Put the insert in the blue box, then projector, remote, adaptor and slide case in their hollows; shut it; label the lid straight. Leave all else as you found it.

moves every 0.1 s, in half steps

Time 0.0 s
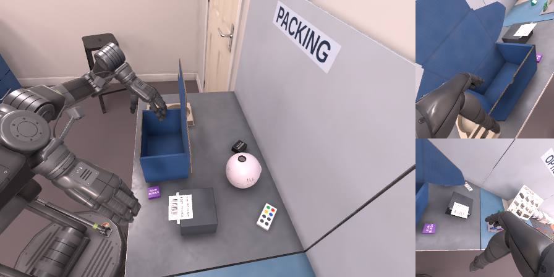C546 R456615306500600500597500475096t515488623i521606624m504606625r487607622l472604602e415573235 L454631402500600500403500525096t515512623i521394624m504394625r487393622l472396602e388633450

R498498498 L498498498
R498494498 L498494498
R496484498e496486504 L496484498e502496498
R496470500500500498500e490472505 L496470498500500498500e502484496
R494456500e486458505 L496456498e500470496
R494450498e484452505 L496448500e498456500
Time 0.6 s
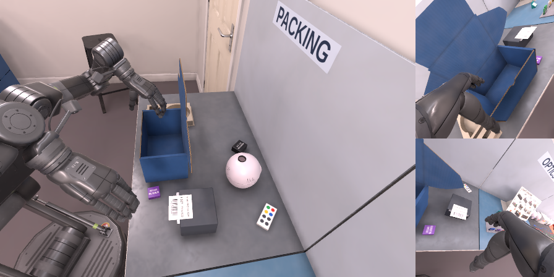C546 R455610306501600500597499475096t515488623i521606624m504606625r487607622l472604602e414569235 L454626402501600500403501526096t515512623i521394624m504394625r487393622l472396602e389629450

R496440498e482446505 L498440500e502446502
R498444498e484450507 L498444498e502448502
R500448498e486454507 L500448498e500452500
R500456498e488456505 L500454498e496454500
R500456498e488454505 L500454498e494454500
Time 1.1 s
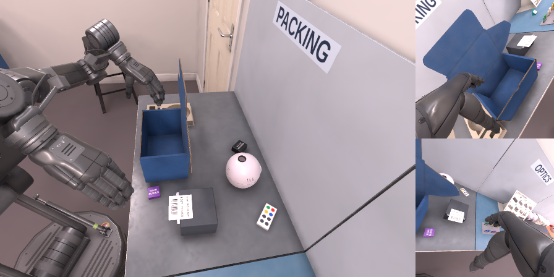C546 R455597307500600500597499475096t515488623i521606624m504606625r487607622l472604602e410556236 L454613402501600500403501526096t515512623i521394624m504394625r487393622l472396602e389616450

R500454498e488452505 L498452498e494452500
R500452498e488452505 L498450498e494452500
R500454498e490452505 L500452498e496452500
R500454496e490454505 L500454496e498454500
R500458498e492458505 L500456498e498458500
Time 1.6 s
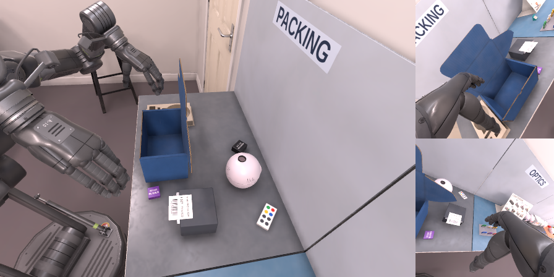C546 R455585307501600500597499475096t515488623i521606624m504606625r487607622l472604602e407544237 L454602402501600500403501526096t515512623i521394624m504394625r487393622l472396602e388604451

R500460498e494460504 L500458498e498460500
R500458498e494460504 L500458498e498460498
R500456498e494458504 L500458498e500460498
R500460498e496460502 L500460498e500464498
R500462498e498462502 L500460498e500464498
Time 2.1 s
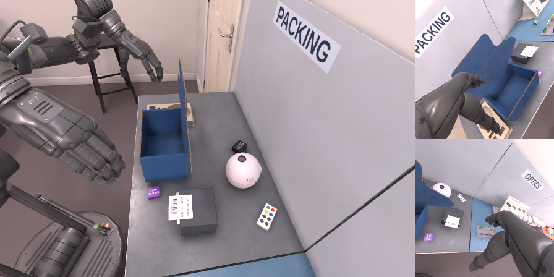C546 R455575307501600500597499475096t515488623i521606624m504606625r487607622l472604602e405534237 L454592402501600500403501526096t515512623i521394624m504394625r487393622l472396602e388593451

R500462496e498460502 L500460496e502464496
R500466496e498462502 L500464496e500468494
R500474496e500468502 L500474498e499480492
R500486498500500502500e502482502 L500486498500500502500e502492494
R498496498
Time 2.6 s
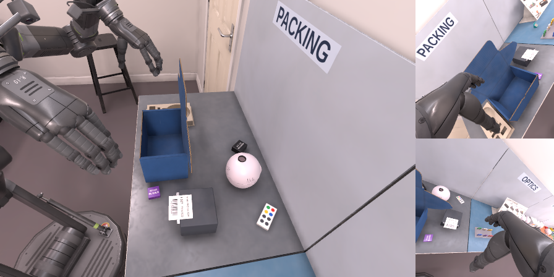C546 R456569306500600500597499475096t515488623i521606624m504606625r487607622l472604602e405526237 L454585402500600500403500525096t515512623i521394624m504394625r487393622l472396602e388587450

hold
L498496498
hold
hold
hold
Li501500500r500505501
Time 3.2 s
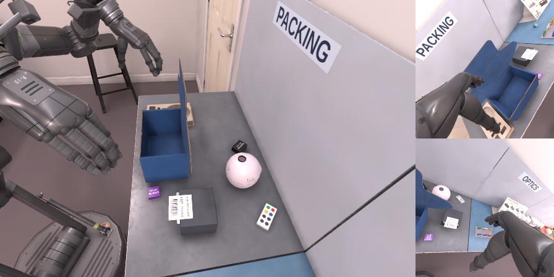C546 R455569306500600500597500475096t515488623i521606624m504606625r487607622l472604602e405526237 L454585402500600500403500525096t515512623i521394624m504394625r487393622l472396602e388587450

Lm501500500r500528499l501515506
Li502500500m502500500r501560478l505546502
Lr502558452l507563477
Lr504532448l506546454
Lr502507468l503516461
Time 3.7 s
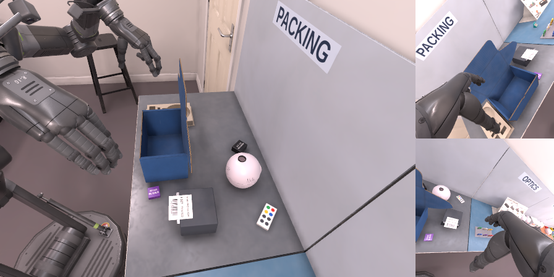C546 R455569306500600500597500475096t515488623i521606624m504606625r487607622l472604602e405526237 L454585402500600500403500525096t515512623i523394624m506394625r490460578l478461582e388587450

Ll501500482
Lr500500498l500498495
Ri500501500 Lr500500499l500499497
Rt500495498i500507497m500503498r500501499
Rt499487494i500516492m500511494r500507496l500503498 Ll500500498
Rt498481488i500519487m500515490r500512493l500507495 Ll501501498
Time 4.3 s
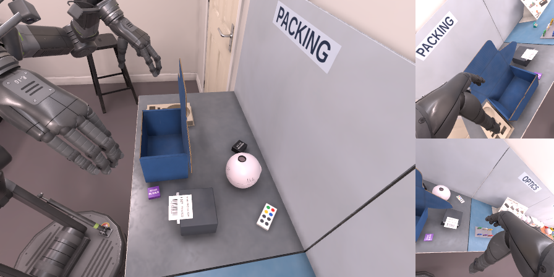C546 R455569306500600500597500475096t515483621i521611622m504610623r487609620l472605602e405526237 L454585402500600500403500525096t515512623i523394624m506394625r490460566l478460561e388587450

Rt499482487i500518487m500519486r500519487l498515487
Rt500488489i500512489m500514489r500514490l498517484
Rt501494494i500506494r500508493l498513487
Rt501498497r500506495
Ri500500499m500501499l498505494
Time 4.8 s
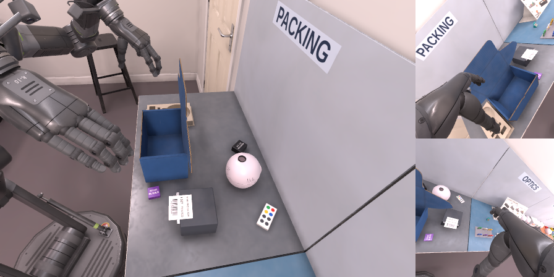C546 R455569306500600500597500475096t515464607i521630608m504630609r487628607l470621588e405526237 L454585402500600500403500525096t515512623i523394624m506394625r490460566l479461559e388587450

hold
R496502502504500502500
R491508509510498505500
R483514517519496511500
R476518526527496516500l500501498e503522486
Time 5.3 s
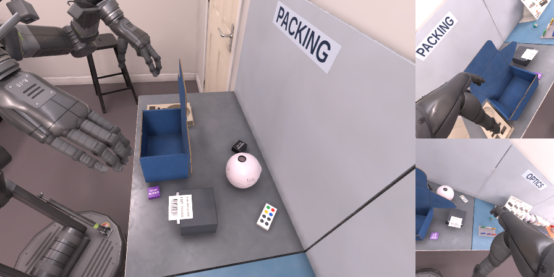C546 R454570308497600504597504475096t515464606i521630607m504630608r487631605l469624585e406528236 L454585402500600500403500525096t515512623i523394624m506394625r490460566l479461559e388587450

R468520536536496522500e503528482
R459520545544494525500e502536478
R450516554552496530500e504548476
R442504558563498538500e500556466
R436490559569500543500e497564464
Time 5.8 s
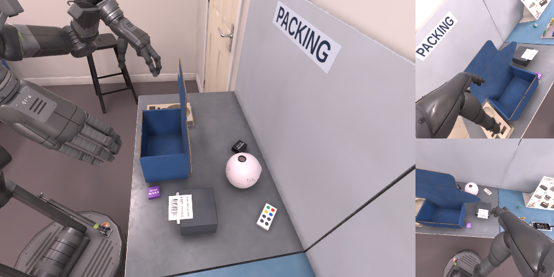C546 R442574322473586543593535487096t515464606i521630607m504630608r487631605l470623586e406538230 L454585402500600500403500525096t515512623i523394624m506394625r490460566l479461559e388587450

R434472555576502549500e493572460
R435450549582506554500e489578461
R443426538589512562500e483582459
R453406521591516568500e477588460
R472390496593520572500e469590460
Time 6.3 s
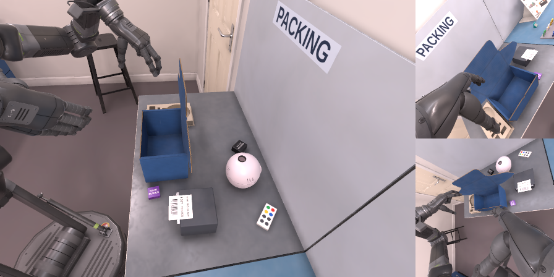C546 R427558335451519585566572521096t515464606i521630607m504630608r487631605l470623586e403557220 L454585402500600500403500525096t515512623i523394624m506394625r490460566l479461559e388587450

R494382468596524579500e459592457
R520382436596526585500e451592459
R543390405595528590500e441590458
R566410377593530594500e435588464
R582442354591532598500e425584465
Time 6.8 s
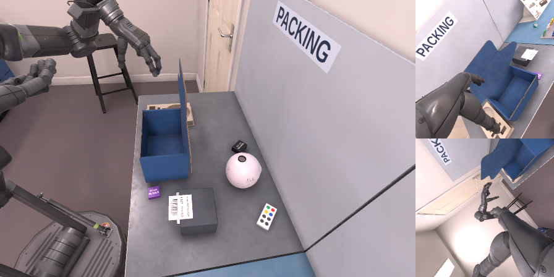C546 R435528318493428570522567571096t515464606i521630607m504630608r487631605l470623586e390578210 L454585402500600500403500525096t515512623i523394624m506394625r490460566l479461559e388587450

R593478333590532604500e417578466
R594520323586532606500e412570468
R586562324582532607500
R572598329580530607500e406552477
R551626342578528605500e404544481
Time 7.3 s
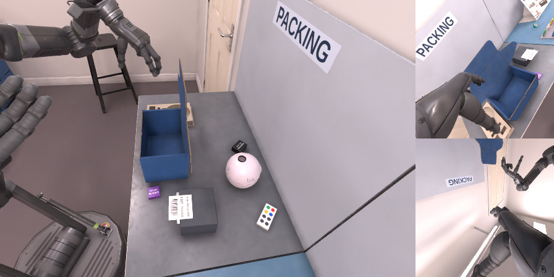C546 R460535274575434503508514599096t515464606i521630607m504630608r487631605l470623586e368594201 L454585402500600500403500525096t515512623i523394624m506394625r490460566l479461559e388587450

R525642364571526601500e409534484
R498650384569522599500e413524486
R473652408567520596500e417518490
R451650431563518592500e421512492
R433638453556518586500e429504493
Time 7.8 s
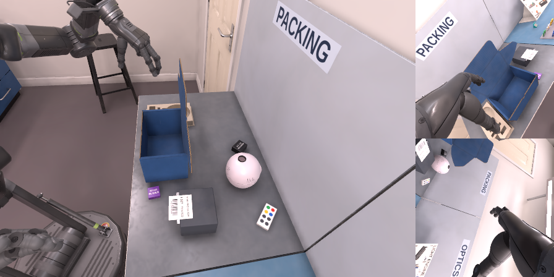C546 R459575246594520472533473590096t515464606i521630607m504630608r487631605l470623586e347599198 L454585402500600500403500525096t515512623i523394624m506394625r490460566l479461559e388587450

R420628470552514583500e433498493
R409616484546514581500e439490492
R402600497539512575500e447486494
R398586505533510572500e453484493
R400570509529506566500e462484495
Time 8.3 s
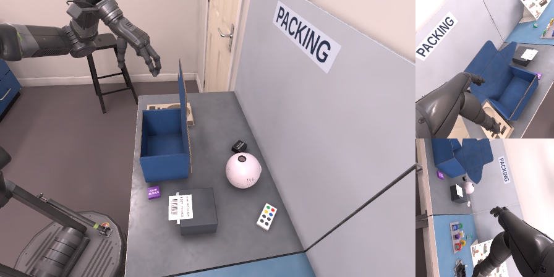C546 R435605243556581483562473574096t515464606i521630607m504630608r487631605l470623586e331597196 L454585402500600500403500525096t515512623i523394624m506394625r490460566l479461559e388587450

R403556511524506560500e464482495
R407542513520504553500e468482496
R417532514515504547500e474484496
R427522513513502541500e482484495
R441516510508500533500e486486495
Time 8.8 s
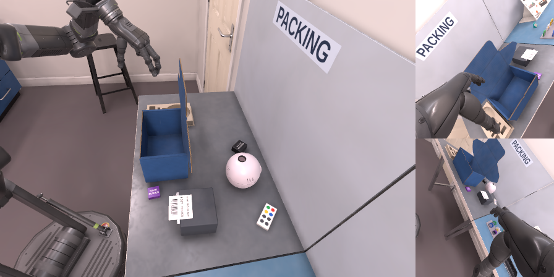C546 R411616247515599496572492569096t515464606i521630607m504630608r487631605l470623586e323593195 L454585402500600500403500525096t515512623i523394624m506394625r490460566l479461559e388587450

R452510507506500528500e492490497
R466506504505500520500
R482504501503500512500
R492502501
hold
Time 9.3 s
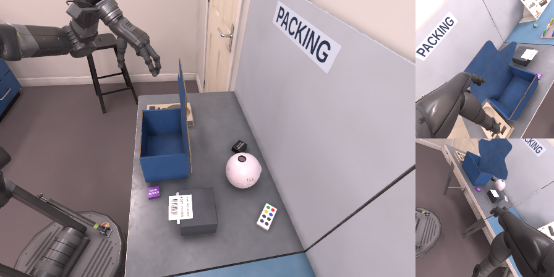C546 R402618249500600500573500569096t515464606i521630607m504630608r487631605l470623586e322591194 L454585402500600500403500525096t515512623i523394624m506394625r490460566l479461559e388587450

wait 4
R504498498
hold
hold
R502500498
hold
hold
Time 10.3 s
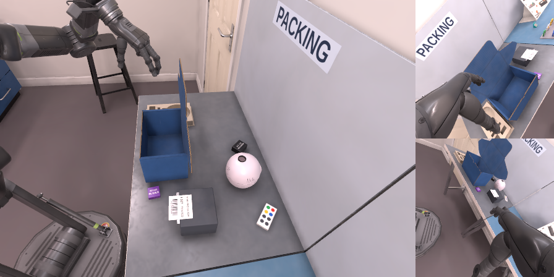C546 R403618249500600500573500569096t515464606i521630607m504630608r487631605l470623586e322591194 L454585402500600500403500525096t515512623i523394624m506394625r490460566l479461559e388587450

L490522477500512502500t500495501i500508501m500505500
L479548451502522504500t500493501i500511501m500508500
L471568430505530508500t500489501i501514500m500512500
L470574422507530508500t500487500i501512500m500512500
L472578418511526509500t500488500i500512500m500512500
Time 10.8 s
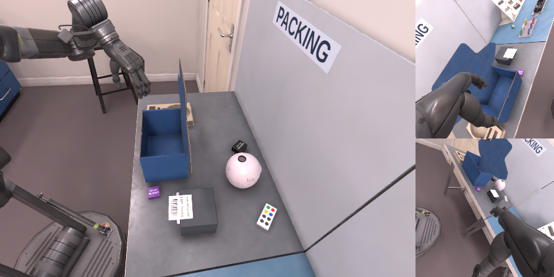C546 R402618249500600500573500569096t515464606i521630607m504630608r487631605l470623586e322591194 L449596391496600503409495542077t515500624i524411625m506406625r490460566l479461559e387591448

L474580418515518509500t500488500i500513500m500512500e526470504
L475572428519506509500t500487500i500505500m500512500e547486489
L477566433519498509500t500495500i500505500m500505500e563536457
L480558437519494509500t500497500i500502500m501505500e570562437
L477556435519490509500t500501500i500501500m501501500e573554431
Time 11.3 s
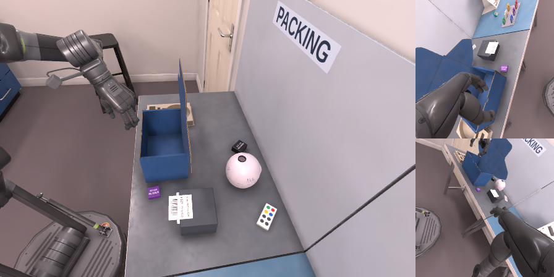C546 R403618249500600500573500569096t515464606i521630607m504630608r487631605l470623586e322591194 L441616372487597520413480544049t515486624i524423625m506421625r490460566l479461559e399594442

L476548440519488507500t500491499i500504499m500505499r500499499l500500499e570534437
L481532457514490505500t500498500i500501500m500501500r500499500l500500501e553516454
L486518475508494503500t500494500i500503500m500504500l500499500e532506472
Lt500502500i500498500m500499500l500500501e511500489
L498502498i500499500
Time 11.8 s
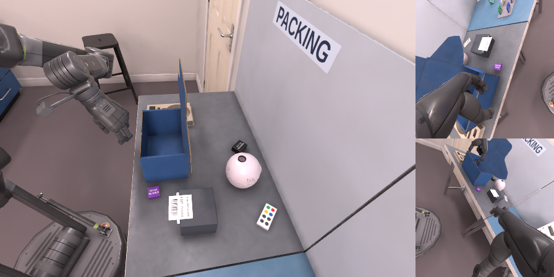C546 R403618248500600500573500569096t515464606i521630607m504630608r487631605l470623586e322591194 L438621364483595527411474537043t515482624i524424625m506424625r490459566l479461560e410598432

hold
hold
hold
B502503503
B508510513
B516521525
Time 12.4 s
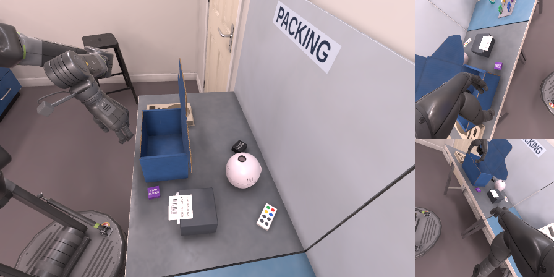C546 R403618249500600500572500569096t515464606i521630607m504630608r487631605l470623586e325591195 L438621365483595527411474536045t515483624i524424625m506423625r490459566l479461560e410598434

B524532538
B530541547
B534548556
B537553560
L498498500500500500500 B538554562
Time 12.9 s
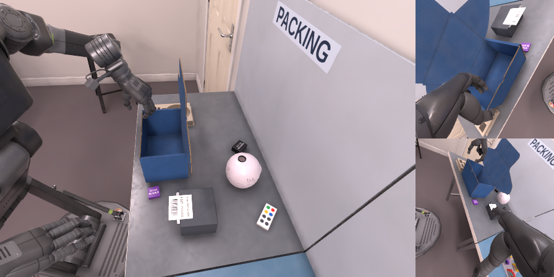C546 R433618275500600500560500580096t515464606i521630607m504630608r487631605l470623586e368591211 L449622396479595524406473521045t515484624i524424625m506423625r490459566l479461560e409598461

B537553561
B534549557
B530543550
B525535542
B519525531
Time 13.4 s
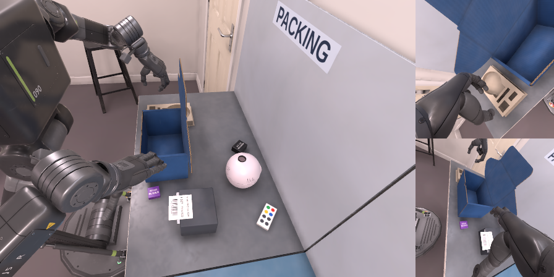C546 R466618319500600499541501591096t515464606i521630607m504630608r487631605l470623586e411591237 L455622439474595518404473500045t515484624i524424625m506423625r490459566l479461560e403598491

B511514518
hold
hold
hold
hold
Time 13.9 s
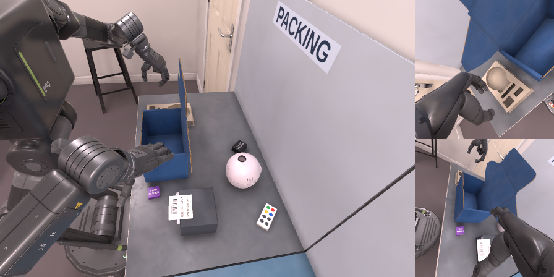C546 R469618323500600500539500592096t515464606i521630607m504630608r487631605l470623586e417591242 L454621444474595518404474497045t515484624i524424625m506423625r490459566l479461560e402598495

hold
hold
hold
hold
hold
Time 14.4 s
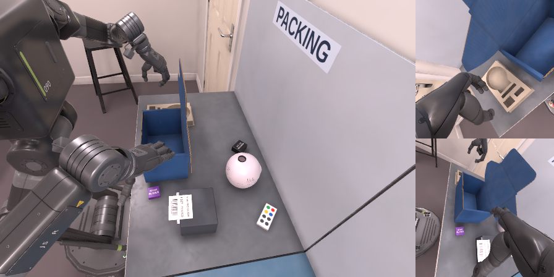C546 R469618324500600500539500592096t515464606i521630607m504630608r487631605l470623586e418591242 L454622445473595518404473497045t515484624i524424625m506423625r490459566l479461560e401598495

L498532500e483488511
L498570504e465490514
L501602508500498502500e455502511
L503608508e458518499
L502602506498498500500
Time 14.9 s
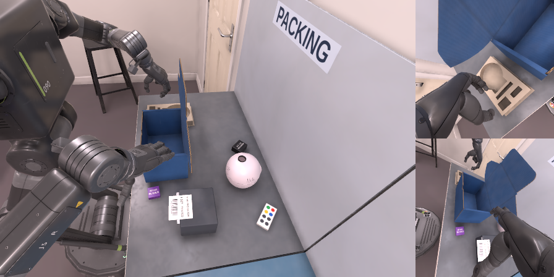C546 R469618324500600500539500592096t515464606i521630607m504630608r487631605l470623586e417591242 L454638446472594518404472496046t515484624i524424625m506423625r490459566l479461560e394599496

L502588502e469530486
L504560502500498498500e479526487
L502534500
L502512502
hold
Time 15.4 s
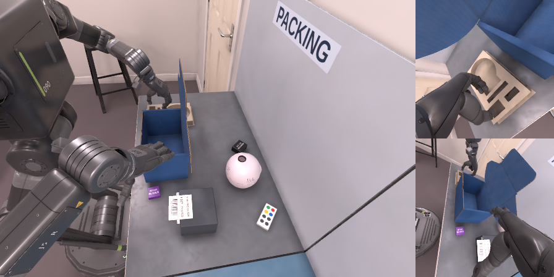C546 R469618324500600500539500592096t515464606i521630607m504630608r487631605l470623586e417591242 L454652446473595517404473495046t515484624i524424625m506423625r490459566l479461560e390603494

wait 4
L502498500
hold
hold
hold
L502518500
L502538498
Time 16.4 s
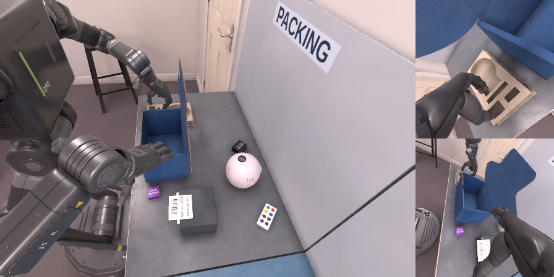C546 R469618324500600500539500592096t515464606i521630607m504630608r487631605l470623586e417591242 L455654446473595517404473495046t515484624i524424625m506423625r490459566l479461560e390604494

L500548498
L500544498
L500534500
L500524500
L500512502
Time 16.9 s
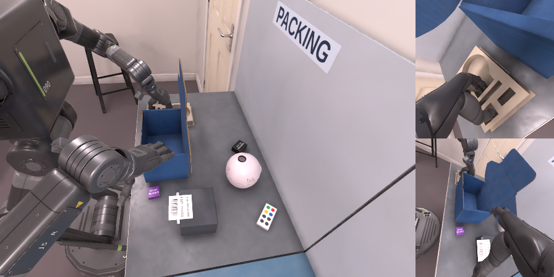C546 R469618324500600500539500592096t515464606i521630607m504630608r487631605l470623586e417591242 L455663445473595517404473495046t515484624i524424625m506423625r490459566l479461560e388607492

hold
hold
Lt500497500i500502500m500502500
Lt500492500i500508500m500508500
Lt500488500i500512500m500511500
Lt500499500i500502500m500502500
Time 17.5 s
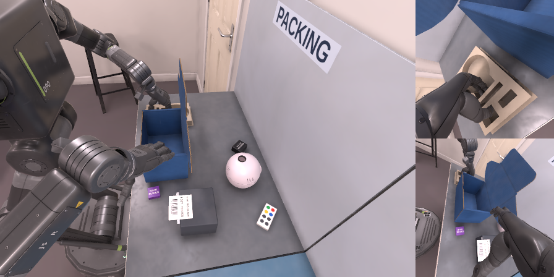C546 R469618324500600500539500592096t515464606i521630607m504630608r487631605l470623586e417591242 L455664446473595517404473495032t515477624i524430626m506431625r490459566l479461560e388607492

Lt500495499i499501499m500500499r500500499l500500499
Lt501487497i499505498m500502498r500500497l500500497
Lt502481495i499509498m500507498l501500497
L502494500t501484496i499510498r500500497
L502486500t501483496i499512498m499507499r500500497l501499497
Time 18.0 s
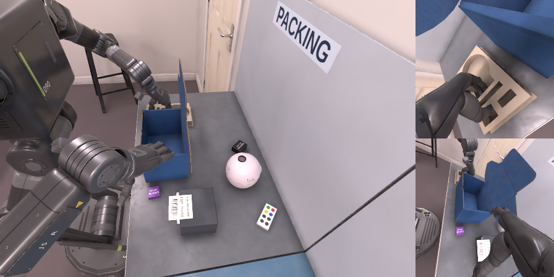C546 R469618324500600500539500592096t515464606i521630607m504630608r487631605l470623586e417591242 L455663445473595517404473495029t515474624i524429625m507432624r491459563l479461557e388607492

L502472500m499507498
L500460500r499500497l500500498
L502452502i499512497m500508497r499500497l500500498
L502454502
L502464500t503483495r500499497l500499498
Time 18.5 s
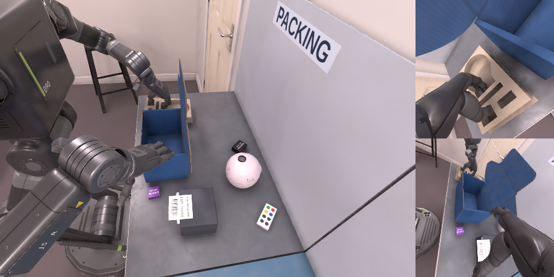C546 R469618324500600500539500592096t515464606i521630607m504630608r487631605l470623586e417591242 L455653446473595517404473495028t514474624i524430625m506432624r490460559l479460553e389604493

L500474500
hold
Lr500499499l500499499
hold
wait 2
R508518503 L495468518503508514500
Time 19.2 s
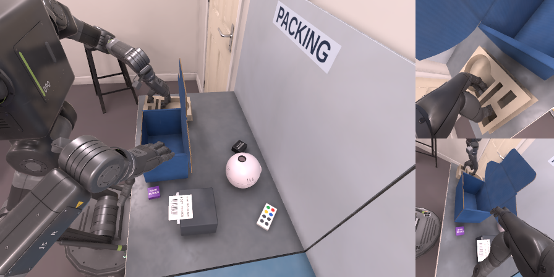C546 R469618324500600500539500592096t515464606i521630607m504630608r487631605l470623586e417591242 L455651445473595517404473495028t514474624i524430625m506432624r490458556l478459551e390604494

R513534507500498500500 L487440539506516528500
R515536509 L476426564506522532500
R510524505 L465432577504524530500
R504510504 L456432585502526526500
L450434582500530522500
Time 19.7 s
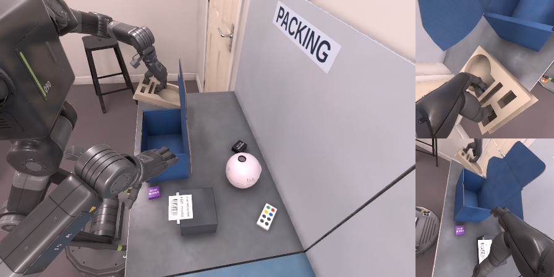C546 R471624325500600500538500593096t515464606i521630607m504630608r487631605l470623586e418595244 L448637459457586526412454508028t515474624i524430625m506432624r490458556l478459551e389588502

L450436564497534518500
L453436541495538516500t504483495r500499499
L463438511491538513500
L473440486489538509500
L483444461486538505500
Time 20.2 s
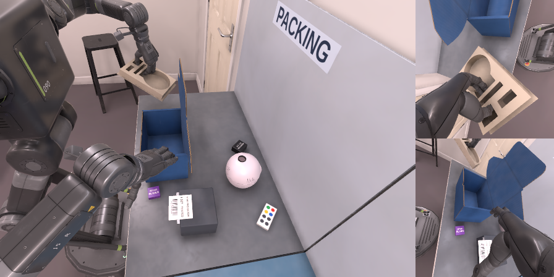C546 R471624326500600500538500593096t515464606i521630607m504630608r487631605l470623586e418595244 L437622470455582536425444536028t516474624i524430625m506432624r490457556l478458551e378567507

L492448442486540503500
L503452426486540499500
L512458413486538497500
L519464404486538495500e600566475
L527470398485538493500e612540470
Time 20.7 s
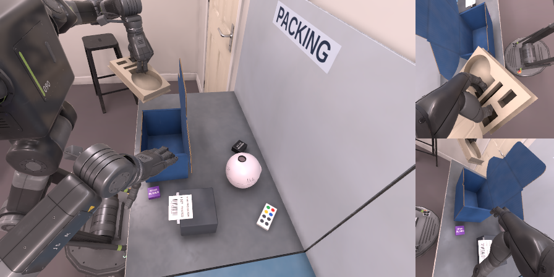C546 R471624326500600500538500593096t515464606i521630607m504630608r487631605l470623586e418595244 L437609450471587539445451567028t516474624i524430625m506432624r490457556l478458551e393580504

L537478395487536491500e614514470
R502500500 L542484391487536491500e619510460
L549494392487536489500e614518446
L553502396489536489500e604512445
L557512400489534487500e590512442
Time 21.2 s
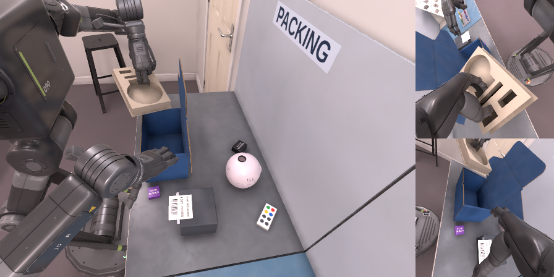C546 R471624325500600500538500593096t515464606i521630607m504630608r487631605l470623586e418595244 L448606427489592537463461585028t516474624i524430625m506432624r490457556l478458551e421584493

L561516401491532487500
L564526407491530487500
L566530413493528486500
L559532426493524486500
L550530440495520488500
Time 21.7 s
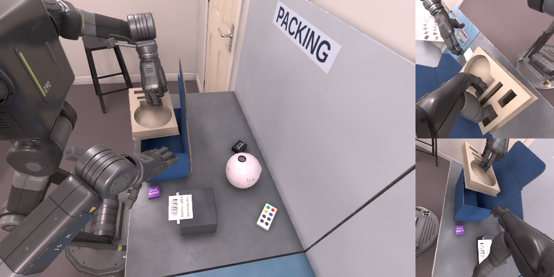C546 R472624325500600500538500593096t515464606i521630607m504630608r487631605l470623586e418595244 L465613401509594532485470594028t516474624i524430625m506432624r490457556l478458551e439589477

L534522464495514492500
L521512482498508494500
L508504495
L502502500
hold
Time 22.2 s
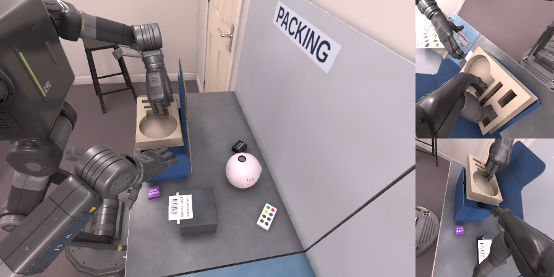C546 R472624325500600500538500593096t515464606i521630607m504630608r487631605l470623586e418595244 L471616396516594530490472595028t516474624i524430625m506432624r490457556l478458551e441591473

Lt502483496i498512497
hold
hold
hold
R496498504 L496498504
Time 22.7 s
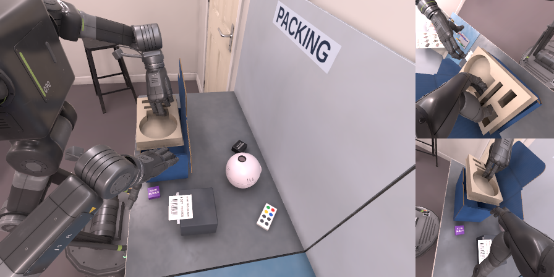C546 R472624325500600500538500593096t515464606i521630607m504630608r487631605l470623586e418595244 L471616396516594529490472595028t515474624i524430625m506432624r490457556l478458551e441591473

hold
hold
hold
hold
Re505466486
Re512432473
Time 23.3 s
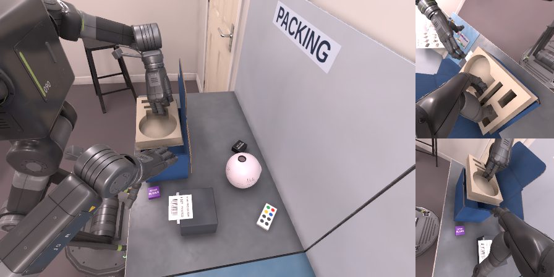C546 R471624326500600500538500593096t515464606i521630607m504630608r487631605l470623586e418593243 L470616396516594530490472595028t515474624i524430625m506432624r490457556l478458551e441591473

R500496502500500500500e516414471
Re514422477
Re513432483
R498500502e509444487
Re507454491
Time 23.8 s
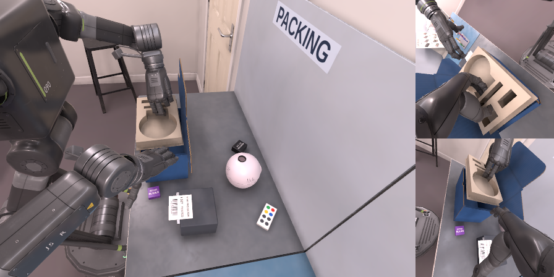C546 R471624326500600500538500593096t515464606i521630607m504630608r487631605l470623586e422575238 L470616396515594530490472595028t515474624i524430625m506432624r490457556l478458551e441592473

Re508462495
hold
Re504476496
hold
Re504478498
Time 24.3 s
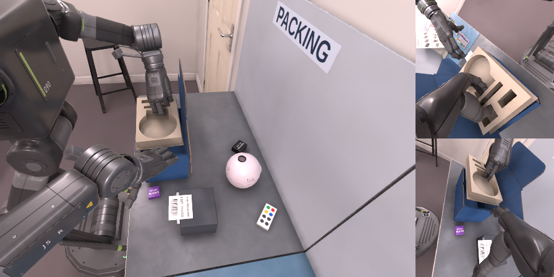C546 R471624326500600500538500593096t515464606i521630607m504630608r487631605l470623586e423568237 L470616396516594530490472595028t515474624i524430625m506432624r490457556l478458551e441591473

R498498502
Re506480500
hold
Re504486500
hold
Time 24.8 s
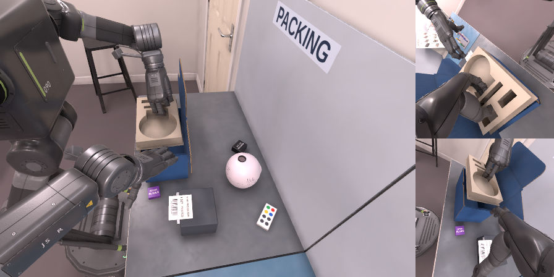C546 R471624326500600500538500593096t515464606i521630607m504630608r487631605l470623586e424565237 L470616396516594530490472595028t515474624i524430625m506432624r490457556l478458551e441591473

Re504488500
hold
Re504486500 Le502500500
hold
hold
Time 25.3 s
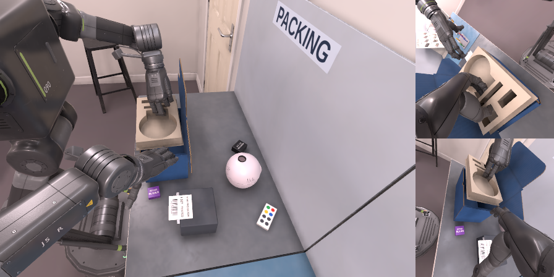C546 R471624326500600500538500593096t515464606i521630607m504630608r487631605l470623586e425562237 L470616396515594530490472595028t515474624i524430625m506432624r490457556l478458551e441591473

Re502486500 Le500498500
hold
Re506486500 Lt501483496
hold
Re504486502 Le500498500
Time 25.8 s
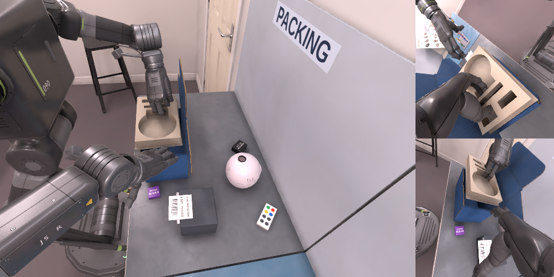C546 R471624326500600500538500593096t515464606i521630607m504630608r487631605l470623586e425560237 L470616396516594530490472595028t514475624i524430625m506432624r490457556l478458551e441591473

hold
hold
hold
hold
R496468494500510502500 L506510506502502502500
R495436486500522504500 L513522507504504502500
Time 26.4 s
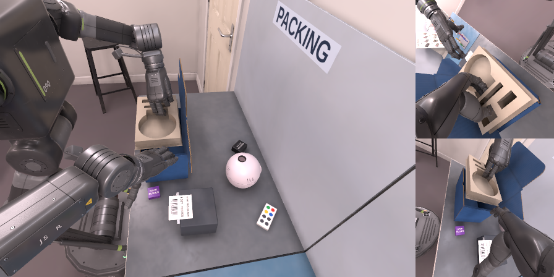C546 R471623325499600500539500592096t515464606i521630607m504630608r487631605l470623586e425558237 L471617396515594530491471595028t514475624i524430625m506432624r490457556l478458551e441591473

R509410481500530504500 L517530509504504504500
R527408484500534504500 L515528507504504504500
R554416494498536506500 L511530507
R577432507499538508500 L506530504
R596456521497536508500e586458532 L506526496
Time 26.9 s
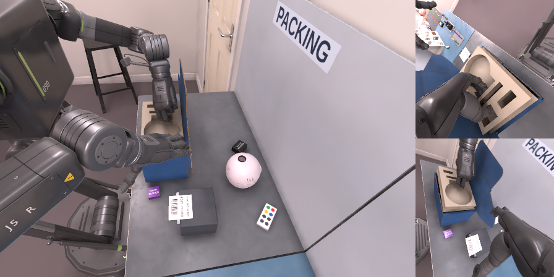C546 R478604322496600501562502579096t515464606i521630607m504630608r487631605l470623586e426556237 L473624397514594532494468595028t514475624i524430625m506432624r490457556l478458551e440593473

R605480533497532508500e597454543 L505516488t503483496
R605502541496528506500e598458551 L503512488
R599516545496524506500e594468558 L500512494
R594528550496522504500e591478564 L498522500498500498500
R592536554496520504500e589486572 L496536504496500498500
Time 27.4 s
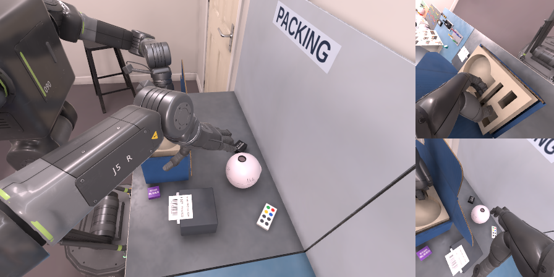C546 R505603332488599500580509559096t515464606i521630607m504630608r487631605l470623586e450546251 L475629395514594532494469595028t515475624i524431625m506433624r490457556l478458551e440596471

R588542556496518504500e584496576 L496562506494500498500
R586546556496516504500e578500581 L495584508492500499500
R582552556496516504500 L495598508490500499500
R580554559496516502500 L494598506492500497500
R576556557496516502500 L494590504494500498500
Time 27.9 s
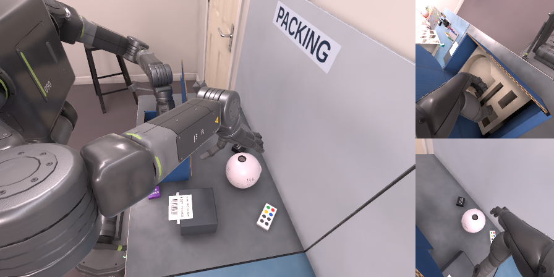C546 R525613344484599499587515547096t515464606i521630607m504630608r487631605l470623586e469547271 L474647396515595527493474596028t515475624i524431625m506433624r490457556l478458551e430605474

R576560557494516504500 L496578504494500498500
R574562555494516504500 L496556502
R570564555492518505500 L496538502496500498500
R557562546490518505500e531538604 L498518502
R541554535490518507500e523534595
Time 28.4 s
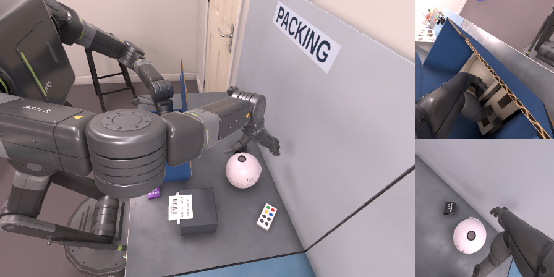C546 R545629359478597496592522531096t515464606i521630607m504630608r487631605l470623586e480556297 L474663397516596523493478597028t515475624i524431625m506433624r490457556l478458551e425610474

R523538520492512505500
R513524513496508502500
R506510504498504500500
hold
hold
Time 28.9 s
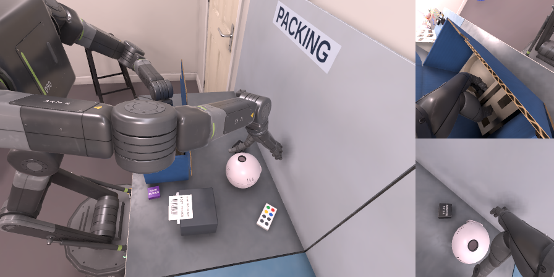C546 R548635362475597494594526524096t515464606i521630607m504630608r487631605l470623586e482560307 L474663397516596523493478597028t515475624i524431625m506433624r490457556l478458551e425610474

hold
R498498500
hold
hold
R498498498
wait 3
Lt503486497i499508498m500505498
Lt501495499i500503499m500502499
Lt500501500i500499500m500499500
Lt500501500i500499500m500499500
Lt500502500i500498500m500498500
Lt500502500i500498500m500498500
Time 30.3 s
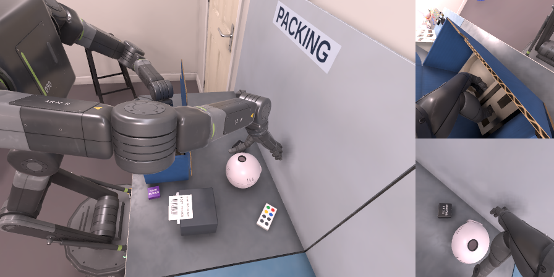C546 R548635362475597494594526524096t515464606i521630607m504630608r487631605l470623586e482560307 L474663397516596523493478597032t515477624i524428625m506431624r490457556l478458551e425610474

Lt500506500i500495500m500494500r500501501l500501501
Lt500506500i500495500m500493501r500503503l500501504
L498498498i500495500m500495501r500502506l500501503
Li500495500r500501504l501501505
L498496498r500500503l501501504
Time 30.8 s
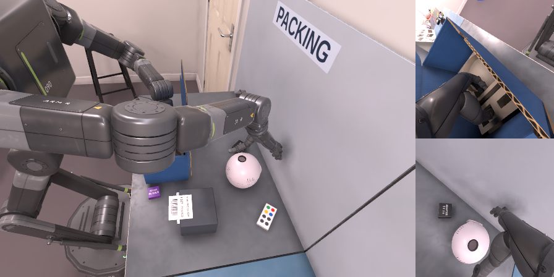C546 R548635362475597494594526524096t515464606i521630607m504630608r487631605l470623586e482560307 L474663397516596523493478597044t515483624i524424625m506424625r490460560l478460554e425610474

L498486498i500496500r500500502l501501504
L498472500r500500502l500500502
L500444500i500501500r500500502l500500502
L500420500i500503500r500500502l500500501
L500406498r500500502
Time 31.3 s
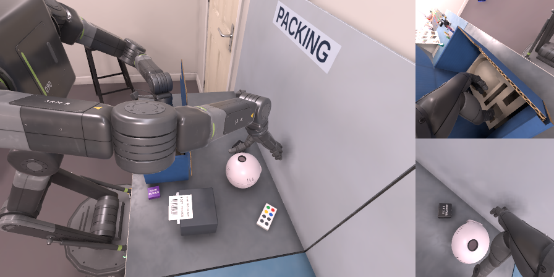C546 R548635362475597494594526524096t515464606i521630607m504630608r487631605l470623586e482560307 L474654397516596523493478597046t515483624i524422625m506424625r490460564l478461560e427607475

L498406500r500500502
L498406500
L498406500
L498406498
L496410502500498500500
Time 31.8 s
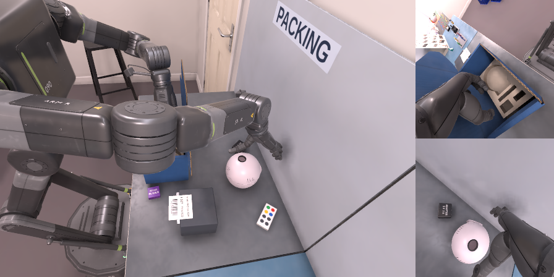C546 R548635362475597494594526524096t515464606i521630607m504630608r487631605l470623586e482560307 L474631397516596523493478597045t515483624i524423625m506424625r490460566l479461560e434598476

L483434519500488502500
L467462542500478504500
L458480559498470504500
L458484565498466506500
L466484565498464506500
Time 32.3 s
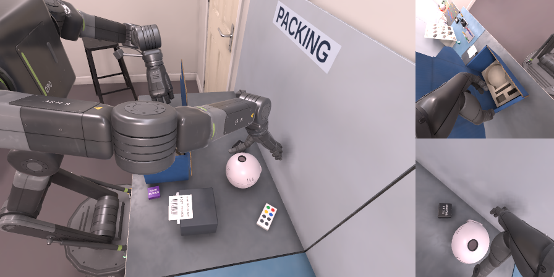C546 R548635362475597494594526524096t515464606i521630607m504630608r487631605l470623586e482560307 L467620407509597524476479595045t515483624i524423625m506424625r490460566l479461560e428593485

L474486560499464508500
L480486558499464508500
L482490555499464508500
L486492555499464508500
L488494553497464508500
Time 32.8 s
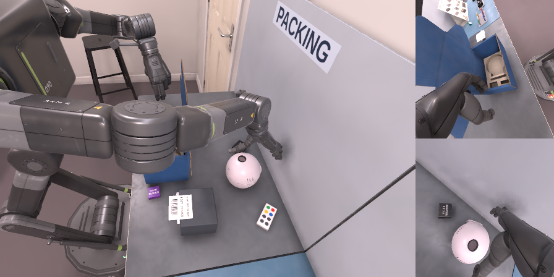C546 R548635362475597494594526524096t515464606i521630607m504630608r487631605l470623586e482560307 L461618422495597523449478583045t515483624i524423625m506424625r490460566l479461560e415588495

L490496551497466508500
L489498549499466508500
L493500543501468508500
L495500536501470508500
L498498524498480506500
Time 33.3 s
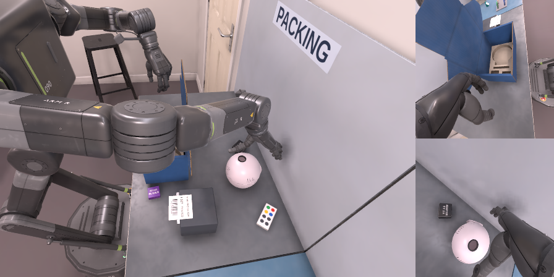C546 R548635362475597494594526524096t515464606i521630607m504630608r487631605l470623586e482560307 L459618433484597518431475568045t515483624i524423625m506424625r490460566l479461560e405583501

L497498512498488502500
hold
hold
hold
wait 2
L498496494
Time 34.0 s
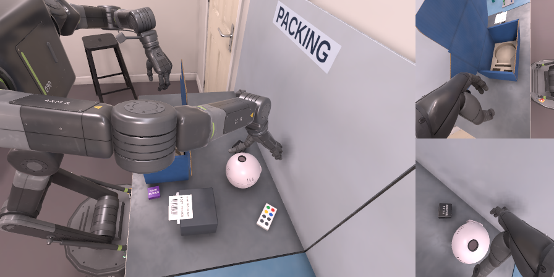C546 R548635362475597494594526524096t515464606i521630607m504630608r487631605l470623586e482560307 L459618435481597516426475562045t515483624i524423625m506424625r490460566l479461560e403582502

hold
L498498494
hold
hold
hold
R496520496500508500500
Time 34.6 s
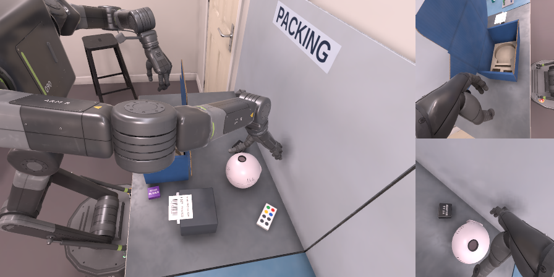C546 R548635362475597494594526524096t515464606i521630607m504630608r487631605l470623586e482560307 L459618435481597516426475562045t515483624i524423625m506424625r490460566l479461560e403583501

R494542494500516500500
R490556495500516500500
R490550497500510500500
R486550497
R486546497
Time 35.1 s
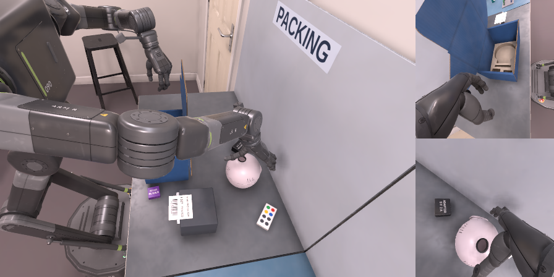C546 R546648361474596496595526515096t515464606i521630607m504630608r487631605l470623586e482566308 L459618435481597516426475562045t515483624i524423625m506424625r490460566l479461560e403583501

R488538495e498514504
R492526497
hold
R496504498
hold
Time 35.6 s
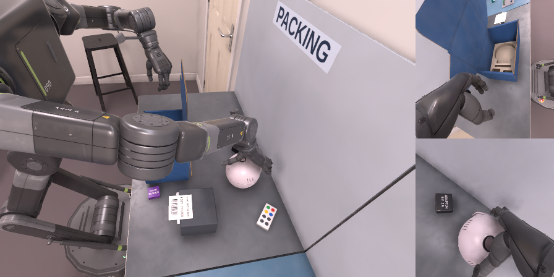C546 R545653361474596496595526515096t515464606i521630607m504630608r487631605l470623586e482568309 L459618435481597516426475562045t515483624i524423625m506424625r490460566l479461560e403583501

Rt500505505i500495504m500495504r500494505l502494506
hold
Ri500495504m500495504r500494505l501494506
Rt500503503i500496504m500495504r500495504l500495504
Ri500496503m500496504r500495504l499495504
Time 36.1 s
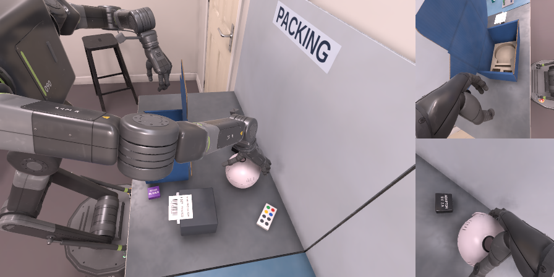C546 R545653361474597496595526515096t515470612i521623613m504624614r487623611l472611598e482568309 L459618435481597516426475562045t515483624i524423625m506424625r490460566l479461560e403583501

Rt500503502i500495504m500501500r500495504l500494504
Rt500503502i500495504m500502499r500495504l500493505
Rt500504502i500496503r500494504l500494504
Rt500503502i500499500r500494504l499496502
Rt500504502i500501499r500494503l500497502
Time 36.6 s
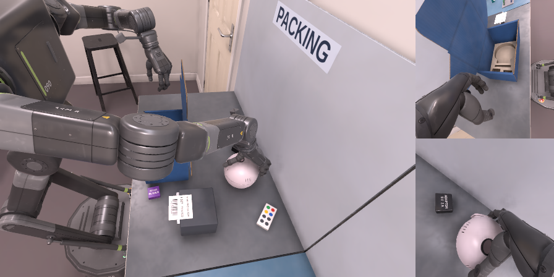C546 R545653361474597496595526515096t515475615i521618616m504625614r488614618l472599605e482568309 L459618435481597516426475562045t515483624i524423625m506424625r490460566l479461560e403583501

Rt500504503r500494503l500495502
Rt500505503r500494503l500495502
Rt500504503l500498501
Rr500496501l500498501
Rt500509503i500495502m500496501r500509495l499518489
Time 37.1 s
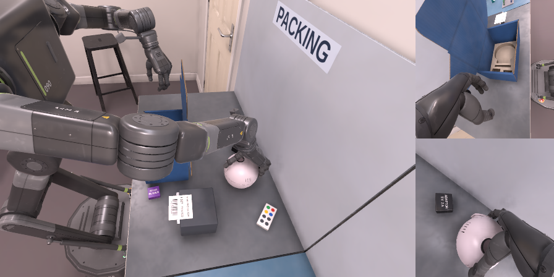C546 R545653361474596496595526515096t515479619i521619616m504625614r488607621l472595607e482568309 L459618435481597516426475562045t515483624i524423625m506424625r490460566l479461560e403583501

Rt501527506i500487505m500491503
Rt501545505i499479507m500487504
Rt502546504i499476507r500502499
Rt501546503i498473508m501492503r500493502l501500500
Rt502546502i498471508l501498501
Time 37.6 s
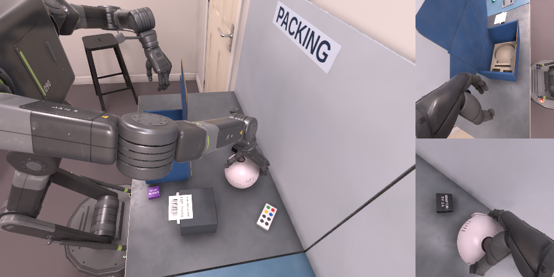C546 R544653361474596496595527515096t514485621i522619616m502614617r488612617l472613596e482568309 L458618435481597516426475562045t515483624i524423625m506424625r490460566l479461560e403583501

hold
Ri497470508m502496501r500498501
hold
R502498496500500500500
R499476486490496507500
R496448470483492515500i496468508m503496501r500497501
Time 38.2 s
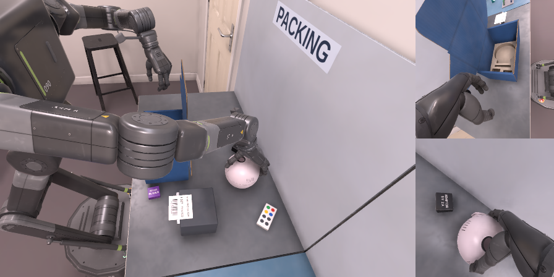C546 R544652361473596495595528515096t515487622i523620616m503615617r487611618l472611597e482568309 L458618435481597516426475562045t515483624i524423625m506424625r490460566l479461560e403583501

R488428449479490521500
R477424427481488521500
R468428414483488519500i496466509
R462432410487486517500e492450438
R458436411491486517500
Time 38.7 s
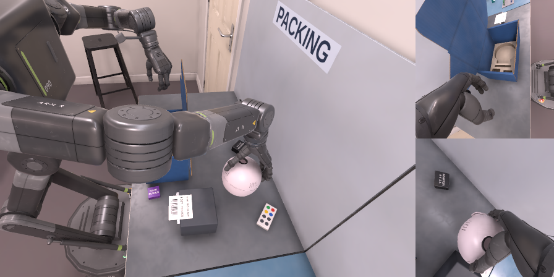C546 R539636345459588477588545517096t515488622i522621615m503615617r487611618l472611597e481557300 L459618435481597516426475562045t515483624i524423625m506424625r490460566l479461560e403583501

R454438413493486515500
R448436417493486515500t501542501i496464509m503495501r501496502
R442432422495484512500
R437430428497484512500
R433430433499484512500m504495501r500499500e457460427
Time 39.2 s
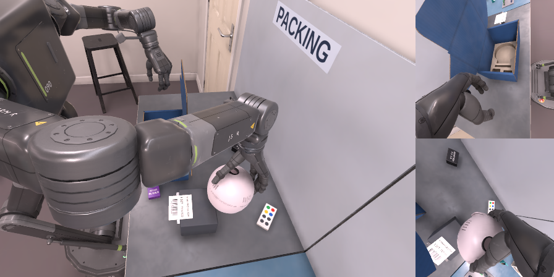C546 R526619323453581466578557526096t515487622i522620615m503615617r488611619l472611597e474547280 L459618434481597516426475562045t515483624i524423625m506424625r490460566l479461560e403583501

R426430443501482512500
R420430451503480510500
R411430462505476510500t501541501i495463509r501495502
R406434475507476510500
R399438493509474509500e446484446
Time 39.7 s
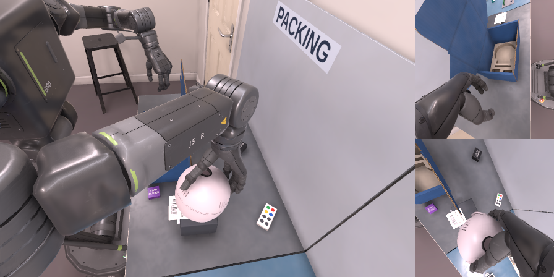C546 R506602311453578459567562541096t515487622i522620615m503615617r488611619l472611597e460541263 L459618434480597516426475562045t515483624i524423625m506424625r490460566l479461560e403583501

R396446509511472507500i495462509r500499500e451484455
R394458530512468505500
R395472547516466505500
R404488567518466503500i495461509r501496501
R413502580520466501500
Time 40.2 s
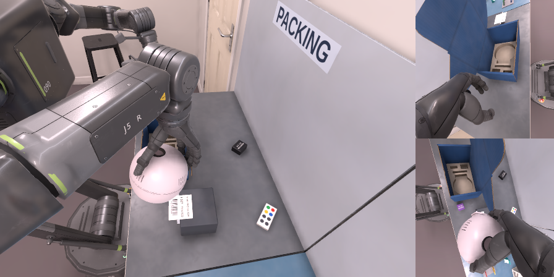C546 R483594317461581457553558562096t515487622i522620615m503615617r488612618l472611597e452539255 L458618434481597516426475562045t515483624i524423625m506424625r490460566l479461560e403583501

R426514593520466499500e521496521
R439524599520466497500i494461509m505496500r501495502e534494534
R451532604520466495500e548498549
R463538607520468495500e554500556
R476542608520468493500t501540501i494460509m505496501r500498501
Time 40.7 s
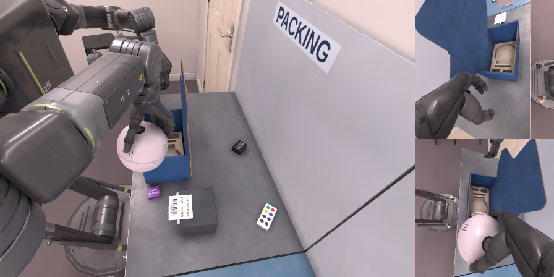C546 R468599340476589460532546583096t515487622i522620615m503615617r488611619l472611597e461538263 L458618434481597516426475562045t515483624i524423625m506424625r490460566l479461560e403583501

R485542607520470493500r500499500 L500498500
R498540608519470491500
R506538608517470489500
R513532595515474489500i494459509r501496501e544516577
R516524579513478491500i494458509r501495502e532516562
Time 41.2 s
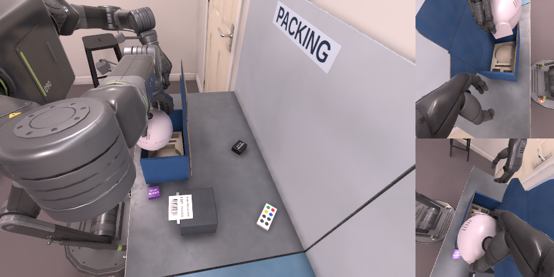C546 R468610366492595469512532594096t515487622i522620615m503615617r487612618l472611597e474542283 L459618435481597516426475562045t515483624i524423625m506424625r490460566l479461560e403583501

R514514553510486493500e519508543
R508508530508492495500
R503502510r501499500
hold
hold
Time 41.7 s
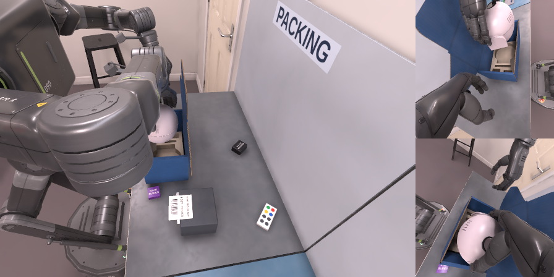C546 R471613376499597474504526596096t515487622i522620615m503615617r488611619l472611597e477544289 L459618435481597516426475562045t515483624i524423625m506424625r490460566l479461560e403583501

Rt501539502m506497500r501496501
hold
hold
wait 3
Lt500501500i500498501
Lt500507501i498491502m499509497
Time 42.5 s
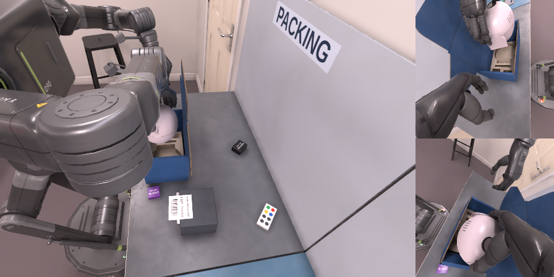C546 R471613376498597474505526597096t515486622i522619616m503614617r488610619l472611597e476544288 L459618435481597516426475562045t515483624i524423625m506424625r490460566l479461560e403583501

Lt500517501i495481501m498525480
Lt500524499i494477498m499531460
Lt501521498i494482497m501519461
Lt500513498m501506473
Rt502540502m507499500
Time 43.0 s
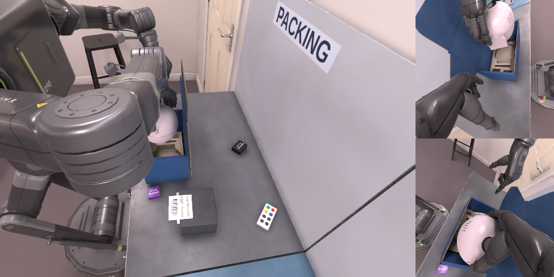C546 R471613376498597474505526597096t515486622i522619616m503614617r488610619l472611597e476544288 L459618435481597516426475562069t515509624i517396624m506455583r490460566l479461560e403583501

Lm500501494
hold
R504506496500506498500 L504500496
R511520491498518494500 L511502489502502502500
R515540491497520492500 L513502489502504502500
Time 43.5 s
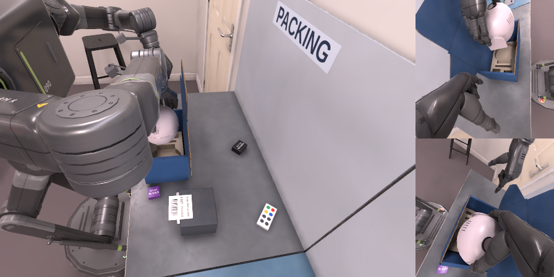C546 R472615375499596474510526596096t515486622i522619616m503614617r488610619l472611597e477544288 L460618434480597516426474563072t515512623i516395624m506456574r490460566l479461560e405584501

R510560493498512494500
R502572496
R498576498
R496576498e507544512
R498578498e507542512
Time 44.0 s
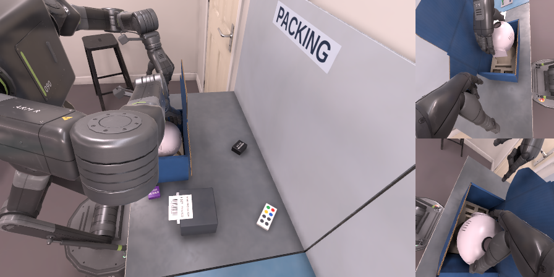C546 R473632375499596472516527595096t515486622i522619616m503614617r488610619l472611597e479554291 L461618433480596517427474563072t515512623i516395624m506456574r490460566l479461560e406584500

R498568498
R500554498
R498540498
R498538498t501539502r500496502
R498532498
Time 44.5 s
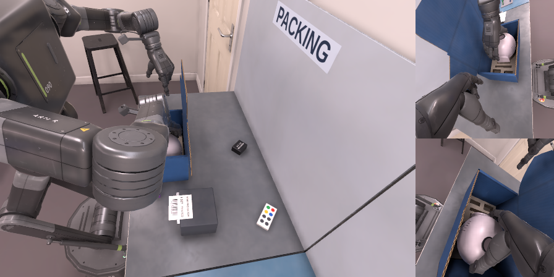C546 R473647375500596473516527595096t515486622i522619616m503614617r488610619l472611597e479562293 L461618433480596517427474563072t515512623i516395624m506456574r490460566l479461560e407585500

R500526498r500498501
R498514498m507499499r500501499
R498506498
hold
Rt501540502i495460509r500499500
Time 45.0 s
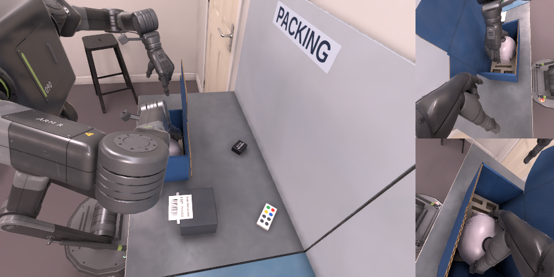C546 R473651375500596473516527595096t515486622i522619616m504615616r487611618l472611597e479565294 L461618433480596517427474563072t515512623i516395624m506456574r490460566l479461560e407585500

Rm507499501r500497501
Rt500529503i497472508m502499500r500498501
Rt500510502i498490504m501500500r500500501
Rt500499499i499500499m500501499r500501499
Rt500499499i499501499m500501499r500502498l500502499
Rt500498499i499501499m500502498r500503498l500503498
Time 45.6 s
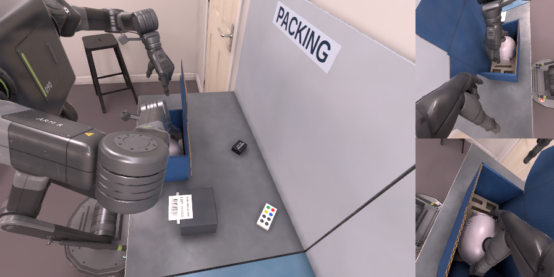C546 R473651375500596473516527595096t515484620i522621615m504615615r487612618l472612596e479565294 L461618433480596517427474563072t515512623i516395624m506456574r490460566l479461560e406585500

Rt500499499i499502499m500503498r500503498
Rm500502499l500501499
R500488498t500498499i500500499m500500501r500502499l500501498
R500472498t500493497i500498501m500501501r500504498l500503498
R500440498t499493497i500496503m500502502r500504498
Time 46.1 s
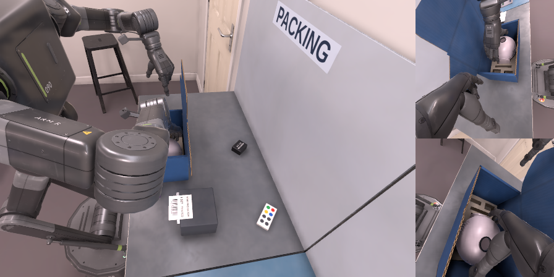C546 R473647375500596473516527595096t515479618i522622614m503618615r487617615l472616593e479564293 L461618433480596517427474563072t515512623i516395624m506456574r490460566l479461560e407585500

R498414498m500501502l500501500e497442490
R498396498t501498498m500500502r500502499e495430488 Le498496500
R498394498t501499499e493430486
R498398498i499499500e489440487 Le500502500
R498398498e487440491 L500496496500500498500
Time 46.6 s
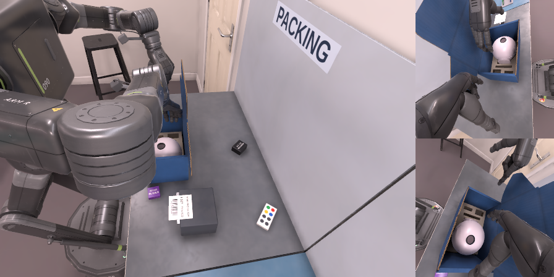C546 R473622375500596473516527595096t515476616i521618617m503619617r487619614l472616594e478548290 L461618433480596517427474563072t515512623i516395624m506456574r490460566l479461560e406583500

R486422495
R478436496
R478462496
R486476495
R494488496
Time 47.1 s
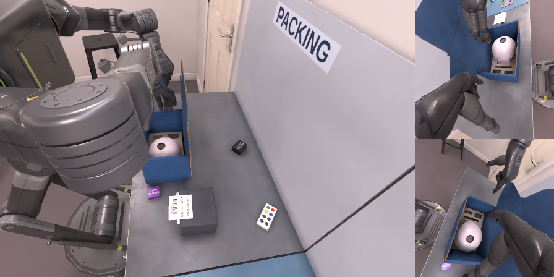C546 R469611374500596473516527595096t515476616i521618617m503619617r487619614l472616594e476541288 L461618433481597517427474563072t515512623i516395624m506456574r490460566l479461560e406585500

hold
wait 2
Rt500501501i499499501m500493502r500499501
Rt501504504i497495504m500470501r500482504l500492506
Rt502508506i496490506m501436481r501438493l502462513
Rt502510506i496489506m502437460r502427466l506432495
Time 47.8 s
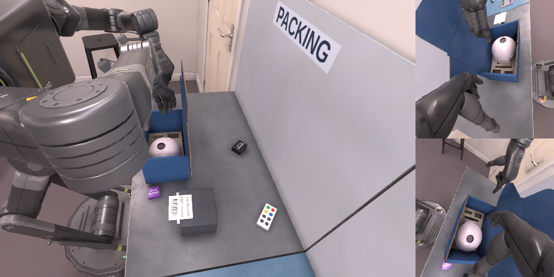C546 R469611374500596473516527595096t516479619i518613620m503582616r487592618l473602603e475541288 L461618433481597517427474563072t515512623i516395624m506456574r490460566l479461560e406585500

Rt499509503m504462460r503448450l507436463
Rm502489479r501482465l503466457
Rm500498493r501497487l501493472
Rt500501501m500499496r501500498l500500490
Rr501500498
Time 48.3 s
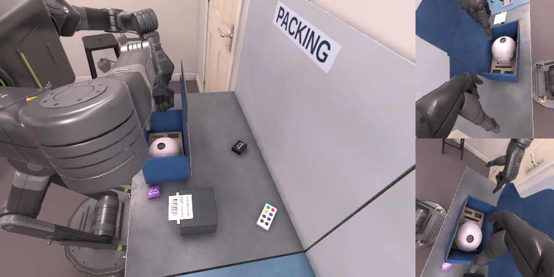C546 R469611374500596473516527595072t515488623i516606624m506544576r490540571l478539562e475541288 L461618433481597517427474563072t515512623i516395624m506456574r490460566l479461560e406585500

Rr500500495l501500498
Rr500500496
hold
hold
R500478474505506492500t500501500i500499500
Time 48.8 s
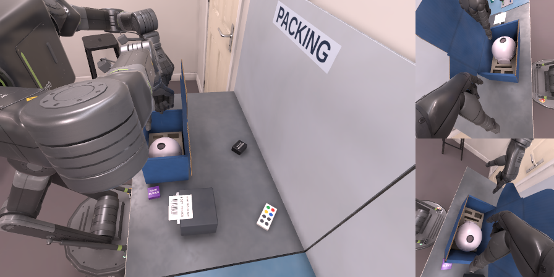C546 R469611374500596473516527595072t515488623i516606624m506544574r490540566l479539560e475541288 L461618433481597517427474563072t515512623i516395624m506456574r490460566l479461560e406585500

R506456447509512483500
R514440421511512479500
R522438408509510481500e432488392
R531440402507510485500e422498393
R543444403507510487500e417508400
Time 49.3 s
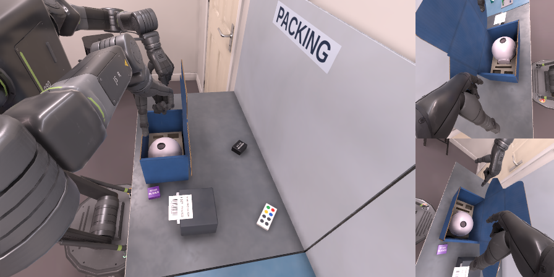C546 R473599359511597479526517595070t515489623i516605624m506544574r490540566l479539560e462538265 L461618433481597517427474564072t515512623i516395624m506456574r490460566l479461560e406584500

R558456408505510488500e422518413
R570466415505510486500
R585486422503510488500
R595504431503508488500
R598526445501508490500
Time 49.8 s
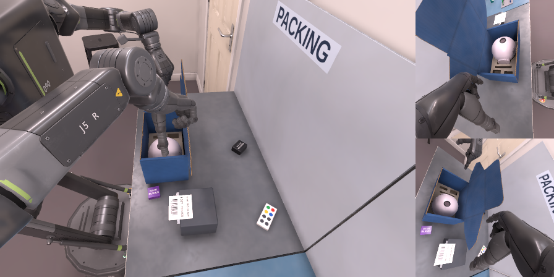C546 R493592336520596483536509593070t515489623i516605624m506544574r490540566l479539560e447544249 L461618433481597517427474563072t515512623i516395624m506456574r490460566l479461560e406584500

R599538457501508490500
R600552467501508490500e515518507
R596560473501506492500e523514514
R593570479501506492500e532516522
R589574484501504492500
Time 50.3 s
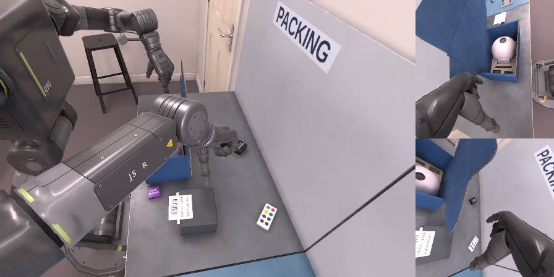C546 R518605327525595483543505590070t515489623i516605624m506544574r490540566l479539560e450549251 L461618433481597517427474563072t515512623i516395624m506456574r490460566l479461560e406584500

R587578488501504492500
R584582490502504494500
R582586492500506494500
R580588494500506494500
R576588497500504494500e546540549
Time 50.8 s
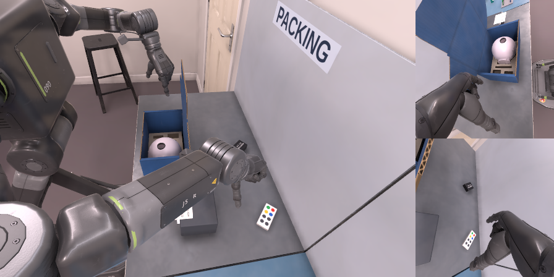C546 R537624324529594482546503589070t515489623i516605624m506544574r490540566l479539560e461557260 L461618433481597517427474563072t515512623i516395624m506456574r490460566l479461560e406584500

R574590497501504492500e544542553
R572592497501504492500
R568590497499504492500
R558586498498506494500
R546572499500506494500
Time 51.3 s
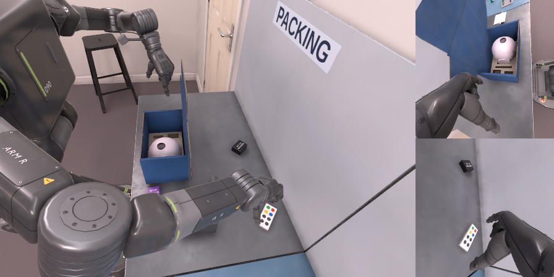C546 R557649322533592480550501587070t515489623i516605624m506544574r490540566l479539560e470570274 L461618433481597517427474563072t515512623i516395624m506456574r490460566l479461560e406584500

R530546502500506494500
R516526503
R506508504
L498498500
R498498500
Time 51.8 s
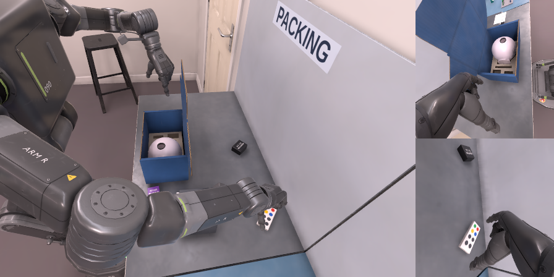C546 R561656322534591479552500585070t515489623i516605624m506544574r490540566l479539560e472576279 L461618433481597517427474563072t515512623i516395624m506456574r490460566l479461560e406584500

hold
hold
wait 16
R510514501500502500500
R520532503
R516544503500502500500
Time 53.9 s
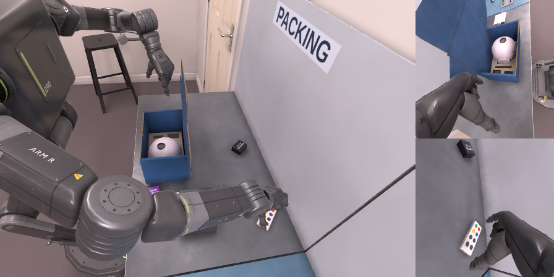C546 R564660323534592479553500585070t515489623i516605624m506544574r490540566l479539560e473580282 L461618433481597517427474563072t515512623i516395624m506456574r490460566l479461560e406584500

R508542501
R500534500
R498526500
hold
hold
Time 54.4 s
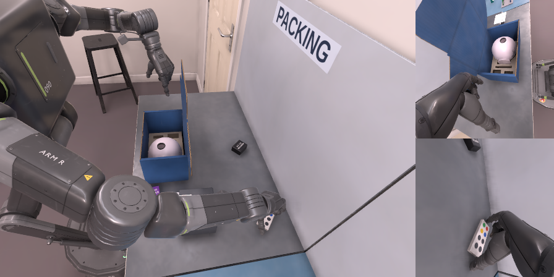C546 R564667323534591478553500585070t515489623i516605624m506544574r490540566l479539560e472587287 L461618433481597517427474563072t515512623i516395624m506456574r490460566l479461560e406584500

hold
Rt500509501i500489501
hold
Rt500508501i500491501
Rt500506500i500495501
Rt500504501i500493501
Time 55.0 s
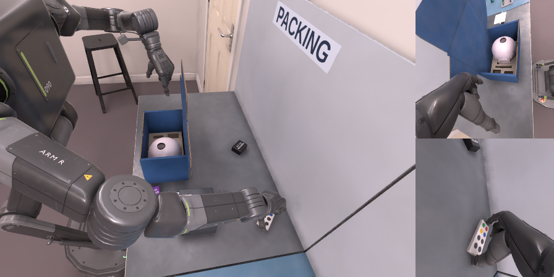C546 R564667323534591478553500585057t515498624i515595625m506544574r490540566l479539560e472587287 L461618433481597517427474563072t515512623i516395624m506456574r490460566l479461560e406584500

R498500498t500509501i500488501m500500498r500500498l500501498
Rt500514501i500483501m500500497r500500497l500500497
Rt500515501m500500497r500500497l501500497
Rt501516501i501485501m500500497r500500497l501500497
Rm500500497r500500497
Rt501515501m500500497r500500497l500500498
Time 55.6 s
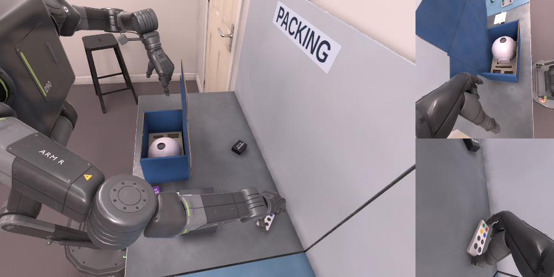C546 R564667323534591478553500585055t515498624i515593625m506544570r491540562l479539555e472587288 L461618433481597517427474563072t515512623i516395624m506456574r490460566l479461560e406584500

Rm500500497r500500497l500500498
hold
R496494498500502502500t500515501m500500497r500501497l500501498 L498496496500498500500t500498501i499502501
R490470495501506514500 L499492484502486496500
R477444490504510528500m500500497e511444481 L500488470503474492500
R452430479505514536500m500501498r499501499l500501499 L501484460505468490500i500499500
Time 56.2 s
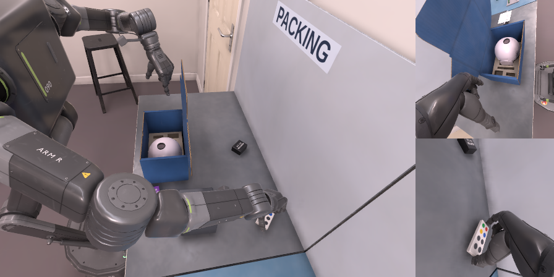C546 R563664322528593478555503583055t515498624i515593625m506544565r491541557l479540552e473582286 L461618431481597517423475559069t515511623i515398625m506456574r490460566l479461560e409585499

R428432469507518536500 L503484456505466490500
R409442464508518533500 L505484454505466488500
R401448461510518531500m500500499r500501499l500501499 L505484452505464490500
R395456461512518527500e452454419 L505484452505464488500
R393458465512520525500 L504484450505466490500e578502444
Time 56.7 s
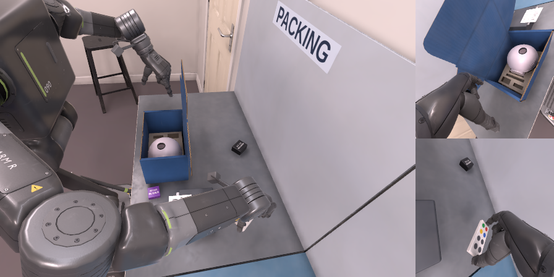C546 R540649313496599484565515574055t515498624i515593625m506545563r490542556l478542551e466567267 L463614419486598516406481530069t515510624i515397624m506456574r490460566l479461560e424590489

R392460470514520523500 L506484447505466488500e582486442
R390462474514520521500 L508486445505466488500e586476438
R388462478515520519500 L510488441505466488500e585466432
R387460484517522519500 L512492439505466488500e587438430
R387460494521522519500 L512498447505468488500e576422437
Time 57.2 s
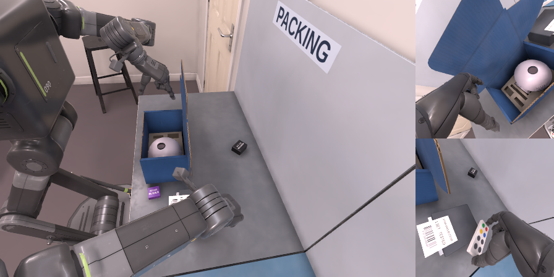C546 R513640307478598498575518564055t515498624i515593625m506545562r490542556l478542551e448560249 L466611405491598517400491501069t515510624i515397624m506456574r490460566l479461560e445583473

R386460506523524518500 L511504459503472488500e558424446
R389460522525526516500 L506506475501480492500e535450461
R396462537527526514500 L503504488500488496500e519474479
R408462555529526514500
R417466570531524514500
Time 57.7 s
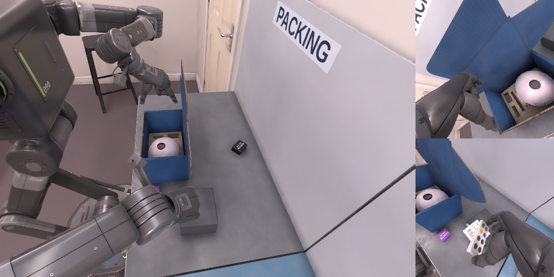C546 R487631314468591525585516550055t515498624i515593625m506545562r490542556l478542551e428560238 L468612398494598518401497485069t515510624i515397624m506456574r490460566l479461560e453572465

R430472583531524512500
R440476592533524510500
R453482602533524508500
R461486607533522508500
R470490608530518506500
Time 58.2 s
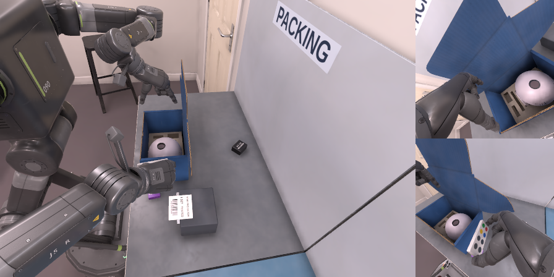C546 R473625338470578554593511536055t515498624i515593625m506545562r490542556l478542551e428561238 L468612398494598518401497485069t515510624i515397624m506456574r490460566l479461560e453572465

R475492606528516506500e558542528
R482496610530516504500e559568534
R486500611530518504500
R488500617532516504500
R492504617534516504500 L498498502
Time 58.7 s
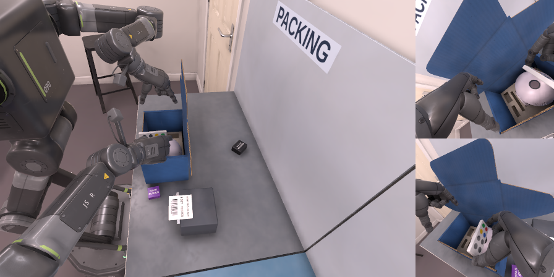C546 R468624366475560576596507526055t515498624i515593625m506545562r490542556l478542551e442579248 L468612398494598518401497485069t515510624i515397624m506456574r490460566l479461560e453572465

R494508617534516502500
R494512615534516502500e508636586
R495516605532514502500e494624587
R498518590528512502500t502515501r500501500
R498514562520508501500
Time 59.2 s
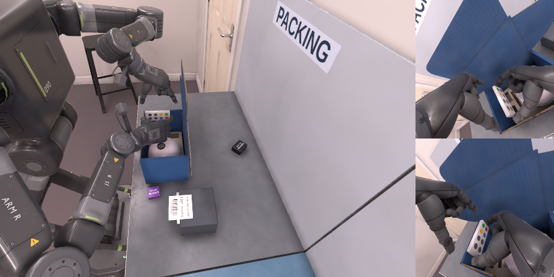C546 R467626391482538591598504517055t515498624i515593625m506545562r490542556l478542551e444609267 L468612399494598518401497485069t515510624i515397624m506456574r490460566l479461560e453572465

R499508538512504499500
hold
R498500504
R500500500500502500500
hold
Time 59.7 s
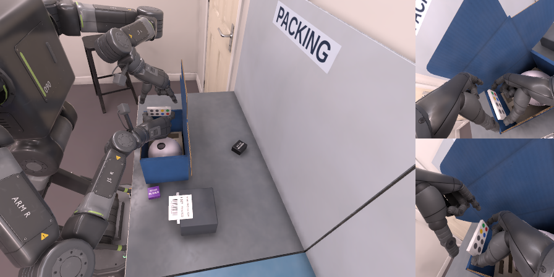C546 R467627398485531594599503515055t516498624i515593625m506545562r490543556l478542551e441615272 L468612399494598518401497485069t515510624i515397624m506456574r490460566l479461560e453572465

Rt500516501
hold
hold
R498498502 L500500502
hold
L498498502
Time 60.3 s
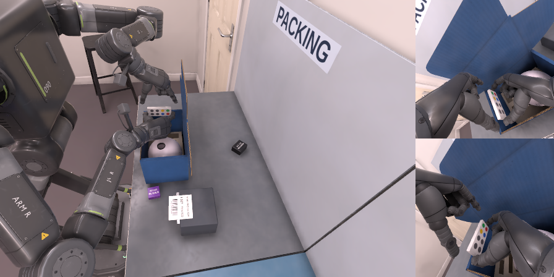C546 R467627399486531594599503514055t515498624i515593625m506545562r490543556l478542551e441616273 L468612399494598517401497485069t515510624i515397624m506456574r490460566l479461560e453572465

R498498502 L498498502
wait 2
L496512502e500488500
L492526503500498502500e500484506
L492530505e499486508
L494526502e500488504
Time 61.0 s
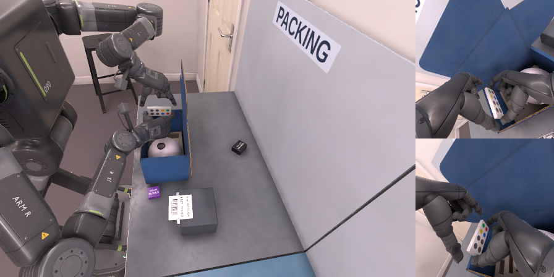C546 R467627399486531594599503514055t515498624i515593625m506545562r490543556l478542551e441616273 L467616399493598518401496485069t515510624i515397624m506456574r490460566l479461560e453570466

L496522502e500492504
L498518502e500494504
L498510502e500494504
hold
L498500500
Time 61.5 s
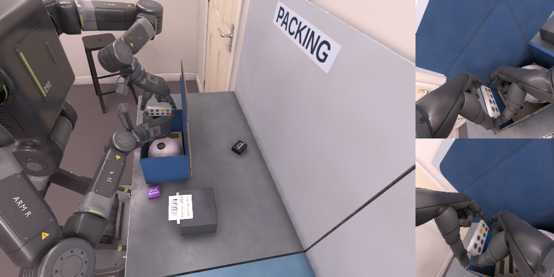C546 R467627399486531594599503514055t515498624i515593625m506545562r490543556l478542551e441616273 L467621400493598518401496484069t515510624i515397624m506456574r490460566l479461560e453568466

Rt499515501 Lt500495501i500505501
Lt500489501i500511501
Lt500496501i500505501
Lt500494501i500506501m501500499r500500499l500500499
Lt500491501i500510502m501500497r500500497l501500497
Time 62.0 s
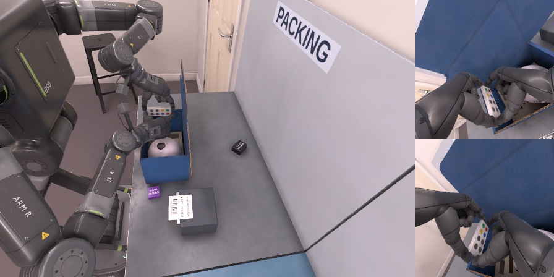C546 R467627399486531594599503514055t514498624i515593625m506545562r490543556l478542551e441616273 L467621400493598518401496484059t515503625i515403626m506456574r490460566l479461560e453568466

Lt500488501i500512502
Rt502515501 Lt500489501i500512501m500500497r500500497l501499497
Li501512501m500500497r500500497l501500498
Lm500500497r500500497l500500498
Lm500500497r500500497l500500498
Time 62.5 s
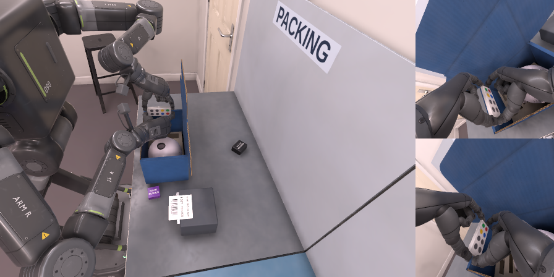C546 R467627399486531594599503514055t514498624i515593625m506545562r490543556l478542551e441616273 L467621400493598518401496484055t515501625i515405626m507456569r490460561l479460555e453568466

hold
Lm500500497r500499497l500499498
Rt500508501i500493501
Rt499500500i500500501 Lm500500497l500499498
Rt500499500i500501500 Lr499499499
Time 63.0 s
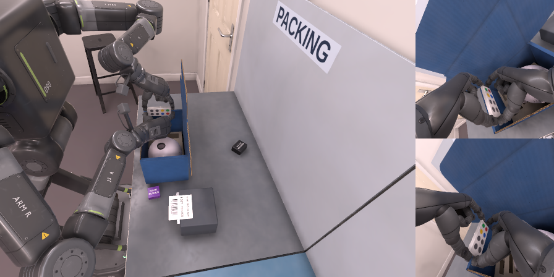C546 R467627399486531594599503514057t514497624i515594626m506545562r490543556l478542551e441616273 L467621400493598518401496484055t515501625i515405626m507456564r491459557l479459552e453568466

Rt500499500i500501500
Rt500498500i500502499 Lm500499499r499499499l500499499
Rt500498500i500503500
Rt501494499i500508499m500499504r500500503l500498503
Rt501496500m500499506r500499504 Lt501489501r500498499
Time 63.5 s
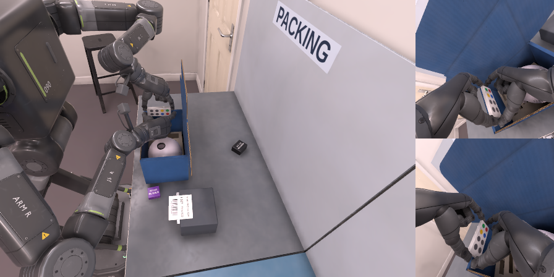C546 R467627399486531594599503514066t515492624i515601625m506544565r490543558l478541552e441616273 L467621400493598518401496484056t515501625i515405626m507455563r490458556l478458551e453568466

Rm500501507r500498507l501498506
Rm500500506l500500504
Rm500500505r499501503l500500502
Rm500499504r500500502l500500502
Rr500500502
hold
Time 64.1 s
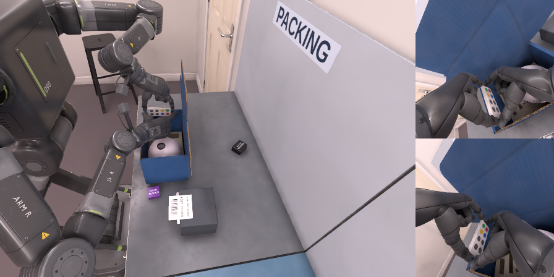C546 R467627399486531594599503514067t515490624i515603624m506543574r490541565l478540558e441616273 L467621400493598518401496484056t516501625i515406626m507455563r490457556l478458551e453568466

Rr500499501l501500501
Rr500499501
hold
Rl500499501
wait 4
R499496492
R502492476
R504488466
R504488466
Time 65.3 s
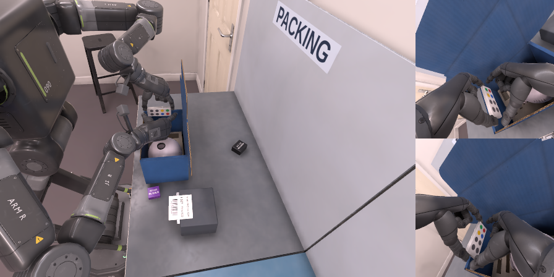C546 R468626396486531594599503514067t515490624i515603624m506543574r490540566l479539560e440613269 L467621400493598517401496484056t516501625i515406626m507455563r490457556l478458551e453568466

R502490474
R503492482
R501494490
hold
hold
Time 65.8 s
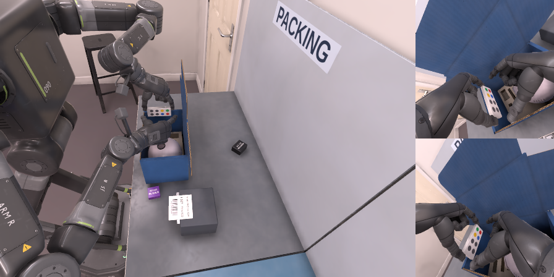C546 R469624391486531594599503514067t515490624i515603624m506543574r490540566l479539560e439611265 L467621400493598518401496484056t516501625i515406626m507455563r490457556l478458551e453568466

hold
R501492480486492499500
R503484456472486496500e551402458
R505478435466482494500e550372444
R501482430466482496500
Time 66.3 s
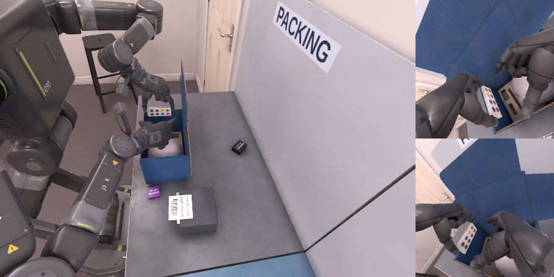C546 R469623383480544587598503521067t515490624i515603624m506543574r490540566l479539560e446596259 L467620400493598518401496484056t516501625i515406626m507455563r490457556l478458551e453568466

R499484430466480496500
R499484430464478495500
R501484436465478492500
R502486440468478494500 L500504500
R504486446468476494500 L504530494502500502500e509494481
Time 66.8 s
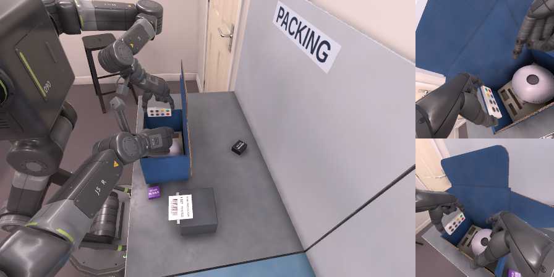C546 R469620364468570564592508538067t515490624i515603624m506543574r490540566l479539560e447569249 L467621400493598518401496484056t516501625i515406626m507455563r490457556l478458551e453568466

R506486449467474492500 L509562485508500503500e521488462
R507488453469474492500e498438496 L513588481514498503500e530496440
R507490457471472492500 L512600477516498503500e527524430
R509490461471472492500 L511596479518498505500
R508490465471472490500 L507580483516500505500
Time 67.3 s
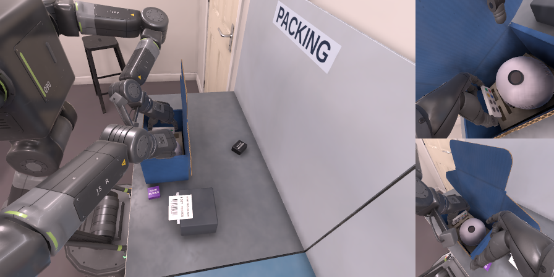C546 R471619352463584539584513553067t515490624i515603624m506543574r490540566l479539560e446555247 L470641395490595529402494483056t516501625i515406626m507455563r490457556l478458551e459571453

R506492468471472490500 L503556492512500503500
R506494468473470488500 L502530498506500502500
R506496468475470488500 L500512500
R506498466475470488500
R506498466477472486500
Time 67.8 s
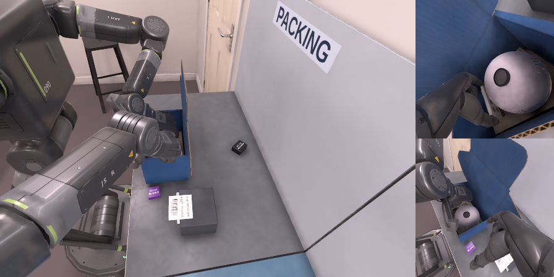C546 R473618341466594507568520570067t515490624i515603624m506543574r490540566l479539560e447551248 L470650394488593534402494482056t516501625i515406626m507455563r490457556l478458551e460576447

R504498468477472484500
R504500470477470484500
R504500474477470484500
R507498481481474483500e507484508
R507498489483478483500
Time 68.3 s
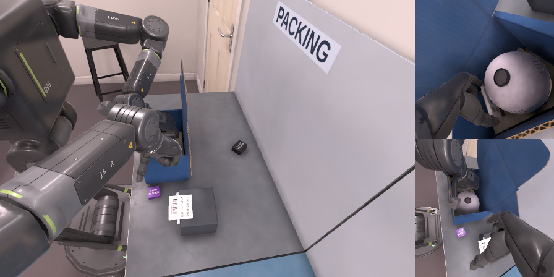C546 R476618333481597484554524581067t515490624i515603624m506543574r490540566l479539560e448548249 L470650394488593534402494482056t516501625i515406626m507455563r490457556l478458551e460576447

R506498496487484487500
R502498500493490492500
hold
hold
hold
L498506496502502500500
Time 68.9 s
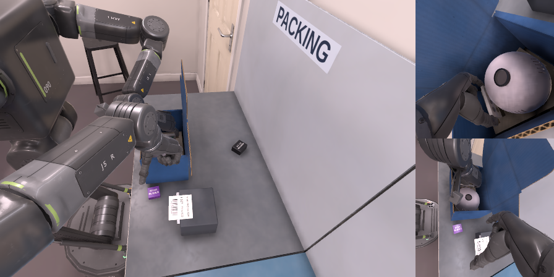C546 R477618333487597478550525583067t515490624i515603624m506543574r490540566l479539560e449547250 L470650394488593534402494482056t516501625i515406626m507455563r490457556l478458551e460576448

L499512492
L499512492
L502506496500502500500
R498498500498500500500 L502504500
L504506502
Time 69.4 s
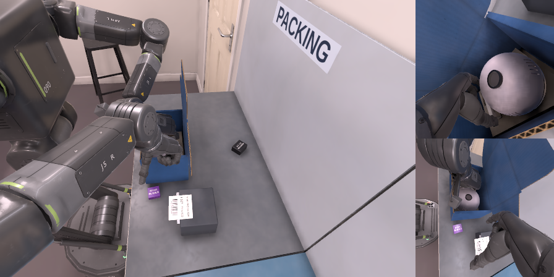C546 R477619332487597478550526583067t515490624i515603624m506543574r490540566l479539560e449547250 L471652392488593535402494484056t516501625i515406626m507455563r490457556l478458551e460578445

R498498502 L502506504494500498500
L498504506490500497500
L494502506490500497500
L496502506492500497500
hold
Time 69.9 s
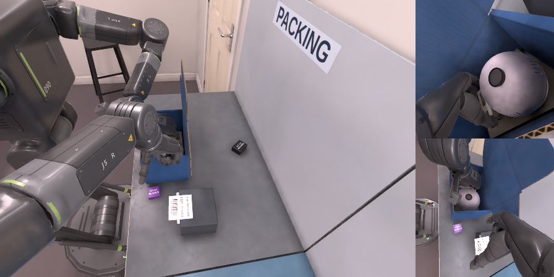C546 R477619332487597478550526583067t515490624i515603624m506543574r490540566l479539560e449547250 L471653393490595531401495484056t516501625i515406626m507455563r490457556l478458551e459579449

L498498502
hold
hold
L496502504492500497500
L495504510486500495500
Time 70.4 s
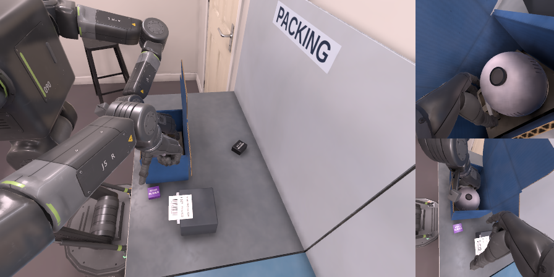C546 R477619332487597478550526583067t515490624i515603624m506543574r490540566l479539560e449547250 L471654393492596526401496484056t516501625i515406626m507455563r490457556l478458551e458579450

L493506515481500493500e487500539
L493506513479502493500e485500539
L495512508481502493500e484506531
L496516506488500495500
L498516504492500497500
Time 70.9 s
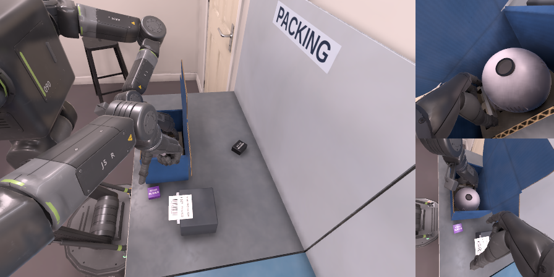C546 R477618332487597478550526583067t515490624i515603624m506543574r490540566l479539560e449547250 L470657395497599513401499485056t515501625i515406626m507455563r490457556l478458551e455580458

L498512504494500498500
L498506502
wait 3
Lt500494501i500505501
Lt501500500i500501500
Lt500501500i500499500
Lt500502500i500499500
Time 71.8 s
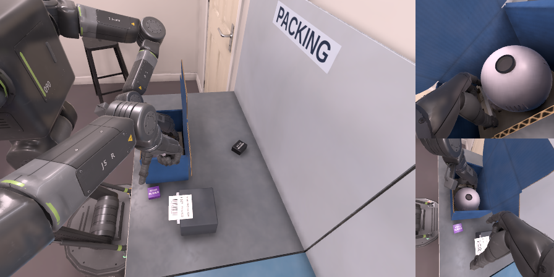C546 R477619332487597478550526583067t515490624i515603624m506543574r490540566l479539560e449547250 L470658395497599511401499485059t515503625i515404626m507455563r490457556l478458551e454581460

Li500499500
hold
R488492501504494500500 L498492502
R468480500508484501500 L498482502t500501500i500498500m500501504r500501502l500501501
R466476500516480499500 L498458502i500497500m500501506r500504504l501503503
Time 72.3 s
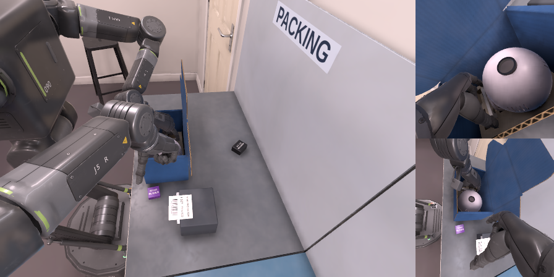C546 R473616332488597480544523587067t515490624i515603624m506543574r490540566l479539560e447547249 L470656395497599511401499485061t515505625i515402626m507456565r490457557l478459551e454581460

R484486501522482492500 L498430502t500502500m500500506r500501505l500501504e507458508
R506502502525488488500 L498412500m500500506r500501503l500501503e509446509
R516512499523492484500 L498404500m500500505r500499504l500499504e509440509
R518514499519496487500 L498404502i500499500l501501504
R512510499513498491500 L498404502r500499503l501501504
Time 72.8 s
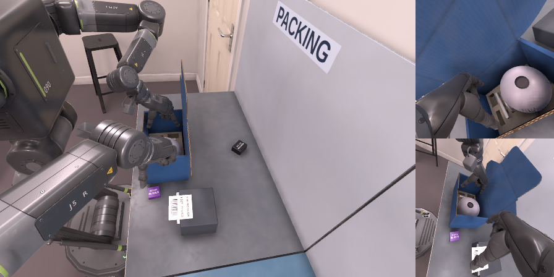C546 R476618333499600498538502593067t515490624i515603624m506543574r490540566l479539560e437553242 L470634395497599511401499485063t515506625i515400626m507456573r490459563l478461558e455569462

R506504502508498495500 L497418512500504506500t500501500m500500501r500500502
L490444531499510518500
L482466553498518526500r500501501e455462573
L473476576496522526500r500501501e432462593
L468484590493526521500e407476609
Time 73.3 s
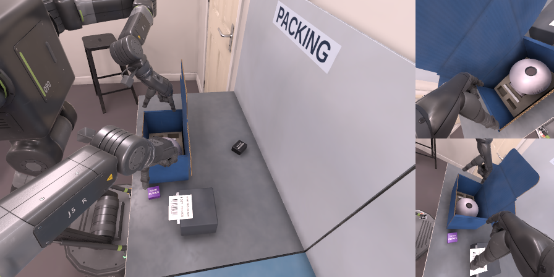C546 R476618333500600500537500593067t515490624i515603624m506543574r490540566l479539560e436554242 L466623406483598511401483498064t515507625i515401626m507456574r490459565l479461560e447558476

L467500599491528515500e384494614
L465518599489532509500e362510614
R498498500 L463534595488534501500e350518597
L458546591488534495500e339520581
L454550587489534489500
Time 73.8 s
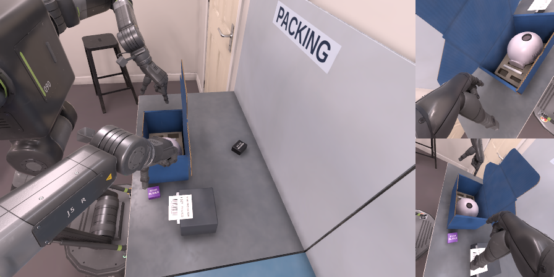C546 R476618333500600500537500593067t515490624i515603624m506543574r490540566l479539560e435554241 L458629427481598507405480524064t515507625i515401626m507456574r490459566l479461560e413560502

L452550586489532487500
L446550584489530485500
L447546578491528483500
L455538567493524482500
L467528548495518486500
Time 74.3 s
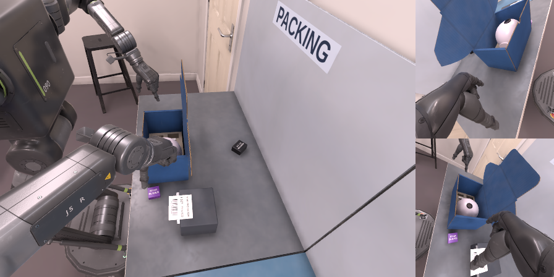C546 R476618333500600500537500593067t515490624i515603624m506543574r490540566l479539560e435554241 L445641448497600501413497549064t515507625i515401626m507456574r490459566l479461560e374561507

L480518531497512490500
L491510515
L498504506
hold
hold
hold
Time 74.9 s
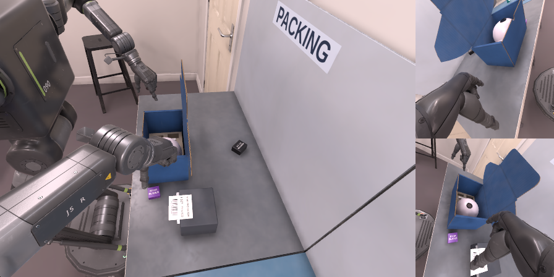C546 R476618333500600500537500593067t515490624i515603624m506543574r490540566l479539560e435554241 L443643451500600500415500552064t515507625i515401626m507456574r490460566l479461560e367560506

hold
hold
R504500500 L502500498
hold
L502500498
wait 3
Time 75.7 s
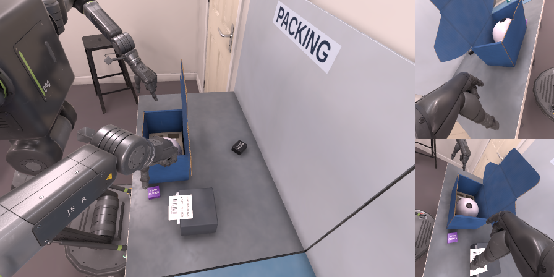C546 R476618333500600500537500593067t515490624i515603624m506543574r490540566l479539560e436554242 L443643450500600500415500552064t515507625i515401626m507456574r490460566l479461560e368561506

B502503495
B507511481
B515521463
B520527451
B520528451
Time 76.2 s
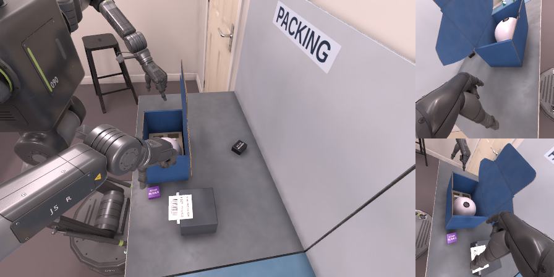C546 R476618332500600501545499589067t515490624i515603624m506543574r490540566l479539560e428554246 L454643452500600501420500560064t515507625i515401626m507456574r490460566l479461560e384561515

B515521464
L498496496500502500500 B507510483
L493492488
hold
hold
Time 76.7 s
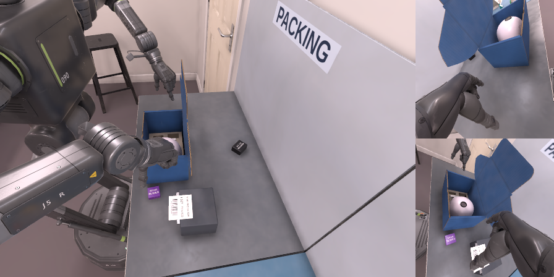C546 R476619332500600501551499586067t515490624i515603624m506543574r490540566l479539560e421554249 L462643454500600500425500566064t515507625i515401626m507456574r490460566l479461560e397561522

hold
hold
hold
hold
hold
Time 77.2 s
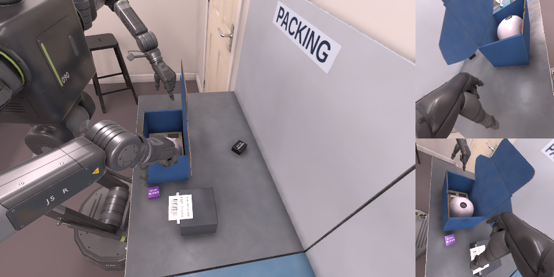C546 R477618334500600500551500586067t515490624i515603624m506543574r490540566l479539560e423554249 L463643455500600500424500566064t515507625i515401626m507456574r490460566l479461560e396561521

hold
L531496516500500502500t500496500i500502500
L566494531498498504500t500493500i500505500
L598490529496498506500t500490500i500508500
L611486512496498506500t500490499
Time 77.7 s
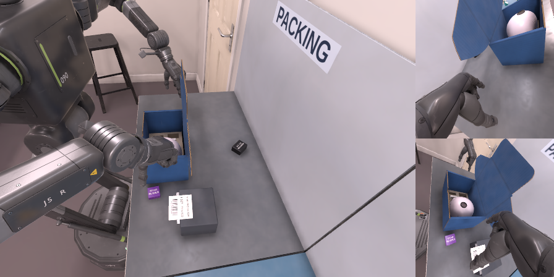C546 R477618333500600500551500586067t515490624i515603624m506543574r490540566l479539560e422554249 L475642459497600498424499565050t515498625i515410627m507456574r490460566l479461560e403561521

L618482490498498504500t500491500i500502498
L618482472498498504500t500496500i500505499
L611484454t500498500i500498500e614498470
L606488440498498502500t500493500i500504500m500500499r500500499l500500499
L597492431500498500500t500499500i500502500m499500500r500500501l501500500
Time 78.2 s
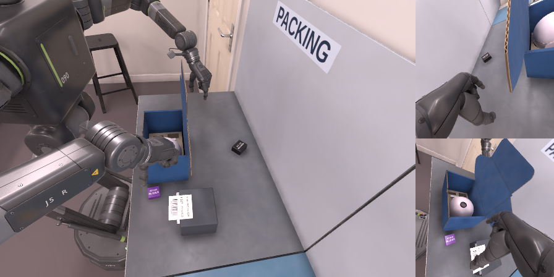C546 R477618333500600500551500586067t515490624i515603624m506543574r490540566l479539560e422554249 L503639450494600497423497564039t515489625i515413626m507456574r490460565l479461559e430562515

L591500423i500502500r500500501l501500500
L586504418t500501500i500499500m500500501
L584510412t500495500i500504500m500500499r500500499l500500499
L580514412502498496500t500501500i500499500m501500500r500501500l499500500
L576520410t500500499i500499500r500501500e584512416
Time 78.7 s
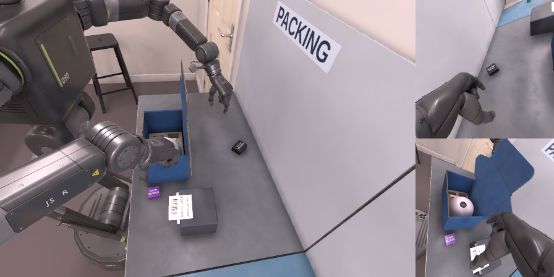C546 R477619333500600500551500586067t515490624i515603624m506543574r490540566l479539560e422554249 L525641429494600498423497563038t515488625i515414626m506456574r490460566l478461559e455565499

L574526411t500503500i500500499m500500501r500500501l500500501
L574528413502500496500
L572534413502500494500
L568536415502500494500
L559538424502500494500
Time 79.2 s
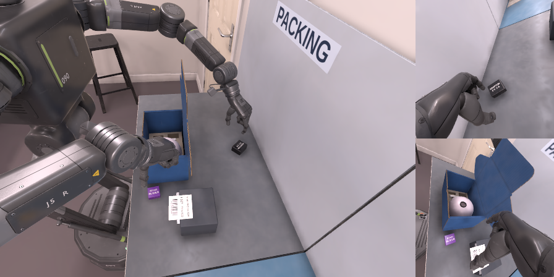C546 R477619333500600500551500586067t515490624i515603624m506543574r490540566l479539560e422554249 L543650407496600499423498563040t515490625i515416625m506456574r490460567l478461560e471572475

L548536440504500494500
L534526464504500494500
L519512483502500494500
L506504496
hold
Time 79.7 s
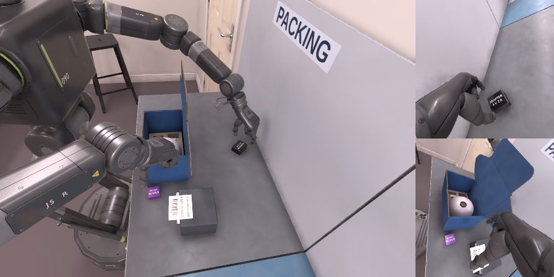C546 R477619333500600500551500586067t515490624i515603624m506543574r490540566l479539560e422554249 L550654399500600500423500563040t515490625i515415625m506456574r490460567l478461560e475578461

hold
hold
hold
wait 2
L496498504
L496496506
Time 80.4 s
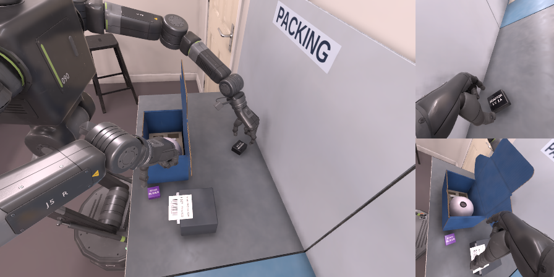C546 R477619333500600500551500586067t515490624i515603624m506543574r490540566l479539560e422554249 L549654399500600500423500563040t515490625i515415625m506456574r490460567l478461560e475578462

hold
hold
hold
L498518504e501506492
L498536506
L496548506
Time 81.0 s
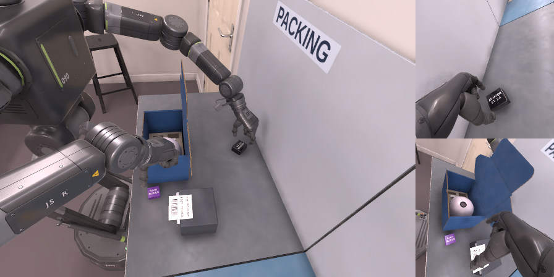C546 R477619333500600500551500586067t515490624i515603624m506543574r490540566l479539560e422554249 L549658400500600500423500563040t515490625i515415625m506456574r490460567l478461560e475579461

L498542502
L498534500
L498522500
L498510502
hold
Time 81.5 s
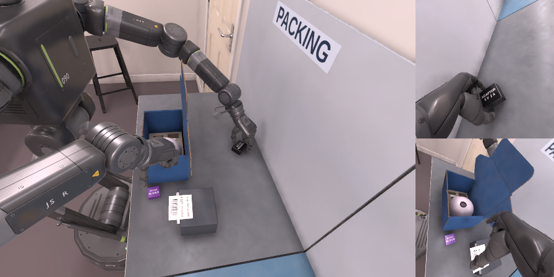C546 R477619333500600500551500586067t515490624i515603624m506543574r490540566l479539560e422554249 L549665400500600500423500563040t515490625i515415625m506456574r490460567l478461560e474585458

hold
Lt500498500i500504501
Lt500492500i500509501
Lt500489500i500512500
Lt500490500i500507500
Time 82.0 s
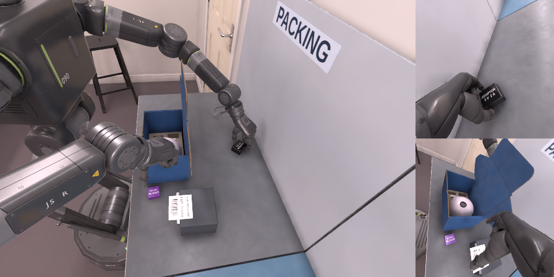C546 R477619333500600500551500586067t515490624i515603624m506543574r490540566l479539560e422554249 L549666400500600500423500563027t515482625i515425626m506456574r490460567l478461560e474585458

Lt500497500i500506500
Lt500500499i500504499r500500499
Lt501496499i501510498m500500498r500500498l500499498
Lt501489498i502513497m500500497r500500497l501500497
Lt501487498m500500497r500500497l501499497
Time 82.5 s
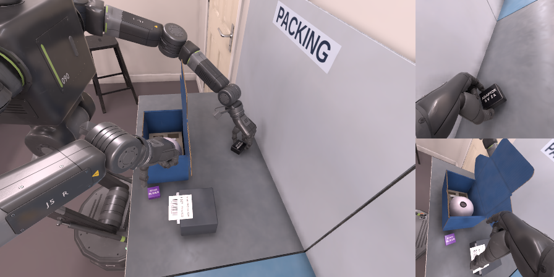C546 R477619333500600500551500586067t515490624i515603624m506543574r490540566l479539560e422554249 L549666400500600500423500563026t515483624i515428625m506456573r490460565l479461558e474585458

Lt501485498i501512498m500500497r500500497l501499497
Lt501486498m500500497r500500497
Lm500500497r500500497l500500498
Lm500500497r500500497l500500498
hold
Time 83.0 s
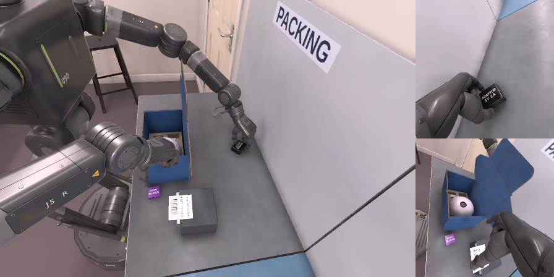C546 R477619333500600500551500586067t515490624i515603624m506543574r490540566l479539560e422554249 L549666400500600500423500563025t515481624i515427625m506456567r490460560l479460554e474585458

R491494519498504504500t500506501i500494501 L491490515502500504500m500500497r500499497l500499498
R477486548495514510500i500492502 L476476536505500510500
R473480578491522517500t500502500i500496501 L462464561507500514500m500500497l500499498
R483480599489530519500t500503500i500495500 L449460580505498514500m500499498r499499499e484452583
R494478613491534519500t500508500i500491500 L440458588503498512500e473450594
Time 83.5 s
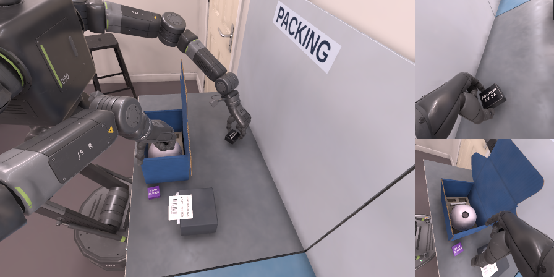C546 R473616345490599496561509578058t515496625i515595626m506543574r490540566l479539560e438549256 L543660410493600504423492563025t515481624i515428625m506456564r490459557l478459552e472579469

R500474616493538515500t500511500i500490500 L436460591501496510500e463454597
R494468613496540506500t500510500i500492500 L434460589501496508500m500500499r500499499
R482464610502540500500t500502499i500498499e594460612 L430460587501496508500
R471460602510538493500t500503500i500498500 L428458587501498508500
R471460594515536487500t500501500 L428458585498496506500
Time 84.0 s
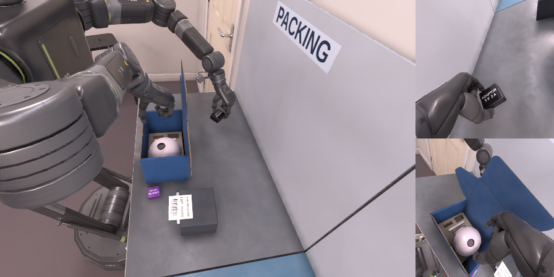C546 R471608373484599499582513555042t515507624i515585625m506543574r490540566l479539560e464538282 L526651432486599504421486560025t515481624i515428625m506455563r490458556l478459551e460569492

R478468584519534483500t500506500i500494500m500500499r500500499l500501499 L428458583498496506500
R489476573523530478500t500499500i500500499m500500501r500501500l500501500 L428458581496494506500
R500488560525526478500t500505500i500495500m500500499r500500499l500500499 L425458579496494506500e418472564
R507496548526522476500t500499500i500503500m500500501r500500501l501500501 L425456575496494506500
R511502535526520476500i500502500 L421454574494492506500
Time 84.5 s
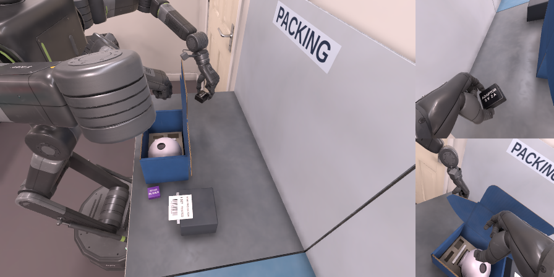C546 R470604393506597522594487532037t515511625i515582625m506543574r490540566l479539559e475539303 L506640455481598500419484556025t515481624i515427625m506455563r490458556l478459551e440562510

R510506521527516478500t500499500e517536539 L419454570494492506500
R505506512521512482500 L414452566492490505500
R500504504513508489500 L412450560490490505500
R498502500508504493500 L407448553486488505500
L404446539482484505500
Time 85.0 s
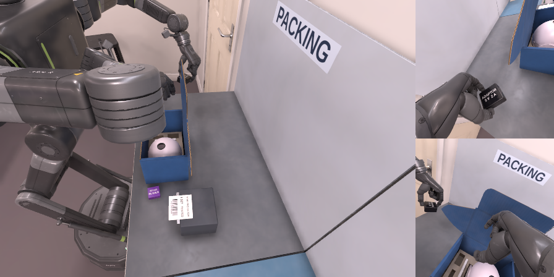C546 R472605396519593533594473522038t515510625i515584625m506543575r490540567l479539560e478546309 L487630469479597491415486551025t515481624i515427625m506455563r490458556l478459551e411560521

R500498496 L407448515478480506500
L411454486472478504500
L427464453470476502500e407506490
L447478428468476502500e435506491
L466490410468476502500t500487498i502513497r500499500e470504494
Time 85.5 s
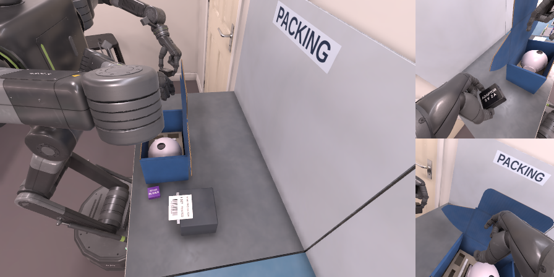C546 R471605396519592533594473522038t515510625i515584625m506543575r490540567l479539560e478547308 L466619460482591463406495534025t515481624i515428625m506455563r490458556l478459551e385560520

L481498399466478500500e500498500
Re502500502 L493506396468478500500e520500503
L501508400470480498500
L506508407472482498500
L503508428478486500500
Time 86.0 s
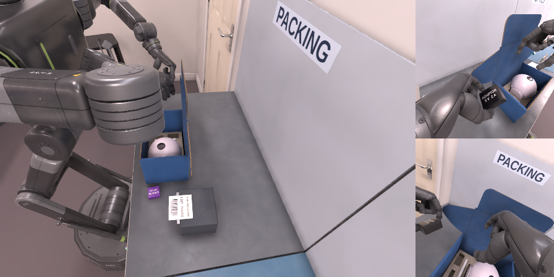C546 R472605396519592533594473522038t515510625i515584625m506543575r490540567l479539560e478546309 L465621438490580440402502519025t514482624i515428625m506455563r490457556l478459551e391560521

L504504448484490499500
L505504462488492499500
L505504462488492499500
L505506464488492499500
L505506464488492499500
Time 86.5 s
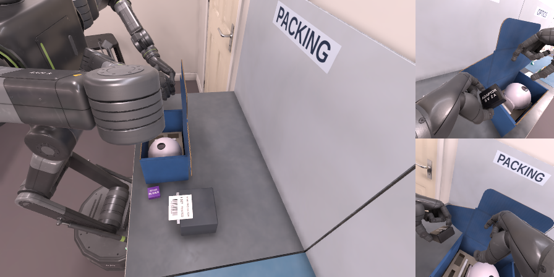C546 R472605396519592533594473522038t515510625i515584625m506543575r490540567l479539560e478547309 L467622426496571430401505511025t514482624i515428625m506455563r490457556l478459551e401561521

L505506462486492499500
L505504460486490499500
L507502459484490499500
L509502459484490499500
L511504453480488497500
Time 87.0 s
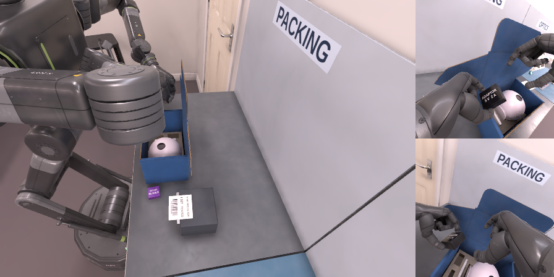C546 R472605396519592533594473522038t515510625i515584625m506543575r490540567l479539560e478547309 L468623416501562421400506503025t514482624i515428625m506455563r490457556l478459551e413564520

L512506441472484496500
L510502439466482496500e544574477
L508498447464480497500e522582476
L505492464468482496500e491580483
L500490478474486498500e461576487
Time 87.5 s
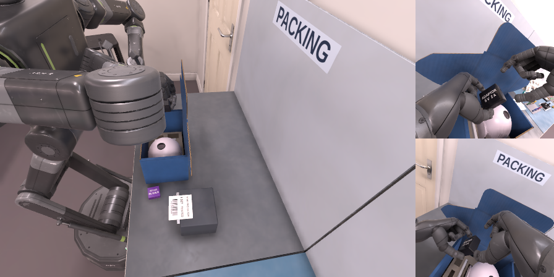C546 R472605396519592533594473522038t515510625i515584625m506543575r490540567l479539560e478546309 L471623404515540409401508488025t514482624i515428625m506455563r490457556l478459551e421581515

L497490490478490498500t502487498e439570490
L498492496484492499500e443554492
L500496496490494499500e461538491
L502496496
L502498498498498500500
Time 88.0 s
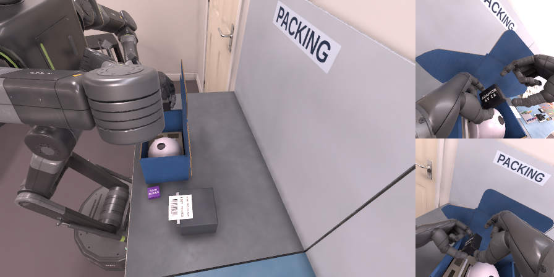C546 R471605396519592533594473522038t515510625i515584625m506543575r490540567l479539560e478546309 L471621403521528406402507481025t515482624i515428625m506455563r490457556l478459551e411593513

hold
hold
hold
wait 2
L500500494
L499500492
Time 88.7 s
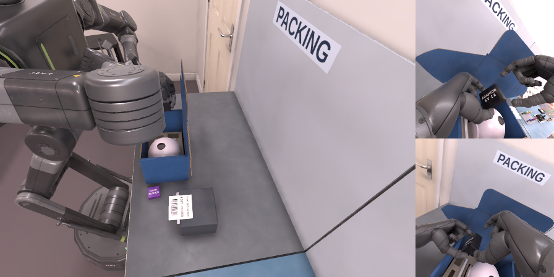C546 R472605396519592533594473522038t515510625i515584625m506543575r490540567l479539560e478547309 L472621403521528406402507480025t515482624i515428625m506455563r490457556l478459551e411593513

hold
hold
hold
R498512502
R496524506500498502500
R497528508
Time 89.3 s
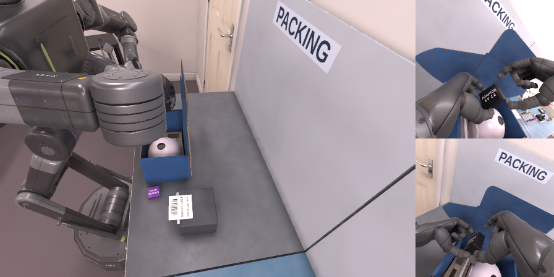C546 R471607397518592533594473522038t515510625i515584625m506543575r490540567l479539560e479549310 L472621402521528406402507480025t515482624i515428625m506455563r490457556l478459551e411594512

R499524508e505516516
R498522506e505512516
R498520504
R500512500
hold
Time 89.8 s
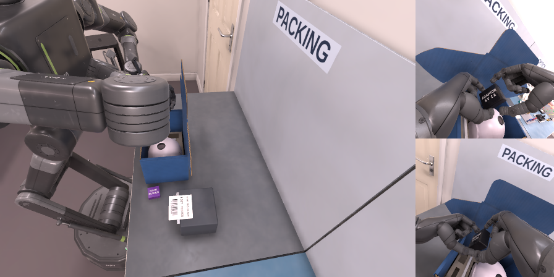C546 R471612398518593533594474523038t515510625i515584625m506543575r490540567l479539560e480552313 L472621402521528406402507480025t515482624i515428625m506455563r490457556l478459551e411594512

hold
Rt500503500i500497500
Rt500508500i500491500
Rt500512500i500488500
Rt500501500i500499500
Rt500504499i500496499m500500498r500500498l500500499
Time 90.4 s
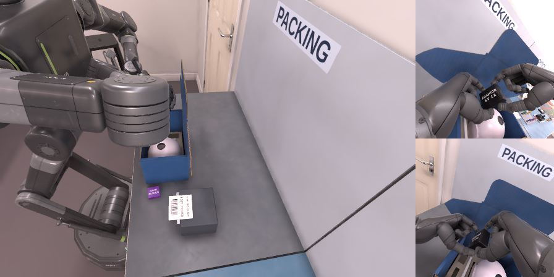C546 R471612398518593533594474523028t515517625i515577625m506543575r490540566l479539560e480552313 L472621402521528406402507480025t515482624i515428625m506455563r490457556l478459551e411594512

Rt500508498i501491498m500500497r500500497l500500497
Rt501513498i502486498m500500497r500500497
Rm500500497r500500497l501500497
Rt501512498i501488498m500500497r500500497
Rm500500497r500500497l501500498
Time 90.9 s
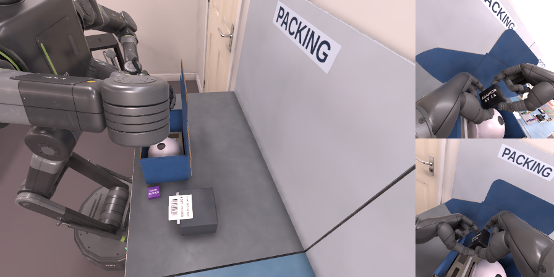C546 R471612398518593533594474523025t515519624i515574625m506543570r490540562l479539556e480552313 L472621402521528406402507480025t515482624i515428625m506455563r490457556l478459551e411594512

Rm500500497r500500497l500500498
Rm500500497r500500497l500500498
Lt501493499i500506499
Rm500500497r500501498l500501498 Lt501500500i500501500
Lt500501500i500499500
Lt500501500i500498500
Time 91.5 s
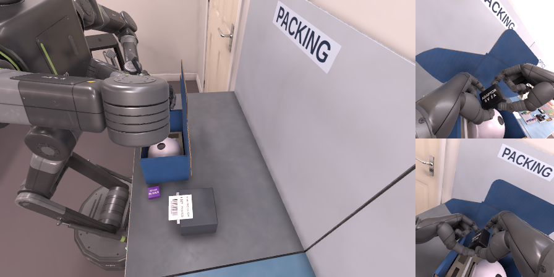C546 R471612398518593533594474523025t515519624i515574625m506544564r491541558l479540552e480552313 L472621402521528406402507480028t515484625i515427625m506455563r490457556l478459551e411594512

Rm500501498r499501499l500501499 Lt500502500i500498500
Lt500502500i500497500
Lt500506500i500493500m500501504r500502503l500501501
Rr500501499l500501499 Lt500504500i500493500m500501506r500503504l501502505
Lm500500506r500503504l500501504
Lm500500506r500501505l500501503
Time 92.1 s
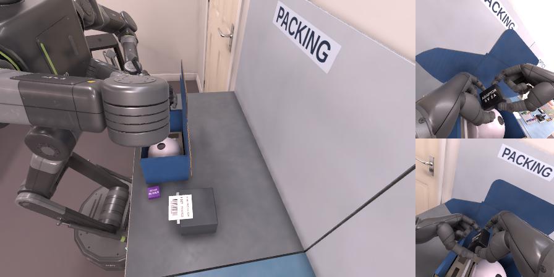C546 R471612398518593533594474523025t515519624i515574625m506545563r490542556l478542551e480552313 L472621402521528406402507480037t515489625i515418625m506456568r490460560l479460555e411594512

L498496506m500500506r500500504l500500502e486496505
L495490520r500499503e461492511
L492488531r500500502l501500502e441490512
L490488533r500500502e438490508
L492490527l500500502e450492504
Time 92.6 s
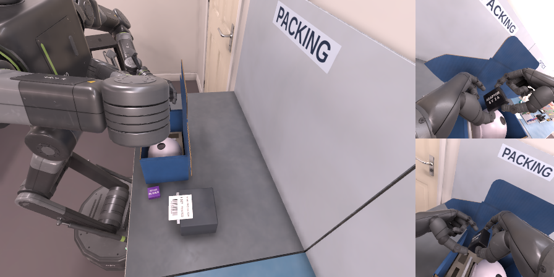C546 R471612398518593533594474523025t515519624i515574625m506545563r490542556l478542551e480552313 L471620407521528406402507480037t515489625i515418625m506456574r490460565l479461558e402592514

L495494516e466494502
L499496508e480498501
hold
hold
hold
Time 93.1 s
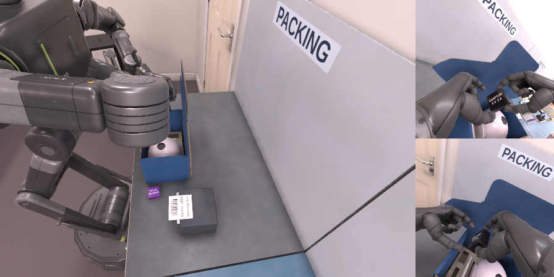C546 R471612398518593533594474523025t515519624i515574625m506545563r490542556l478542551e480552313 L470619410521528406402507480037t515489625i515418625m506456574r490460566l478460559e397591515

hold
R502512500498496500500 L499494510500504494500
R504526504496494502500 L496492524501508490500
R506534504494492502500 L493494537505510488500
R504532504494490502500 L493492537505508488500
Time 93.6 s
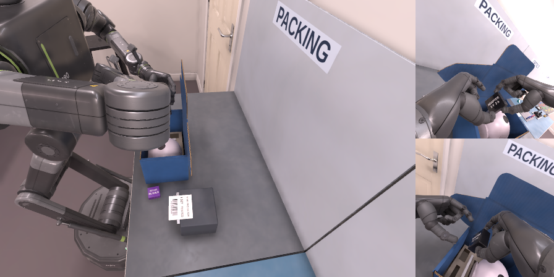C546 R472618399515594531593475527025t515519624i515574625m506545563r490542556l478542551e480554312 L469618416518528406402514486037t515489625i515418625m506456574r490460566l478460559e385594512

R504542506492490501500e503510510 L493494549507510485500e398540449
R505564508488490499500e505532520 L491496569513514481500
R505582512486492497500e501578520 L484496587516518477500e415518454
R511596511488502495500e491626513 L481496596520518475500e438500470
R515594511491514493500e479644514 L479494594524518474500e459492483
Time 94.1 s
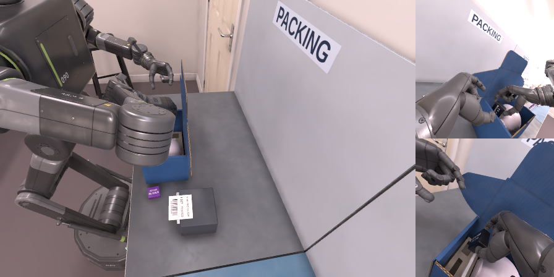C546 R473636402516596522591477533025t515519624i515574625m506545563r490542556l478542551e480569315 L464617435512538408405531501037t515489625i515418625m506456574r490460566l478460559e364599502

R517578511495524490500e474630524 L478494590530516476500e467488488
R515554509497526490500e474598530 L478494582533516480500e475492492
R509530507499520492500e482558525 L477494576535514482500e484486497
R504514502500510496500 L481494572535514486500e488480505
R504504500500504498500 L484494563537512487500e493476511
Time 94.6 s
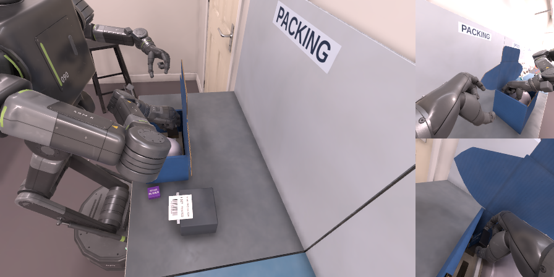C546 R476646404525595517594472520025t515519624i515574625m506545563r490542556l478542551e475590321 L458617456509561422412543523037t515489625i515418625m506456574r490460566l478460559e357596500

L488496555539510489500e496488504
L493500549539510491500e500498502
L497504542540510493500e506510498
L500510532540510497500e510508503
L504516522540508497500e511500507
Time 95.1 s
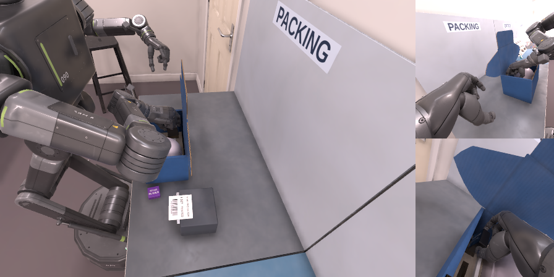C546 R476647404525595517594472519025t515519624i515574625m506545563r490542556l478542551e475590321 L456620468508583446418536543037t515489625i515418625m506456574r490460566l478460559e358595500

L507522512542508499500e515490515
L510530499540508501500e517490517
L515538483540508501500e525502514
L518548469540510503500e533500520
L521558452540510503500
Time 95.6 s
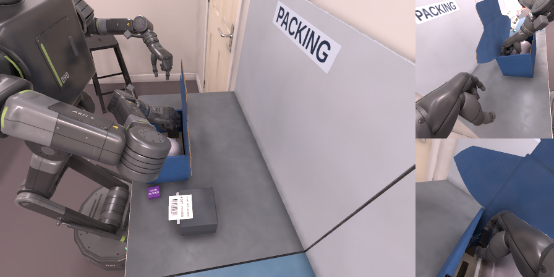C546 R476647404525595517594472519025t515519624i515574625m506545563r490542556l478542551e475590321 L459629468505596473421520558037t515489625i515418625m506456574r490460566l478460559e363594504

L520562442538508505500
R500500498 L518560437532508504500e566492531
L514550441526506502500e561520512
L511534457516504501500e540536495
L506516475510502499500e519532489
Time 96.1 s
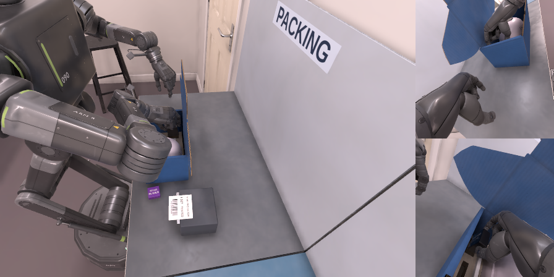C546 R476647404525595517594472519025t515519624i515574625m506545563r490542556l478542551e475590321 L463643455500600499424501565037t515489625i515418625m506456574r490460566l478460559e377595510

L501506490e505518492
Le500506496
hold
hold
R502504500
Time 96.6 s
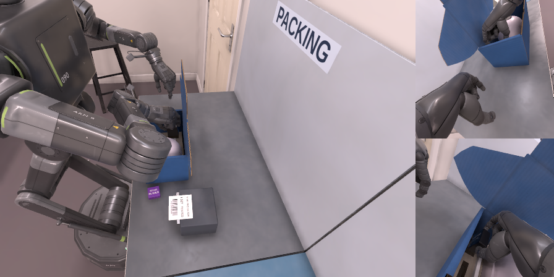C546 R476647404525595517594472519025t515519624i515574625m506545563r490542556l478542551e475590321 L462643455501600500425500566037t515489625i515418625m506456574r490460566l478460559e378597509

R502510500498500500500
R500512498
R498508496
R496506494
R495504492
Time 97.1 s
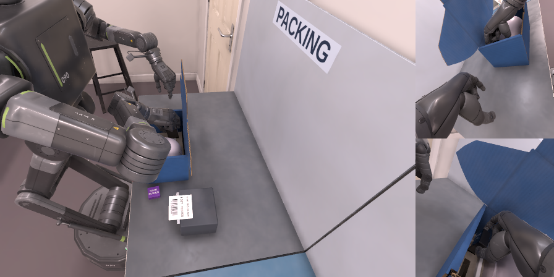C546 R476649403525595516594472520025t515519624i515574625m506545563r490542556l478542551e474592321 L463643455501600500425500566037t515489625i515418625m506456574r490460566l478460559e378597509

R498504496498500500500 L502498498
R502504500494500502500
R504504504494500502500
R502502502496500502500t499512498r500501499
R500500500
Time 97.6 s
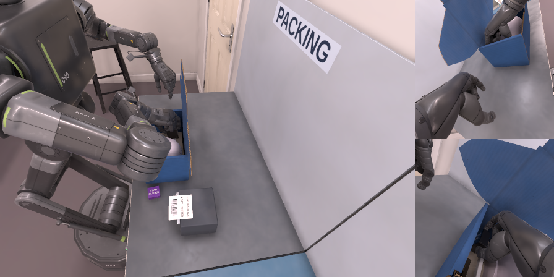C546 R476650404524596513594474521025t515519624i515574625m506545563r490543556l478542551e474592323 L463643455501600500425500566037t515489625i515418625m506456574r490460566l478460559e378597509

hold
hold
R504506504490500505500
R507512510482500507500
R507518512482500507500t502512498
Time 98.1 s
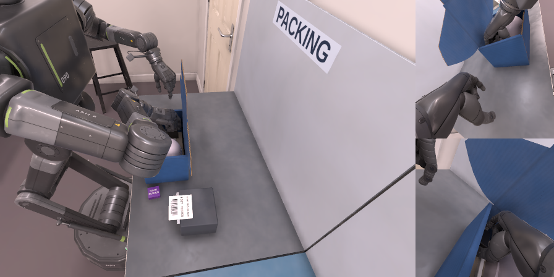C546 R476652405521598506595478522025t514519624i515574625m506545563r490543555l478542551e474592325 L463643455501600500425500566037t515489625i515418625m506456574r490460566l478460559e378597509

R505520508488500505500e502498524
R502514502
R500504498
R500500496500500500500
hold
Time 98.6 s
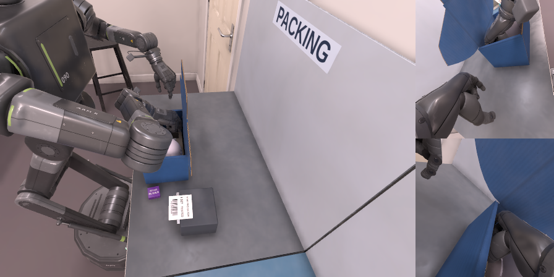C546 R476655405519598502595481523025t515519624i515574625m506545563r490543555l478542551e474592328 L463643455501600500425500566037t515489625i515418625m506456574r490460566l478460559e378597509

hold
Rt500506499i500494499
Rt499500500i500499500
Rt500499500i500501500
Rt500499500i500502500
Rt500498500i500502500
Rt500497500i500503500
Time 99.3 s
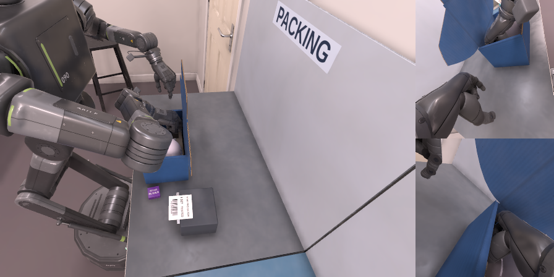C546 R476655405519598502595481523028t515517624i515576625m506545563r490543555l478542551e474592328 L463643455501600500425500566037t515489625i515418625m506456574r490460566l478460559e378597509

Rt500497500i500503500
Rm500499505r500499502l500499501
Ri500502500m500499506r500498506l501498505
Rm500500507r500499504l500498504
R500492498m500500506r500499506l501498506
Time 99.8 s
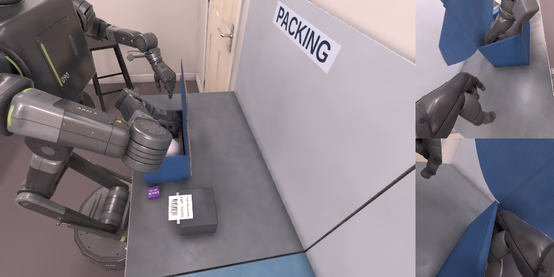C546 R476655405519598502595481523033t514514624i515580625m506544569r490541560l478540554e474592328 L463643455501600500425500566037t515489625i515418625m506456574r490460566l478460559e378597509

R500480498m500500505r500499505
R502458498r500499505l501499504
R502432500r500500502e514466499
R500412500m500500501r500500501e518454499
R500404500e516450505
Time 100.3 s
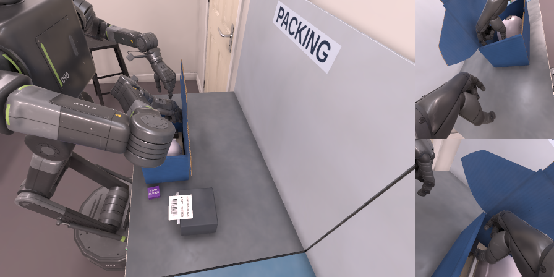C546 R476643405519598502595481523033t514514624i515580625m506543574r490540566l479539559e477586328 L463643455501600500425500566037t515489625i515418625m506456574r490460566l478460559e378597509

R500404498e516450501
R502406498
R499422484498500506500t500498500i500502500
R491454463495498516500
R489482435494498525500
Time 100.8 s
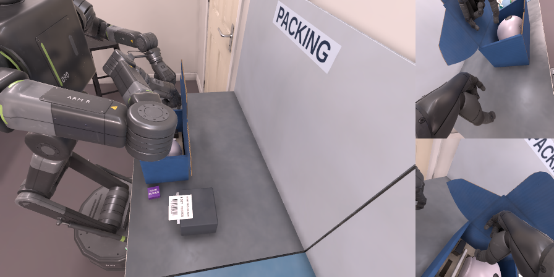C546 R475623401513599500596488524035t514512624i515581625m506543574r490540566l479539560e479576324 L463643455501600500425501566037t515489625i515418625m506456574r490460566l478460559e378597509

R490492412496498522500e492488408
R493494398497500518500e484484391
R498496392497500514500e474482382
R504498391497500514500e461482374
R510498391497498512500e447480371
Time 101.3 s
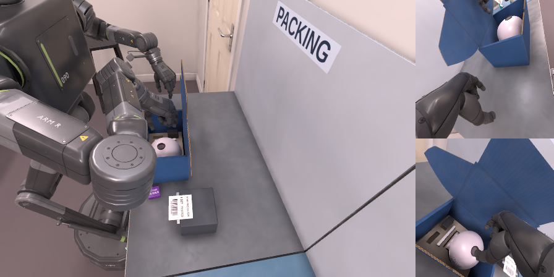C546 R474622376498600498597502525035t514512624i515582625m506543574r490540566l479539560e474573297 L463643454501600500425501566037t515489625i515418625m506456574r490460566l478460559e378597509

R514502391499498510500e433478370
R519508392499500508500
R519522394498500506500
R515534397
R504552410500498502500
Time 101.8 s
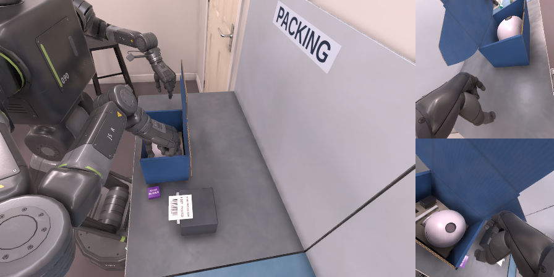C546 R478627350493600497596508526035t514512624i515582625m506543574r490540566l479539560e454570268 L463643454501600500425500566037t515489625i515418625m506456574r490460566l478460559e378597509

R489572425502498500500
R474586448502500498500e433526459
R464594466504500494500
R463590483503500492500
R467582492503500492500
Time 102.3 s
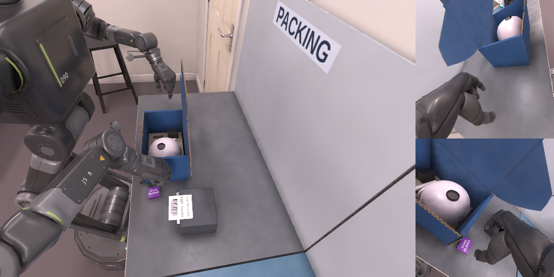C546 R471646340496600499596504527035t514512624i515582625m506543574r490540566l479539560e437577258 L463643454501600500425500566037t515489625i515418625m506456574r490460566l478460559e378597509

R478560498501500492500
R488538499502500494500
R496518500
R500508500
hold
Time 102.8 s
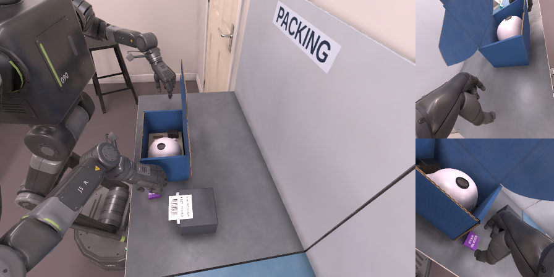C546 R468656340500600500596500527035t514512624i515582625m506543574r490540566l479539560e435583258 L463643454501600500425500566037t515489625i515418625m506456574r490460566l478460559e378597509

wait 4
R504498500
hold
hold
R502500500
hold
R502500500
R500510500
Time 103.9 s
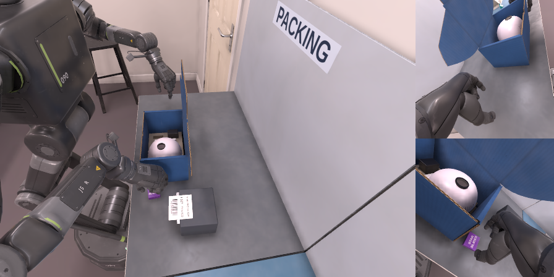C546 R468656340500600500596500527035t514512624i515582625m506543574r490540566l479539560e435583258 L463643454501600500425500566037t515489625i515418625m506456574r490460566l478460559e378597509

R498528500500498500500
R496542498e503516508
R498546500e505518510
R500538500e505516508
R500530500e500514506
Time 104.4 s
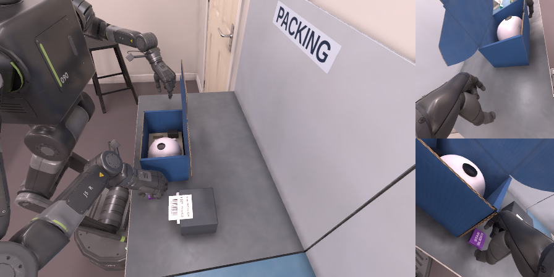C546 R467664340500600500596500528035t514512624i515582625m506543574r490540566l479539560e436586260 L463643454501600500425500566037t515489625i515418625m506456574r490460566l478460559e378597509

R500518498e500508504
hold
R502502500
Rt501499500
Rt501506500i501494500
Rt501512500i501489500
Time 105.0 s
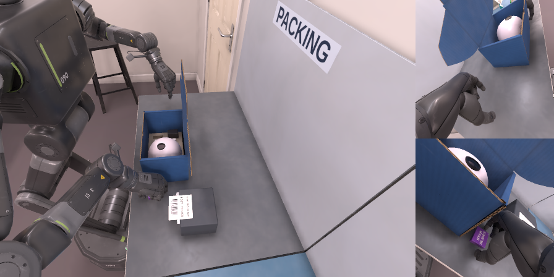C546 R467667340500600500596500528035t514512624i515581625m506543574r490540566l479539560e436587260 L463643454501600500425500566037t515489625i515418625m506456574r490460566l478460559e378597509

Ri500488500
Rt500501500i500499500
Rt500505499i500496499m500500499r500500499l500501499
Rt501510498i501491498m500500497r500500497l500500498
Rt501513498i501488498l501500497
Rm500500497r500500497l501500497
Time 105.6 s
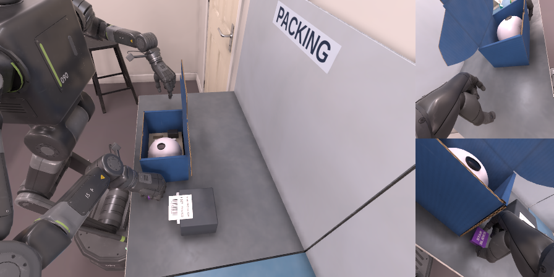C546 R467667340500600500596500528022t515520624i515571625m506544572r490540563l479539558e436587260 L462643454501600500425500566037t515489625i515418625m506456574r490460566l478460559e378597509

Rt501513498i501489498m500500497r500500497
Rm500500497r500500497l500500498
Rm500500497r500500497l500500498
hold
Rt501513498m500500497r500501497l500501498
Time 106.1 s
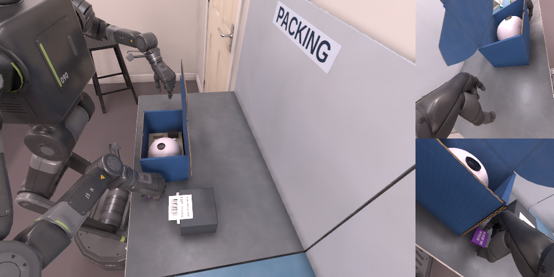C546 R467667340500600500596500528022t515520624i515571625m506544567r491540559l479539554e436587260 L462643454501600500425500566037t515489625i515418625m506456574r490460566l478460559e378597509

R502498498 L500494502e496504496
R502482498m500500497l500501498 L485466521500500502500e471510486
R504462498i502488498r499501499 L469436544e447500482
R504438496 L458418559
R501422492m500501499r499501499l500501499 L456418561
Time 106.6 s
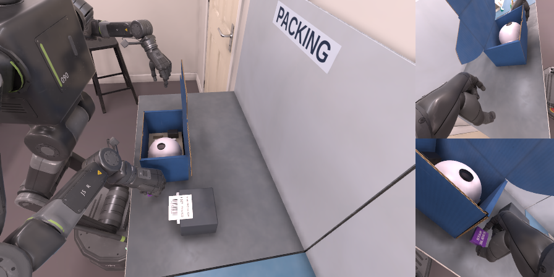C546 R468658339500600500596500527021t515521624i516571625m507544564r490542557l478540552e435584259 L456631463500600500424500565037t515489625i515418625m506456574r490460566l478460559e370597506

R501418492 L460420557
R503426492 L465430549
R506450494 L476450534
R508472495 L489472521
R506490498 L497488508
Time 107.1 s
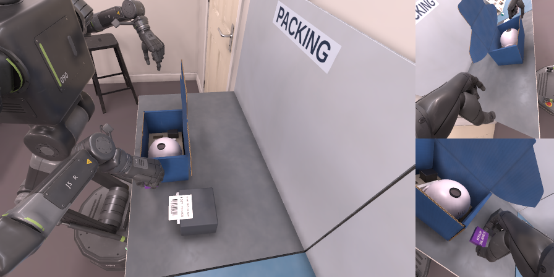C546 R468645338500600500596500528022t515521624i516571625m506545563r490542556l478541551e432577255 L449618472500600500425500566037t515489625i515418625m506456574r490460566l478460559e362596503

hold
R502498500
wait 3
L504500500
L506500502
hold
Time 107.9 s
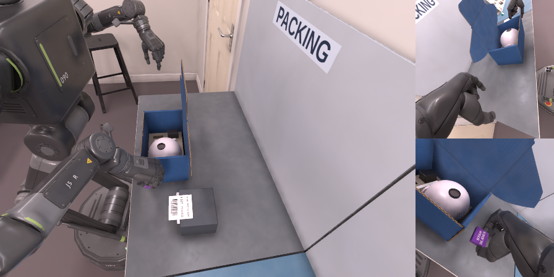C546 R468645338500600500596500528022t515521624i516571625m506545563r490542556l478541551e432576255 L450618473500600500425500566037t515489625i515418625m506456574r490460566l478460559e362596503

hold
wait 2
L504498496
L507494489496502496500
L513490481493506492500
L518486471489512489500
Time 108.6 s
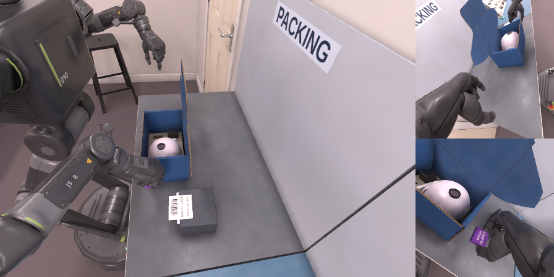C546 R468645338500600500596500528022t515521624i516571625m506545563r490542556l478541551e432576255 L451617470503600497426504567037t515489625i515418625m506456574r490460566l478460559e363596503

L523480458485516485500
L526472448479518481500
L530462438474522478500
L531454430472524474500e530516504
L531444424468526470500e536516503
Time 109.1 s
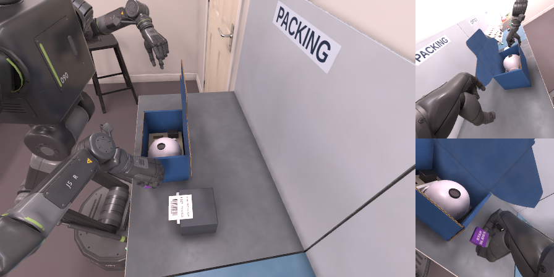C546 R468645338500600500596500528022t515521624i516571625m506545563r490542556l478541551e432577255 L458608455519595476443531576037t515489625i515418625m506456574r490460566l478460559e369600504

L530432420464528468500e540522503
L528420418459528465500e548524501
L524408418457528463500e552524500
L518396421453526463500e556524500
L513388427451526463500e560520502
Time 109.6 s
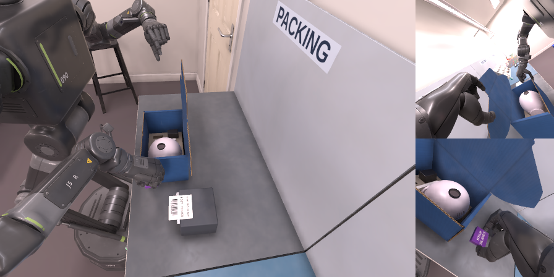C546 R468645338500600500596500528022t515521624i516571625m506545563r490542556l478541551e432576255 L464588436534575443472566570037t515489625i515418625m506456574r490460566l478460559e381605505

L509380433447524464500e564518501
L506376441447522466500e568514501
L503374452446518472500e572510499
L501374460446516476500e572504499
L504378468447512482500e574500499
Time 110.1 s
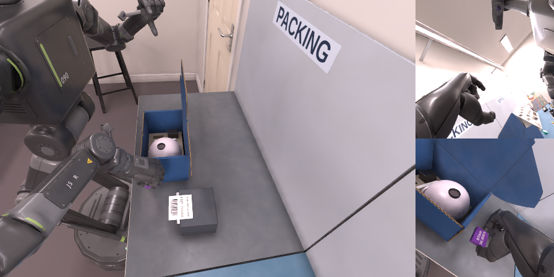C546 R468645338500600500596500528022t515521624i516571625m506545563r490542556l478541551e432577255 L465556421536533413504593537037t515489625i515418625m506456574r490460566l478460559e399607506

L508384475451510489500e576492501
L515396479456506497500e576488499
L521406481462504503500e576482499
L525418478469500510500e572474499
L530432474477498516500e568466501
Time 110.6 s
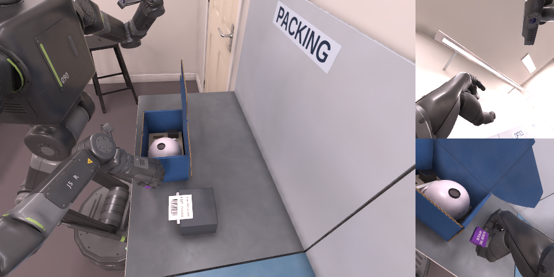C546 R468645338500600500596500528022t515521624i516571625m506545563r490542556l478541551e432577255 L469528414532499405505600500037t515489625i515418625m506456574r490460566l478460559e417602506

L536450467485496521500e564460501
L540468463494496525500e560458502
L539484459504494528500
L537500453514494529500
Rt502512498i501488497r500501499 L533514452522492529500e544446503
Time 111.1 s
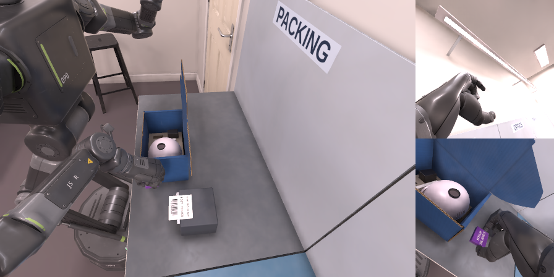C546 R468645338500600500596500528022t515521624i516571625m506545563r490542556l478541551e432577255 L479524404536508407483599502037t515489625i515418625m506456574r490460566l478460559e432590507

L529528452528492528500e538446503
L521542454534494528500e532446502
L513550459540496527500e526442504
L506558468542496525500
L500562474544498521500
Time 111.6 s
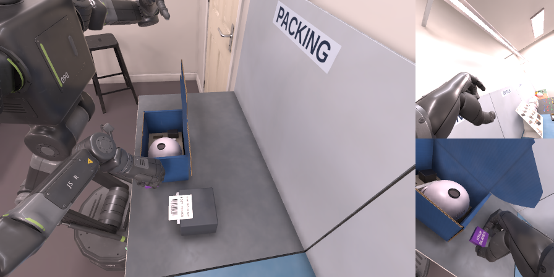C546 R468645338500600500596500528022t516521624i515571625m506545563r490543556l478541551e432576255 L483536395535540415463589527037t515489625i515418625m506456574r490460566l478460559e440577508

L495566482545500519500
L489564491545500519500
L484562497543502517500
L482558503541504515500e506460500
L480552507539506513500e502460504
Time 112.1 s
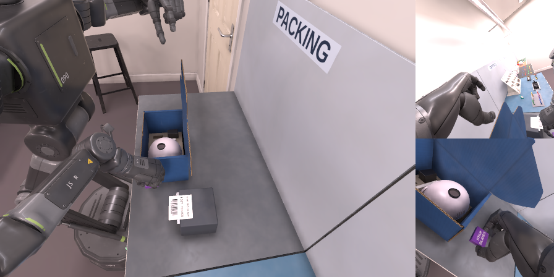C546 R468645338500600500596500528022t516521624i515571625m506545563r490543556l478541551e432576255 L480555393524575439451564559037t515489625i515418625m506456574r490460566l478460559e442565509

L479546512535506512500e498462504
L479540514531504512500e498468504
L481534515527504510500e498474502
L483528513523504508500e498480504
L485522511519506507500e500482500
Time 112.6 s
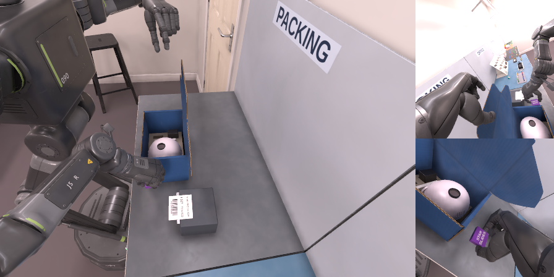C546 R468645338500600500596500528022t516521624i515571625m506545563r490543556l478541551e432577255 L474564397515589458449544574037t515489625i515418625m506456574r490460566l478460559e442558509

L489514509514504505500e500486502
L492510507508502503500e498492500
L496504504
Rt500513498
hold
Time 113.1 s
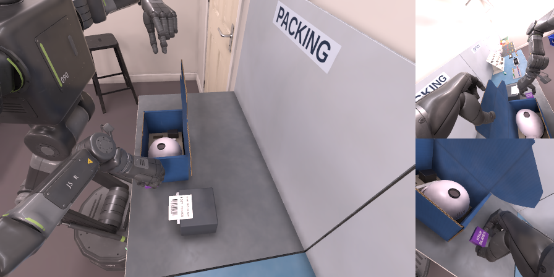C546 R468645338500600500596500528022t516521624i515571625m506545563r490543556l478541551e432576255 L473567399513592462450539577037t515489625i515418625m506456574r490460566l478460559e441556510

hold
hold
hold
L498498500
hold
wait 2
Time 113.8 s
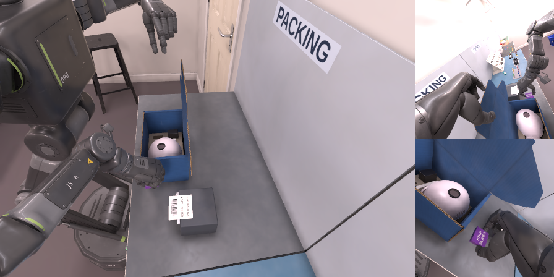C546 R468645338500600500596500528022t515521625i515571625m506545563r490543556l478541551e432576255 L473566399513592462450539577037t515489625i515418625m506456574r490460566l478460559e441556510

R504478496513500511500 L494524504508508501500t500495500i500505500
R509460491524500522500 L488552507516514503500t500493500i500508500
R517442491532502526500 L485574509522518504500t500489500i500511500
R518440499534504526500 L483580509524518504500t500497500i500503500
R515440513536506524500 L482584507528518504500i500501500
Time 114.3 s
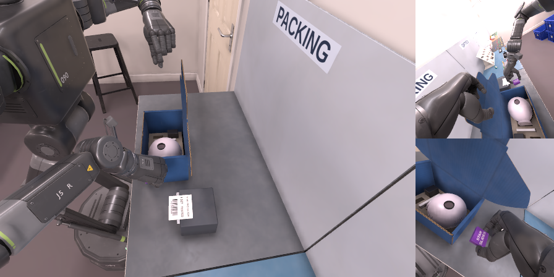C546 R470635337485597518596510527022t515521625i515571625m506545563r490543556l478541551e425567250 L470579401507596474458527586024t515480625i515427625m506456574r490460566l478460559e442559509

R508446526536508522500 L482586505530516506500t500497500i500504500
R499456540535510520500 L487588511530512506500
R492464553537510519500 L491588517528508506500t500495500e517516489
R487472567537510517500e521504507 L497574520525504506500t500496499i500503499e513510489
R481480576539510515500e527510510 L501560520523502506500t501492498i501508498m500500498r500500498l501500499
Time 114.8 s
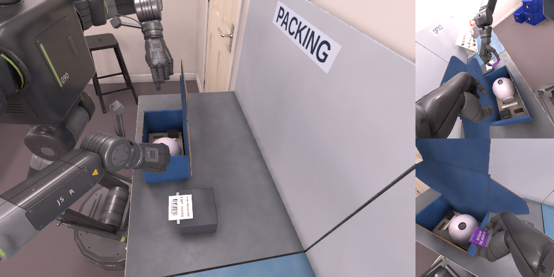C546 R470625349472583548595518524022t515521625i515571625m506545563r490543556l478541551e425566250 L467601404500600497465503594018t515476624i515431625m506456574r490460566l478460559e447563506

R482486583539510513500 L503540516516500505500t500499500i500501500m500500501r500500501l501501500
R482494585539510511500 L503524510510500503500t500496500i500504500m500500499r500500499
R486496585539510509500 L500510504t501492499i501507499m500500497r500500497l500500498
R488500583541510507500 Lt500502500i500497500m500500501r500500501l500500501
R494502581541512507500 Li499494501m500500502r500500502
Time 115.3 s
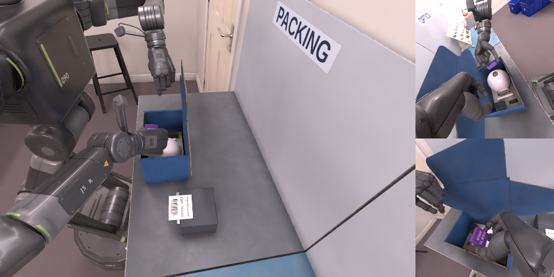C546 R466622371470559575595519523022t515521625i515571625m506545563r490543556l478541551e433576255 L467607407497600505466494594007t516469623i516438624m506456572r490460564l479461558e449565504

R495502579541512507500 Lt499506501r500500502
R501502576540512505500
R505502574540510503500
R509504572542510501500
R509504570540510501500
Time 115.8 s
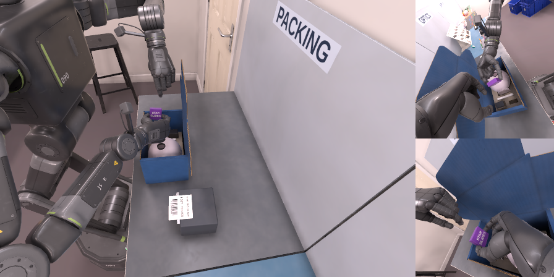C546 R466622390475528593597516521022t515521625i515571625m506545563r490543556l478541551e432602266 L467607407497600505466494594016t515475624i515432625m506456574r490460566l479461560e449565504

R503506566538510501500
R498504560534508500500
R497504544524506498500
R500500524514504499500
R501498508
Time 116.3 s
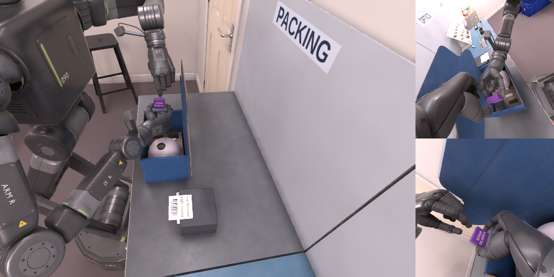C546 R467622403480506598598511519022t515521625i515571625m506545563r490543556l478541551e421622280 L467607407497600505466494594016t515475624i515432625m506456574r490460566l479461560e449565504

hold
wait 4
R498498500
hold
hold
R498500498
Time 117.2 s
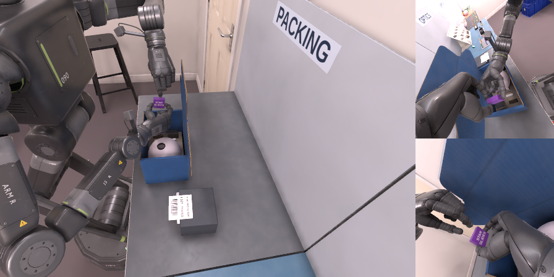C546 R467622404481504598598511519022t515521625i515571625m506545563r490543556l478541551e421622281 L467607407497600505466494594016t515475624i515432625m506456574r490460566l479461560e449565504

hold
hold
L500512496502500500500
L497524492502500502500
L497528492
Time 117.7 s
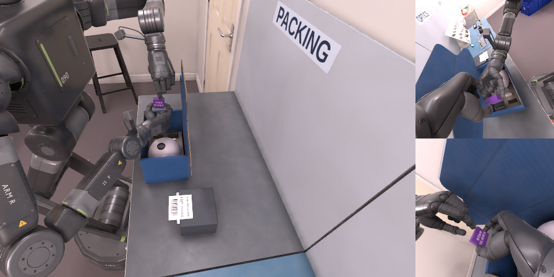C546 R466622404481504598598511519022t515521625i515571625m506545563r490543556l478541551e421622281 L467610406497600506466493594016t515475624i515432625m506456574r490460566l479461560e449566504

L498526494500500502500
L498522496
R500498500 L496520498
L498512498
hold
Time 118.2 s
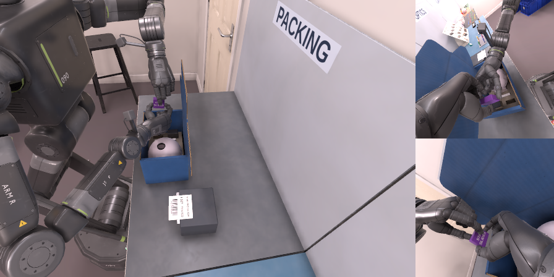C546 R466622404481504598598511519022t515521625i515571625m506545563r490543556l478541551e421622281 L466615406496600506466493594016t515475624i515432625m506456574r490460566l479461560e449569503

hold
Lt500497500i500503500
Lt500495500i500505500
Lt500495500i500505500
Lt500495500i500505500
Lt500496500i501505500
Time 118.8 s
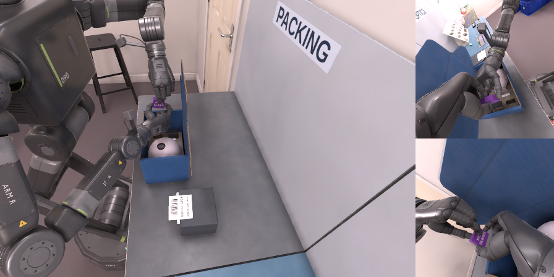C546 R466622404481504598598511519022t515521625i515571625m506545563r490543556l478541551e421622281 L466615406496600506466493594007t515469624i515438626m506456574r490460566l479461560e450569503

Lt500496500i501505500
Lt500496500i501505500
Lt500499499i500502499
Lt501494498i501507498m500500499r500500499l500500499
Lt501489496i502511496m500500497r500500497l500500497
Lt501487496i502512495l501500497
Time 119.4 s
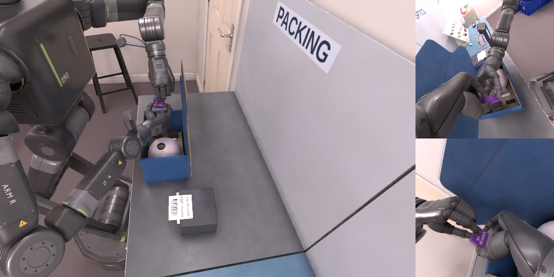C546 R466622404481504598598511519022t515521625i515571625m506545563r490543556l478541551e421622281 L466615406496600506466493594003t515466624i516441625m507456573r490460565l479461559e449569503

Li502512495m500500497r500500497
Li501512496m500500497r500500497l501499497
Lm500500497r500500497
Lm500500497r500500497l500500498
L500498500m500500497r500500497l500500498
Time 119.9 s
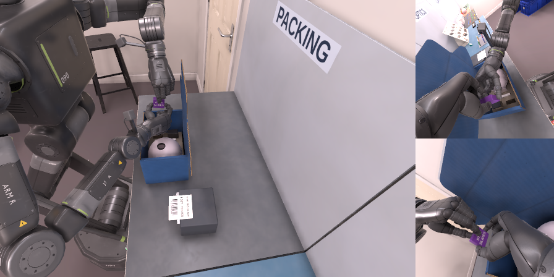C546 R466622404481504598598511519022t515521625i515571625m506545563r490543556l478541551e421622281 L466615406496600506466493594002t515466624i516442625m507456568r491460560l479460554e449569503

Rt500506499i501494499
Rt499500500i500499500 Lm500500497r500499498l500499498
Rt500499500i500501500
Rt500498500i500501500
Rt500498500i500502500 Lm500499498r499499499l500499499
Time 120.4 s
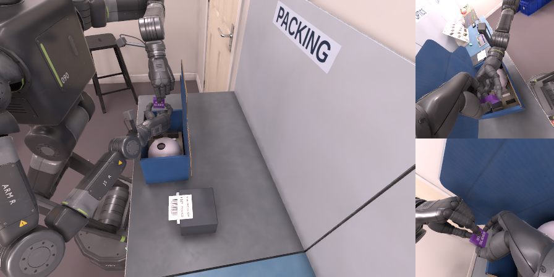C546 R466622404481504598598511519025t515519625i515573625m506545563r490543556l478541551e421622281 L466615406496600506466493594002t515466624i516442625m507456564r491459557l479459552e449569503

Rt500497500i500502500
Rt500494500i500507500m500499504r500500503l500500502
Rt500495500i500506500m500500506r500499503l500499503 Lr500499499
Rt500497500m500500506r500498507l501498506
Rm500500506r500499504l500499504
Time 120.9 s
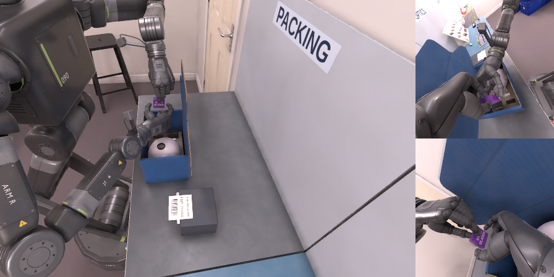C546 R466622404481504598598511519034t515513625i515580625m506544569r490541561l478540555e421622281 L466615406496600506466493594003t515466624i516442625m507455563r490458556l478459551e449569503

R501498490m500499505l500500503
R504498474r500500502l500500502
R507496463
R507496463r500500502
R506496472r500500502l501500501
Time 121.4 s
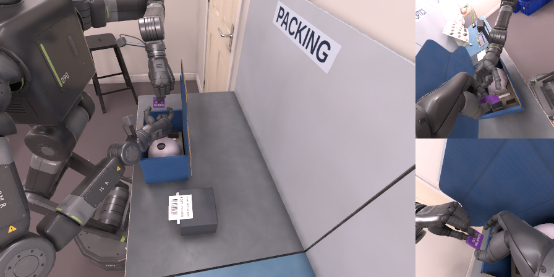C546 R468622397481504598598511519033t515513625i515580625m506543574r490541564l478540558e420619276 L466615406496600506466493594003t515466624i516442625m507455563r490458556l478459551e449569503

R505498480l501500501
R503498488
Rm500500501r500499501
hold
hold
R498498498486496497500
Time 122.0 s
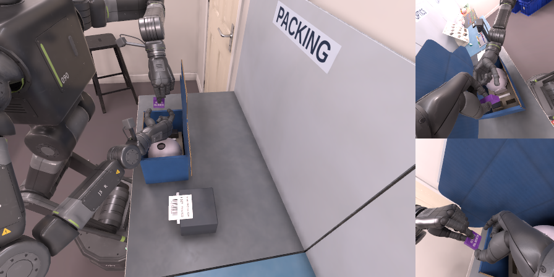C546 R468621395481504598598511519033t515513625i515580625m506543574r490540566l479539559e420617274 L466615406496600506466493594003t515466624i516442625m507455563r490458556l478459551e449569503

R496496496472492494500
R493496492463490493500e578426470
R491498491461488493500e578420474
R491496487463486491500
R491494485463484489500
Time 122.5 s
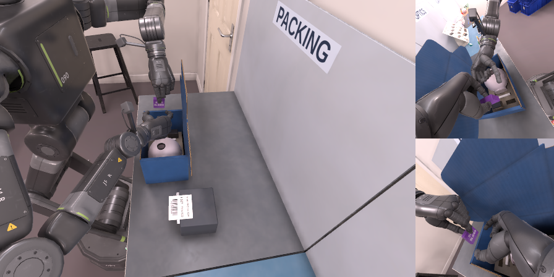C546 R466622393474532591597511524033t515513625i515580625m506543575r490540566l479539559e436601268 L466615406496600506466493594003t515466624i516442625m507455563r490458556l478459551e449569503

R493492480465482486500
R494490476465482486500 L498502500
R496488468467480486500 L496526494506500500500
R499486462467478486500 L491554489510500501500
R503486456469478484500 L487578485514502503500
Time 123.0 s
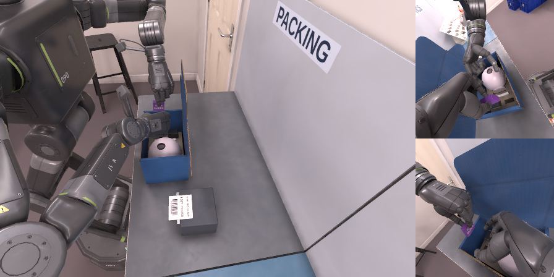C546 R465621387467557575593508535033t515513625i515580625m506543575r490540566l479539559e447580265 L466618405496600508466491594003t515466624i516442625m507455563r490458556l478459551e451571501

R507484451471476484500e515398487 L485588485514502503500
R508484445473476484500e503398486 L483594483516504501500
R510484441473476482500e495396486 L483594483514504501500
R510486439473474480500 L487582485512504499500
R512486437475474480500e475426484 L491568491510504499500
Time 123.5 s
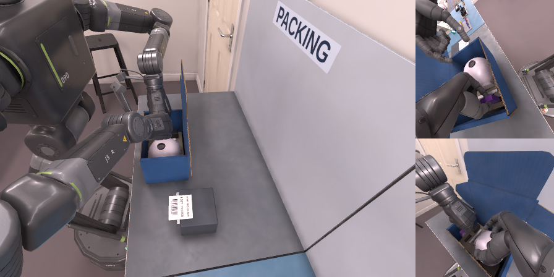C546 R467619371465580549585506552033t515513625i515580625m506543575r490540566l479539559e447556261 L462643402494597522469477592003t515466624i516442625m507455563r490458556l478459551e457583492

R513488435477474480500e464460478 L494546494508504499500e511520479
R513492433477474480500e456484473 L496528498
R511494433476472478500e456486473
R511496431478472475500
R511498433478474475500 L498498500
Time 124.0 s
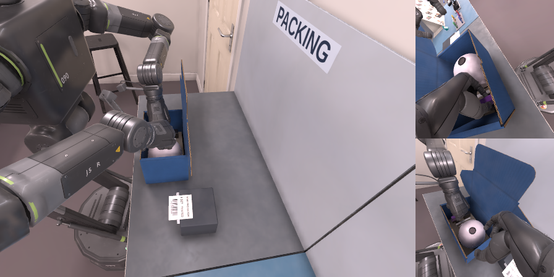C546 R470618355471592527574503568033t515513625i515580625m506543575r490540566l479539559e436550255 L461650401495597526470474592003t515466624i516442625m507455563r490458556l478459551e458587489

R513500435480474475500
R514500437480474473500
R514500439480476471500
R512500447482478473500
R511500455484482475500
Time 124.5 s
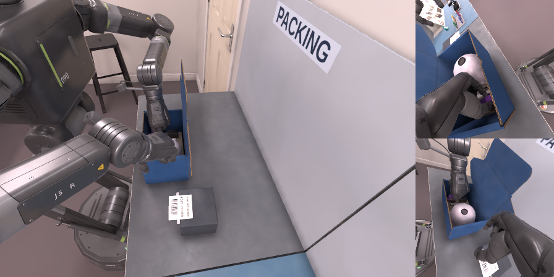C546 R475618337492599506557500582033t515513625i515580625m506543575r490540566l479539559e425552250 L461650401495597525470474592003t515466624i516442625m507455563r490458556l478459551e458587489

R508500469489488483500
R505500486493492490500
R502498496
hold
R500498502
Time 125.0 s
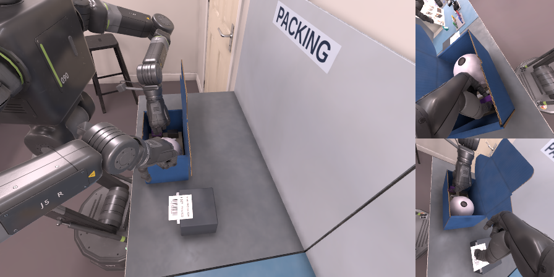C546 R476618332500600500551500586033t515513625i515580625m506543575r490540566l479539559e421553249 L461650401495597525470474592003t515466624i516442625m507455563r490458556l478459551e458587489

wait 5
R500498504
hold
hold
hold
L500504502
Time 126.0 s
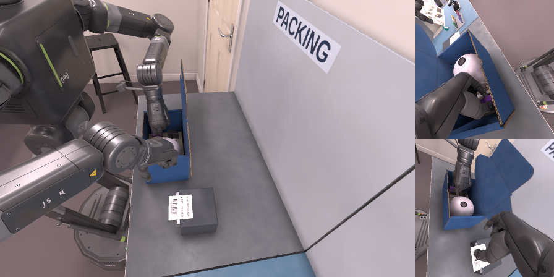C546 R477618332500600500551500586033t515513625i515580625m506543575r490540566l479539559e422553249 L461650401495597525470474592003t515466624i516442625m507455563r490458556l478459551e458587489

L500510504
L502510502
L504506500500500498500
L506504496
L504504496
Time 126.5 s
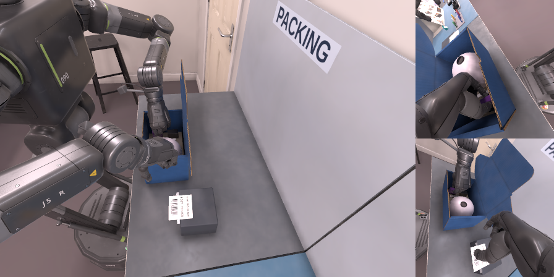C546 R477618332500600500551500586033t515513625i515580625m506543575r490540566l479539559e422553249 L462652400495597525470474592003t515466624i516442625m507455563r490458556l478459551e457588488

L502506500
L498506504498500498500
hold
R498498502 L496500504498500498500
hold
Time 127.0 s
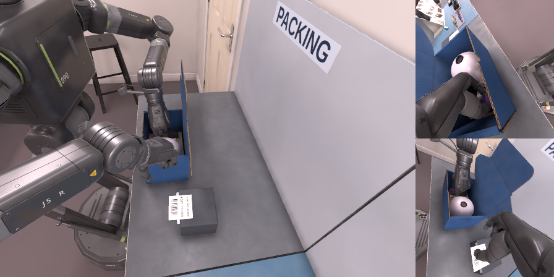C546 R477618332500600500551500586033t515513625i515580625m506543575r490540566l479539559e422553249 L462653400496597524470476592003t515466624i516442625m507455563r490458556l478459551e457589489

hold
hold
L498506504496500496500
L496512506494500494500
L494512506494502494500
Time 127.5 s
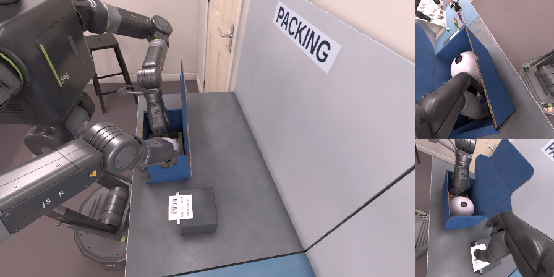C546 R477618332500600500551500586033t515513625i515580625m506543575r490540566l479539559e422553249 L462654401498597522470478593003t515466624i516442625m507455563r490458556l478459551e455589491

L496506504496502496500
hold
hold
hold
Lt501494499i501506498
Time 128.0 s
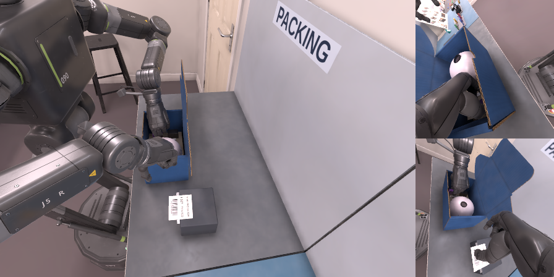C546 R476618332500600500551500586033t515513625i515580625m506543575r490540566l479539559e422553249 L461655401500598521470480593003t515466624i516442625m507455563r490458556l478459551e453590492

Lt499500500i500501500
Lt500501500i500499500
Lt500501500i500498500
Lt501502500i500498500
Lt500502500i499497500
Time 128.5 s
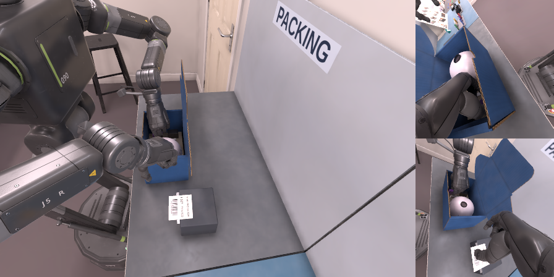C546 R476618332500600500551500586033t515513625i515580625m506543575r490540566l479539559e422553249 L461655401500598521470480593006t515468624i516439626m507455563r490458556l478459551e453590492

Lt500503500
Li500497500m500502503r500501504l500500503
Li500498500m500501504l500501503
Li500498500
R500500506500508500500 L498494500m500500502r500500502l500500502
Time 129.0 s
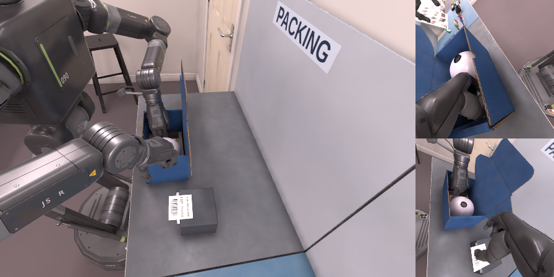C546 R476618332500600500552500586033t515513625i515580625m506543575r490540566l479539559e422553249 L461655401500598521470480593010t515471624i515436625m507456567r490459560l478460554e453590492

R501500516500522500500 L498482502m500500502r500500502l500500502
R501498520500526500500 L500460502m500500502
R501496516500518498500 L500432502m500500502r500500502l500500502
R501498508500508498500 L500412500m499500502r500501503
R498498504500504500500 L500404500m499500502r500501503l500500502e522446502
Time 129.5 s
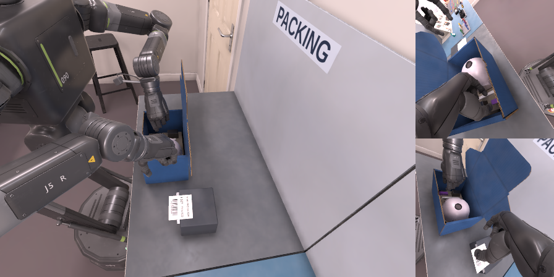C546 R477618335500600500563500577033t515513625i515580625m506543575r490540566l479539559e424552250 L461641401500598520470481593011t515471624i515435626m506456569r490460564l478459557e455585492

L500404500500500500500m500500502r500500502
L500404502m500500502r500500502l501502502
L501410508502496504500m500500502
L504420522505488508500m500500502l501501501
L507434542507482510500m500500502
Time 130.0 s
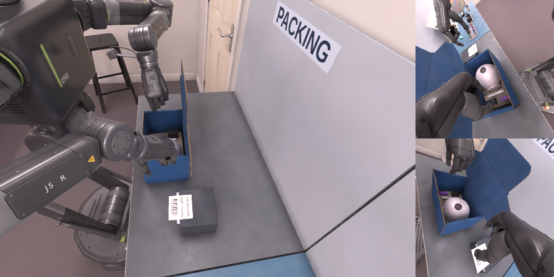C546 R477618335500600500564500577033t515513625i515580625m506543575r490540566l479539559e424553250 L462621403498598522468479592010t515471624i515435626m506457572r490460566l479461559e459571493

L510438563505480510500m500500502
R500500502 L514440579502482506500
L518440587498484504500
L524442589498484500500
L532446588496484498500
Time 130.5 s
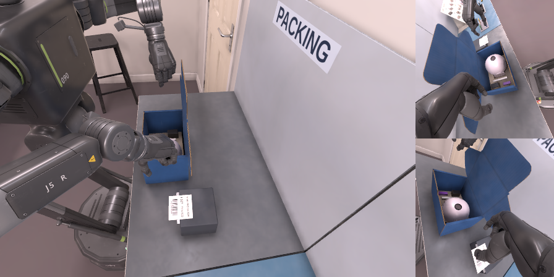C546 R477619336500600500564500577033t515513625i515580625m506543575r490540566l479539559e425553250 L466605423490597521453477585010t515471624i515435626m506457574r490460566l479461559e444562508

L542450587492484497500
R500498500 L552458583490484495500
L566468578487482491500
L575480571485482489500
L576488561483484489500
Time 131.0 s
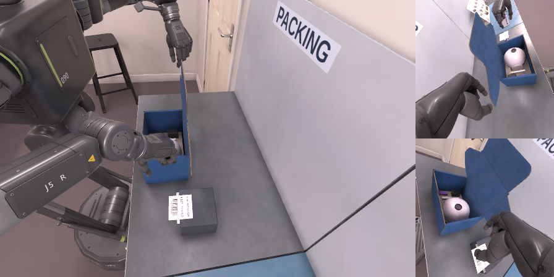C546 R477618336500600500564500577033t515513625i515580625m506543575r490540566l479539559e425553250 L481597442494599509440490579010t515471624i515435626m506457574r490460566l479461559e424560517

L570492549483488489500
L553494534487492491500
L534496522493494492500
L517496509498496496500
L508498503
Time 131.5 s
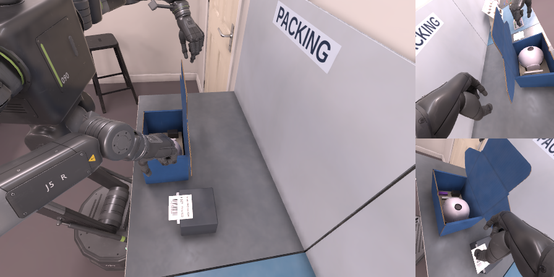C546 R477618336500600500564500577033t515513625i515580625m506543575r490540566l479539559e425553250 L491596449500600501435499576010t515471624i515435626m506457574r490460566l479461559e420560519

L502498500
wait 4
R500500498
hold
hold
R500498498
hold
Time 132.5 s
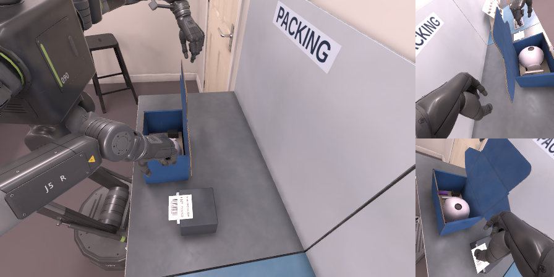C546 R477619335500600500564500577033t515513625i515580625m506543575r490540566l479539559e424553250 L491596449500600501435499576010t515471624i515435626m506457574r490460566l479461559e420560519

hold
B497498503
B487491512
B473481525
B462472534
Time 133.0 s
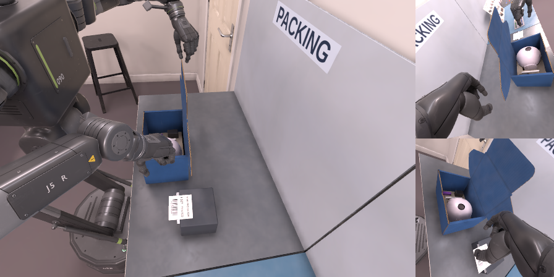C546 R474619335499600500560501580033t515513625i515580625m506543575r490540566l479539559e423553247 L483597449499600500432499573010t515471624i515435626m506457574r490460566l479461559e411560516

B458469538
B461471535
B469478528
L515508509498500502500 B483488516
L517508511
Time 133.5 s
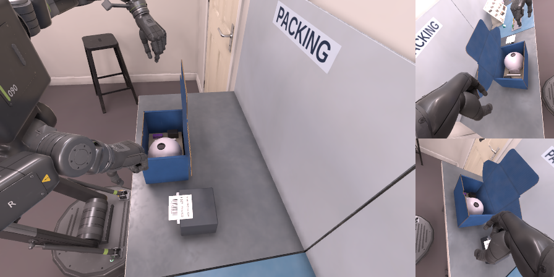C546 R460618328501600501552499585033t515513625i515580625m506543575r490540566l479539559e422553238 L457595442500600501425499566010t515471624i515435626m506457574r490460566l479461559e379560503

hold
hold
hold
hold
hold
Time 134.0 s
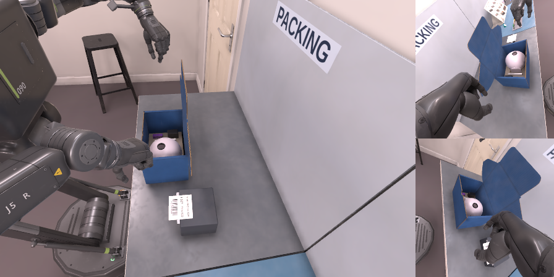C546 R462618331500600500552500585033t515513625i515580625m506543575r490540566l479539559e422553238 L460596445499600500425499566010t515471624i515435626m506457574r490460566l479461559e380560504

hold
hold
hold
hold
R502496500502500502500 L500500498498498500500t500501500
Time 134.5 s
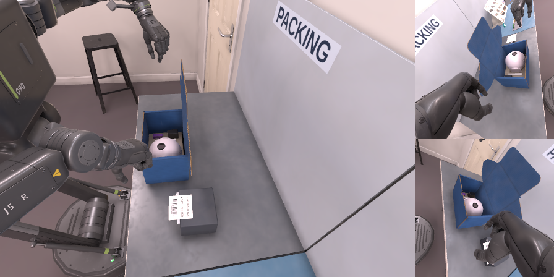C546 R462618330500600500552500585033t515513625i515580625m506543575r490540566l479539559e421553238 L460596444499600500425499566010t515471624i515435626m506457574r490460566l479461559e379560504

R512486503513502507500t501505500i500495500 L503510488490488503500t500506500i500494500
R527474508525502512500t501508500i500492500 L506522477480478505500t500503500i500498500
R539462509531504518500t500512500i500490500 L510532469472472508500t500507500i499493500
R545454511533506520500t500504499i500496499m500500499 L510534469470470508500t500502500i499498500
R547448513534508522500i500499500m500501500 L510536467470468508500t501507500i500493500
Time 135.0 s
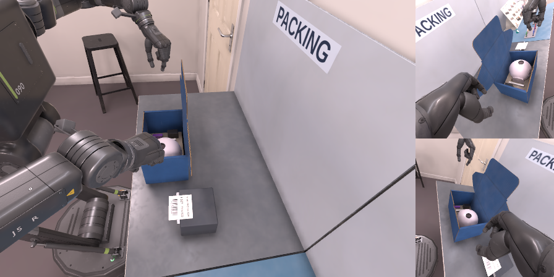C546 R468612333489598519555490583019t515523625i515570625m506543574r490540566l479539559e421553238 L461601438496599484415505552020t515477624i515429626m506457574r490460566l479461559e379562504

R545448517534510522500t500503500i500497500 L510536467472468508500t500502500i500499500
R545448517532510522500t500504500i500497500 L510536465472470508500t500506500i500494500
R541450517530512522500t500500501i500499500 L508538465472470506500t500510500i500490500
R541452519530514522500t499500500 L507540463470470506500t500515500i500485500
R538458521528514522500t500505499i500496499m500500499r500500499 L507542461470470508500
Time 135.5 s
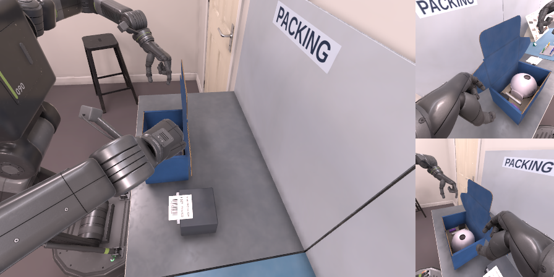C546 R479598339474584548567480572017t515524624i515569625m507544574r490540566l479539559e425553240 L464612428498590457403509523042t515492624i515414626m506457574r490460566l479461559e379566503

R535462520528516522500t500503500i500499500m500499500r500501500 L509542459472470508500
R533462520527518520500t500503500i500499500 L509544457472470508500
R531464520527520520500t500506499i500495499m500500498r500500498l500500499 L507546457472470508500
R529464520525520520500t500501500i500501500m499500500r500499500l500500501 L507546457470470508500
R529466518525522518500t500498501i499501501m500500501r500500501 L506544466472472508500
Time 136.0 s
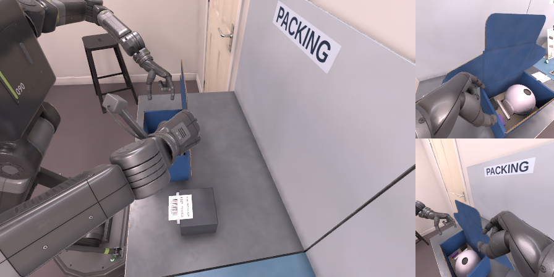C546 R487588345470565569581479555010t515530624i516566625m506543573r490540565l479539559e429555242 L466623417505577437400504496047t515496624i515411626m506457574r490460566l479461559e384574502

R529466518525524518500t500496501 L504540476476474508500
R527468516525526516500e502518502 L503526488484480505500e502526494
R525468516523526516500e502520500 L502514494490488503500e500516496
R521472517523526516500e500518500
R517476519523526514500e502510502 L498502500
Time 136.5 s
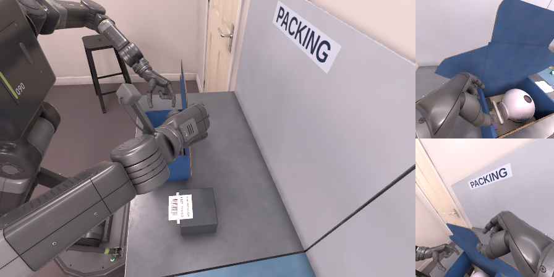C546 R494581349477548585592482535014t515527625i515568626m507543574r490540566l479540560e430558243 L467628414511571430401499485047t515496624i515411626m506457574r490460566l479461559e384580500

R512486523521528513500e504498502
R504494524517524511500
R499498518513518507500 L500498500
R499498508508510503500
R500500502
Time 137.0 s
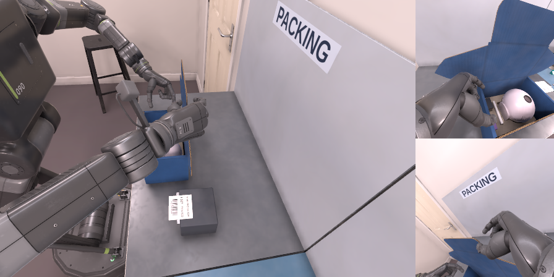C546 R496579354490534594598486515014t515527625i515568626m507543575r490540566l479540560e431557243 L467628414511571430401500485047t515496624i515411626m506457574r490460566l479461559e384580500

R500500500
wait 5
R498498500
hold
hold
hold
R497504512 L498510500
R494508525 L498520500
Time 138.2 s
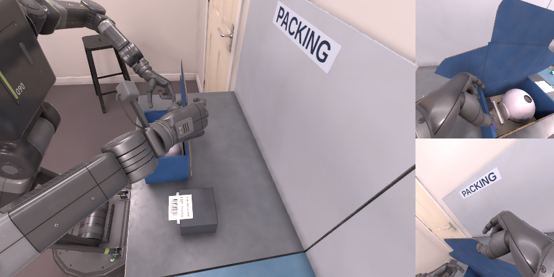C546 R496579354490534594598486515014t515527625i515568626m507543575r490540566l479540560e431557244 L467628414511571430401500485047t515496624i515411626m506457574r490460566l479461559e384581500

R492510533 L498524500
R494508530 L498518500
R494510530 L498512500
R494510528 L498510500
R497506518
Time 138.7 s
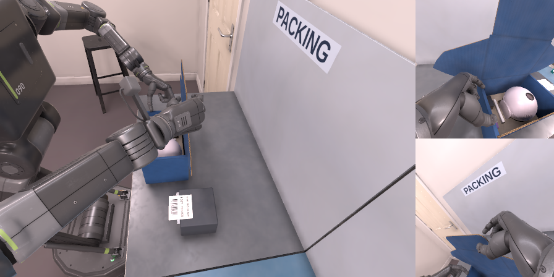C546 R494582362490534594598486516014t515527625i515568626m507543575r490540566l479540560e437554248 L467632414511570430401500485047t516496624i516411626m506457574r490460566l479461559e384582499

hold
Lt497500500
R500500498t500505500i500496500 Li498500499
Rt500507500i501494500 Lt497499500
Ri501493500 Lt497499500
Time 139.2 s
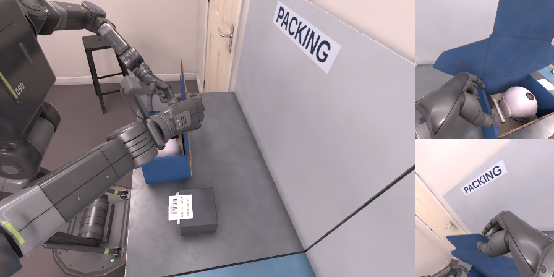C546 R494582363490534594598486516007t515532625i515563626m507543575r490540566l479540560e438553249 L467632414511570430401500485047t517496624i516411625m506457574r490460566l479461559e384582499

Rt500506500i501493500 Lt496499500
Rt500505500i501494500 Li498501500
Rt500505500i501494500 L500508500t495499500
Rt500505500i501494500
Rt500506499i501494499 Li498501500
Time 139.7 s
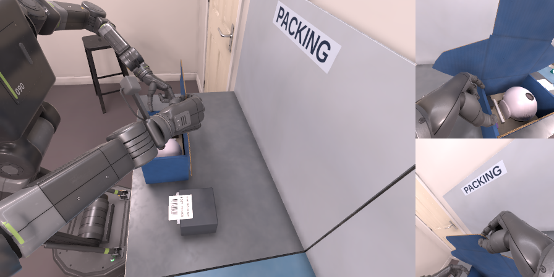C546 R494582363490534594598486515000t515539625i517555626m507543575r490540566l479540560e438553249 L467632414511570430401500485048t516496624i515411625m506457574r490460566l479461559e384582499

Rt500503499i500496499 Lt495498500
Rt501509496i501491496m500500498r500500498l500500498
Rt501515494i502485493m500500497r500500497 Lt495498500
Rt501517493i503483492m500500497r500500497l501500497
Ri503483493m500500497r500500497 Lt494498500
Rm500500497r500500497l501501498 Li498500501
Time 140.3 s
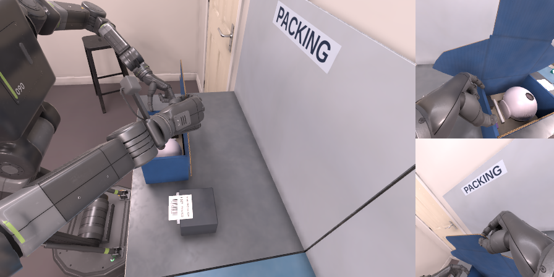C546 R494582363490534594598486516000t515540624i516553625m507543571r490540563l479540557e438553249 L467632414511570430401500485047t516496624i515411625m506457574r490460566l479461559e384582499

Rm500500497r500500497l501500498
Rm500500497r500500497l500500498 Lt494497499
R504498498 Lt498497500i500503500
Rm500500497r500501497l500500498 Lt500491500i501510499m500500498r500499498l500500498
Lt500484500i501516499m500500497r500500497
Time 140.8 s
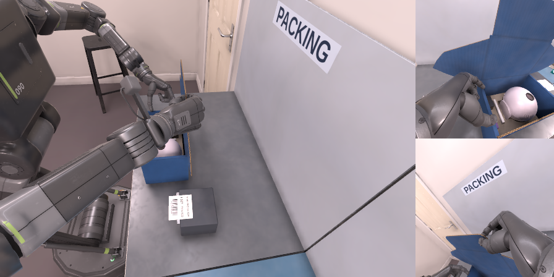C546 R494582363490534594598486516000t515540624i516553625m507543567r490540559l479540554e438553249 L467632414511570430401500485046t517495624i516412626m506457574r490460566l479461559e384583499

Rm500500497r500501498l500501498 Lt499483499i500517499m500500497r500500497l501500497
Lt498493500i499508500m500500497r500500497
Lt498502500i499499500m500500497r500500497l501499497
R500498498500500494500m500501499r499501499l500501499 Lt498508500i499493500m500500497r500500497
R500498498501500484500 Lt498509500i499492500m500500497r500500497
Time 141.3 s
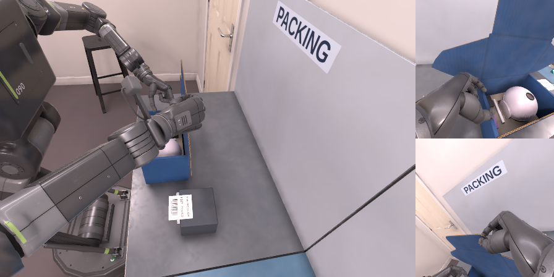C546 R494582363490534594598486516000t515540624i516553625m507544564r490541557l478541552e438554249 L467633414511570430401500485027t517482624i516424626m506457569r490460561l479460555e384583499

R498498496504500474500 Lt498508500i499491500r499499499l499499499
R494498496506500466500 Lt498506500m500500501l500500501
R490500495507500463500 Li499493500m500500502r500499502
R490498497506500468500 Lt497504500m500500503l500501502
R492498497504500474500 Lm500500503r500500502l500501502
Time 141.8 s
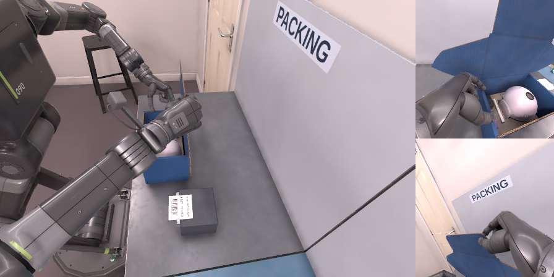C546 R493582363498532595591462515000t517540624i516553626m507544563r490542556l478542551e435568247 L467633413511570430401500485038t518490624i517417626m506457568r490459561l479460555e384583499

R492498497504500476500 Lt497504500r500500502
R492500497504500476500 Lm500500502l501500501
R490500497504500478500e494516498 Li498496500l501500501
R488500497504500478500 Lr500500501
R486502497504500478500t497516494m500501499r500501499 Lm500500501l500500501
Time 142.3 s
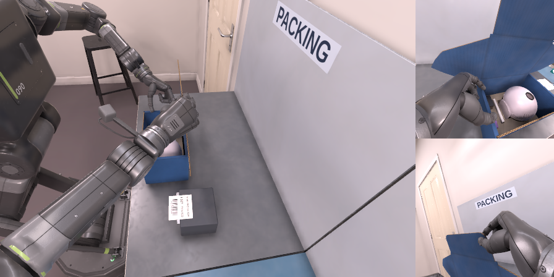C546 R491582363505528596581443513000t517540624i516554626m507544563r490542556l478542551e433574247 L467633413511570430401500485041t517492625i516416626m506457572r490459563l479461557e384583499

R486504497504500478500 Lt498502500
R486504497504500478500
R486506497504500476500
R486508497504500476500
R484512497504500474500
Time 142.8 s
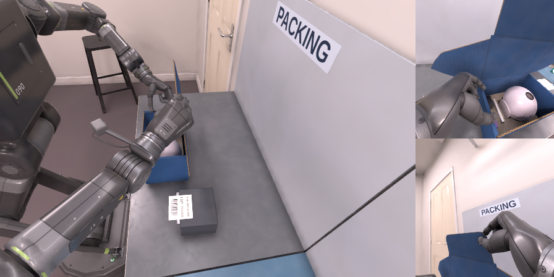C546 R489583362510524597569429510000t518541624i516555626m507545562r490543556l478542551e432577247 L467633413511570430401500485042t517493625i516416626m506457572r490459564l479461558e384583499

R478516496504500468500t496514494i504481492 Lr500500501
R474524494503500464500
R472532494505498462500t494513495
R476540496505498462500
R480548495503500460500t492510496i504478491
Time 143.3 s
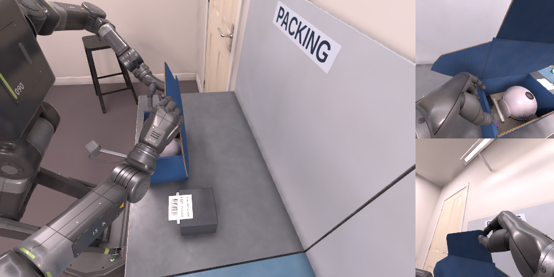C546 R482586361516513598542410506000t520545623i516557627m507545562r490543556l478542551e432581248 L467633413511570430401500485042t517493625i516415626m506457572r490459565l479461558e384583499

R486554497503502462500t491507497e511526519
R490562499504500466500t497510495i504478491
R494558498504500470500
R498554498502500472500t499513494i503480492
R502550500502500472500
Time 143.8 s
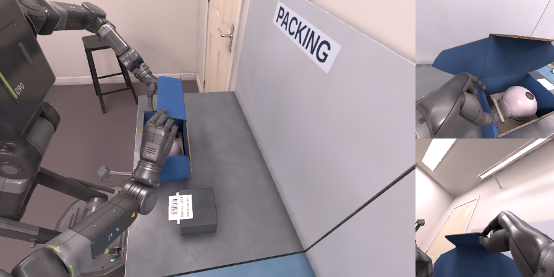C546 R479596361519505598516401502000t518544623i516556626m507545562r490543556l478542551e435588253 L467633413511570430401500485043t517494625i516415626m506457572r490459565l479461558e384583499

R506546500502500474500
R510540501503500480500
R512530501t502515494i503481493
R510522499
hold
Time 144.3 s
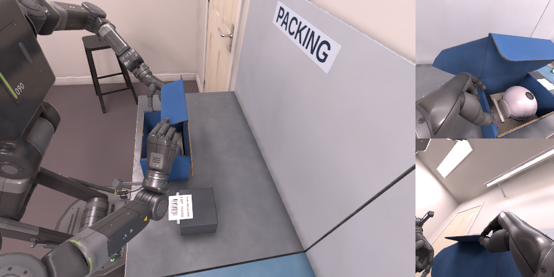C546 R480605361520499598500400499000t516543623i516557627m507545562r490543556l478542551e438593259 L467633413511570430401500485043t517494625i516415626m506457572r490459565l479461558e384583499

hold
R502504500t505516493
hold
R502502500t504512495i502486495
R496490498498500506500t501504499i501495499
R492476499497500512500t500499500i500501500
R492464499495500518500t500499500i500501500
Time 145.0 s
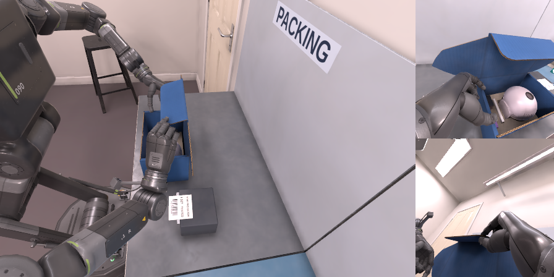C546 R480604361519500598502400500000t516542624i516558627m507545562r490543556l478542551e437592257 L467633413511570430401500485043t517494625i516415626m506457572r490459565l479461558e384583499

R494460498496500524500t500501500i500499500
R498462500496500524500t500499500i500499500
R500470500498500522500t500497500i500500499
R499480490t499491500i499506498m500499503r500499502l500499502
R496490476498500506500t499485501i499512497m500500504r500499503l501498503e489478481
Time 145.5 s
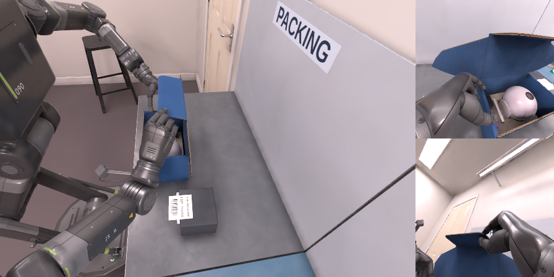C546 R479596360519507598520402503000t516539624i515561626m507545563r490542556l478542552e433587251 L467633413511570430401500485043t517494625i516415626m506457572r490459565l479461558e384583499

R493494450t499482501i499517496m500499504r500498507l501498506
R489496435498500502500i500515496m499499507r500500505l500500504
R496496436489498509500i500506500m499500506r500500503l500500503
R506498449479496518500i500498503m500500506r500500502l500500502
R525500456471494522500i500495503r500500502
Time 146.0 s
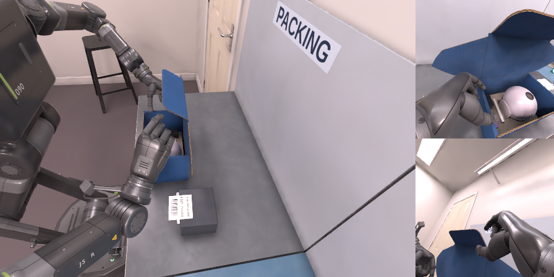C546 R478595346517515597526404511024t515521625i515577624m506544572r490541563l478540558e425578243 L467633413511570430401500485043t517494625i516415626m506457572r490459565l479461558e384583499

R539504455472494526500m500499502r500500502
R553508450474492528500r500500502l501500501
R560512444476492528500 L500504504
R564520439476492530500r500499501l501499501
R562528438478492532500
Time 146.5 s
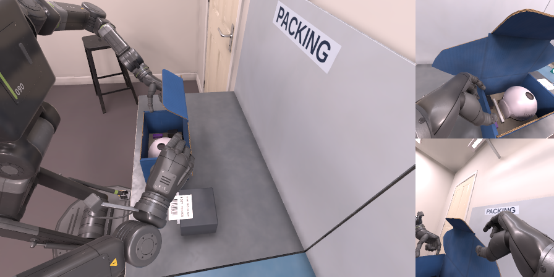C546 R490599333505539592545417533023t515521625i515574625m506543574r490541566l479539559e423569240 L467633413511570430401500485043t517494625i516415626m506457572r490459565l479461558e384583499

R556540446482490533500
R551550458484488535500e544494525
R542564477486488535500e555502534
R532568496490486535500
R517566515492486533500
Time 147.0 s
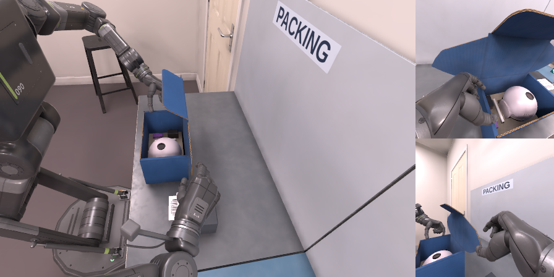C546 R500613324482549586562438548023t515521625i515574625m506543574r490540566l479539560e434569246 L467633413511571430401500485043t517494625i516415626m506457572r490459565l479461558e384583499

R508552526494486528500
R500532524497490518500
R499518516499494510500
hold
hold
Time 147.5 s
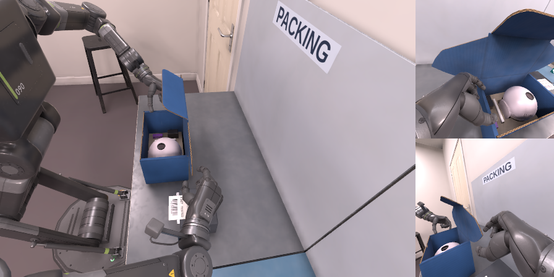C546 R501621328469547583567449554023t515521625i515574625m506543574r490540566l479539560e441572253 L467633413511570430401500485043t517494625i516415626m506457572r490459565l479461558e384583499

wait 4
R498498504
hold
hold
hold
R484500499500500502500
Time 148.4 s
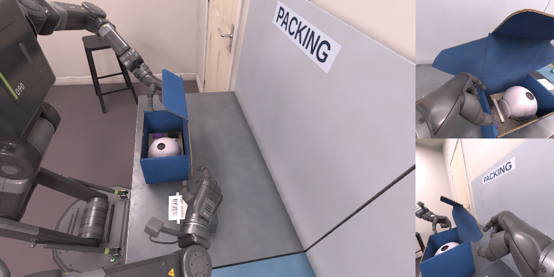C546 R501621328469547582567449554023t515521625i515574625m506543574r490540566l479539560e441572253 L467633413511570430401500485043t517494625i516415626m506457572r490459565l479461558e384583499

R468500496498502502500
R448500496496502506500
R438496498497502510500
R426496507495502514500
R425496517493502517500i500499500
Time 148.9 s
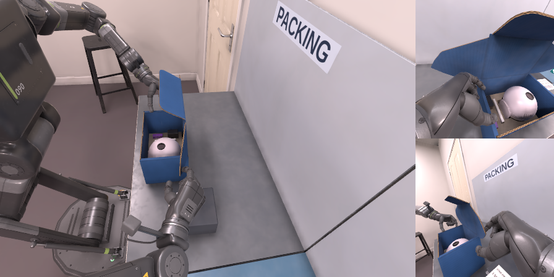C546 R488621327467547582571455554023t515521625i515574626m506543574r490540566l479539560e432569245 L467633413511570430401500485043t517494625i516415626m506457572r490459565l479461558e384583499

R426496531493502517500
R433494541493502517500
R439492550493502517500
R448492558491502517500
R458492563491502517500i501499500
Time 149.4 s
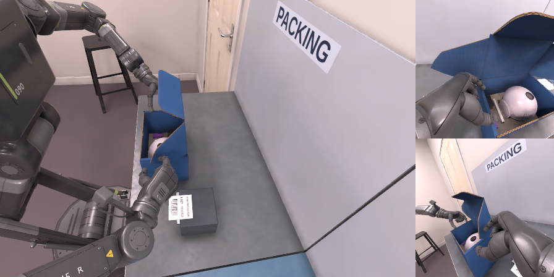C546 R473620336463547580577468555022t515521625i515573626m506543574r490540566l479539560e425566240 L467633413511571430401500485043t517494625i516415626m506457572r490459565l479461558e384583499

R469490566493502517500e521488511
R478492564493502515500e529488516
R490496557493502511500e529498518
R501504538496510498500e509518507
R511510519501518484500
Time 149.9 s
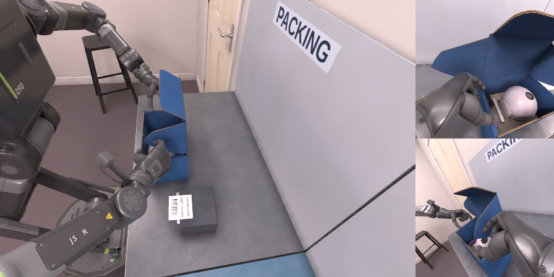C546 R467619351461548578582480554022t515521625i516572625m506543574r490540566l479539560e430566243 L467633413511570430401500485043t517494625i516415626m506457572r490459565l479461558e384583499

R519514507502524476500i499501500
R520516505502526476500
R518516505500526478500i499502500
R516516505500524478500
R517514507500522478500e454578503
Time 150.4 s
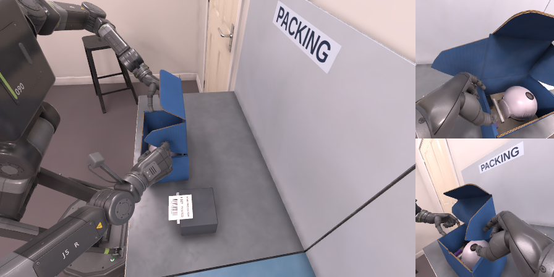C546 R472622352485552584586465537022t515521625i515572625m506543574r490540566l479539560e421582241 L467633413511570430401500485043t517494625i516415626m506457572r490459565l479461558e384583499

R517514507500520478500i499502500
R517514509500520478500
R517516509502522478500i500503500
R516520505501522480500
R512520501
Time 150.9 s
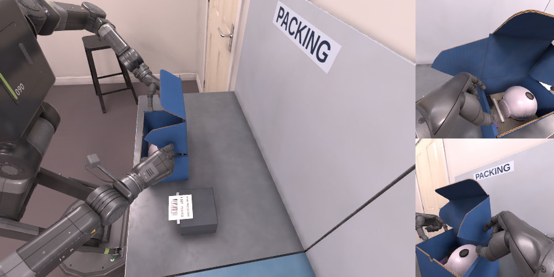C546 R477627354511551585583448521022t515521625i515573625m506543574r490540566l479539560e405605247 L467633413511570430401500485043t517494625i516415626m506457572r490459565l479461558e384583499

R508518501498504494500
R504514502
R502512502
Rt498498500
R502506504i500499501
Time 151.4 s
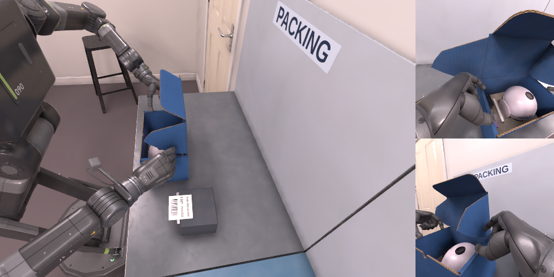C546 R478629354514551585582446519021t518523624i515575625m506543574r490540566l479539560e404607248 L467633413511570430401500485043t517493625i516414626m506457572r490459565l479461558e384583499

Rt496496500
Rt495496500
Rt494495500i500499500
Ri500499500
Rt493494500 L502494504t498503500i499496500m500500501l500500501
Ri500498499 L500480506t498502500r500501501
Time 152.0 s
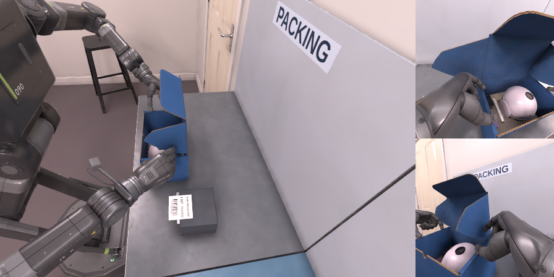C546 R478629354514551585582446519021t518523624i515574626m506543574r490540566l479539560e404607248 L467632413511571430401500485044t517494625i516414626m506457573r490459565l479461558e384583499

Rt492494500 L497458514498508498500t498507500i499491500m500500502l500500501
L491442521496520496500t500507500i500492500
Rt491494500 L492440527494524494500t500508499i500493499e483426519
L492446527492520495500t500510499i500492499e483436513
Rt491493501 L492454527494516494500t500510498i500491498e477456510
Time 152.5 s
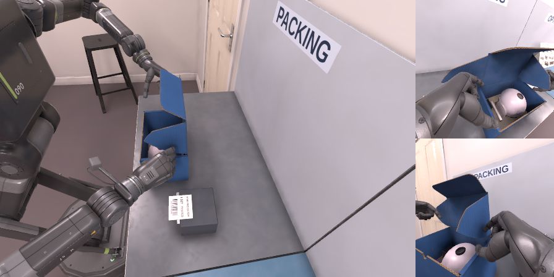C546 R478629354514551585582446519021t517522624i515573625m506543574r490540566l479539560e404607248 L464619419503567426400503499065t515508624i515399625m506457575r490460566l478461559e381570503

Rt491493501i501500501 L492458523494516496500e472476508
Rt490493501 L494454525492518497500t500503499e472492504
L498448530490520495500e474500502
Rt489492500 L501444536489520493500e478504500
L515442539487522493500e492506501
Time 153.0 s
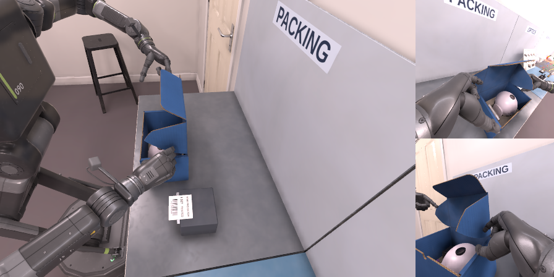C546 R478629354514551585582446519020t516522625i515572626m506543574r490540566l479539560e405607248 L462608425495563422401508512072t515512623i515395624m506457575r490460566l478461559e374567504

Rt489491499 L539440547483524493500
L566442552477524492500
L588456550475518492500
Rt489490499i500501499 L599476543477512492500
L605496539479506493500e590564464
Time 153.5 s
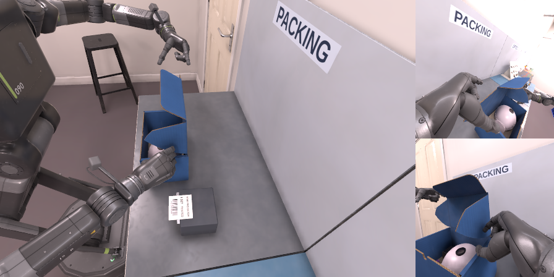C546 R478629354514551585582446519021t516521624i515572626m506543574r490540566l479539560e404607248 L478596437486550414405518526072t515512623i515395624m506457575r490460566l478461559e387575501

Rt489491500 L603512535477500494500e589578452
Rt493493500 L600530531474494494500e582592438
Rt498502500i500496500m500500499l500500499 L584542522471488492500e561592434
Rt500509499i501491499m500500497r500500497l500500498 L559552512471482492500e530588442
Rt499512498i501487498l501500497 L532550500473476490500e495580456
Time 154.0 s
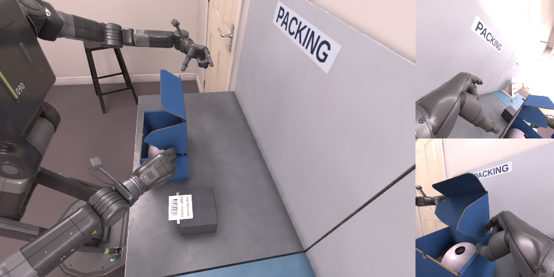C546 R478630354514552585582446519016t517525623i516569625m506543573r490540565l479539559e404607248 L500602443493530405406530516072t515512623i515395624m506457575r490460566l478461559e404595487

Rt499507499i501492499m500500497r500500497 L509540489475472490500e466576466
Rt499499500i500501500m500500497r500500497l501501497 L485522483481476487500e450570473
Rt499491502i499510502m500500502r500500502l500500502 L459506485491486487500e441558482
Rt499489502i498514502m500499503r500501503l500500503 L443496488497496488500e439546488
Rt499488502i499513502 L439496488e440530496
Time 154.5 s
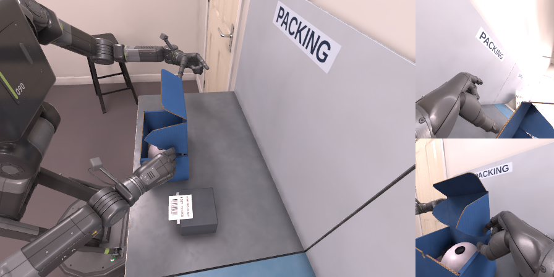C546 R478630354514552585582446520013t516528623i515569625m506543572r490540564l479539558e405607248 L496607440511517402409540497071t515512623i515395624m506457575r490460566l478461559e393611481

Rt498489502i499510501m500500502r500500502 L440500480500500498500
Rt497488501l500500501 L442502472
Rt497488501m500501501 L443502462t501502500
Rt496488501i500502500m500501501 L445502454
Rt495488501i500501500 L450502447t502502499
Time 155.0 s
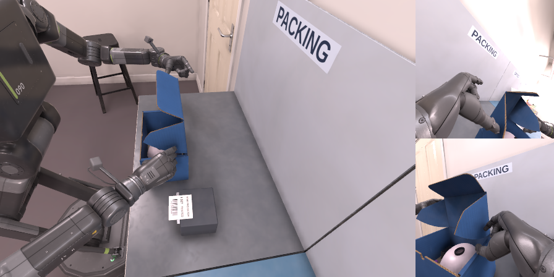C546 R478629354514551585582445519022t518523624i514577626m506543574r490540566l479539560e405607248 L480607432511517402409541497071t514512623i515395624m506457575r490460566l478461559e378615482

Ri500499500 L460502441t502501499
R498506500t494488500 L469502436
Ri501498500 L479500435e488506495
Rt493488500 L488500439t502501501
Ri501497500 L496500450
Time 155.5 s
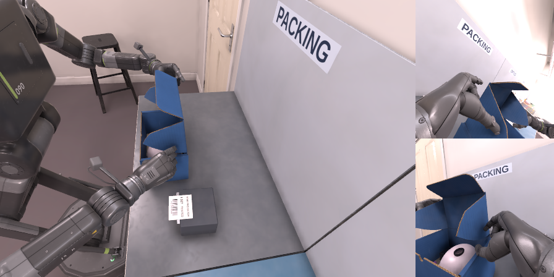C546 R478629354514551585582445519023t518522624i515576626m506543574r490540566l479539560e405607249 L474608418511517402409541497072t515513622i515395624m506457575r490460566l478461559e372616480

Rt492488501i501497500 L501500464
Ri501496500 L502498476t501500500
Rt491487500 L501500484
Ri501496499
Rt490487500i500497499
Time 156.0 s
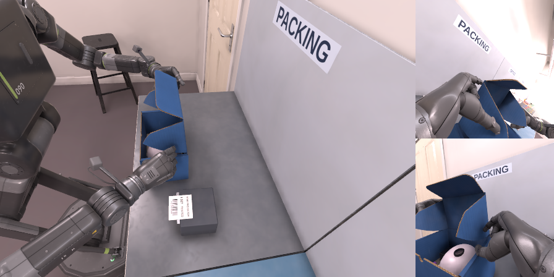C546 R478629354514551585582445519021t517521624i515572625m506543574r490540566l479539560e405607249 L474608412511517402409541497072t515513623i515395624m506457575r490460566l478461559e374618479

hold
Rt490487500 Lt501499500
hold
Rt489486500
hold
Ri500500501 L502500498
hold
Lt500502499
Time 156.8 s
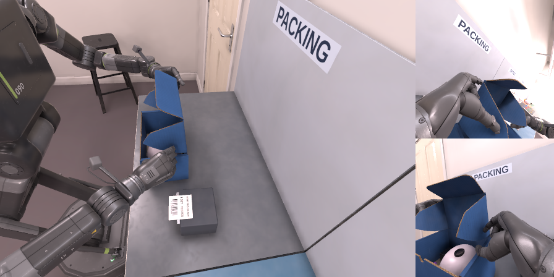C546 R478629354514551585582445519021t516521624i515572626m506543574r490540566l479539560e405607249 L474608412511517402409541497072t516512623i515395624m506457575r490460566l478461559e374618479

Rt489485499 Lt500503498
Lt499504498
Ri501501500 Lt500502499
Rt488485500
Ri500501500 L500500498500500498500
L482508497503496490500
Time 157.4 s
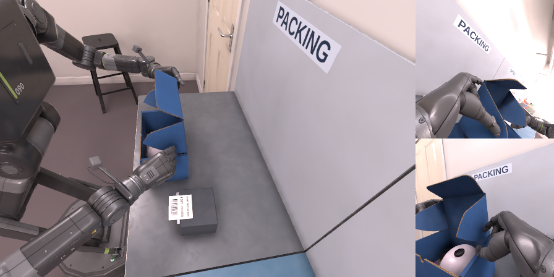C546 R478629354514551585582445519022t516521624i515572626m506544574r490540566l479539560e405607248 L474608412511517402409542497075t515516621i515395624m506457575r490460566l478461559e374618479

R500510500i500502500 L464520497505490480500t499500500
L458526497506490472500
L466528494506496468500
Rt488485499 L474526494506500466500e474538444
L477528494506500466500e482534447
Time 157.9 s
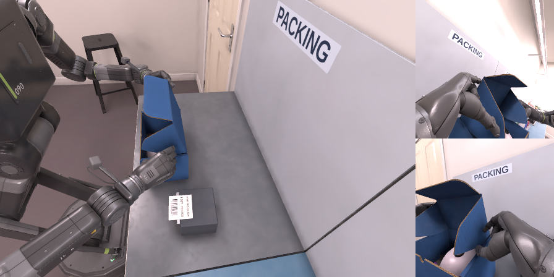C546 R478629354514551585582445519022t515521625i515572625m506544574r490540566l479539560e405607249 L466614411520518404421562496076t515516621i515392623m506457575r490460566l478461559e363627467

L479528493506500468500i500503501e487528451
Ri499503500 L483526493506500472500
R500510500 L488518495505502480500i500505502
L494512498503502488500
Rt488485498i500504500 Li500506502
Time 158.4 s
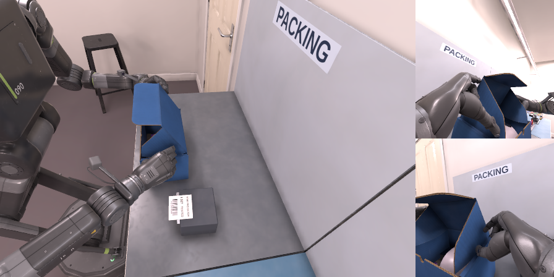C546 R478629354514551585582445519022t515521625i515572625m506544574r490540566l479539560e404607249 L462619411523517404436577499077t514516621i515392623m506457575r490460566l478461559e361632459

L502504498500500498500i500506502
Lt501500500i500506502
Li500506502
R500510500i501503501
hold
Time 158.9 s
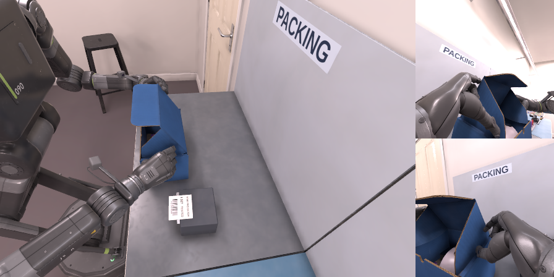C546 R478629354514551585582446519023t515520624i515573625m506544574r490540566l479539560e404607249 L462619411524517404438578498076t515517620i515394623m506457575r490460566l478461559e361632458

Li500506502
Rt488486500
hold
Li500506502
Ri500503501
Rt488487499
hold
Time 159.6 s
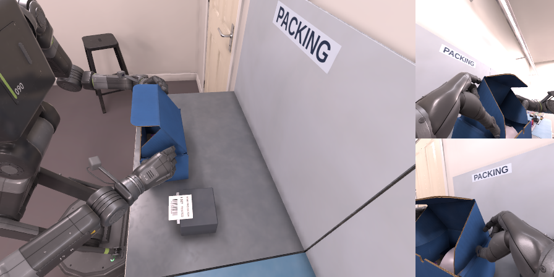C546 R478629354514551585582446519023t515520624i515573626m506544574r490540566l479539560e404607248 L462619411524517404438578498076t515517620i516394624m506457575r490460566l478461559e361632458

hold
Rt489487500
R500512502 L502500500502502506500t501498501i500507502
R500518502 L498496502505506518500
R500522504498500500500t489487499 L494492506510508529500i499508502
R500520504502506502500 L495490508512510535500
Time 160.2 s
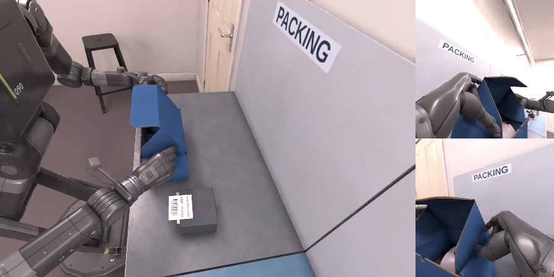C546 R478629354515550585582445518022t516522624i515574626m506544574r490540566l479539560e404607248 L461618411519522404431572503074t515516621i515397624m506457575r490460566l478461559e360629464

R500520502504510502500i500502500 L494492506511508535500t500496502i499509502
R500518500506512502500 L496492504504504534500t500495503i500509502
R500518500504514502500i500498500 L496494500500500534500i500509502e496452556
R500518500504514502500 L496494500500498534500i500508502
R500518500502510502500t487486499 L496492500500498534500i499508501
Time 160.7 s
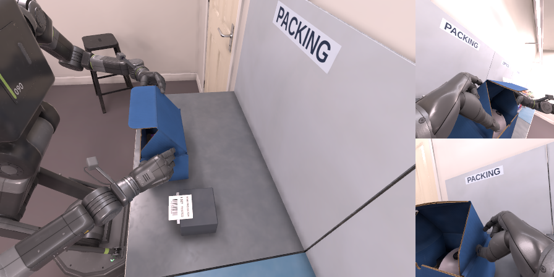C546 R478629353522545586584446507022t516522624i515574626m506544574r490540566l479539560e394617255 L458616412509530405414550508066t515510624i516402626m506457575r490460566l478461559e360617479

Ri500499499 L496492498500498534500i499508501
R502516502 L498494498500498534500t500498501i499509502
Rt487485500 L500494500500500534500
L502492500500502534500
Rt487485500 L502492498500502534500
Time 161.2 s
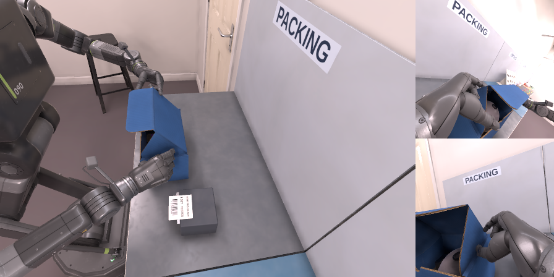C546 R478629353524544586584446505022t516522624i515573625m506544574r490540566l479539560e392618256 L457614411500531405403525508061t516508624i516407627m506457575r490460566l478461559e363604490

L502492498500500534500i499503500
L502494498500500534500i499500500
L502494498500502532500t499498500i499496499
L504494500500502532500t499499500i499494498
L508494501500502530500i499495499
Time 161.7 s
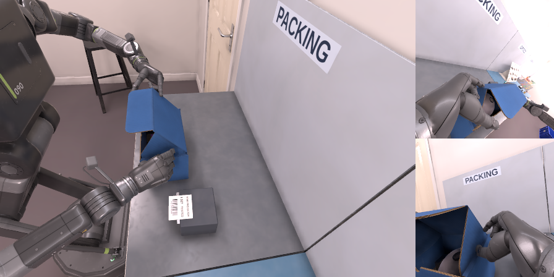C546 R478629353524544586584446505022t516522624i515573625m506544574r490540566l479539560e392618256 L456612411491530405400498508061t515506624i516405627m506457575r490460566l478461559e370591497

L508494501500502530500i499494498
Rt488484499 L508494501500502530500i499495498
L508494499500502530500i499497499
L508494499500504530500t500499500i499501500
L508496499500504526500
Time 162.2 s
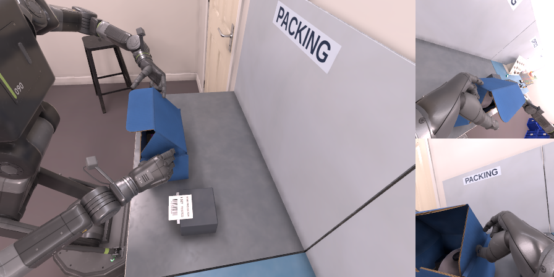C546 R478629353524544586584446505022t516521624i515573625m506544574r490540566l479539560e392618256 L457611411482526405404473510064t515506624i515398625m506457575r490460566l478461559e376586499

Rt488484500 L508496499500504524500i499503501
L508498499500504524500i499504501
L506498496504500522500
L505498490511490513500i498504500
L503496482518482505500
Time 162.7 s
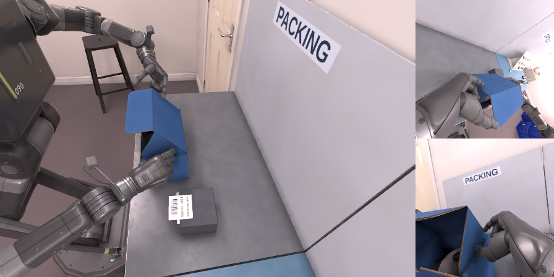C546 R478629353524544586584446505022t516521624i515573625m506544574r490540566l479539560e392618256 L459610411479525406410456509062t515506624i516402626m506457575r490460566l478461559e380585499

L500494478520478501500
L500494476520478501500
L502494476520478501500i499501500
L503496480518480495500t500496500i500506500e514494499
L501504488513488485500t500495500
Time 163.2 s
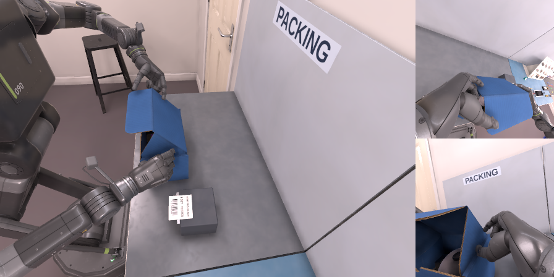C546 R478629353524544586584446505022t516521624i515573625m506544574r490540566l479539560e392618256 L459609406497541409411458484060t515505624i514403625m506457575r490460566l478461559e382581500

L498512494508496475500t500495500
L496516496506500472500t500498500i500504501
L496518498504500472500t500493501i500509501m500500498r500500499l500500499
L496518498504500472500t500490501i501512501m500500497r500500497l501500497
L496518498506502472500t500487501i501514501m500500497
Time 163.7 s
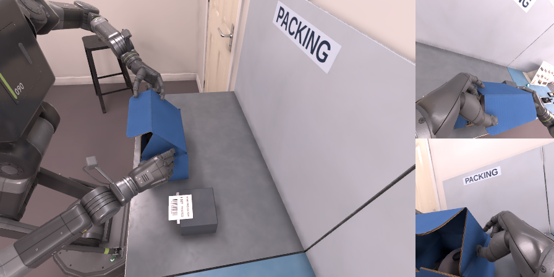C546 R478629353524544586584446504022t516521624i515573625m506544574r490540566l479539560e392618256 L459613406509546412404480480049t516498625i515410626m506457573r490460565l479461558e377582500

L498516498506502474500t500485500i501517500m500500497r500500497l501499497
L502512498504500476500t499487500m500500497r500500497
L504510500504500478500t499487499i500515498m500500497r500500497l500500498
L506512500504500478500t499486498i500515498m500500497r500500497l500500498
Rt489484500 L506514500504500474500t500487498i501515498m500500497r500500497l500500498
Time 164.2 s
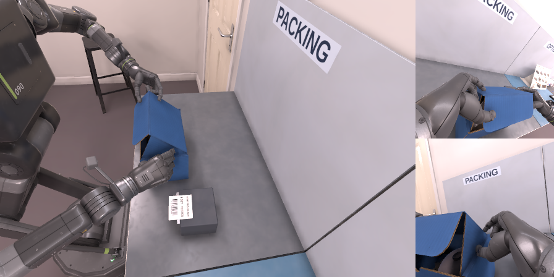C546 R478629353524544586584446504022t516521624i515573625m506544574r490540566l479539560e392618256 L459615405518547414402502481032t516486625i516421626m506457568r491460560l479460554e373588499

L504516500504500472500t499490498i500512498m500500497l500499498
L502518500506500472500t499494499i500508499m500500497r499499498l500499498
L502518500506500472500t499497500i500504500m500500499r500499499l500500499
L502518502506498474500t499500500i501499500m500500501r500500501l500501501
Rt489483499 L504518502504498476500t499501500i500497500m500500502
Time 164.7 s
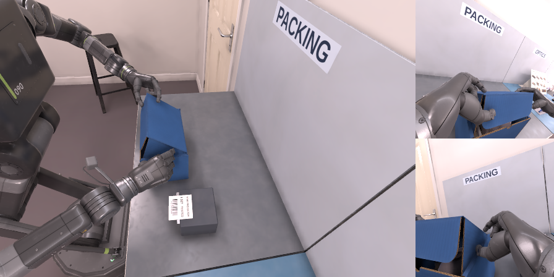C546 R478629353524544586584446504022t516522624i515573625m506544574r490540566l479539560e392618256 L459618405528545415405524482029t517485625i516425625m506457565r490460557l478459552e364600493

L504516502504498478500t499501500i500496500
L504518500506500475500t498499500i500499500
L500524500506500472500t497499500i500499500
L496530498506498472500t496502500i500497500
Rt489483500 L492530501504498478500t495502500
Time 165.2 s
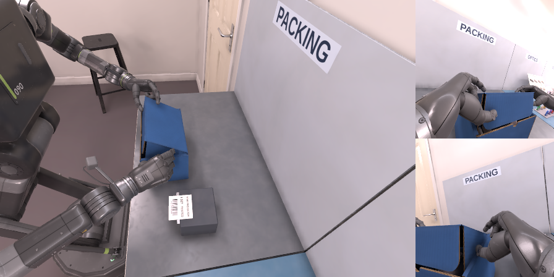C546 R478629353524544586584446505022t516521624i515573625m506544574r490540566l479539560e392618256 L458622405537542417412545483033t520487625i516422625m506456567r490460559l478460553e354611483

L494526500503498486500
L496518502501498492500t494500500i500499500
Rt489482500 L500514502502498496500
Lt495499500
hold
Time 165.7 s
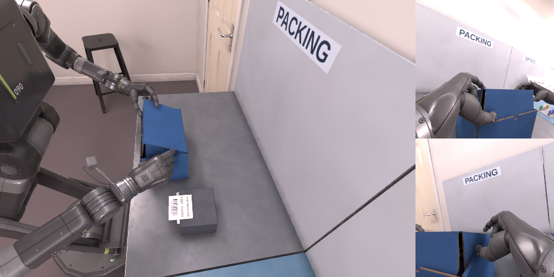C546 R478629353524544586584446504022t516521624i515573625m506544574r490540566l479539560e392618256 L456626404542539418417553483039t516490625i516417625m506456567r490460559l478460553e349616478

L504504504t496500499i499501500m500500506r500500504l501501504
Lt498495500i499505500m500500507r500500507l501501506
Lt499491499i500510499m500500503r500499503l500500503
Rt489482499 L502504500501498508500t500485499i501516499m500500497r499499498l500499499
L502506498501498518500t500483498i501517498m500500497
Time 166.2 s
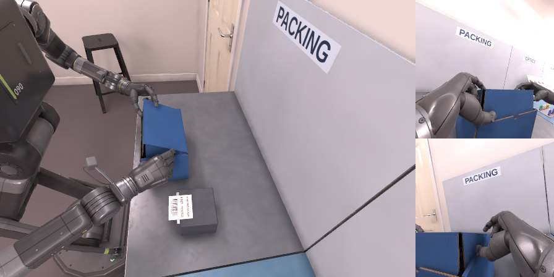C546 R478629353524544586584446504022t516521624i515573625m506544574r490540566l479539560e392618256 L456626404542540418417553483036t516489624i516419625m506457572r490460564l479461558e349615478

R502508500 L498508496500498528500t500487499i500514499m500500497r500500497l501499498
R502498494 L494510496500498534500t500493499i500508499m500500498l500500498
R505488482 L490512497501496536500t500499500i500502500m500500499r500500499l500500499
R506482466 L490512497502498534500t500501500i501500500m500500501r500500501l500500501e535452544
R508480449500500500500t493491499 L492512495502498534500t500503500i500499500e543452541
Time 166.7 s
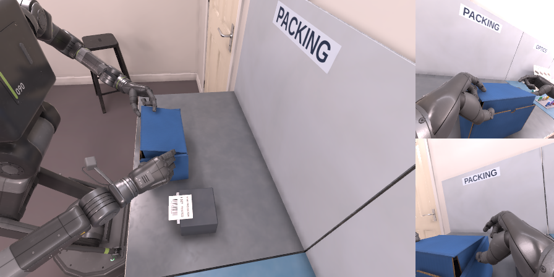C546 R479627350524545586584446505037t507506624i515573625m506544574r490540566l479539560e392615253 L453629404532550419406529481028t516482624i516422625m506457568r490459560l478460555e356606488

R512476441t505508501 L496512498504498532500t500501500i500501500
R514478441t508514501e528414440 L500514498504498530500t500501500i499502500
R514480447t508514500e527420450 L502514500502500528500t500503500i499500500
R511486461e520438467 L502510500502500524500t500502500
R506490475e511460481 L502506502501500518500
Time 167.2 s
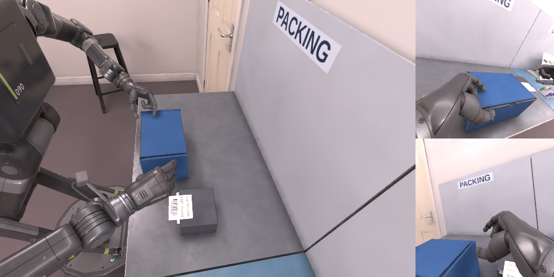C546 R481622336524545586584446505024t514519624i515573625m506544574r490540566l479539560e398597240 L452632403520558421402506480032t516486624i516420625m506457569r490459561l478460556e366598494

R503494488e505478490 L502504502501500512500
Re502492496
L502502502500500504500
hold
hold
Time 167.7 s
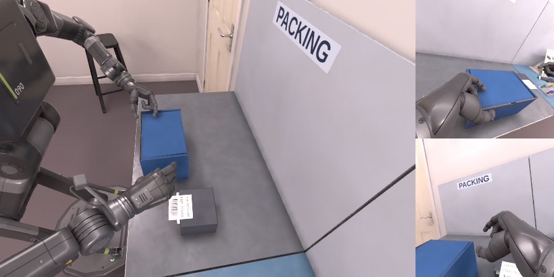C546 R481621335524545586584446505023t515520624i515573625m506544574r490540566l479539560e398594239 L452633403516559421402501481032t516486624i516420625m506457569r490459561l478460556e369597495

hold
hold
Li500501499
R502500502
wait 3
R502500500
Rt500494502i501507502m500501505 Li499500501
Rt500484502i501518502m498509529
Rt500476500i504527499m498536546
Rt501476497i507524497m499559540
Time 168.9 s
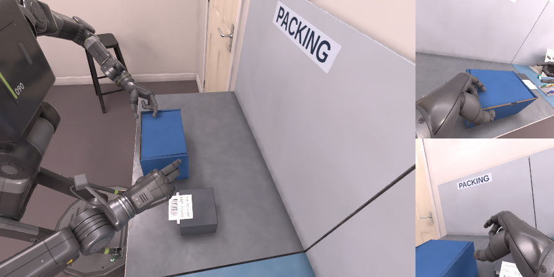C546 R482621335524545586584446505052t515505626i517592627m504554606r490540566l479539560e398594239 L452633403516559421402501480032t516486624i516421625m506457569r490459561l478460556e369596495

Rt501483497m501552520
Ri504505499m502524503
Rt500496499i502501500m502509500
hold
Li500499500
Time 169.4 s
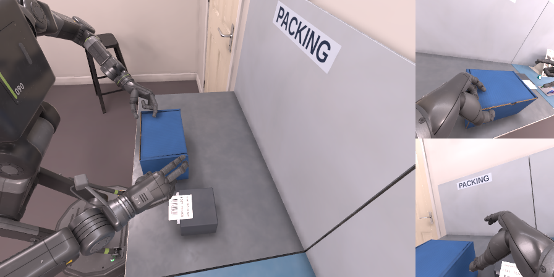C546 R482621335524545586584446505096t515488623i524606624m506606626r490540566l479539560e398594239 L452633403516559421402501480032t516486624i516421626m506457569r490459561l478460556e369596495

hold
hold
hold
hold
Li499499500
hold
hold
hold
Li500498499
hold
Li500498500
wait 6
Li500500501
hold
hold
L500486506
R500502498498500498500t500507502i500497501m500498500 L501474510500502500500i499500499
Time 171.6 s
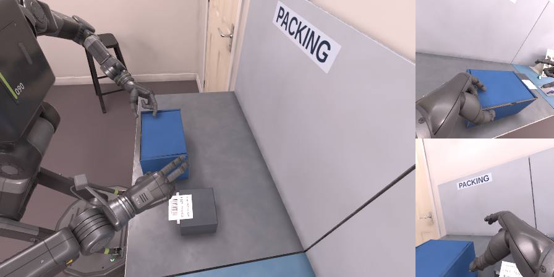C546 R482621335524545586584446505096t515488623i524606624m507606626r490540566l479539560e398594239 L452633404516559421402500480033t516486624i516420626m506457569r490459561l478460556e369596495

R491516487489502493500i500495501m500496500 L507466514510510495500t500501500i499499499m500500502r500500501l500500501
R480534469477504484500t500509501i500493501m500493500 L515470515519516491500m500500503r500500502l500501502
R473548452472504478500i500490500m500489500 L521472513527522486500m500500504l501501503
R474552442470504476500t500506500i500489500m500489500 L523478510529522484500r500500502
R480550439472506476500t499509500i500489500m500489500 L523480506529522484500m500500502r500500502
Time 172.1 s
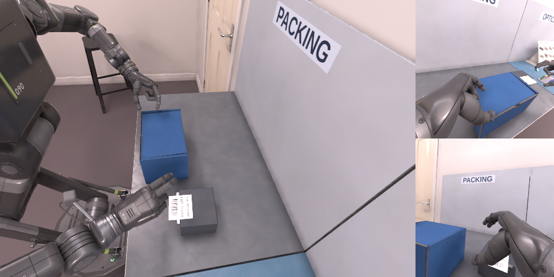C546 R477632324535556575575435514077t515500624i524591626m506592626r490540566l479539560e393590236 L456625407511572431401513497034t516487624i515419625m506457573r490459564l479461559e375587499

R486544445474508476500t500512500i500489500m500488500 L522484504527522486500r500500502l500500501
R491534453476508476500t500511500i500489500m500488500e478492496 L520484505527522486500
R495528462476510474500t500511500i500489500m500488500e476506502 L516486503527522486500
R500524470476514474500t500510500i500488500m500488500 L514486503527522484500r500500501
R500526476478516473500t500510500i500489500m500488500 L514488503527522484500
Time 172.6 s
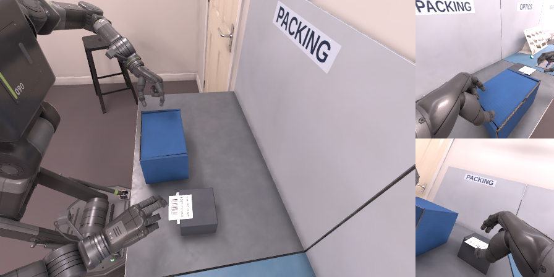C546 R476640313554560559561424522041t515517625i524573626m506573626r490540566l479539560e386590236 L460622409510585448405523519034t515487624i515419625m506457574r490460566l479461559e382582500

R499532480480518475500t500510500i500494500m500494500 L514488503527522484500
R499538484482520475500t500500499 L512490501529522486500
R499536488486520477500t500505499i500495499m500495499r500500499l500500499 L512490501529522486500
R501530492488518479500t500503500i500499500m500499500r499500500l500500499 L512490501527522484500
R502520498491514487500t500504500i500498500m500498499 L512490501527520484500
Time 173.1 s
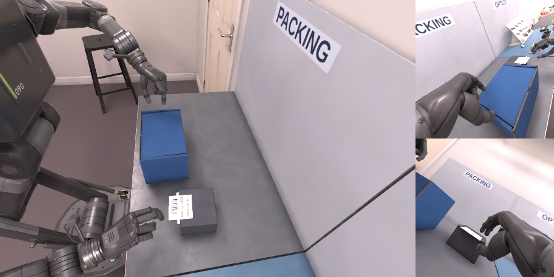C546 R476647309572555542549416524026t515524624i524566625m506566625r490540566l479539559e376603244 L462621410513593466413527541034t515487624i515419625m506457574r490460566l479461559e388580499

R502510500495508492500t501510498i499496499m500496498r500500498l500501498 L510490501527520486500
R502502500498504496500t500501500i500500499m500501500r501500500l500500501 L510490499527520486500
Ri500502500 L510492501523518486500
L506496500515512491500
L502498500508508495500
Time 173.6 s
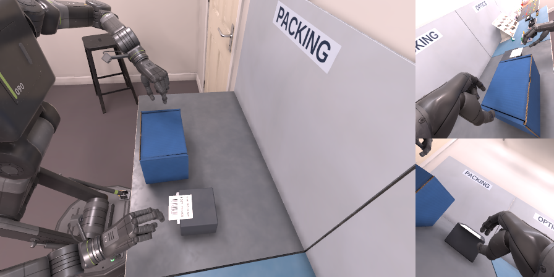C546 R476649309576553538547415524025t515527624i524567625m506567625r491540566l478539560e373606246 L465619410520597483424526559034t515487624i515419625m506457574r490460566l479461559e393579498

hold
L502498502
hold
hold
L502500500502500500500
hold
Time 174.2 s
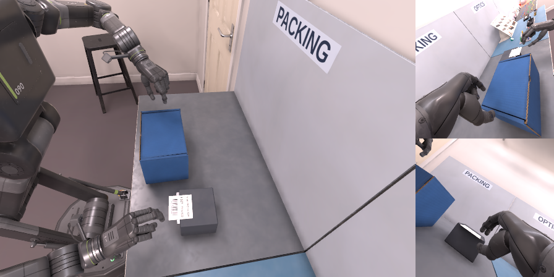C546 R476649309576553538547415524025t515527624i523567625m506567625r491540566l478539560e373606246 L465619410520597484425526561034t515487624i515419625m506457574r490460566l479461559e393579498

L500498500500500500500
Lt499502500i500499500m500500501
Lt499507501i502493501m499499512
Lt500515501i505487501m498485535
Lt500520499i507480499m499463546
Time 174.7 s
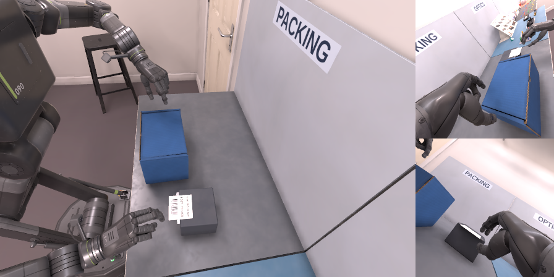C546 R476649309576553538547415524025t515527624i523567625m506567625r491540566l478539560e373606246 L465619410520597484425526561046t515494625i517412626m505455590r490460566l479461559e393579498

Lt500518498i506486499m501443536
Lt500511498i504490499m502454516
Li502495499m501472502
hold
Lm500496499
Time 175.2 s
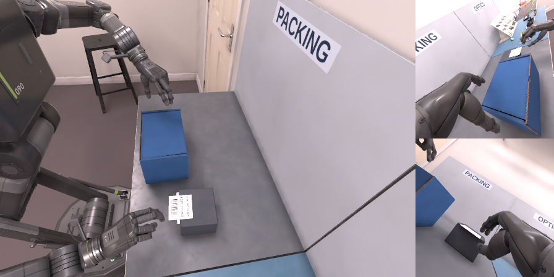C546 R476649309576553538547415524025t515527624i523567625m506567625r491540566l478539560e373606246 L465619410520597484425526561096t515512623i524395624m506394626r490460566l479461559e393579498

L502500500
R513504507 Lt500491502i500505501m500505500
R533508518 Lt500491501
R546510523 Lt500487501i500509500m500509500
R544506523 Lt500488500i500506499m500511500
R531502516 Lt500488500i500506499m500511500
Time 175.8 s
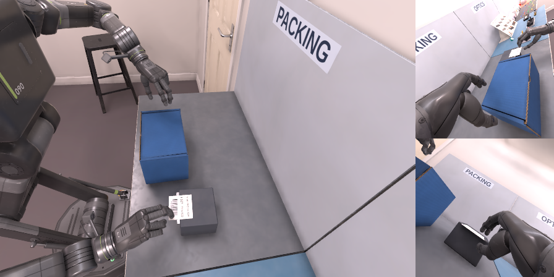C546 R483650312576553538547415524025t515527624i524567625m506567625r491540566l478539560e378612250 L465619410520597484425526561078t515498625i523406626m506404625r490460566l479461559e393579498

R521496511 Lt500488500i500508499m500512500
R510494505 Lt500494500i500510500m500512500
Lt500495500i500511500m500511500
R502498502 Lt500497500i500505500m500505500
Li500504500m500503500
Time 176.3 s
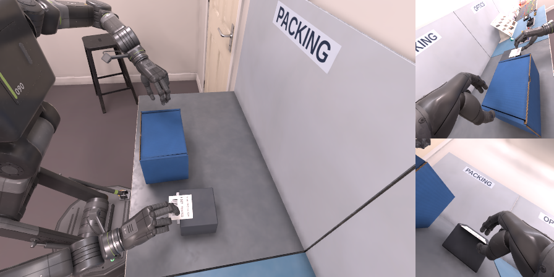C546 R486650314576553538547415524025t515527624i523567625m506567625r491540566l478539560e380613251 L465619410520597484425526561052t515487625i523419626m506420626r490460566l479461559e393579498

Rt500504500i500496500m500495500 Lt500499500i500501500
Lt500495499i500504499m500505499r500500498l500500499
Rt500504500i500496500m500495500 Lt500499500i500501500m500501500r499500500l501500500
Rt500504500i500496500m500495500 Lt500494499i500504499m500503499r500500499l500500499
Ri500496500m500495500 Lt500501500i501500500m500498500r500500501l500500501
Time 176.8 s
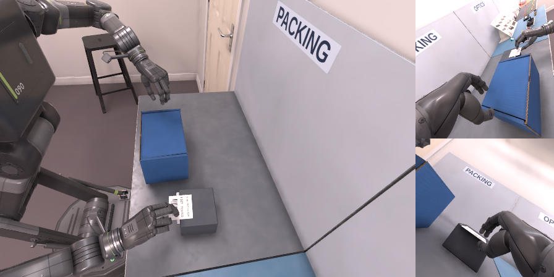C546 R486650314576553538547415524014t515532624i524561625m506560625r491540566l478539560e380614251 L465619410520597484425526561042t515481624i523424625m506424625r490460565l479461559e393579498

Rt500503500i500496500m500495500
Rt500504500i500495500m500495500 Li500499501
Ri500495500m500495500
Rt500504500i500495500m500495500
Rt500504500i500495500m500496500
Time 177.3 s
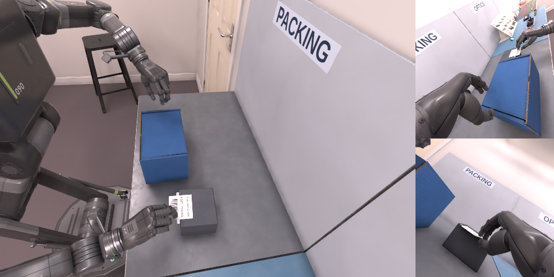C546 R486650314576553538547415524001t516537624i524554626m507553626r491540566l478539560e380614251 L465619410520597484425526561046t515483624i524423626m506422625r490460566l479461560e393579498

Rt500504500i500495500
Rt500501500i500499500
Rt500505498i499497498m499497498l501500499
Rt501511496i498495497m499494497r499500497l501500497
Rt501514495i498493497m499493496
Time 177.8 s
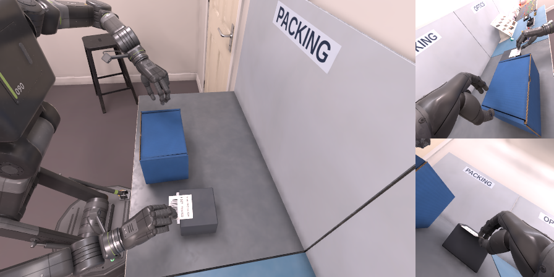C546 R486650314576553538547415524000t515539624i524553625m506551625r490540565l479539559e380614251 L465619410520597484425526561046t515483624i524423626m506422625r490460566l479461560e393579498

Rr500500497l501500497
R500496500t501512496r500500497l501500497 Lt500495500i500506499m500505500
R502492502t501511496i498492497m500493497
R502488506492498501500r500500497l500500498 Lt500495500i500506500m500505500
R501490508480498497500r500501497l500500498 Lt500496500i500504500m500505500
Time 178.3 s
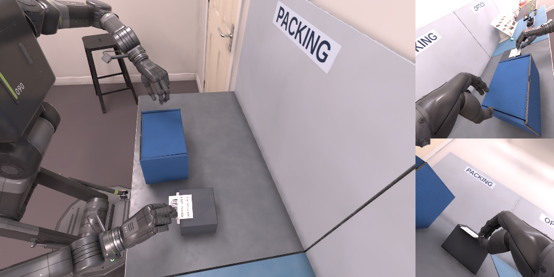C546 R487648314576554537547416527000t515540624i523552625m507550625r490540560l479539554e379613251 L465619410520597484425526561035t515479624i524429625m506428625r490460566l479461560e393579498

R499492510468500496500 Lt500497500i500504500m500504500
R499494510464500495500r500501498l500501498 Lt500497500i500505500m500505500
R499494510464500495500 Lt500497500i500504500m500505500
R499494512464500495500 Lt500496500i500504500m500504500
R499496512464500497500i499494498r499501499l500501499 Lt500496500i500505500m500505500
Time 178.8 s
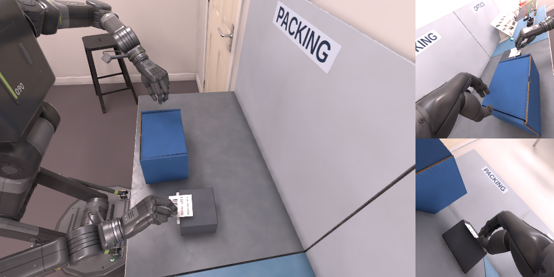C546 R486647316578559519543426552000t515540624i523552625m507550625r490541557l479540552e374617255 L465619410520597484425526561023t515474624i524436625m506435625r490460566l479461560e393579498

R499496510464500497500 Lt500496500m500505500
R499496510464500497500 Lt500496500i500505500m500505500
R499494510468500496500r500502499l500501499 Lt500496500i500505500m500505500
R499492510468500496500 Lt500496500i500505500m500505500
R499490510468500496500 Lt500496500i500505500m500505500
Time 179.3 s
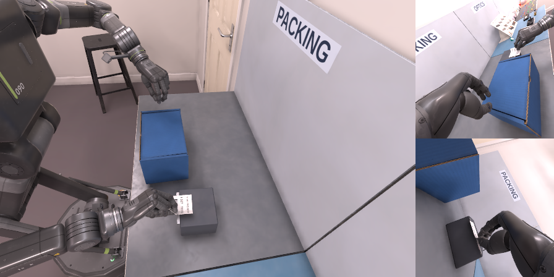C546 R486647317580560503542441569000t515540624i523552625m507550625r490543556l478542551e369623264 L465619410520597484425526561011t515468624i524443625m506442625r490460566l479461560e393579498

R497484510472500496500 Lt500496500i500505500m500505500
R498478506482500497500 Lt499496500i500505500m500505500
R498466502500500498500t500514495i499493498m499494497 Lt499496500i500504500m500504500
R500464496518500503500 Lt500496500
R501458492528500504500 Lt500495500
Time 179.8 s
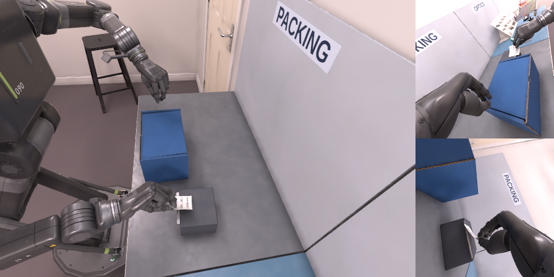C546 R486640318580559499541445573000t516539624i524550626m507550625r490543556l478542551e368626268 L465619410520597484425526561000t515462624i524449626m506449625r490460566l479461560e393579498

R503456492528500504500e505488480 Lt500495500
R504458494524500502500e503490486 L502500500t500499500i500501500
R502464496518500501500e503492488 Lt501495498i499503499m500503499r500500499l500500499
R502472498514500501500e501492490 Lt501490496i498506497m500505497r500500497l501500497
R502480498510500501500e502496494 Lt501486495i498507497m500507497
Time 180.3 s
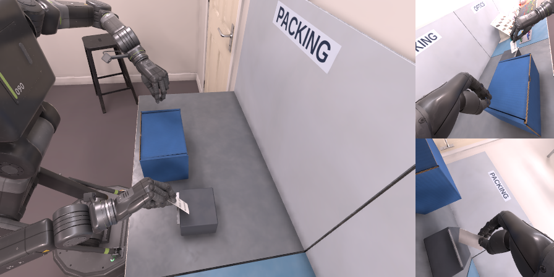C546 R486632317579560509542435563000t516539624i524550626m507550625r490543556l478542551e368623264 L465619410520597484425526561000t515458624i524450625m506450625r490460565l479461559e393579498

R502488498506500502500e500498496 Lt501495499i499502499m500503499r500500497l501499497
Re500500498 Lt500498500i500501500m500501500r500500497l501500497
R502498498502500500500 Lt500498499r500500497l500500498
Lr500499498l500499498
R500500500 Ll500499500
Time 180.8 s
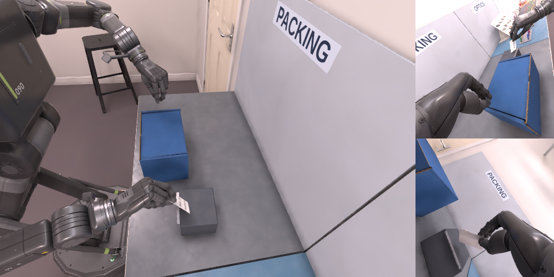C546 R486630317579560511542433561000t516539624i524550626m507550625r490543556l478542551e369622263 L465619410520597484425526561000t515459624i524450626m506450625r490459560l479460554e393579498

Li499502499r500499500
Re503494492
R502500500e509488481
Re510484475
Re510484477 Le502492502
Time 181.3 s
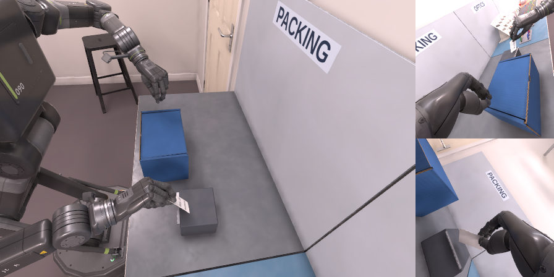C546 R486631317579560511543433561000t516539624i524550626m507550625r490543556l478542551e370620260 L465619410520597484425526561000t515459624i524450625m506450625r490459560l479460555e393579498

Re509484479
hold
Re509486483
hold
Re511484481
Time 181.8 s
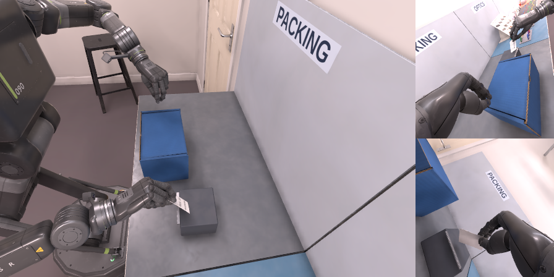C546 R486631317579560511542433561000t516539624i524550626m507550625r490543556l478542551e372617256 L465619410520597484425526561000t515459624i524450625m506450625r490459560l479460555e393578498

hold
R502486504496500504500e524474470
R503458510493498513500e554444442
R504432522487498521500e591418425
R505426538486498525500e618412434
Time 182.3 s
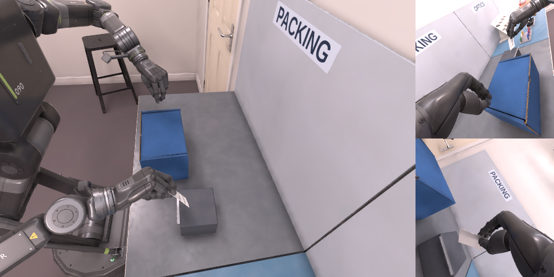C546 R486622319573568508548441565000t516539624i524550626m507550625r490543556l478542551e382607246 L465619410520597484425526561000t515459624i524450625m506450625r490459560l479460555e393578498

R504432550486498527500e625426459
R502440562490498527500e622462493
R503450572494498526500e614506530
R498460584505496520500
R492470593520496505500
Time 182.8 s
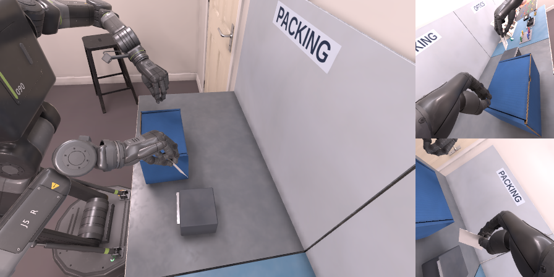C546 R486611334559581505557454568000t516539624i524550626m507550625r490543556l478542551e410602246 L465619410520597484425526561000t515459624i524450625m506450625r490459560l479460555e393578498

R483482599530498492500
R475490602533500486500
R469496600533500482500
R465504599531498480500
R461512597531498480500
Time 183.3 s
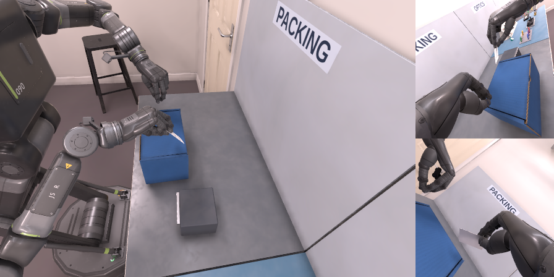C546 R479609362568568528548430553000t516539624i524550626m507550625r490543556l478542551e406626270 L465619410520597484425526561000t515459624i524450625m506450625r490459560l479460555e393578498

R457518595531498478500
R452526590531498478500
R449536580529498478500
R456540559523498482500
R476540530
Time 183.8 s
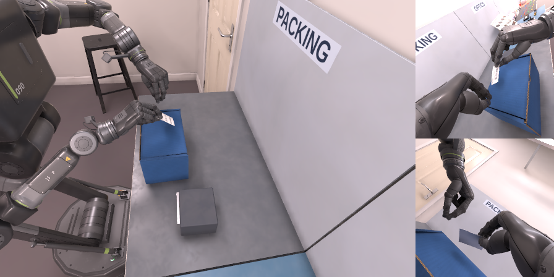C546 R468616383577548542535413535000t516539624i524550626m507550625r490543556l478542551e376639296 L465619411520597484425526561000t515459624i524450625m506450625r490459560l479460555e393578498

R492534503498502500500
R499532486487506513500
R495532482479510521500e520498475
R495530484476512524500e525500482
R493530488477514522500e518502501
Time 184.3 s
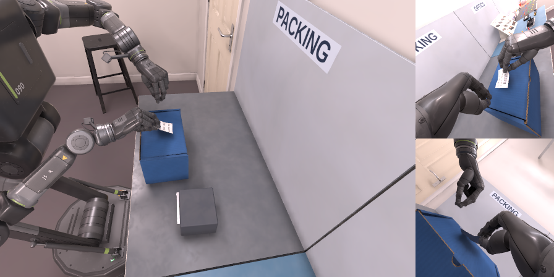C546 R467625380572563530548424544000t516539624i524550626m507550625r490543556l478542551e374638296 L465619410520597484425526561000t515459624i524450625m506450625r490459560l479460555e393578498

R496526494479512518500e517504507
R498520496487508513500e520504503
R502514496492504507500e520502493
R502510496e511500489
R502504496
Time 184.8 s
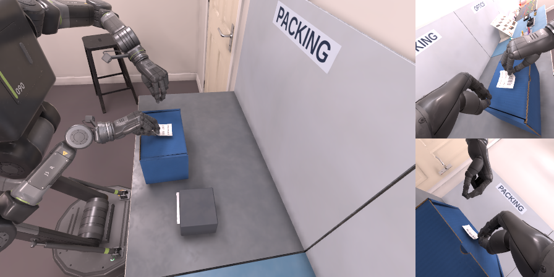C546 R466630379569570520556432547000t516539624i524550626m507550625r490543556l478542551e377639296 L465619411520597484425526561000t515459624i524450625m506450625r490459560l479460555e393578498

hold
hold
hold
hold
R502498496
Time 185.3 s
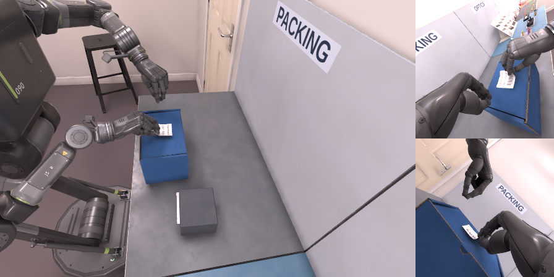C546 R466630379569570520556432547000t516539624i524550626m507550625r490543556l478542551e378639296 L465619411520597484425526561000t515459624i524450625m506450625r490459560l479460555e393578498

hold
hold
hold
R502500498500502500500 L508506475504500504500
L515514453507500508500
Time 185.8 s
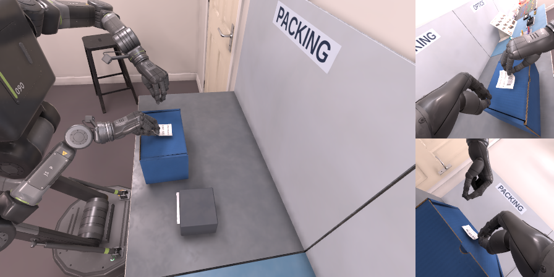C546 R466629378569570520556431547000t516539624i524550626m507550625r490543556l478542551e377639296 L465620408519597485424524561000t515459624i524450625m506450625r490459560l479460555e395578498

R502500496 L520518438509500509500
R502500496502502500500 L520520438509500509500
L517528433
R500504500 L515534429
R500506498 L511534435
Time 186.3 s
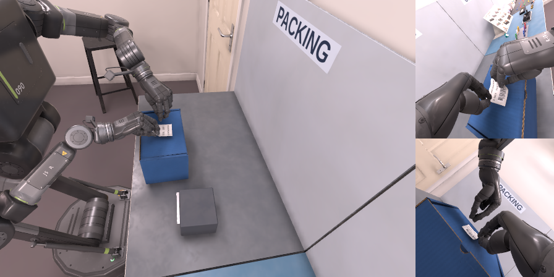C546 R466630378569569520556431546000t516539624i524550626m507550625r490543556l478542551e376639296 L469627392514598489423517562000t515459624i524450625m506450625r490459560l479460555e412588486

R500506498 L510528447
L508524465
L505522482
L501516492
L502512496
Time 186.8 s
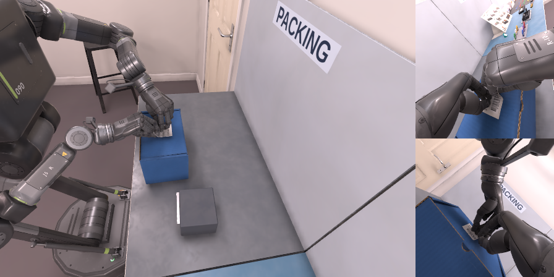C546 R466631378569570520556431546000t516539624i524550626m507550625r490543556l478542551e375638296 L471632386514598489423518562000t515459624i524450625m506450625r490459560l479460555e416594480

L500510498t501494498i499503499m500502498
Lt501489496i499505498m499505497l500500499
Lt502486495i498507497m499506496r499499498l500499498
Lm499506497r499500497
Li498505498r500499497l500499498
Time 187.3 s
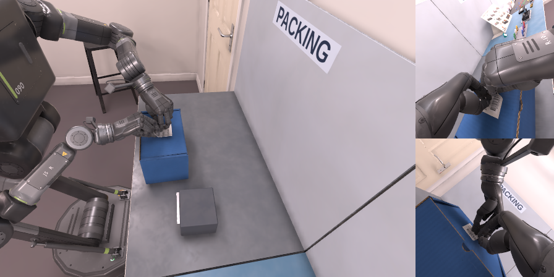C546 R466631378569569520556431546000t516539624i524550626m507550625r490543556l478542551e375638296 L470632386514598489423518562000t514458623i523451625m506451624r490458558l478459553e416594479

Rt500507498i499497499m499497499 Lt502488496l500500498
Rt500501500i500501500m500499500 Li499505498m499505498r500499498
Rt500499500m500501500 Lt502488495l500500499
Rt500499500i500502500m500502500 Lm500504498
Rt500498499i500502500m500503499 Lt503489495
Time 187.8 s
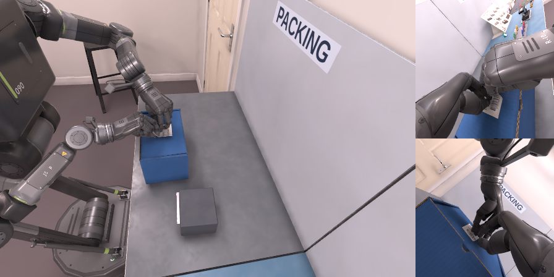C546 R466631378569569520556431546000t516537625i524552625m506551626r490543556l478542551e375639296 L470632386514598489423518562000t514457623i524451625m505451625r490457556l478459551e416594479

Rt500498500i500503500m500503500
Rt500494500i500508500m500509500r500498504l500499503 Li498504498
Rt499494500r500499503
Rt499493500r500498507l501498506 Li499504498
Rt499493500r500500504l501499503 Lm499503498
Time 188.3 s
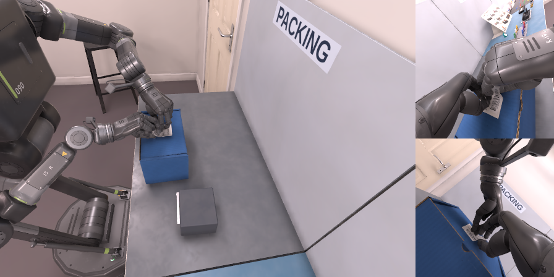C546 R466631378569569520556431546009t516534624i524559625m506557624r490541561l478540555e375638296 L471632386514598489423518562000t515458623i524451625m506451625r490457556l478458551e416594479

Rt499492500i500502500m500505501r500500504 Lt502489495
R502498496r500500502l500500502 Lt502490495
R502498494t498493501m500506501r500500502 Li499504499
R502498494t498493502i500502501m501506502 L500506498500500502500
Rt498493502r500499501l501500502 Lt502490497m501504498
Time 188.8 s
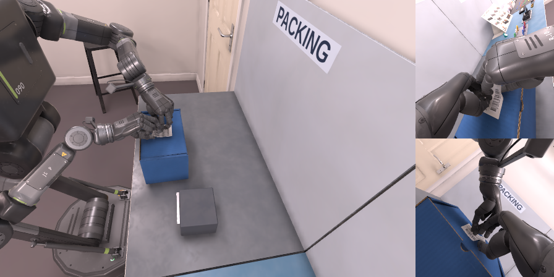C546 R466630378569569520556431545014t516531623i524561625m506560625r490541565l478540558e375638296 L471632386514598489423518561000t515457622i524452625m504451624r490457556l478458551e416594479

R500498494r500499501 Li498503498
R499500492t497493502i500501500m500504502r500499501 Li498504498
R499500492 Lt502490497
R499500492i500499500
R502500494i500499500m500499500 Lm500505498
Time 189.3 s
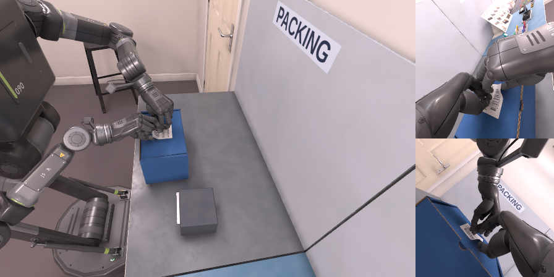C546 R465630376569569520556431545018t514529625i524561626m506564627r490540566l479539559e375638295 L471632386514598489423518561000t515456623i524450625m506451624r490457556l478458551e416594479

Rm500497499 Lt502489497i498506498
R502500494
Rm500498499
R501500492t500496501 Lm500506497
R501500492t500497501
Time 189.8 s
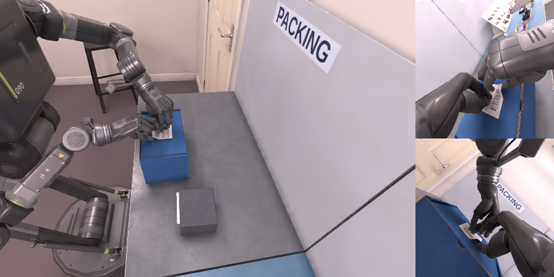C546 R465629376569569520556431546017t514528625i524561626m506561626r490540566l479539559e375638294 L471632386514598489423518562000t515455623i524450625m506451625r490457556l478458551e416594479

R501500492 Lt501491496m500505497
R501498492t500498500
R501498490t500498500
R501496490t500499500 Lt501490496m499506497
R501496490
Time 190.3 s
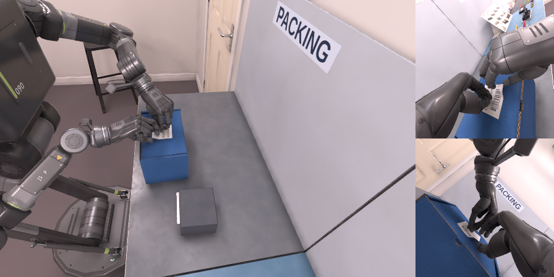C546 R465629374569569520556431546018t514527625i524561626m506561626r490540566l479539559e375638292 L471632386514598489423518562000t515456623i524450625m507450625r490457556l478458551e416594479

R501496492t501502500
Rt501505500
R502500498t501506499
Rt500504499
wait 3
R502498494t500498500i500502500m500502500
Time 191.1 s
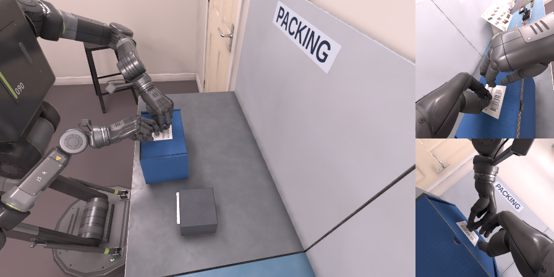C546 R465629373569569520556431546012t515533624i524561626m506561626r490540566l479539559e375637291 L471632386514598489423518562000t515456623i524450625m506451625r490457556l478458551e416594479

R499496488t500497500i500503500m500503500
R499494480t500496500i500503500m500503500
R496492476 L500504498
R496490468t500497500i500503500m500503500 L500494498
R497488460 L502486500
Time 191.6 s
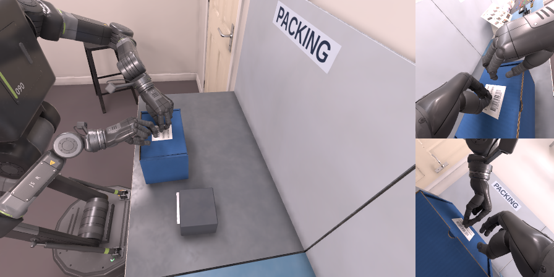C546 R464627367569569520556431546021t515529624i524565626m506565625r490540566l479539559e374636287 L471632386513599489423517562000t515456623i524450625m506451625r490457556l478458551e416594479

R512476447t500493500i500507500m500507500 L515484517t501492497i498505498m499505498
R528464436t500491500i500509500m500509500 L526492534t501490496i498506497m499505497
R539458431e561470422 L524506530m500506497
R541458433e559462422 L513514513e494494506
R540462435e549460428 L502506502m500505497
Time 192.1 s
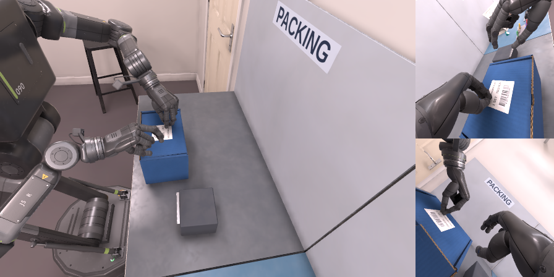C546 R470620354569569520556431546039t515520624i524574626m506574626r490540566l479539559e383629270 L475632391513599489423517562000t516456623i524450625m507451625r490457556l478458551e415591482

R532466444e534460441 L501488492
R523476460e523470458 L507486455t501491496
R514484477e512480477 L514490421t501489496
R507494489e505492492 L513506431
R504498496e502498498 L508514469
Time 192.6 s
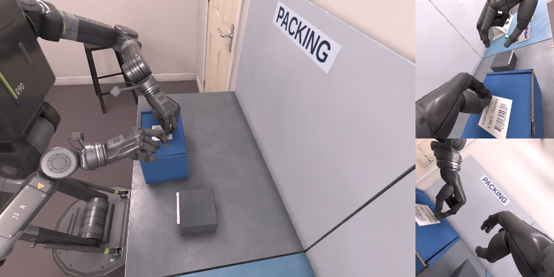C546 R476614344569570520556431545040t515519624i524574626m506575626r490540566l479539559e389623261 L477631379513599489423517562000t516455623i525450625m507451625r490457556l478458551e423593474

L500506498
L490488503
L460486497t500498499i498503499m499502499r500499498l500499499
L431494487t500501500i499502500m499500500r500499500l501500500
L439510488i499502500r500501502l501501502
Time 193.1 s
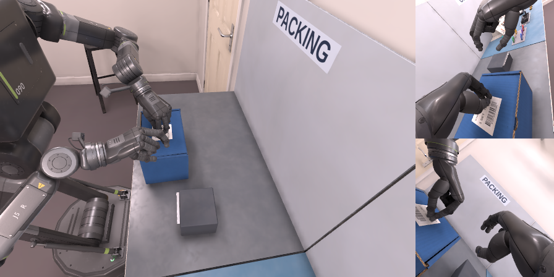C546 R476614345569569520556431546040t515519624i524574626m506575626r490540566l479539559e389623261 L468630377513598489423517562000t516457623i524449626m506450625r490457556l478458551e422596474

L472516496r500501504l501501503
L496506500r500501503l500501503
L501488508r500501502
L493484545
L486494579r500500501l501500501
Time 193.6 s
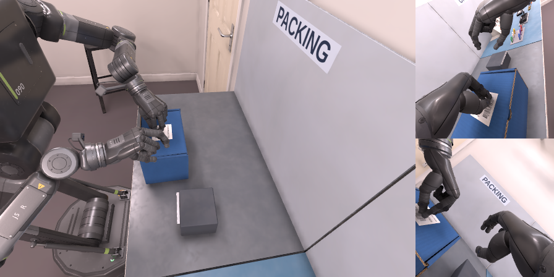C546 R476614344569569520556431545040t515519624i524574626m506575626r490540566l479539559e389623261 L466630382513599489423517562000t515457623i524450626m506450625r490459560l478460554e419596476

L487508569e450476556
L492514533e476490524
L498504504e496496504
L502486502
L502460526
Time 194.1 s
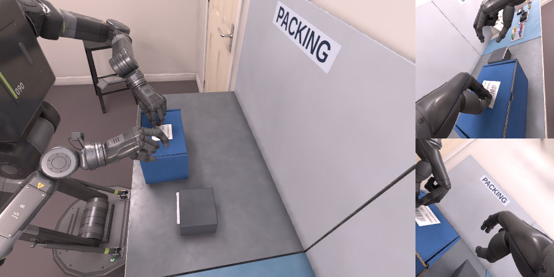C546 R476614344569569520556431546040t515519624i524574626m506575626r490540566l479539559e389623261 L464630389513599489423517562000t515458623i524450626m506450625r490458560l479460555e412592484

L500444558500500498500i500501499
L498448590496500494500t500505500i502492502m500494501r500501501l500501501
L499464606491500491500t500516501i502485501m501483501r500500502l500500502
L502476618489500489500t500522500i501477500m501477501r499499503l500500502
L506480618489500489500t500518501i500482500m500482500r499499503l500500502
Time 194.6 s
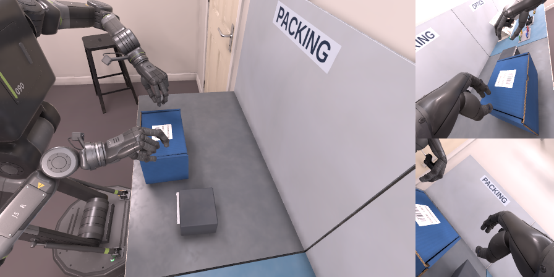C546 R475614345569569520556431546040t515519624i524574626m506575626r490540566l479539559e389623261 L464620413520597484425526560028t515475624i526433626m506431626r490458563l479460557e394579498

L506484614491500489500t500510500i498488499r500500502l500500502
L505486600491500489500i498496499m500497499
L505490568493500492500r500501501l500500501
L505494538
L503498512500500498500r500501501
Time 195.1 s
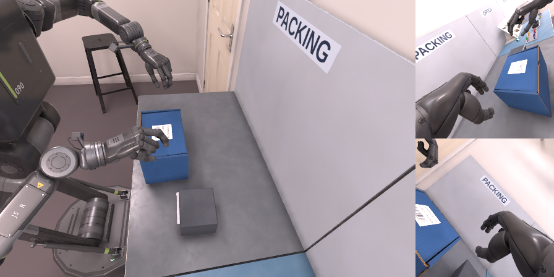C546 R475614345569569520556431546040t515519624i524574626m506575626r490540566l479539559e389623261 L465617431526594478427534559040t515481624i523426625m506426625r490459565l478460559e376568503

Lr500501501l501501501
L502500498
hold
hold
hold
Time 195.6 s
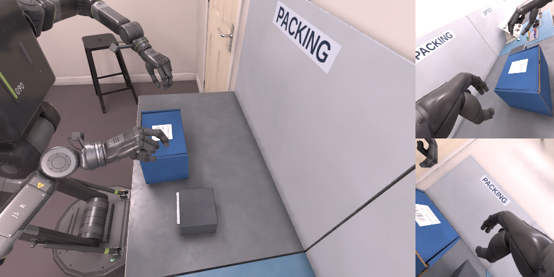C546 R475614345569569520556431546040t515519624i524574626m506575626r490540566l479539559e389623261 L466617431527594479427534559041t515481624i523426625m506426625r490460566l479461560e375568503

hold
hold
hold
hold
hold
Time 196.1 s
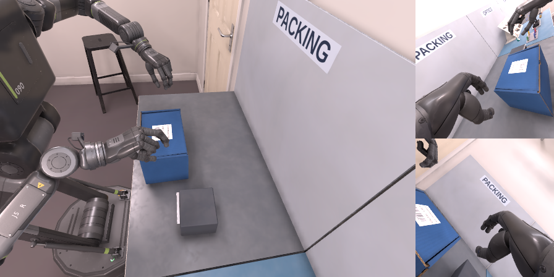C546 R475614345569569520556431546040t515519624i524574626m506575626r490540566l479539559e389623261 L466617431527594479427534559041t515481624i523426625m506426625r490460566l479461560e375568503

done
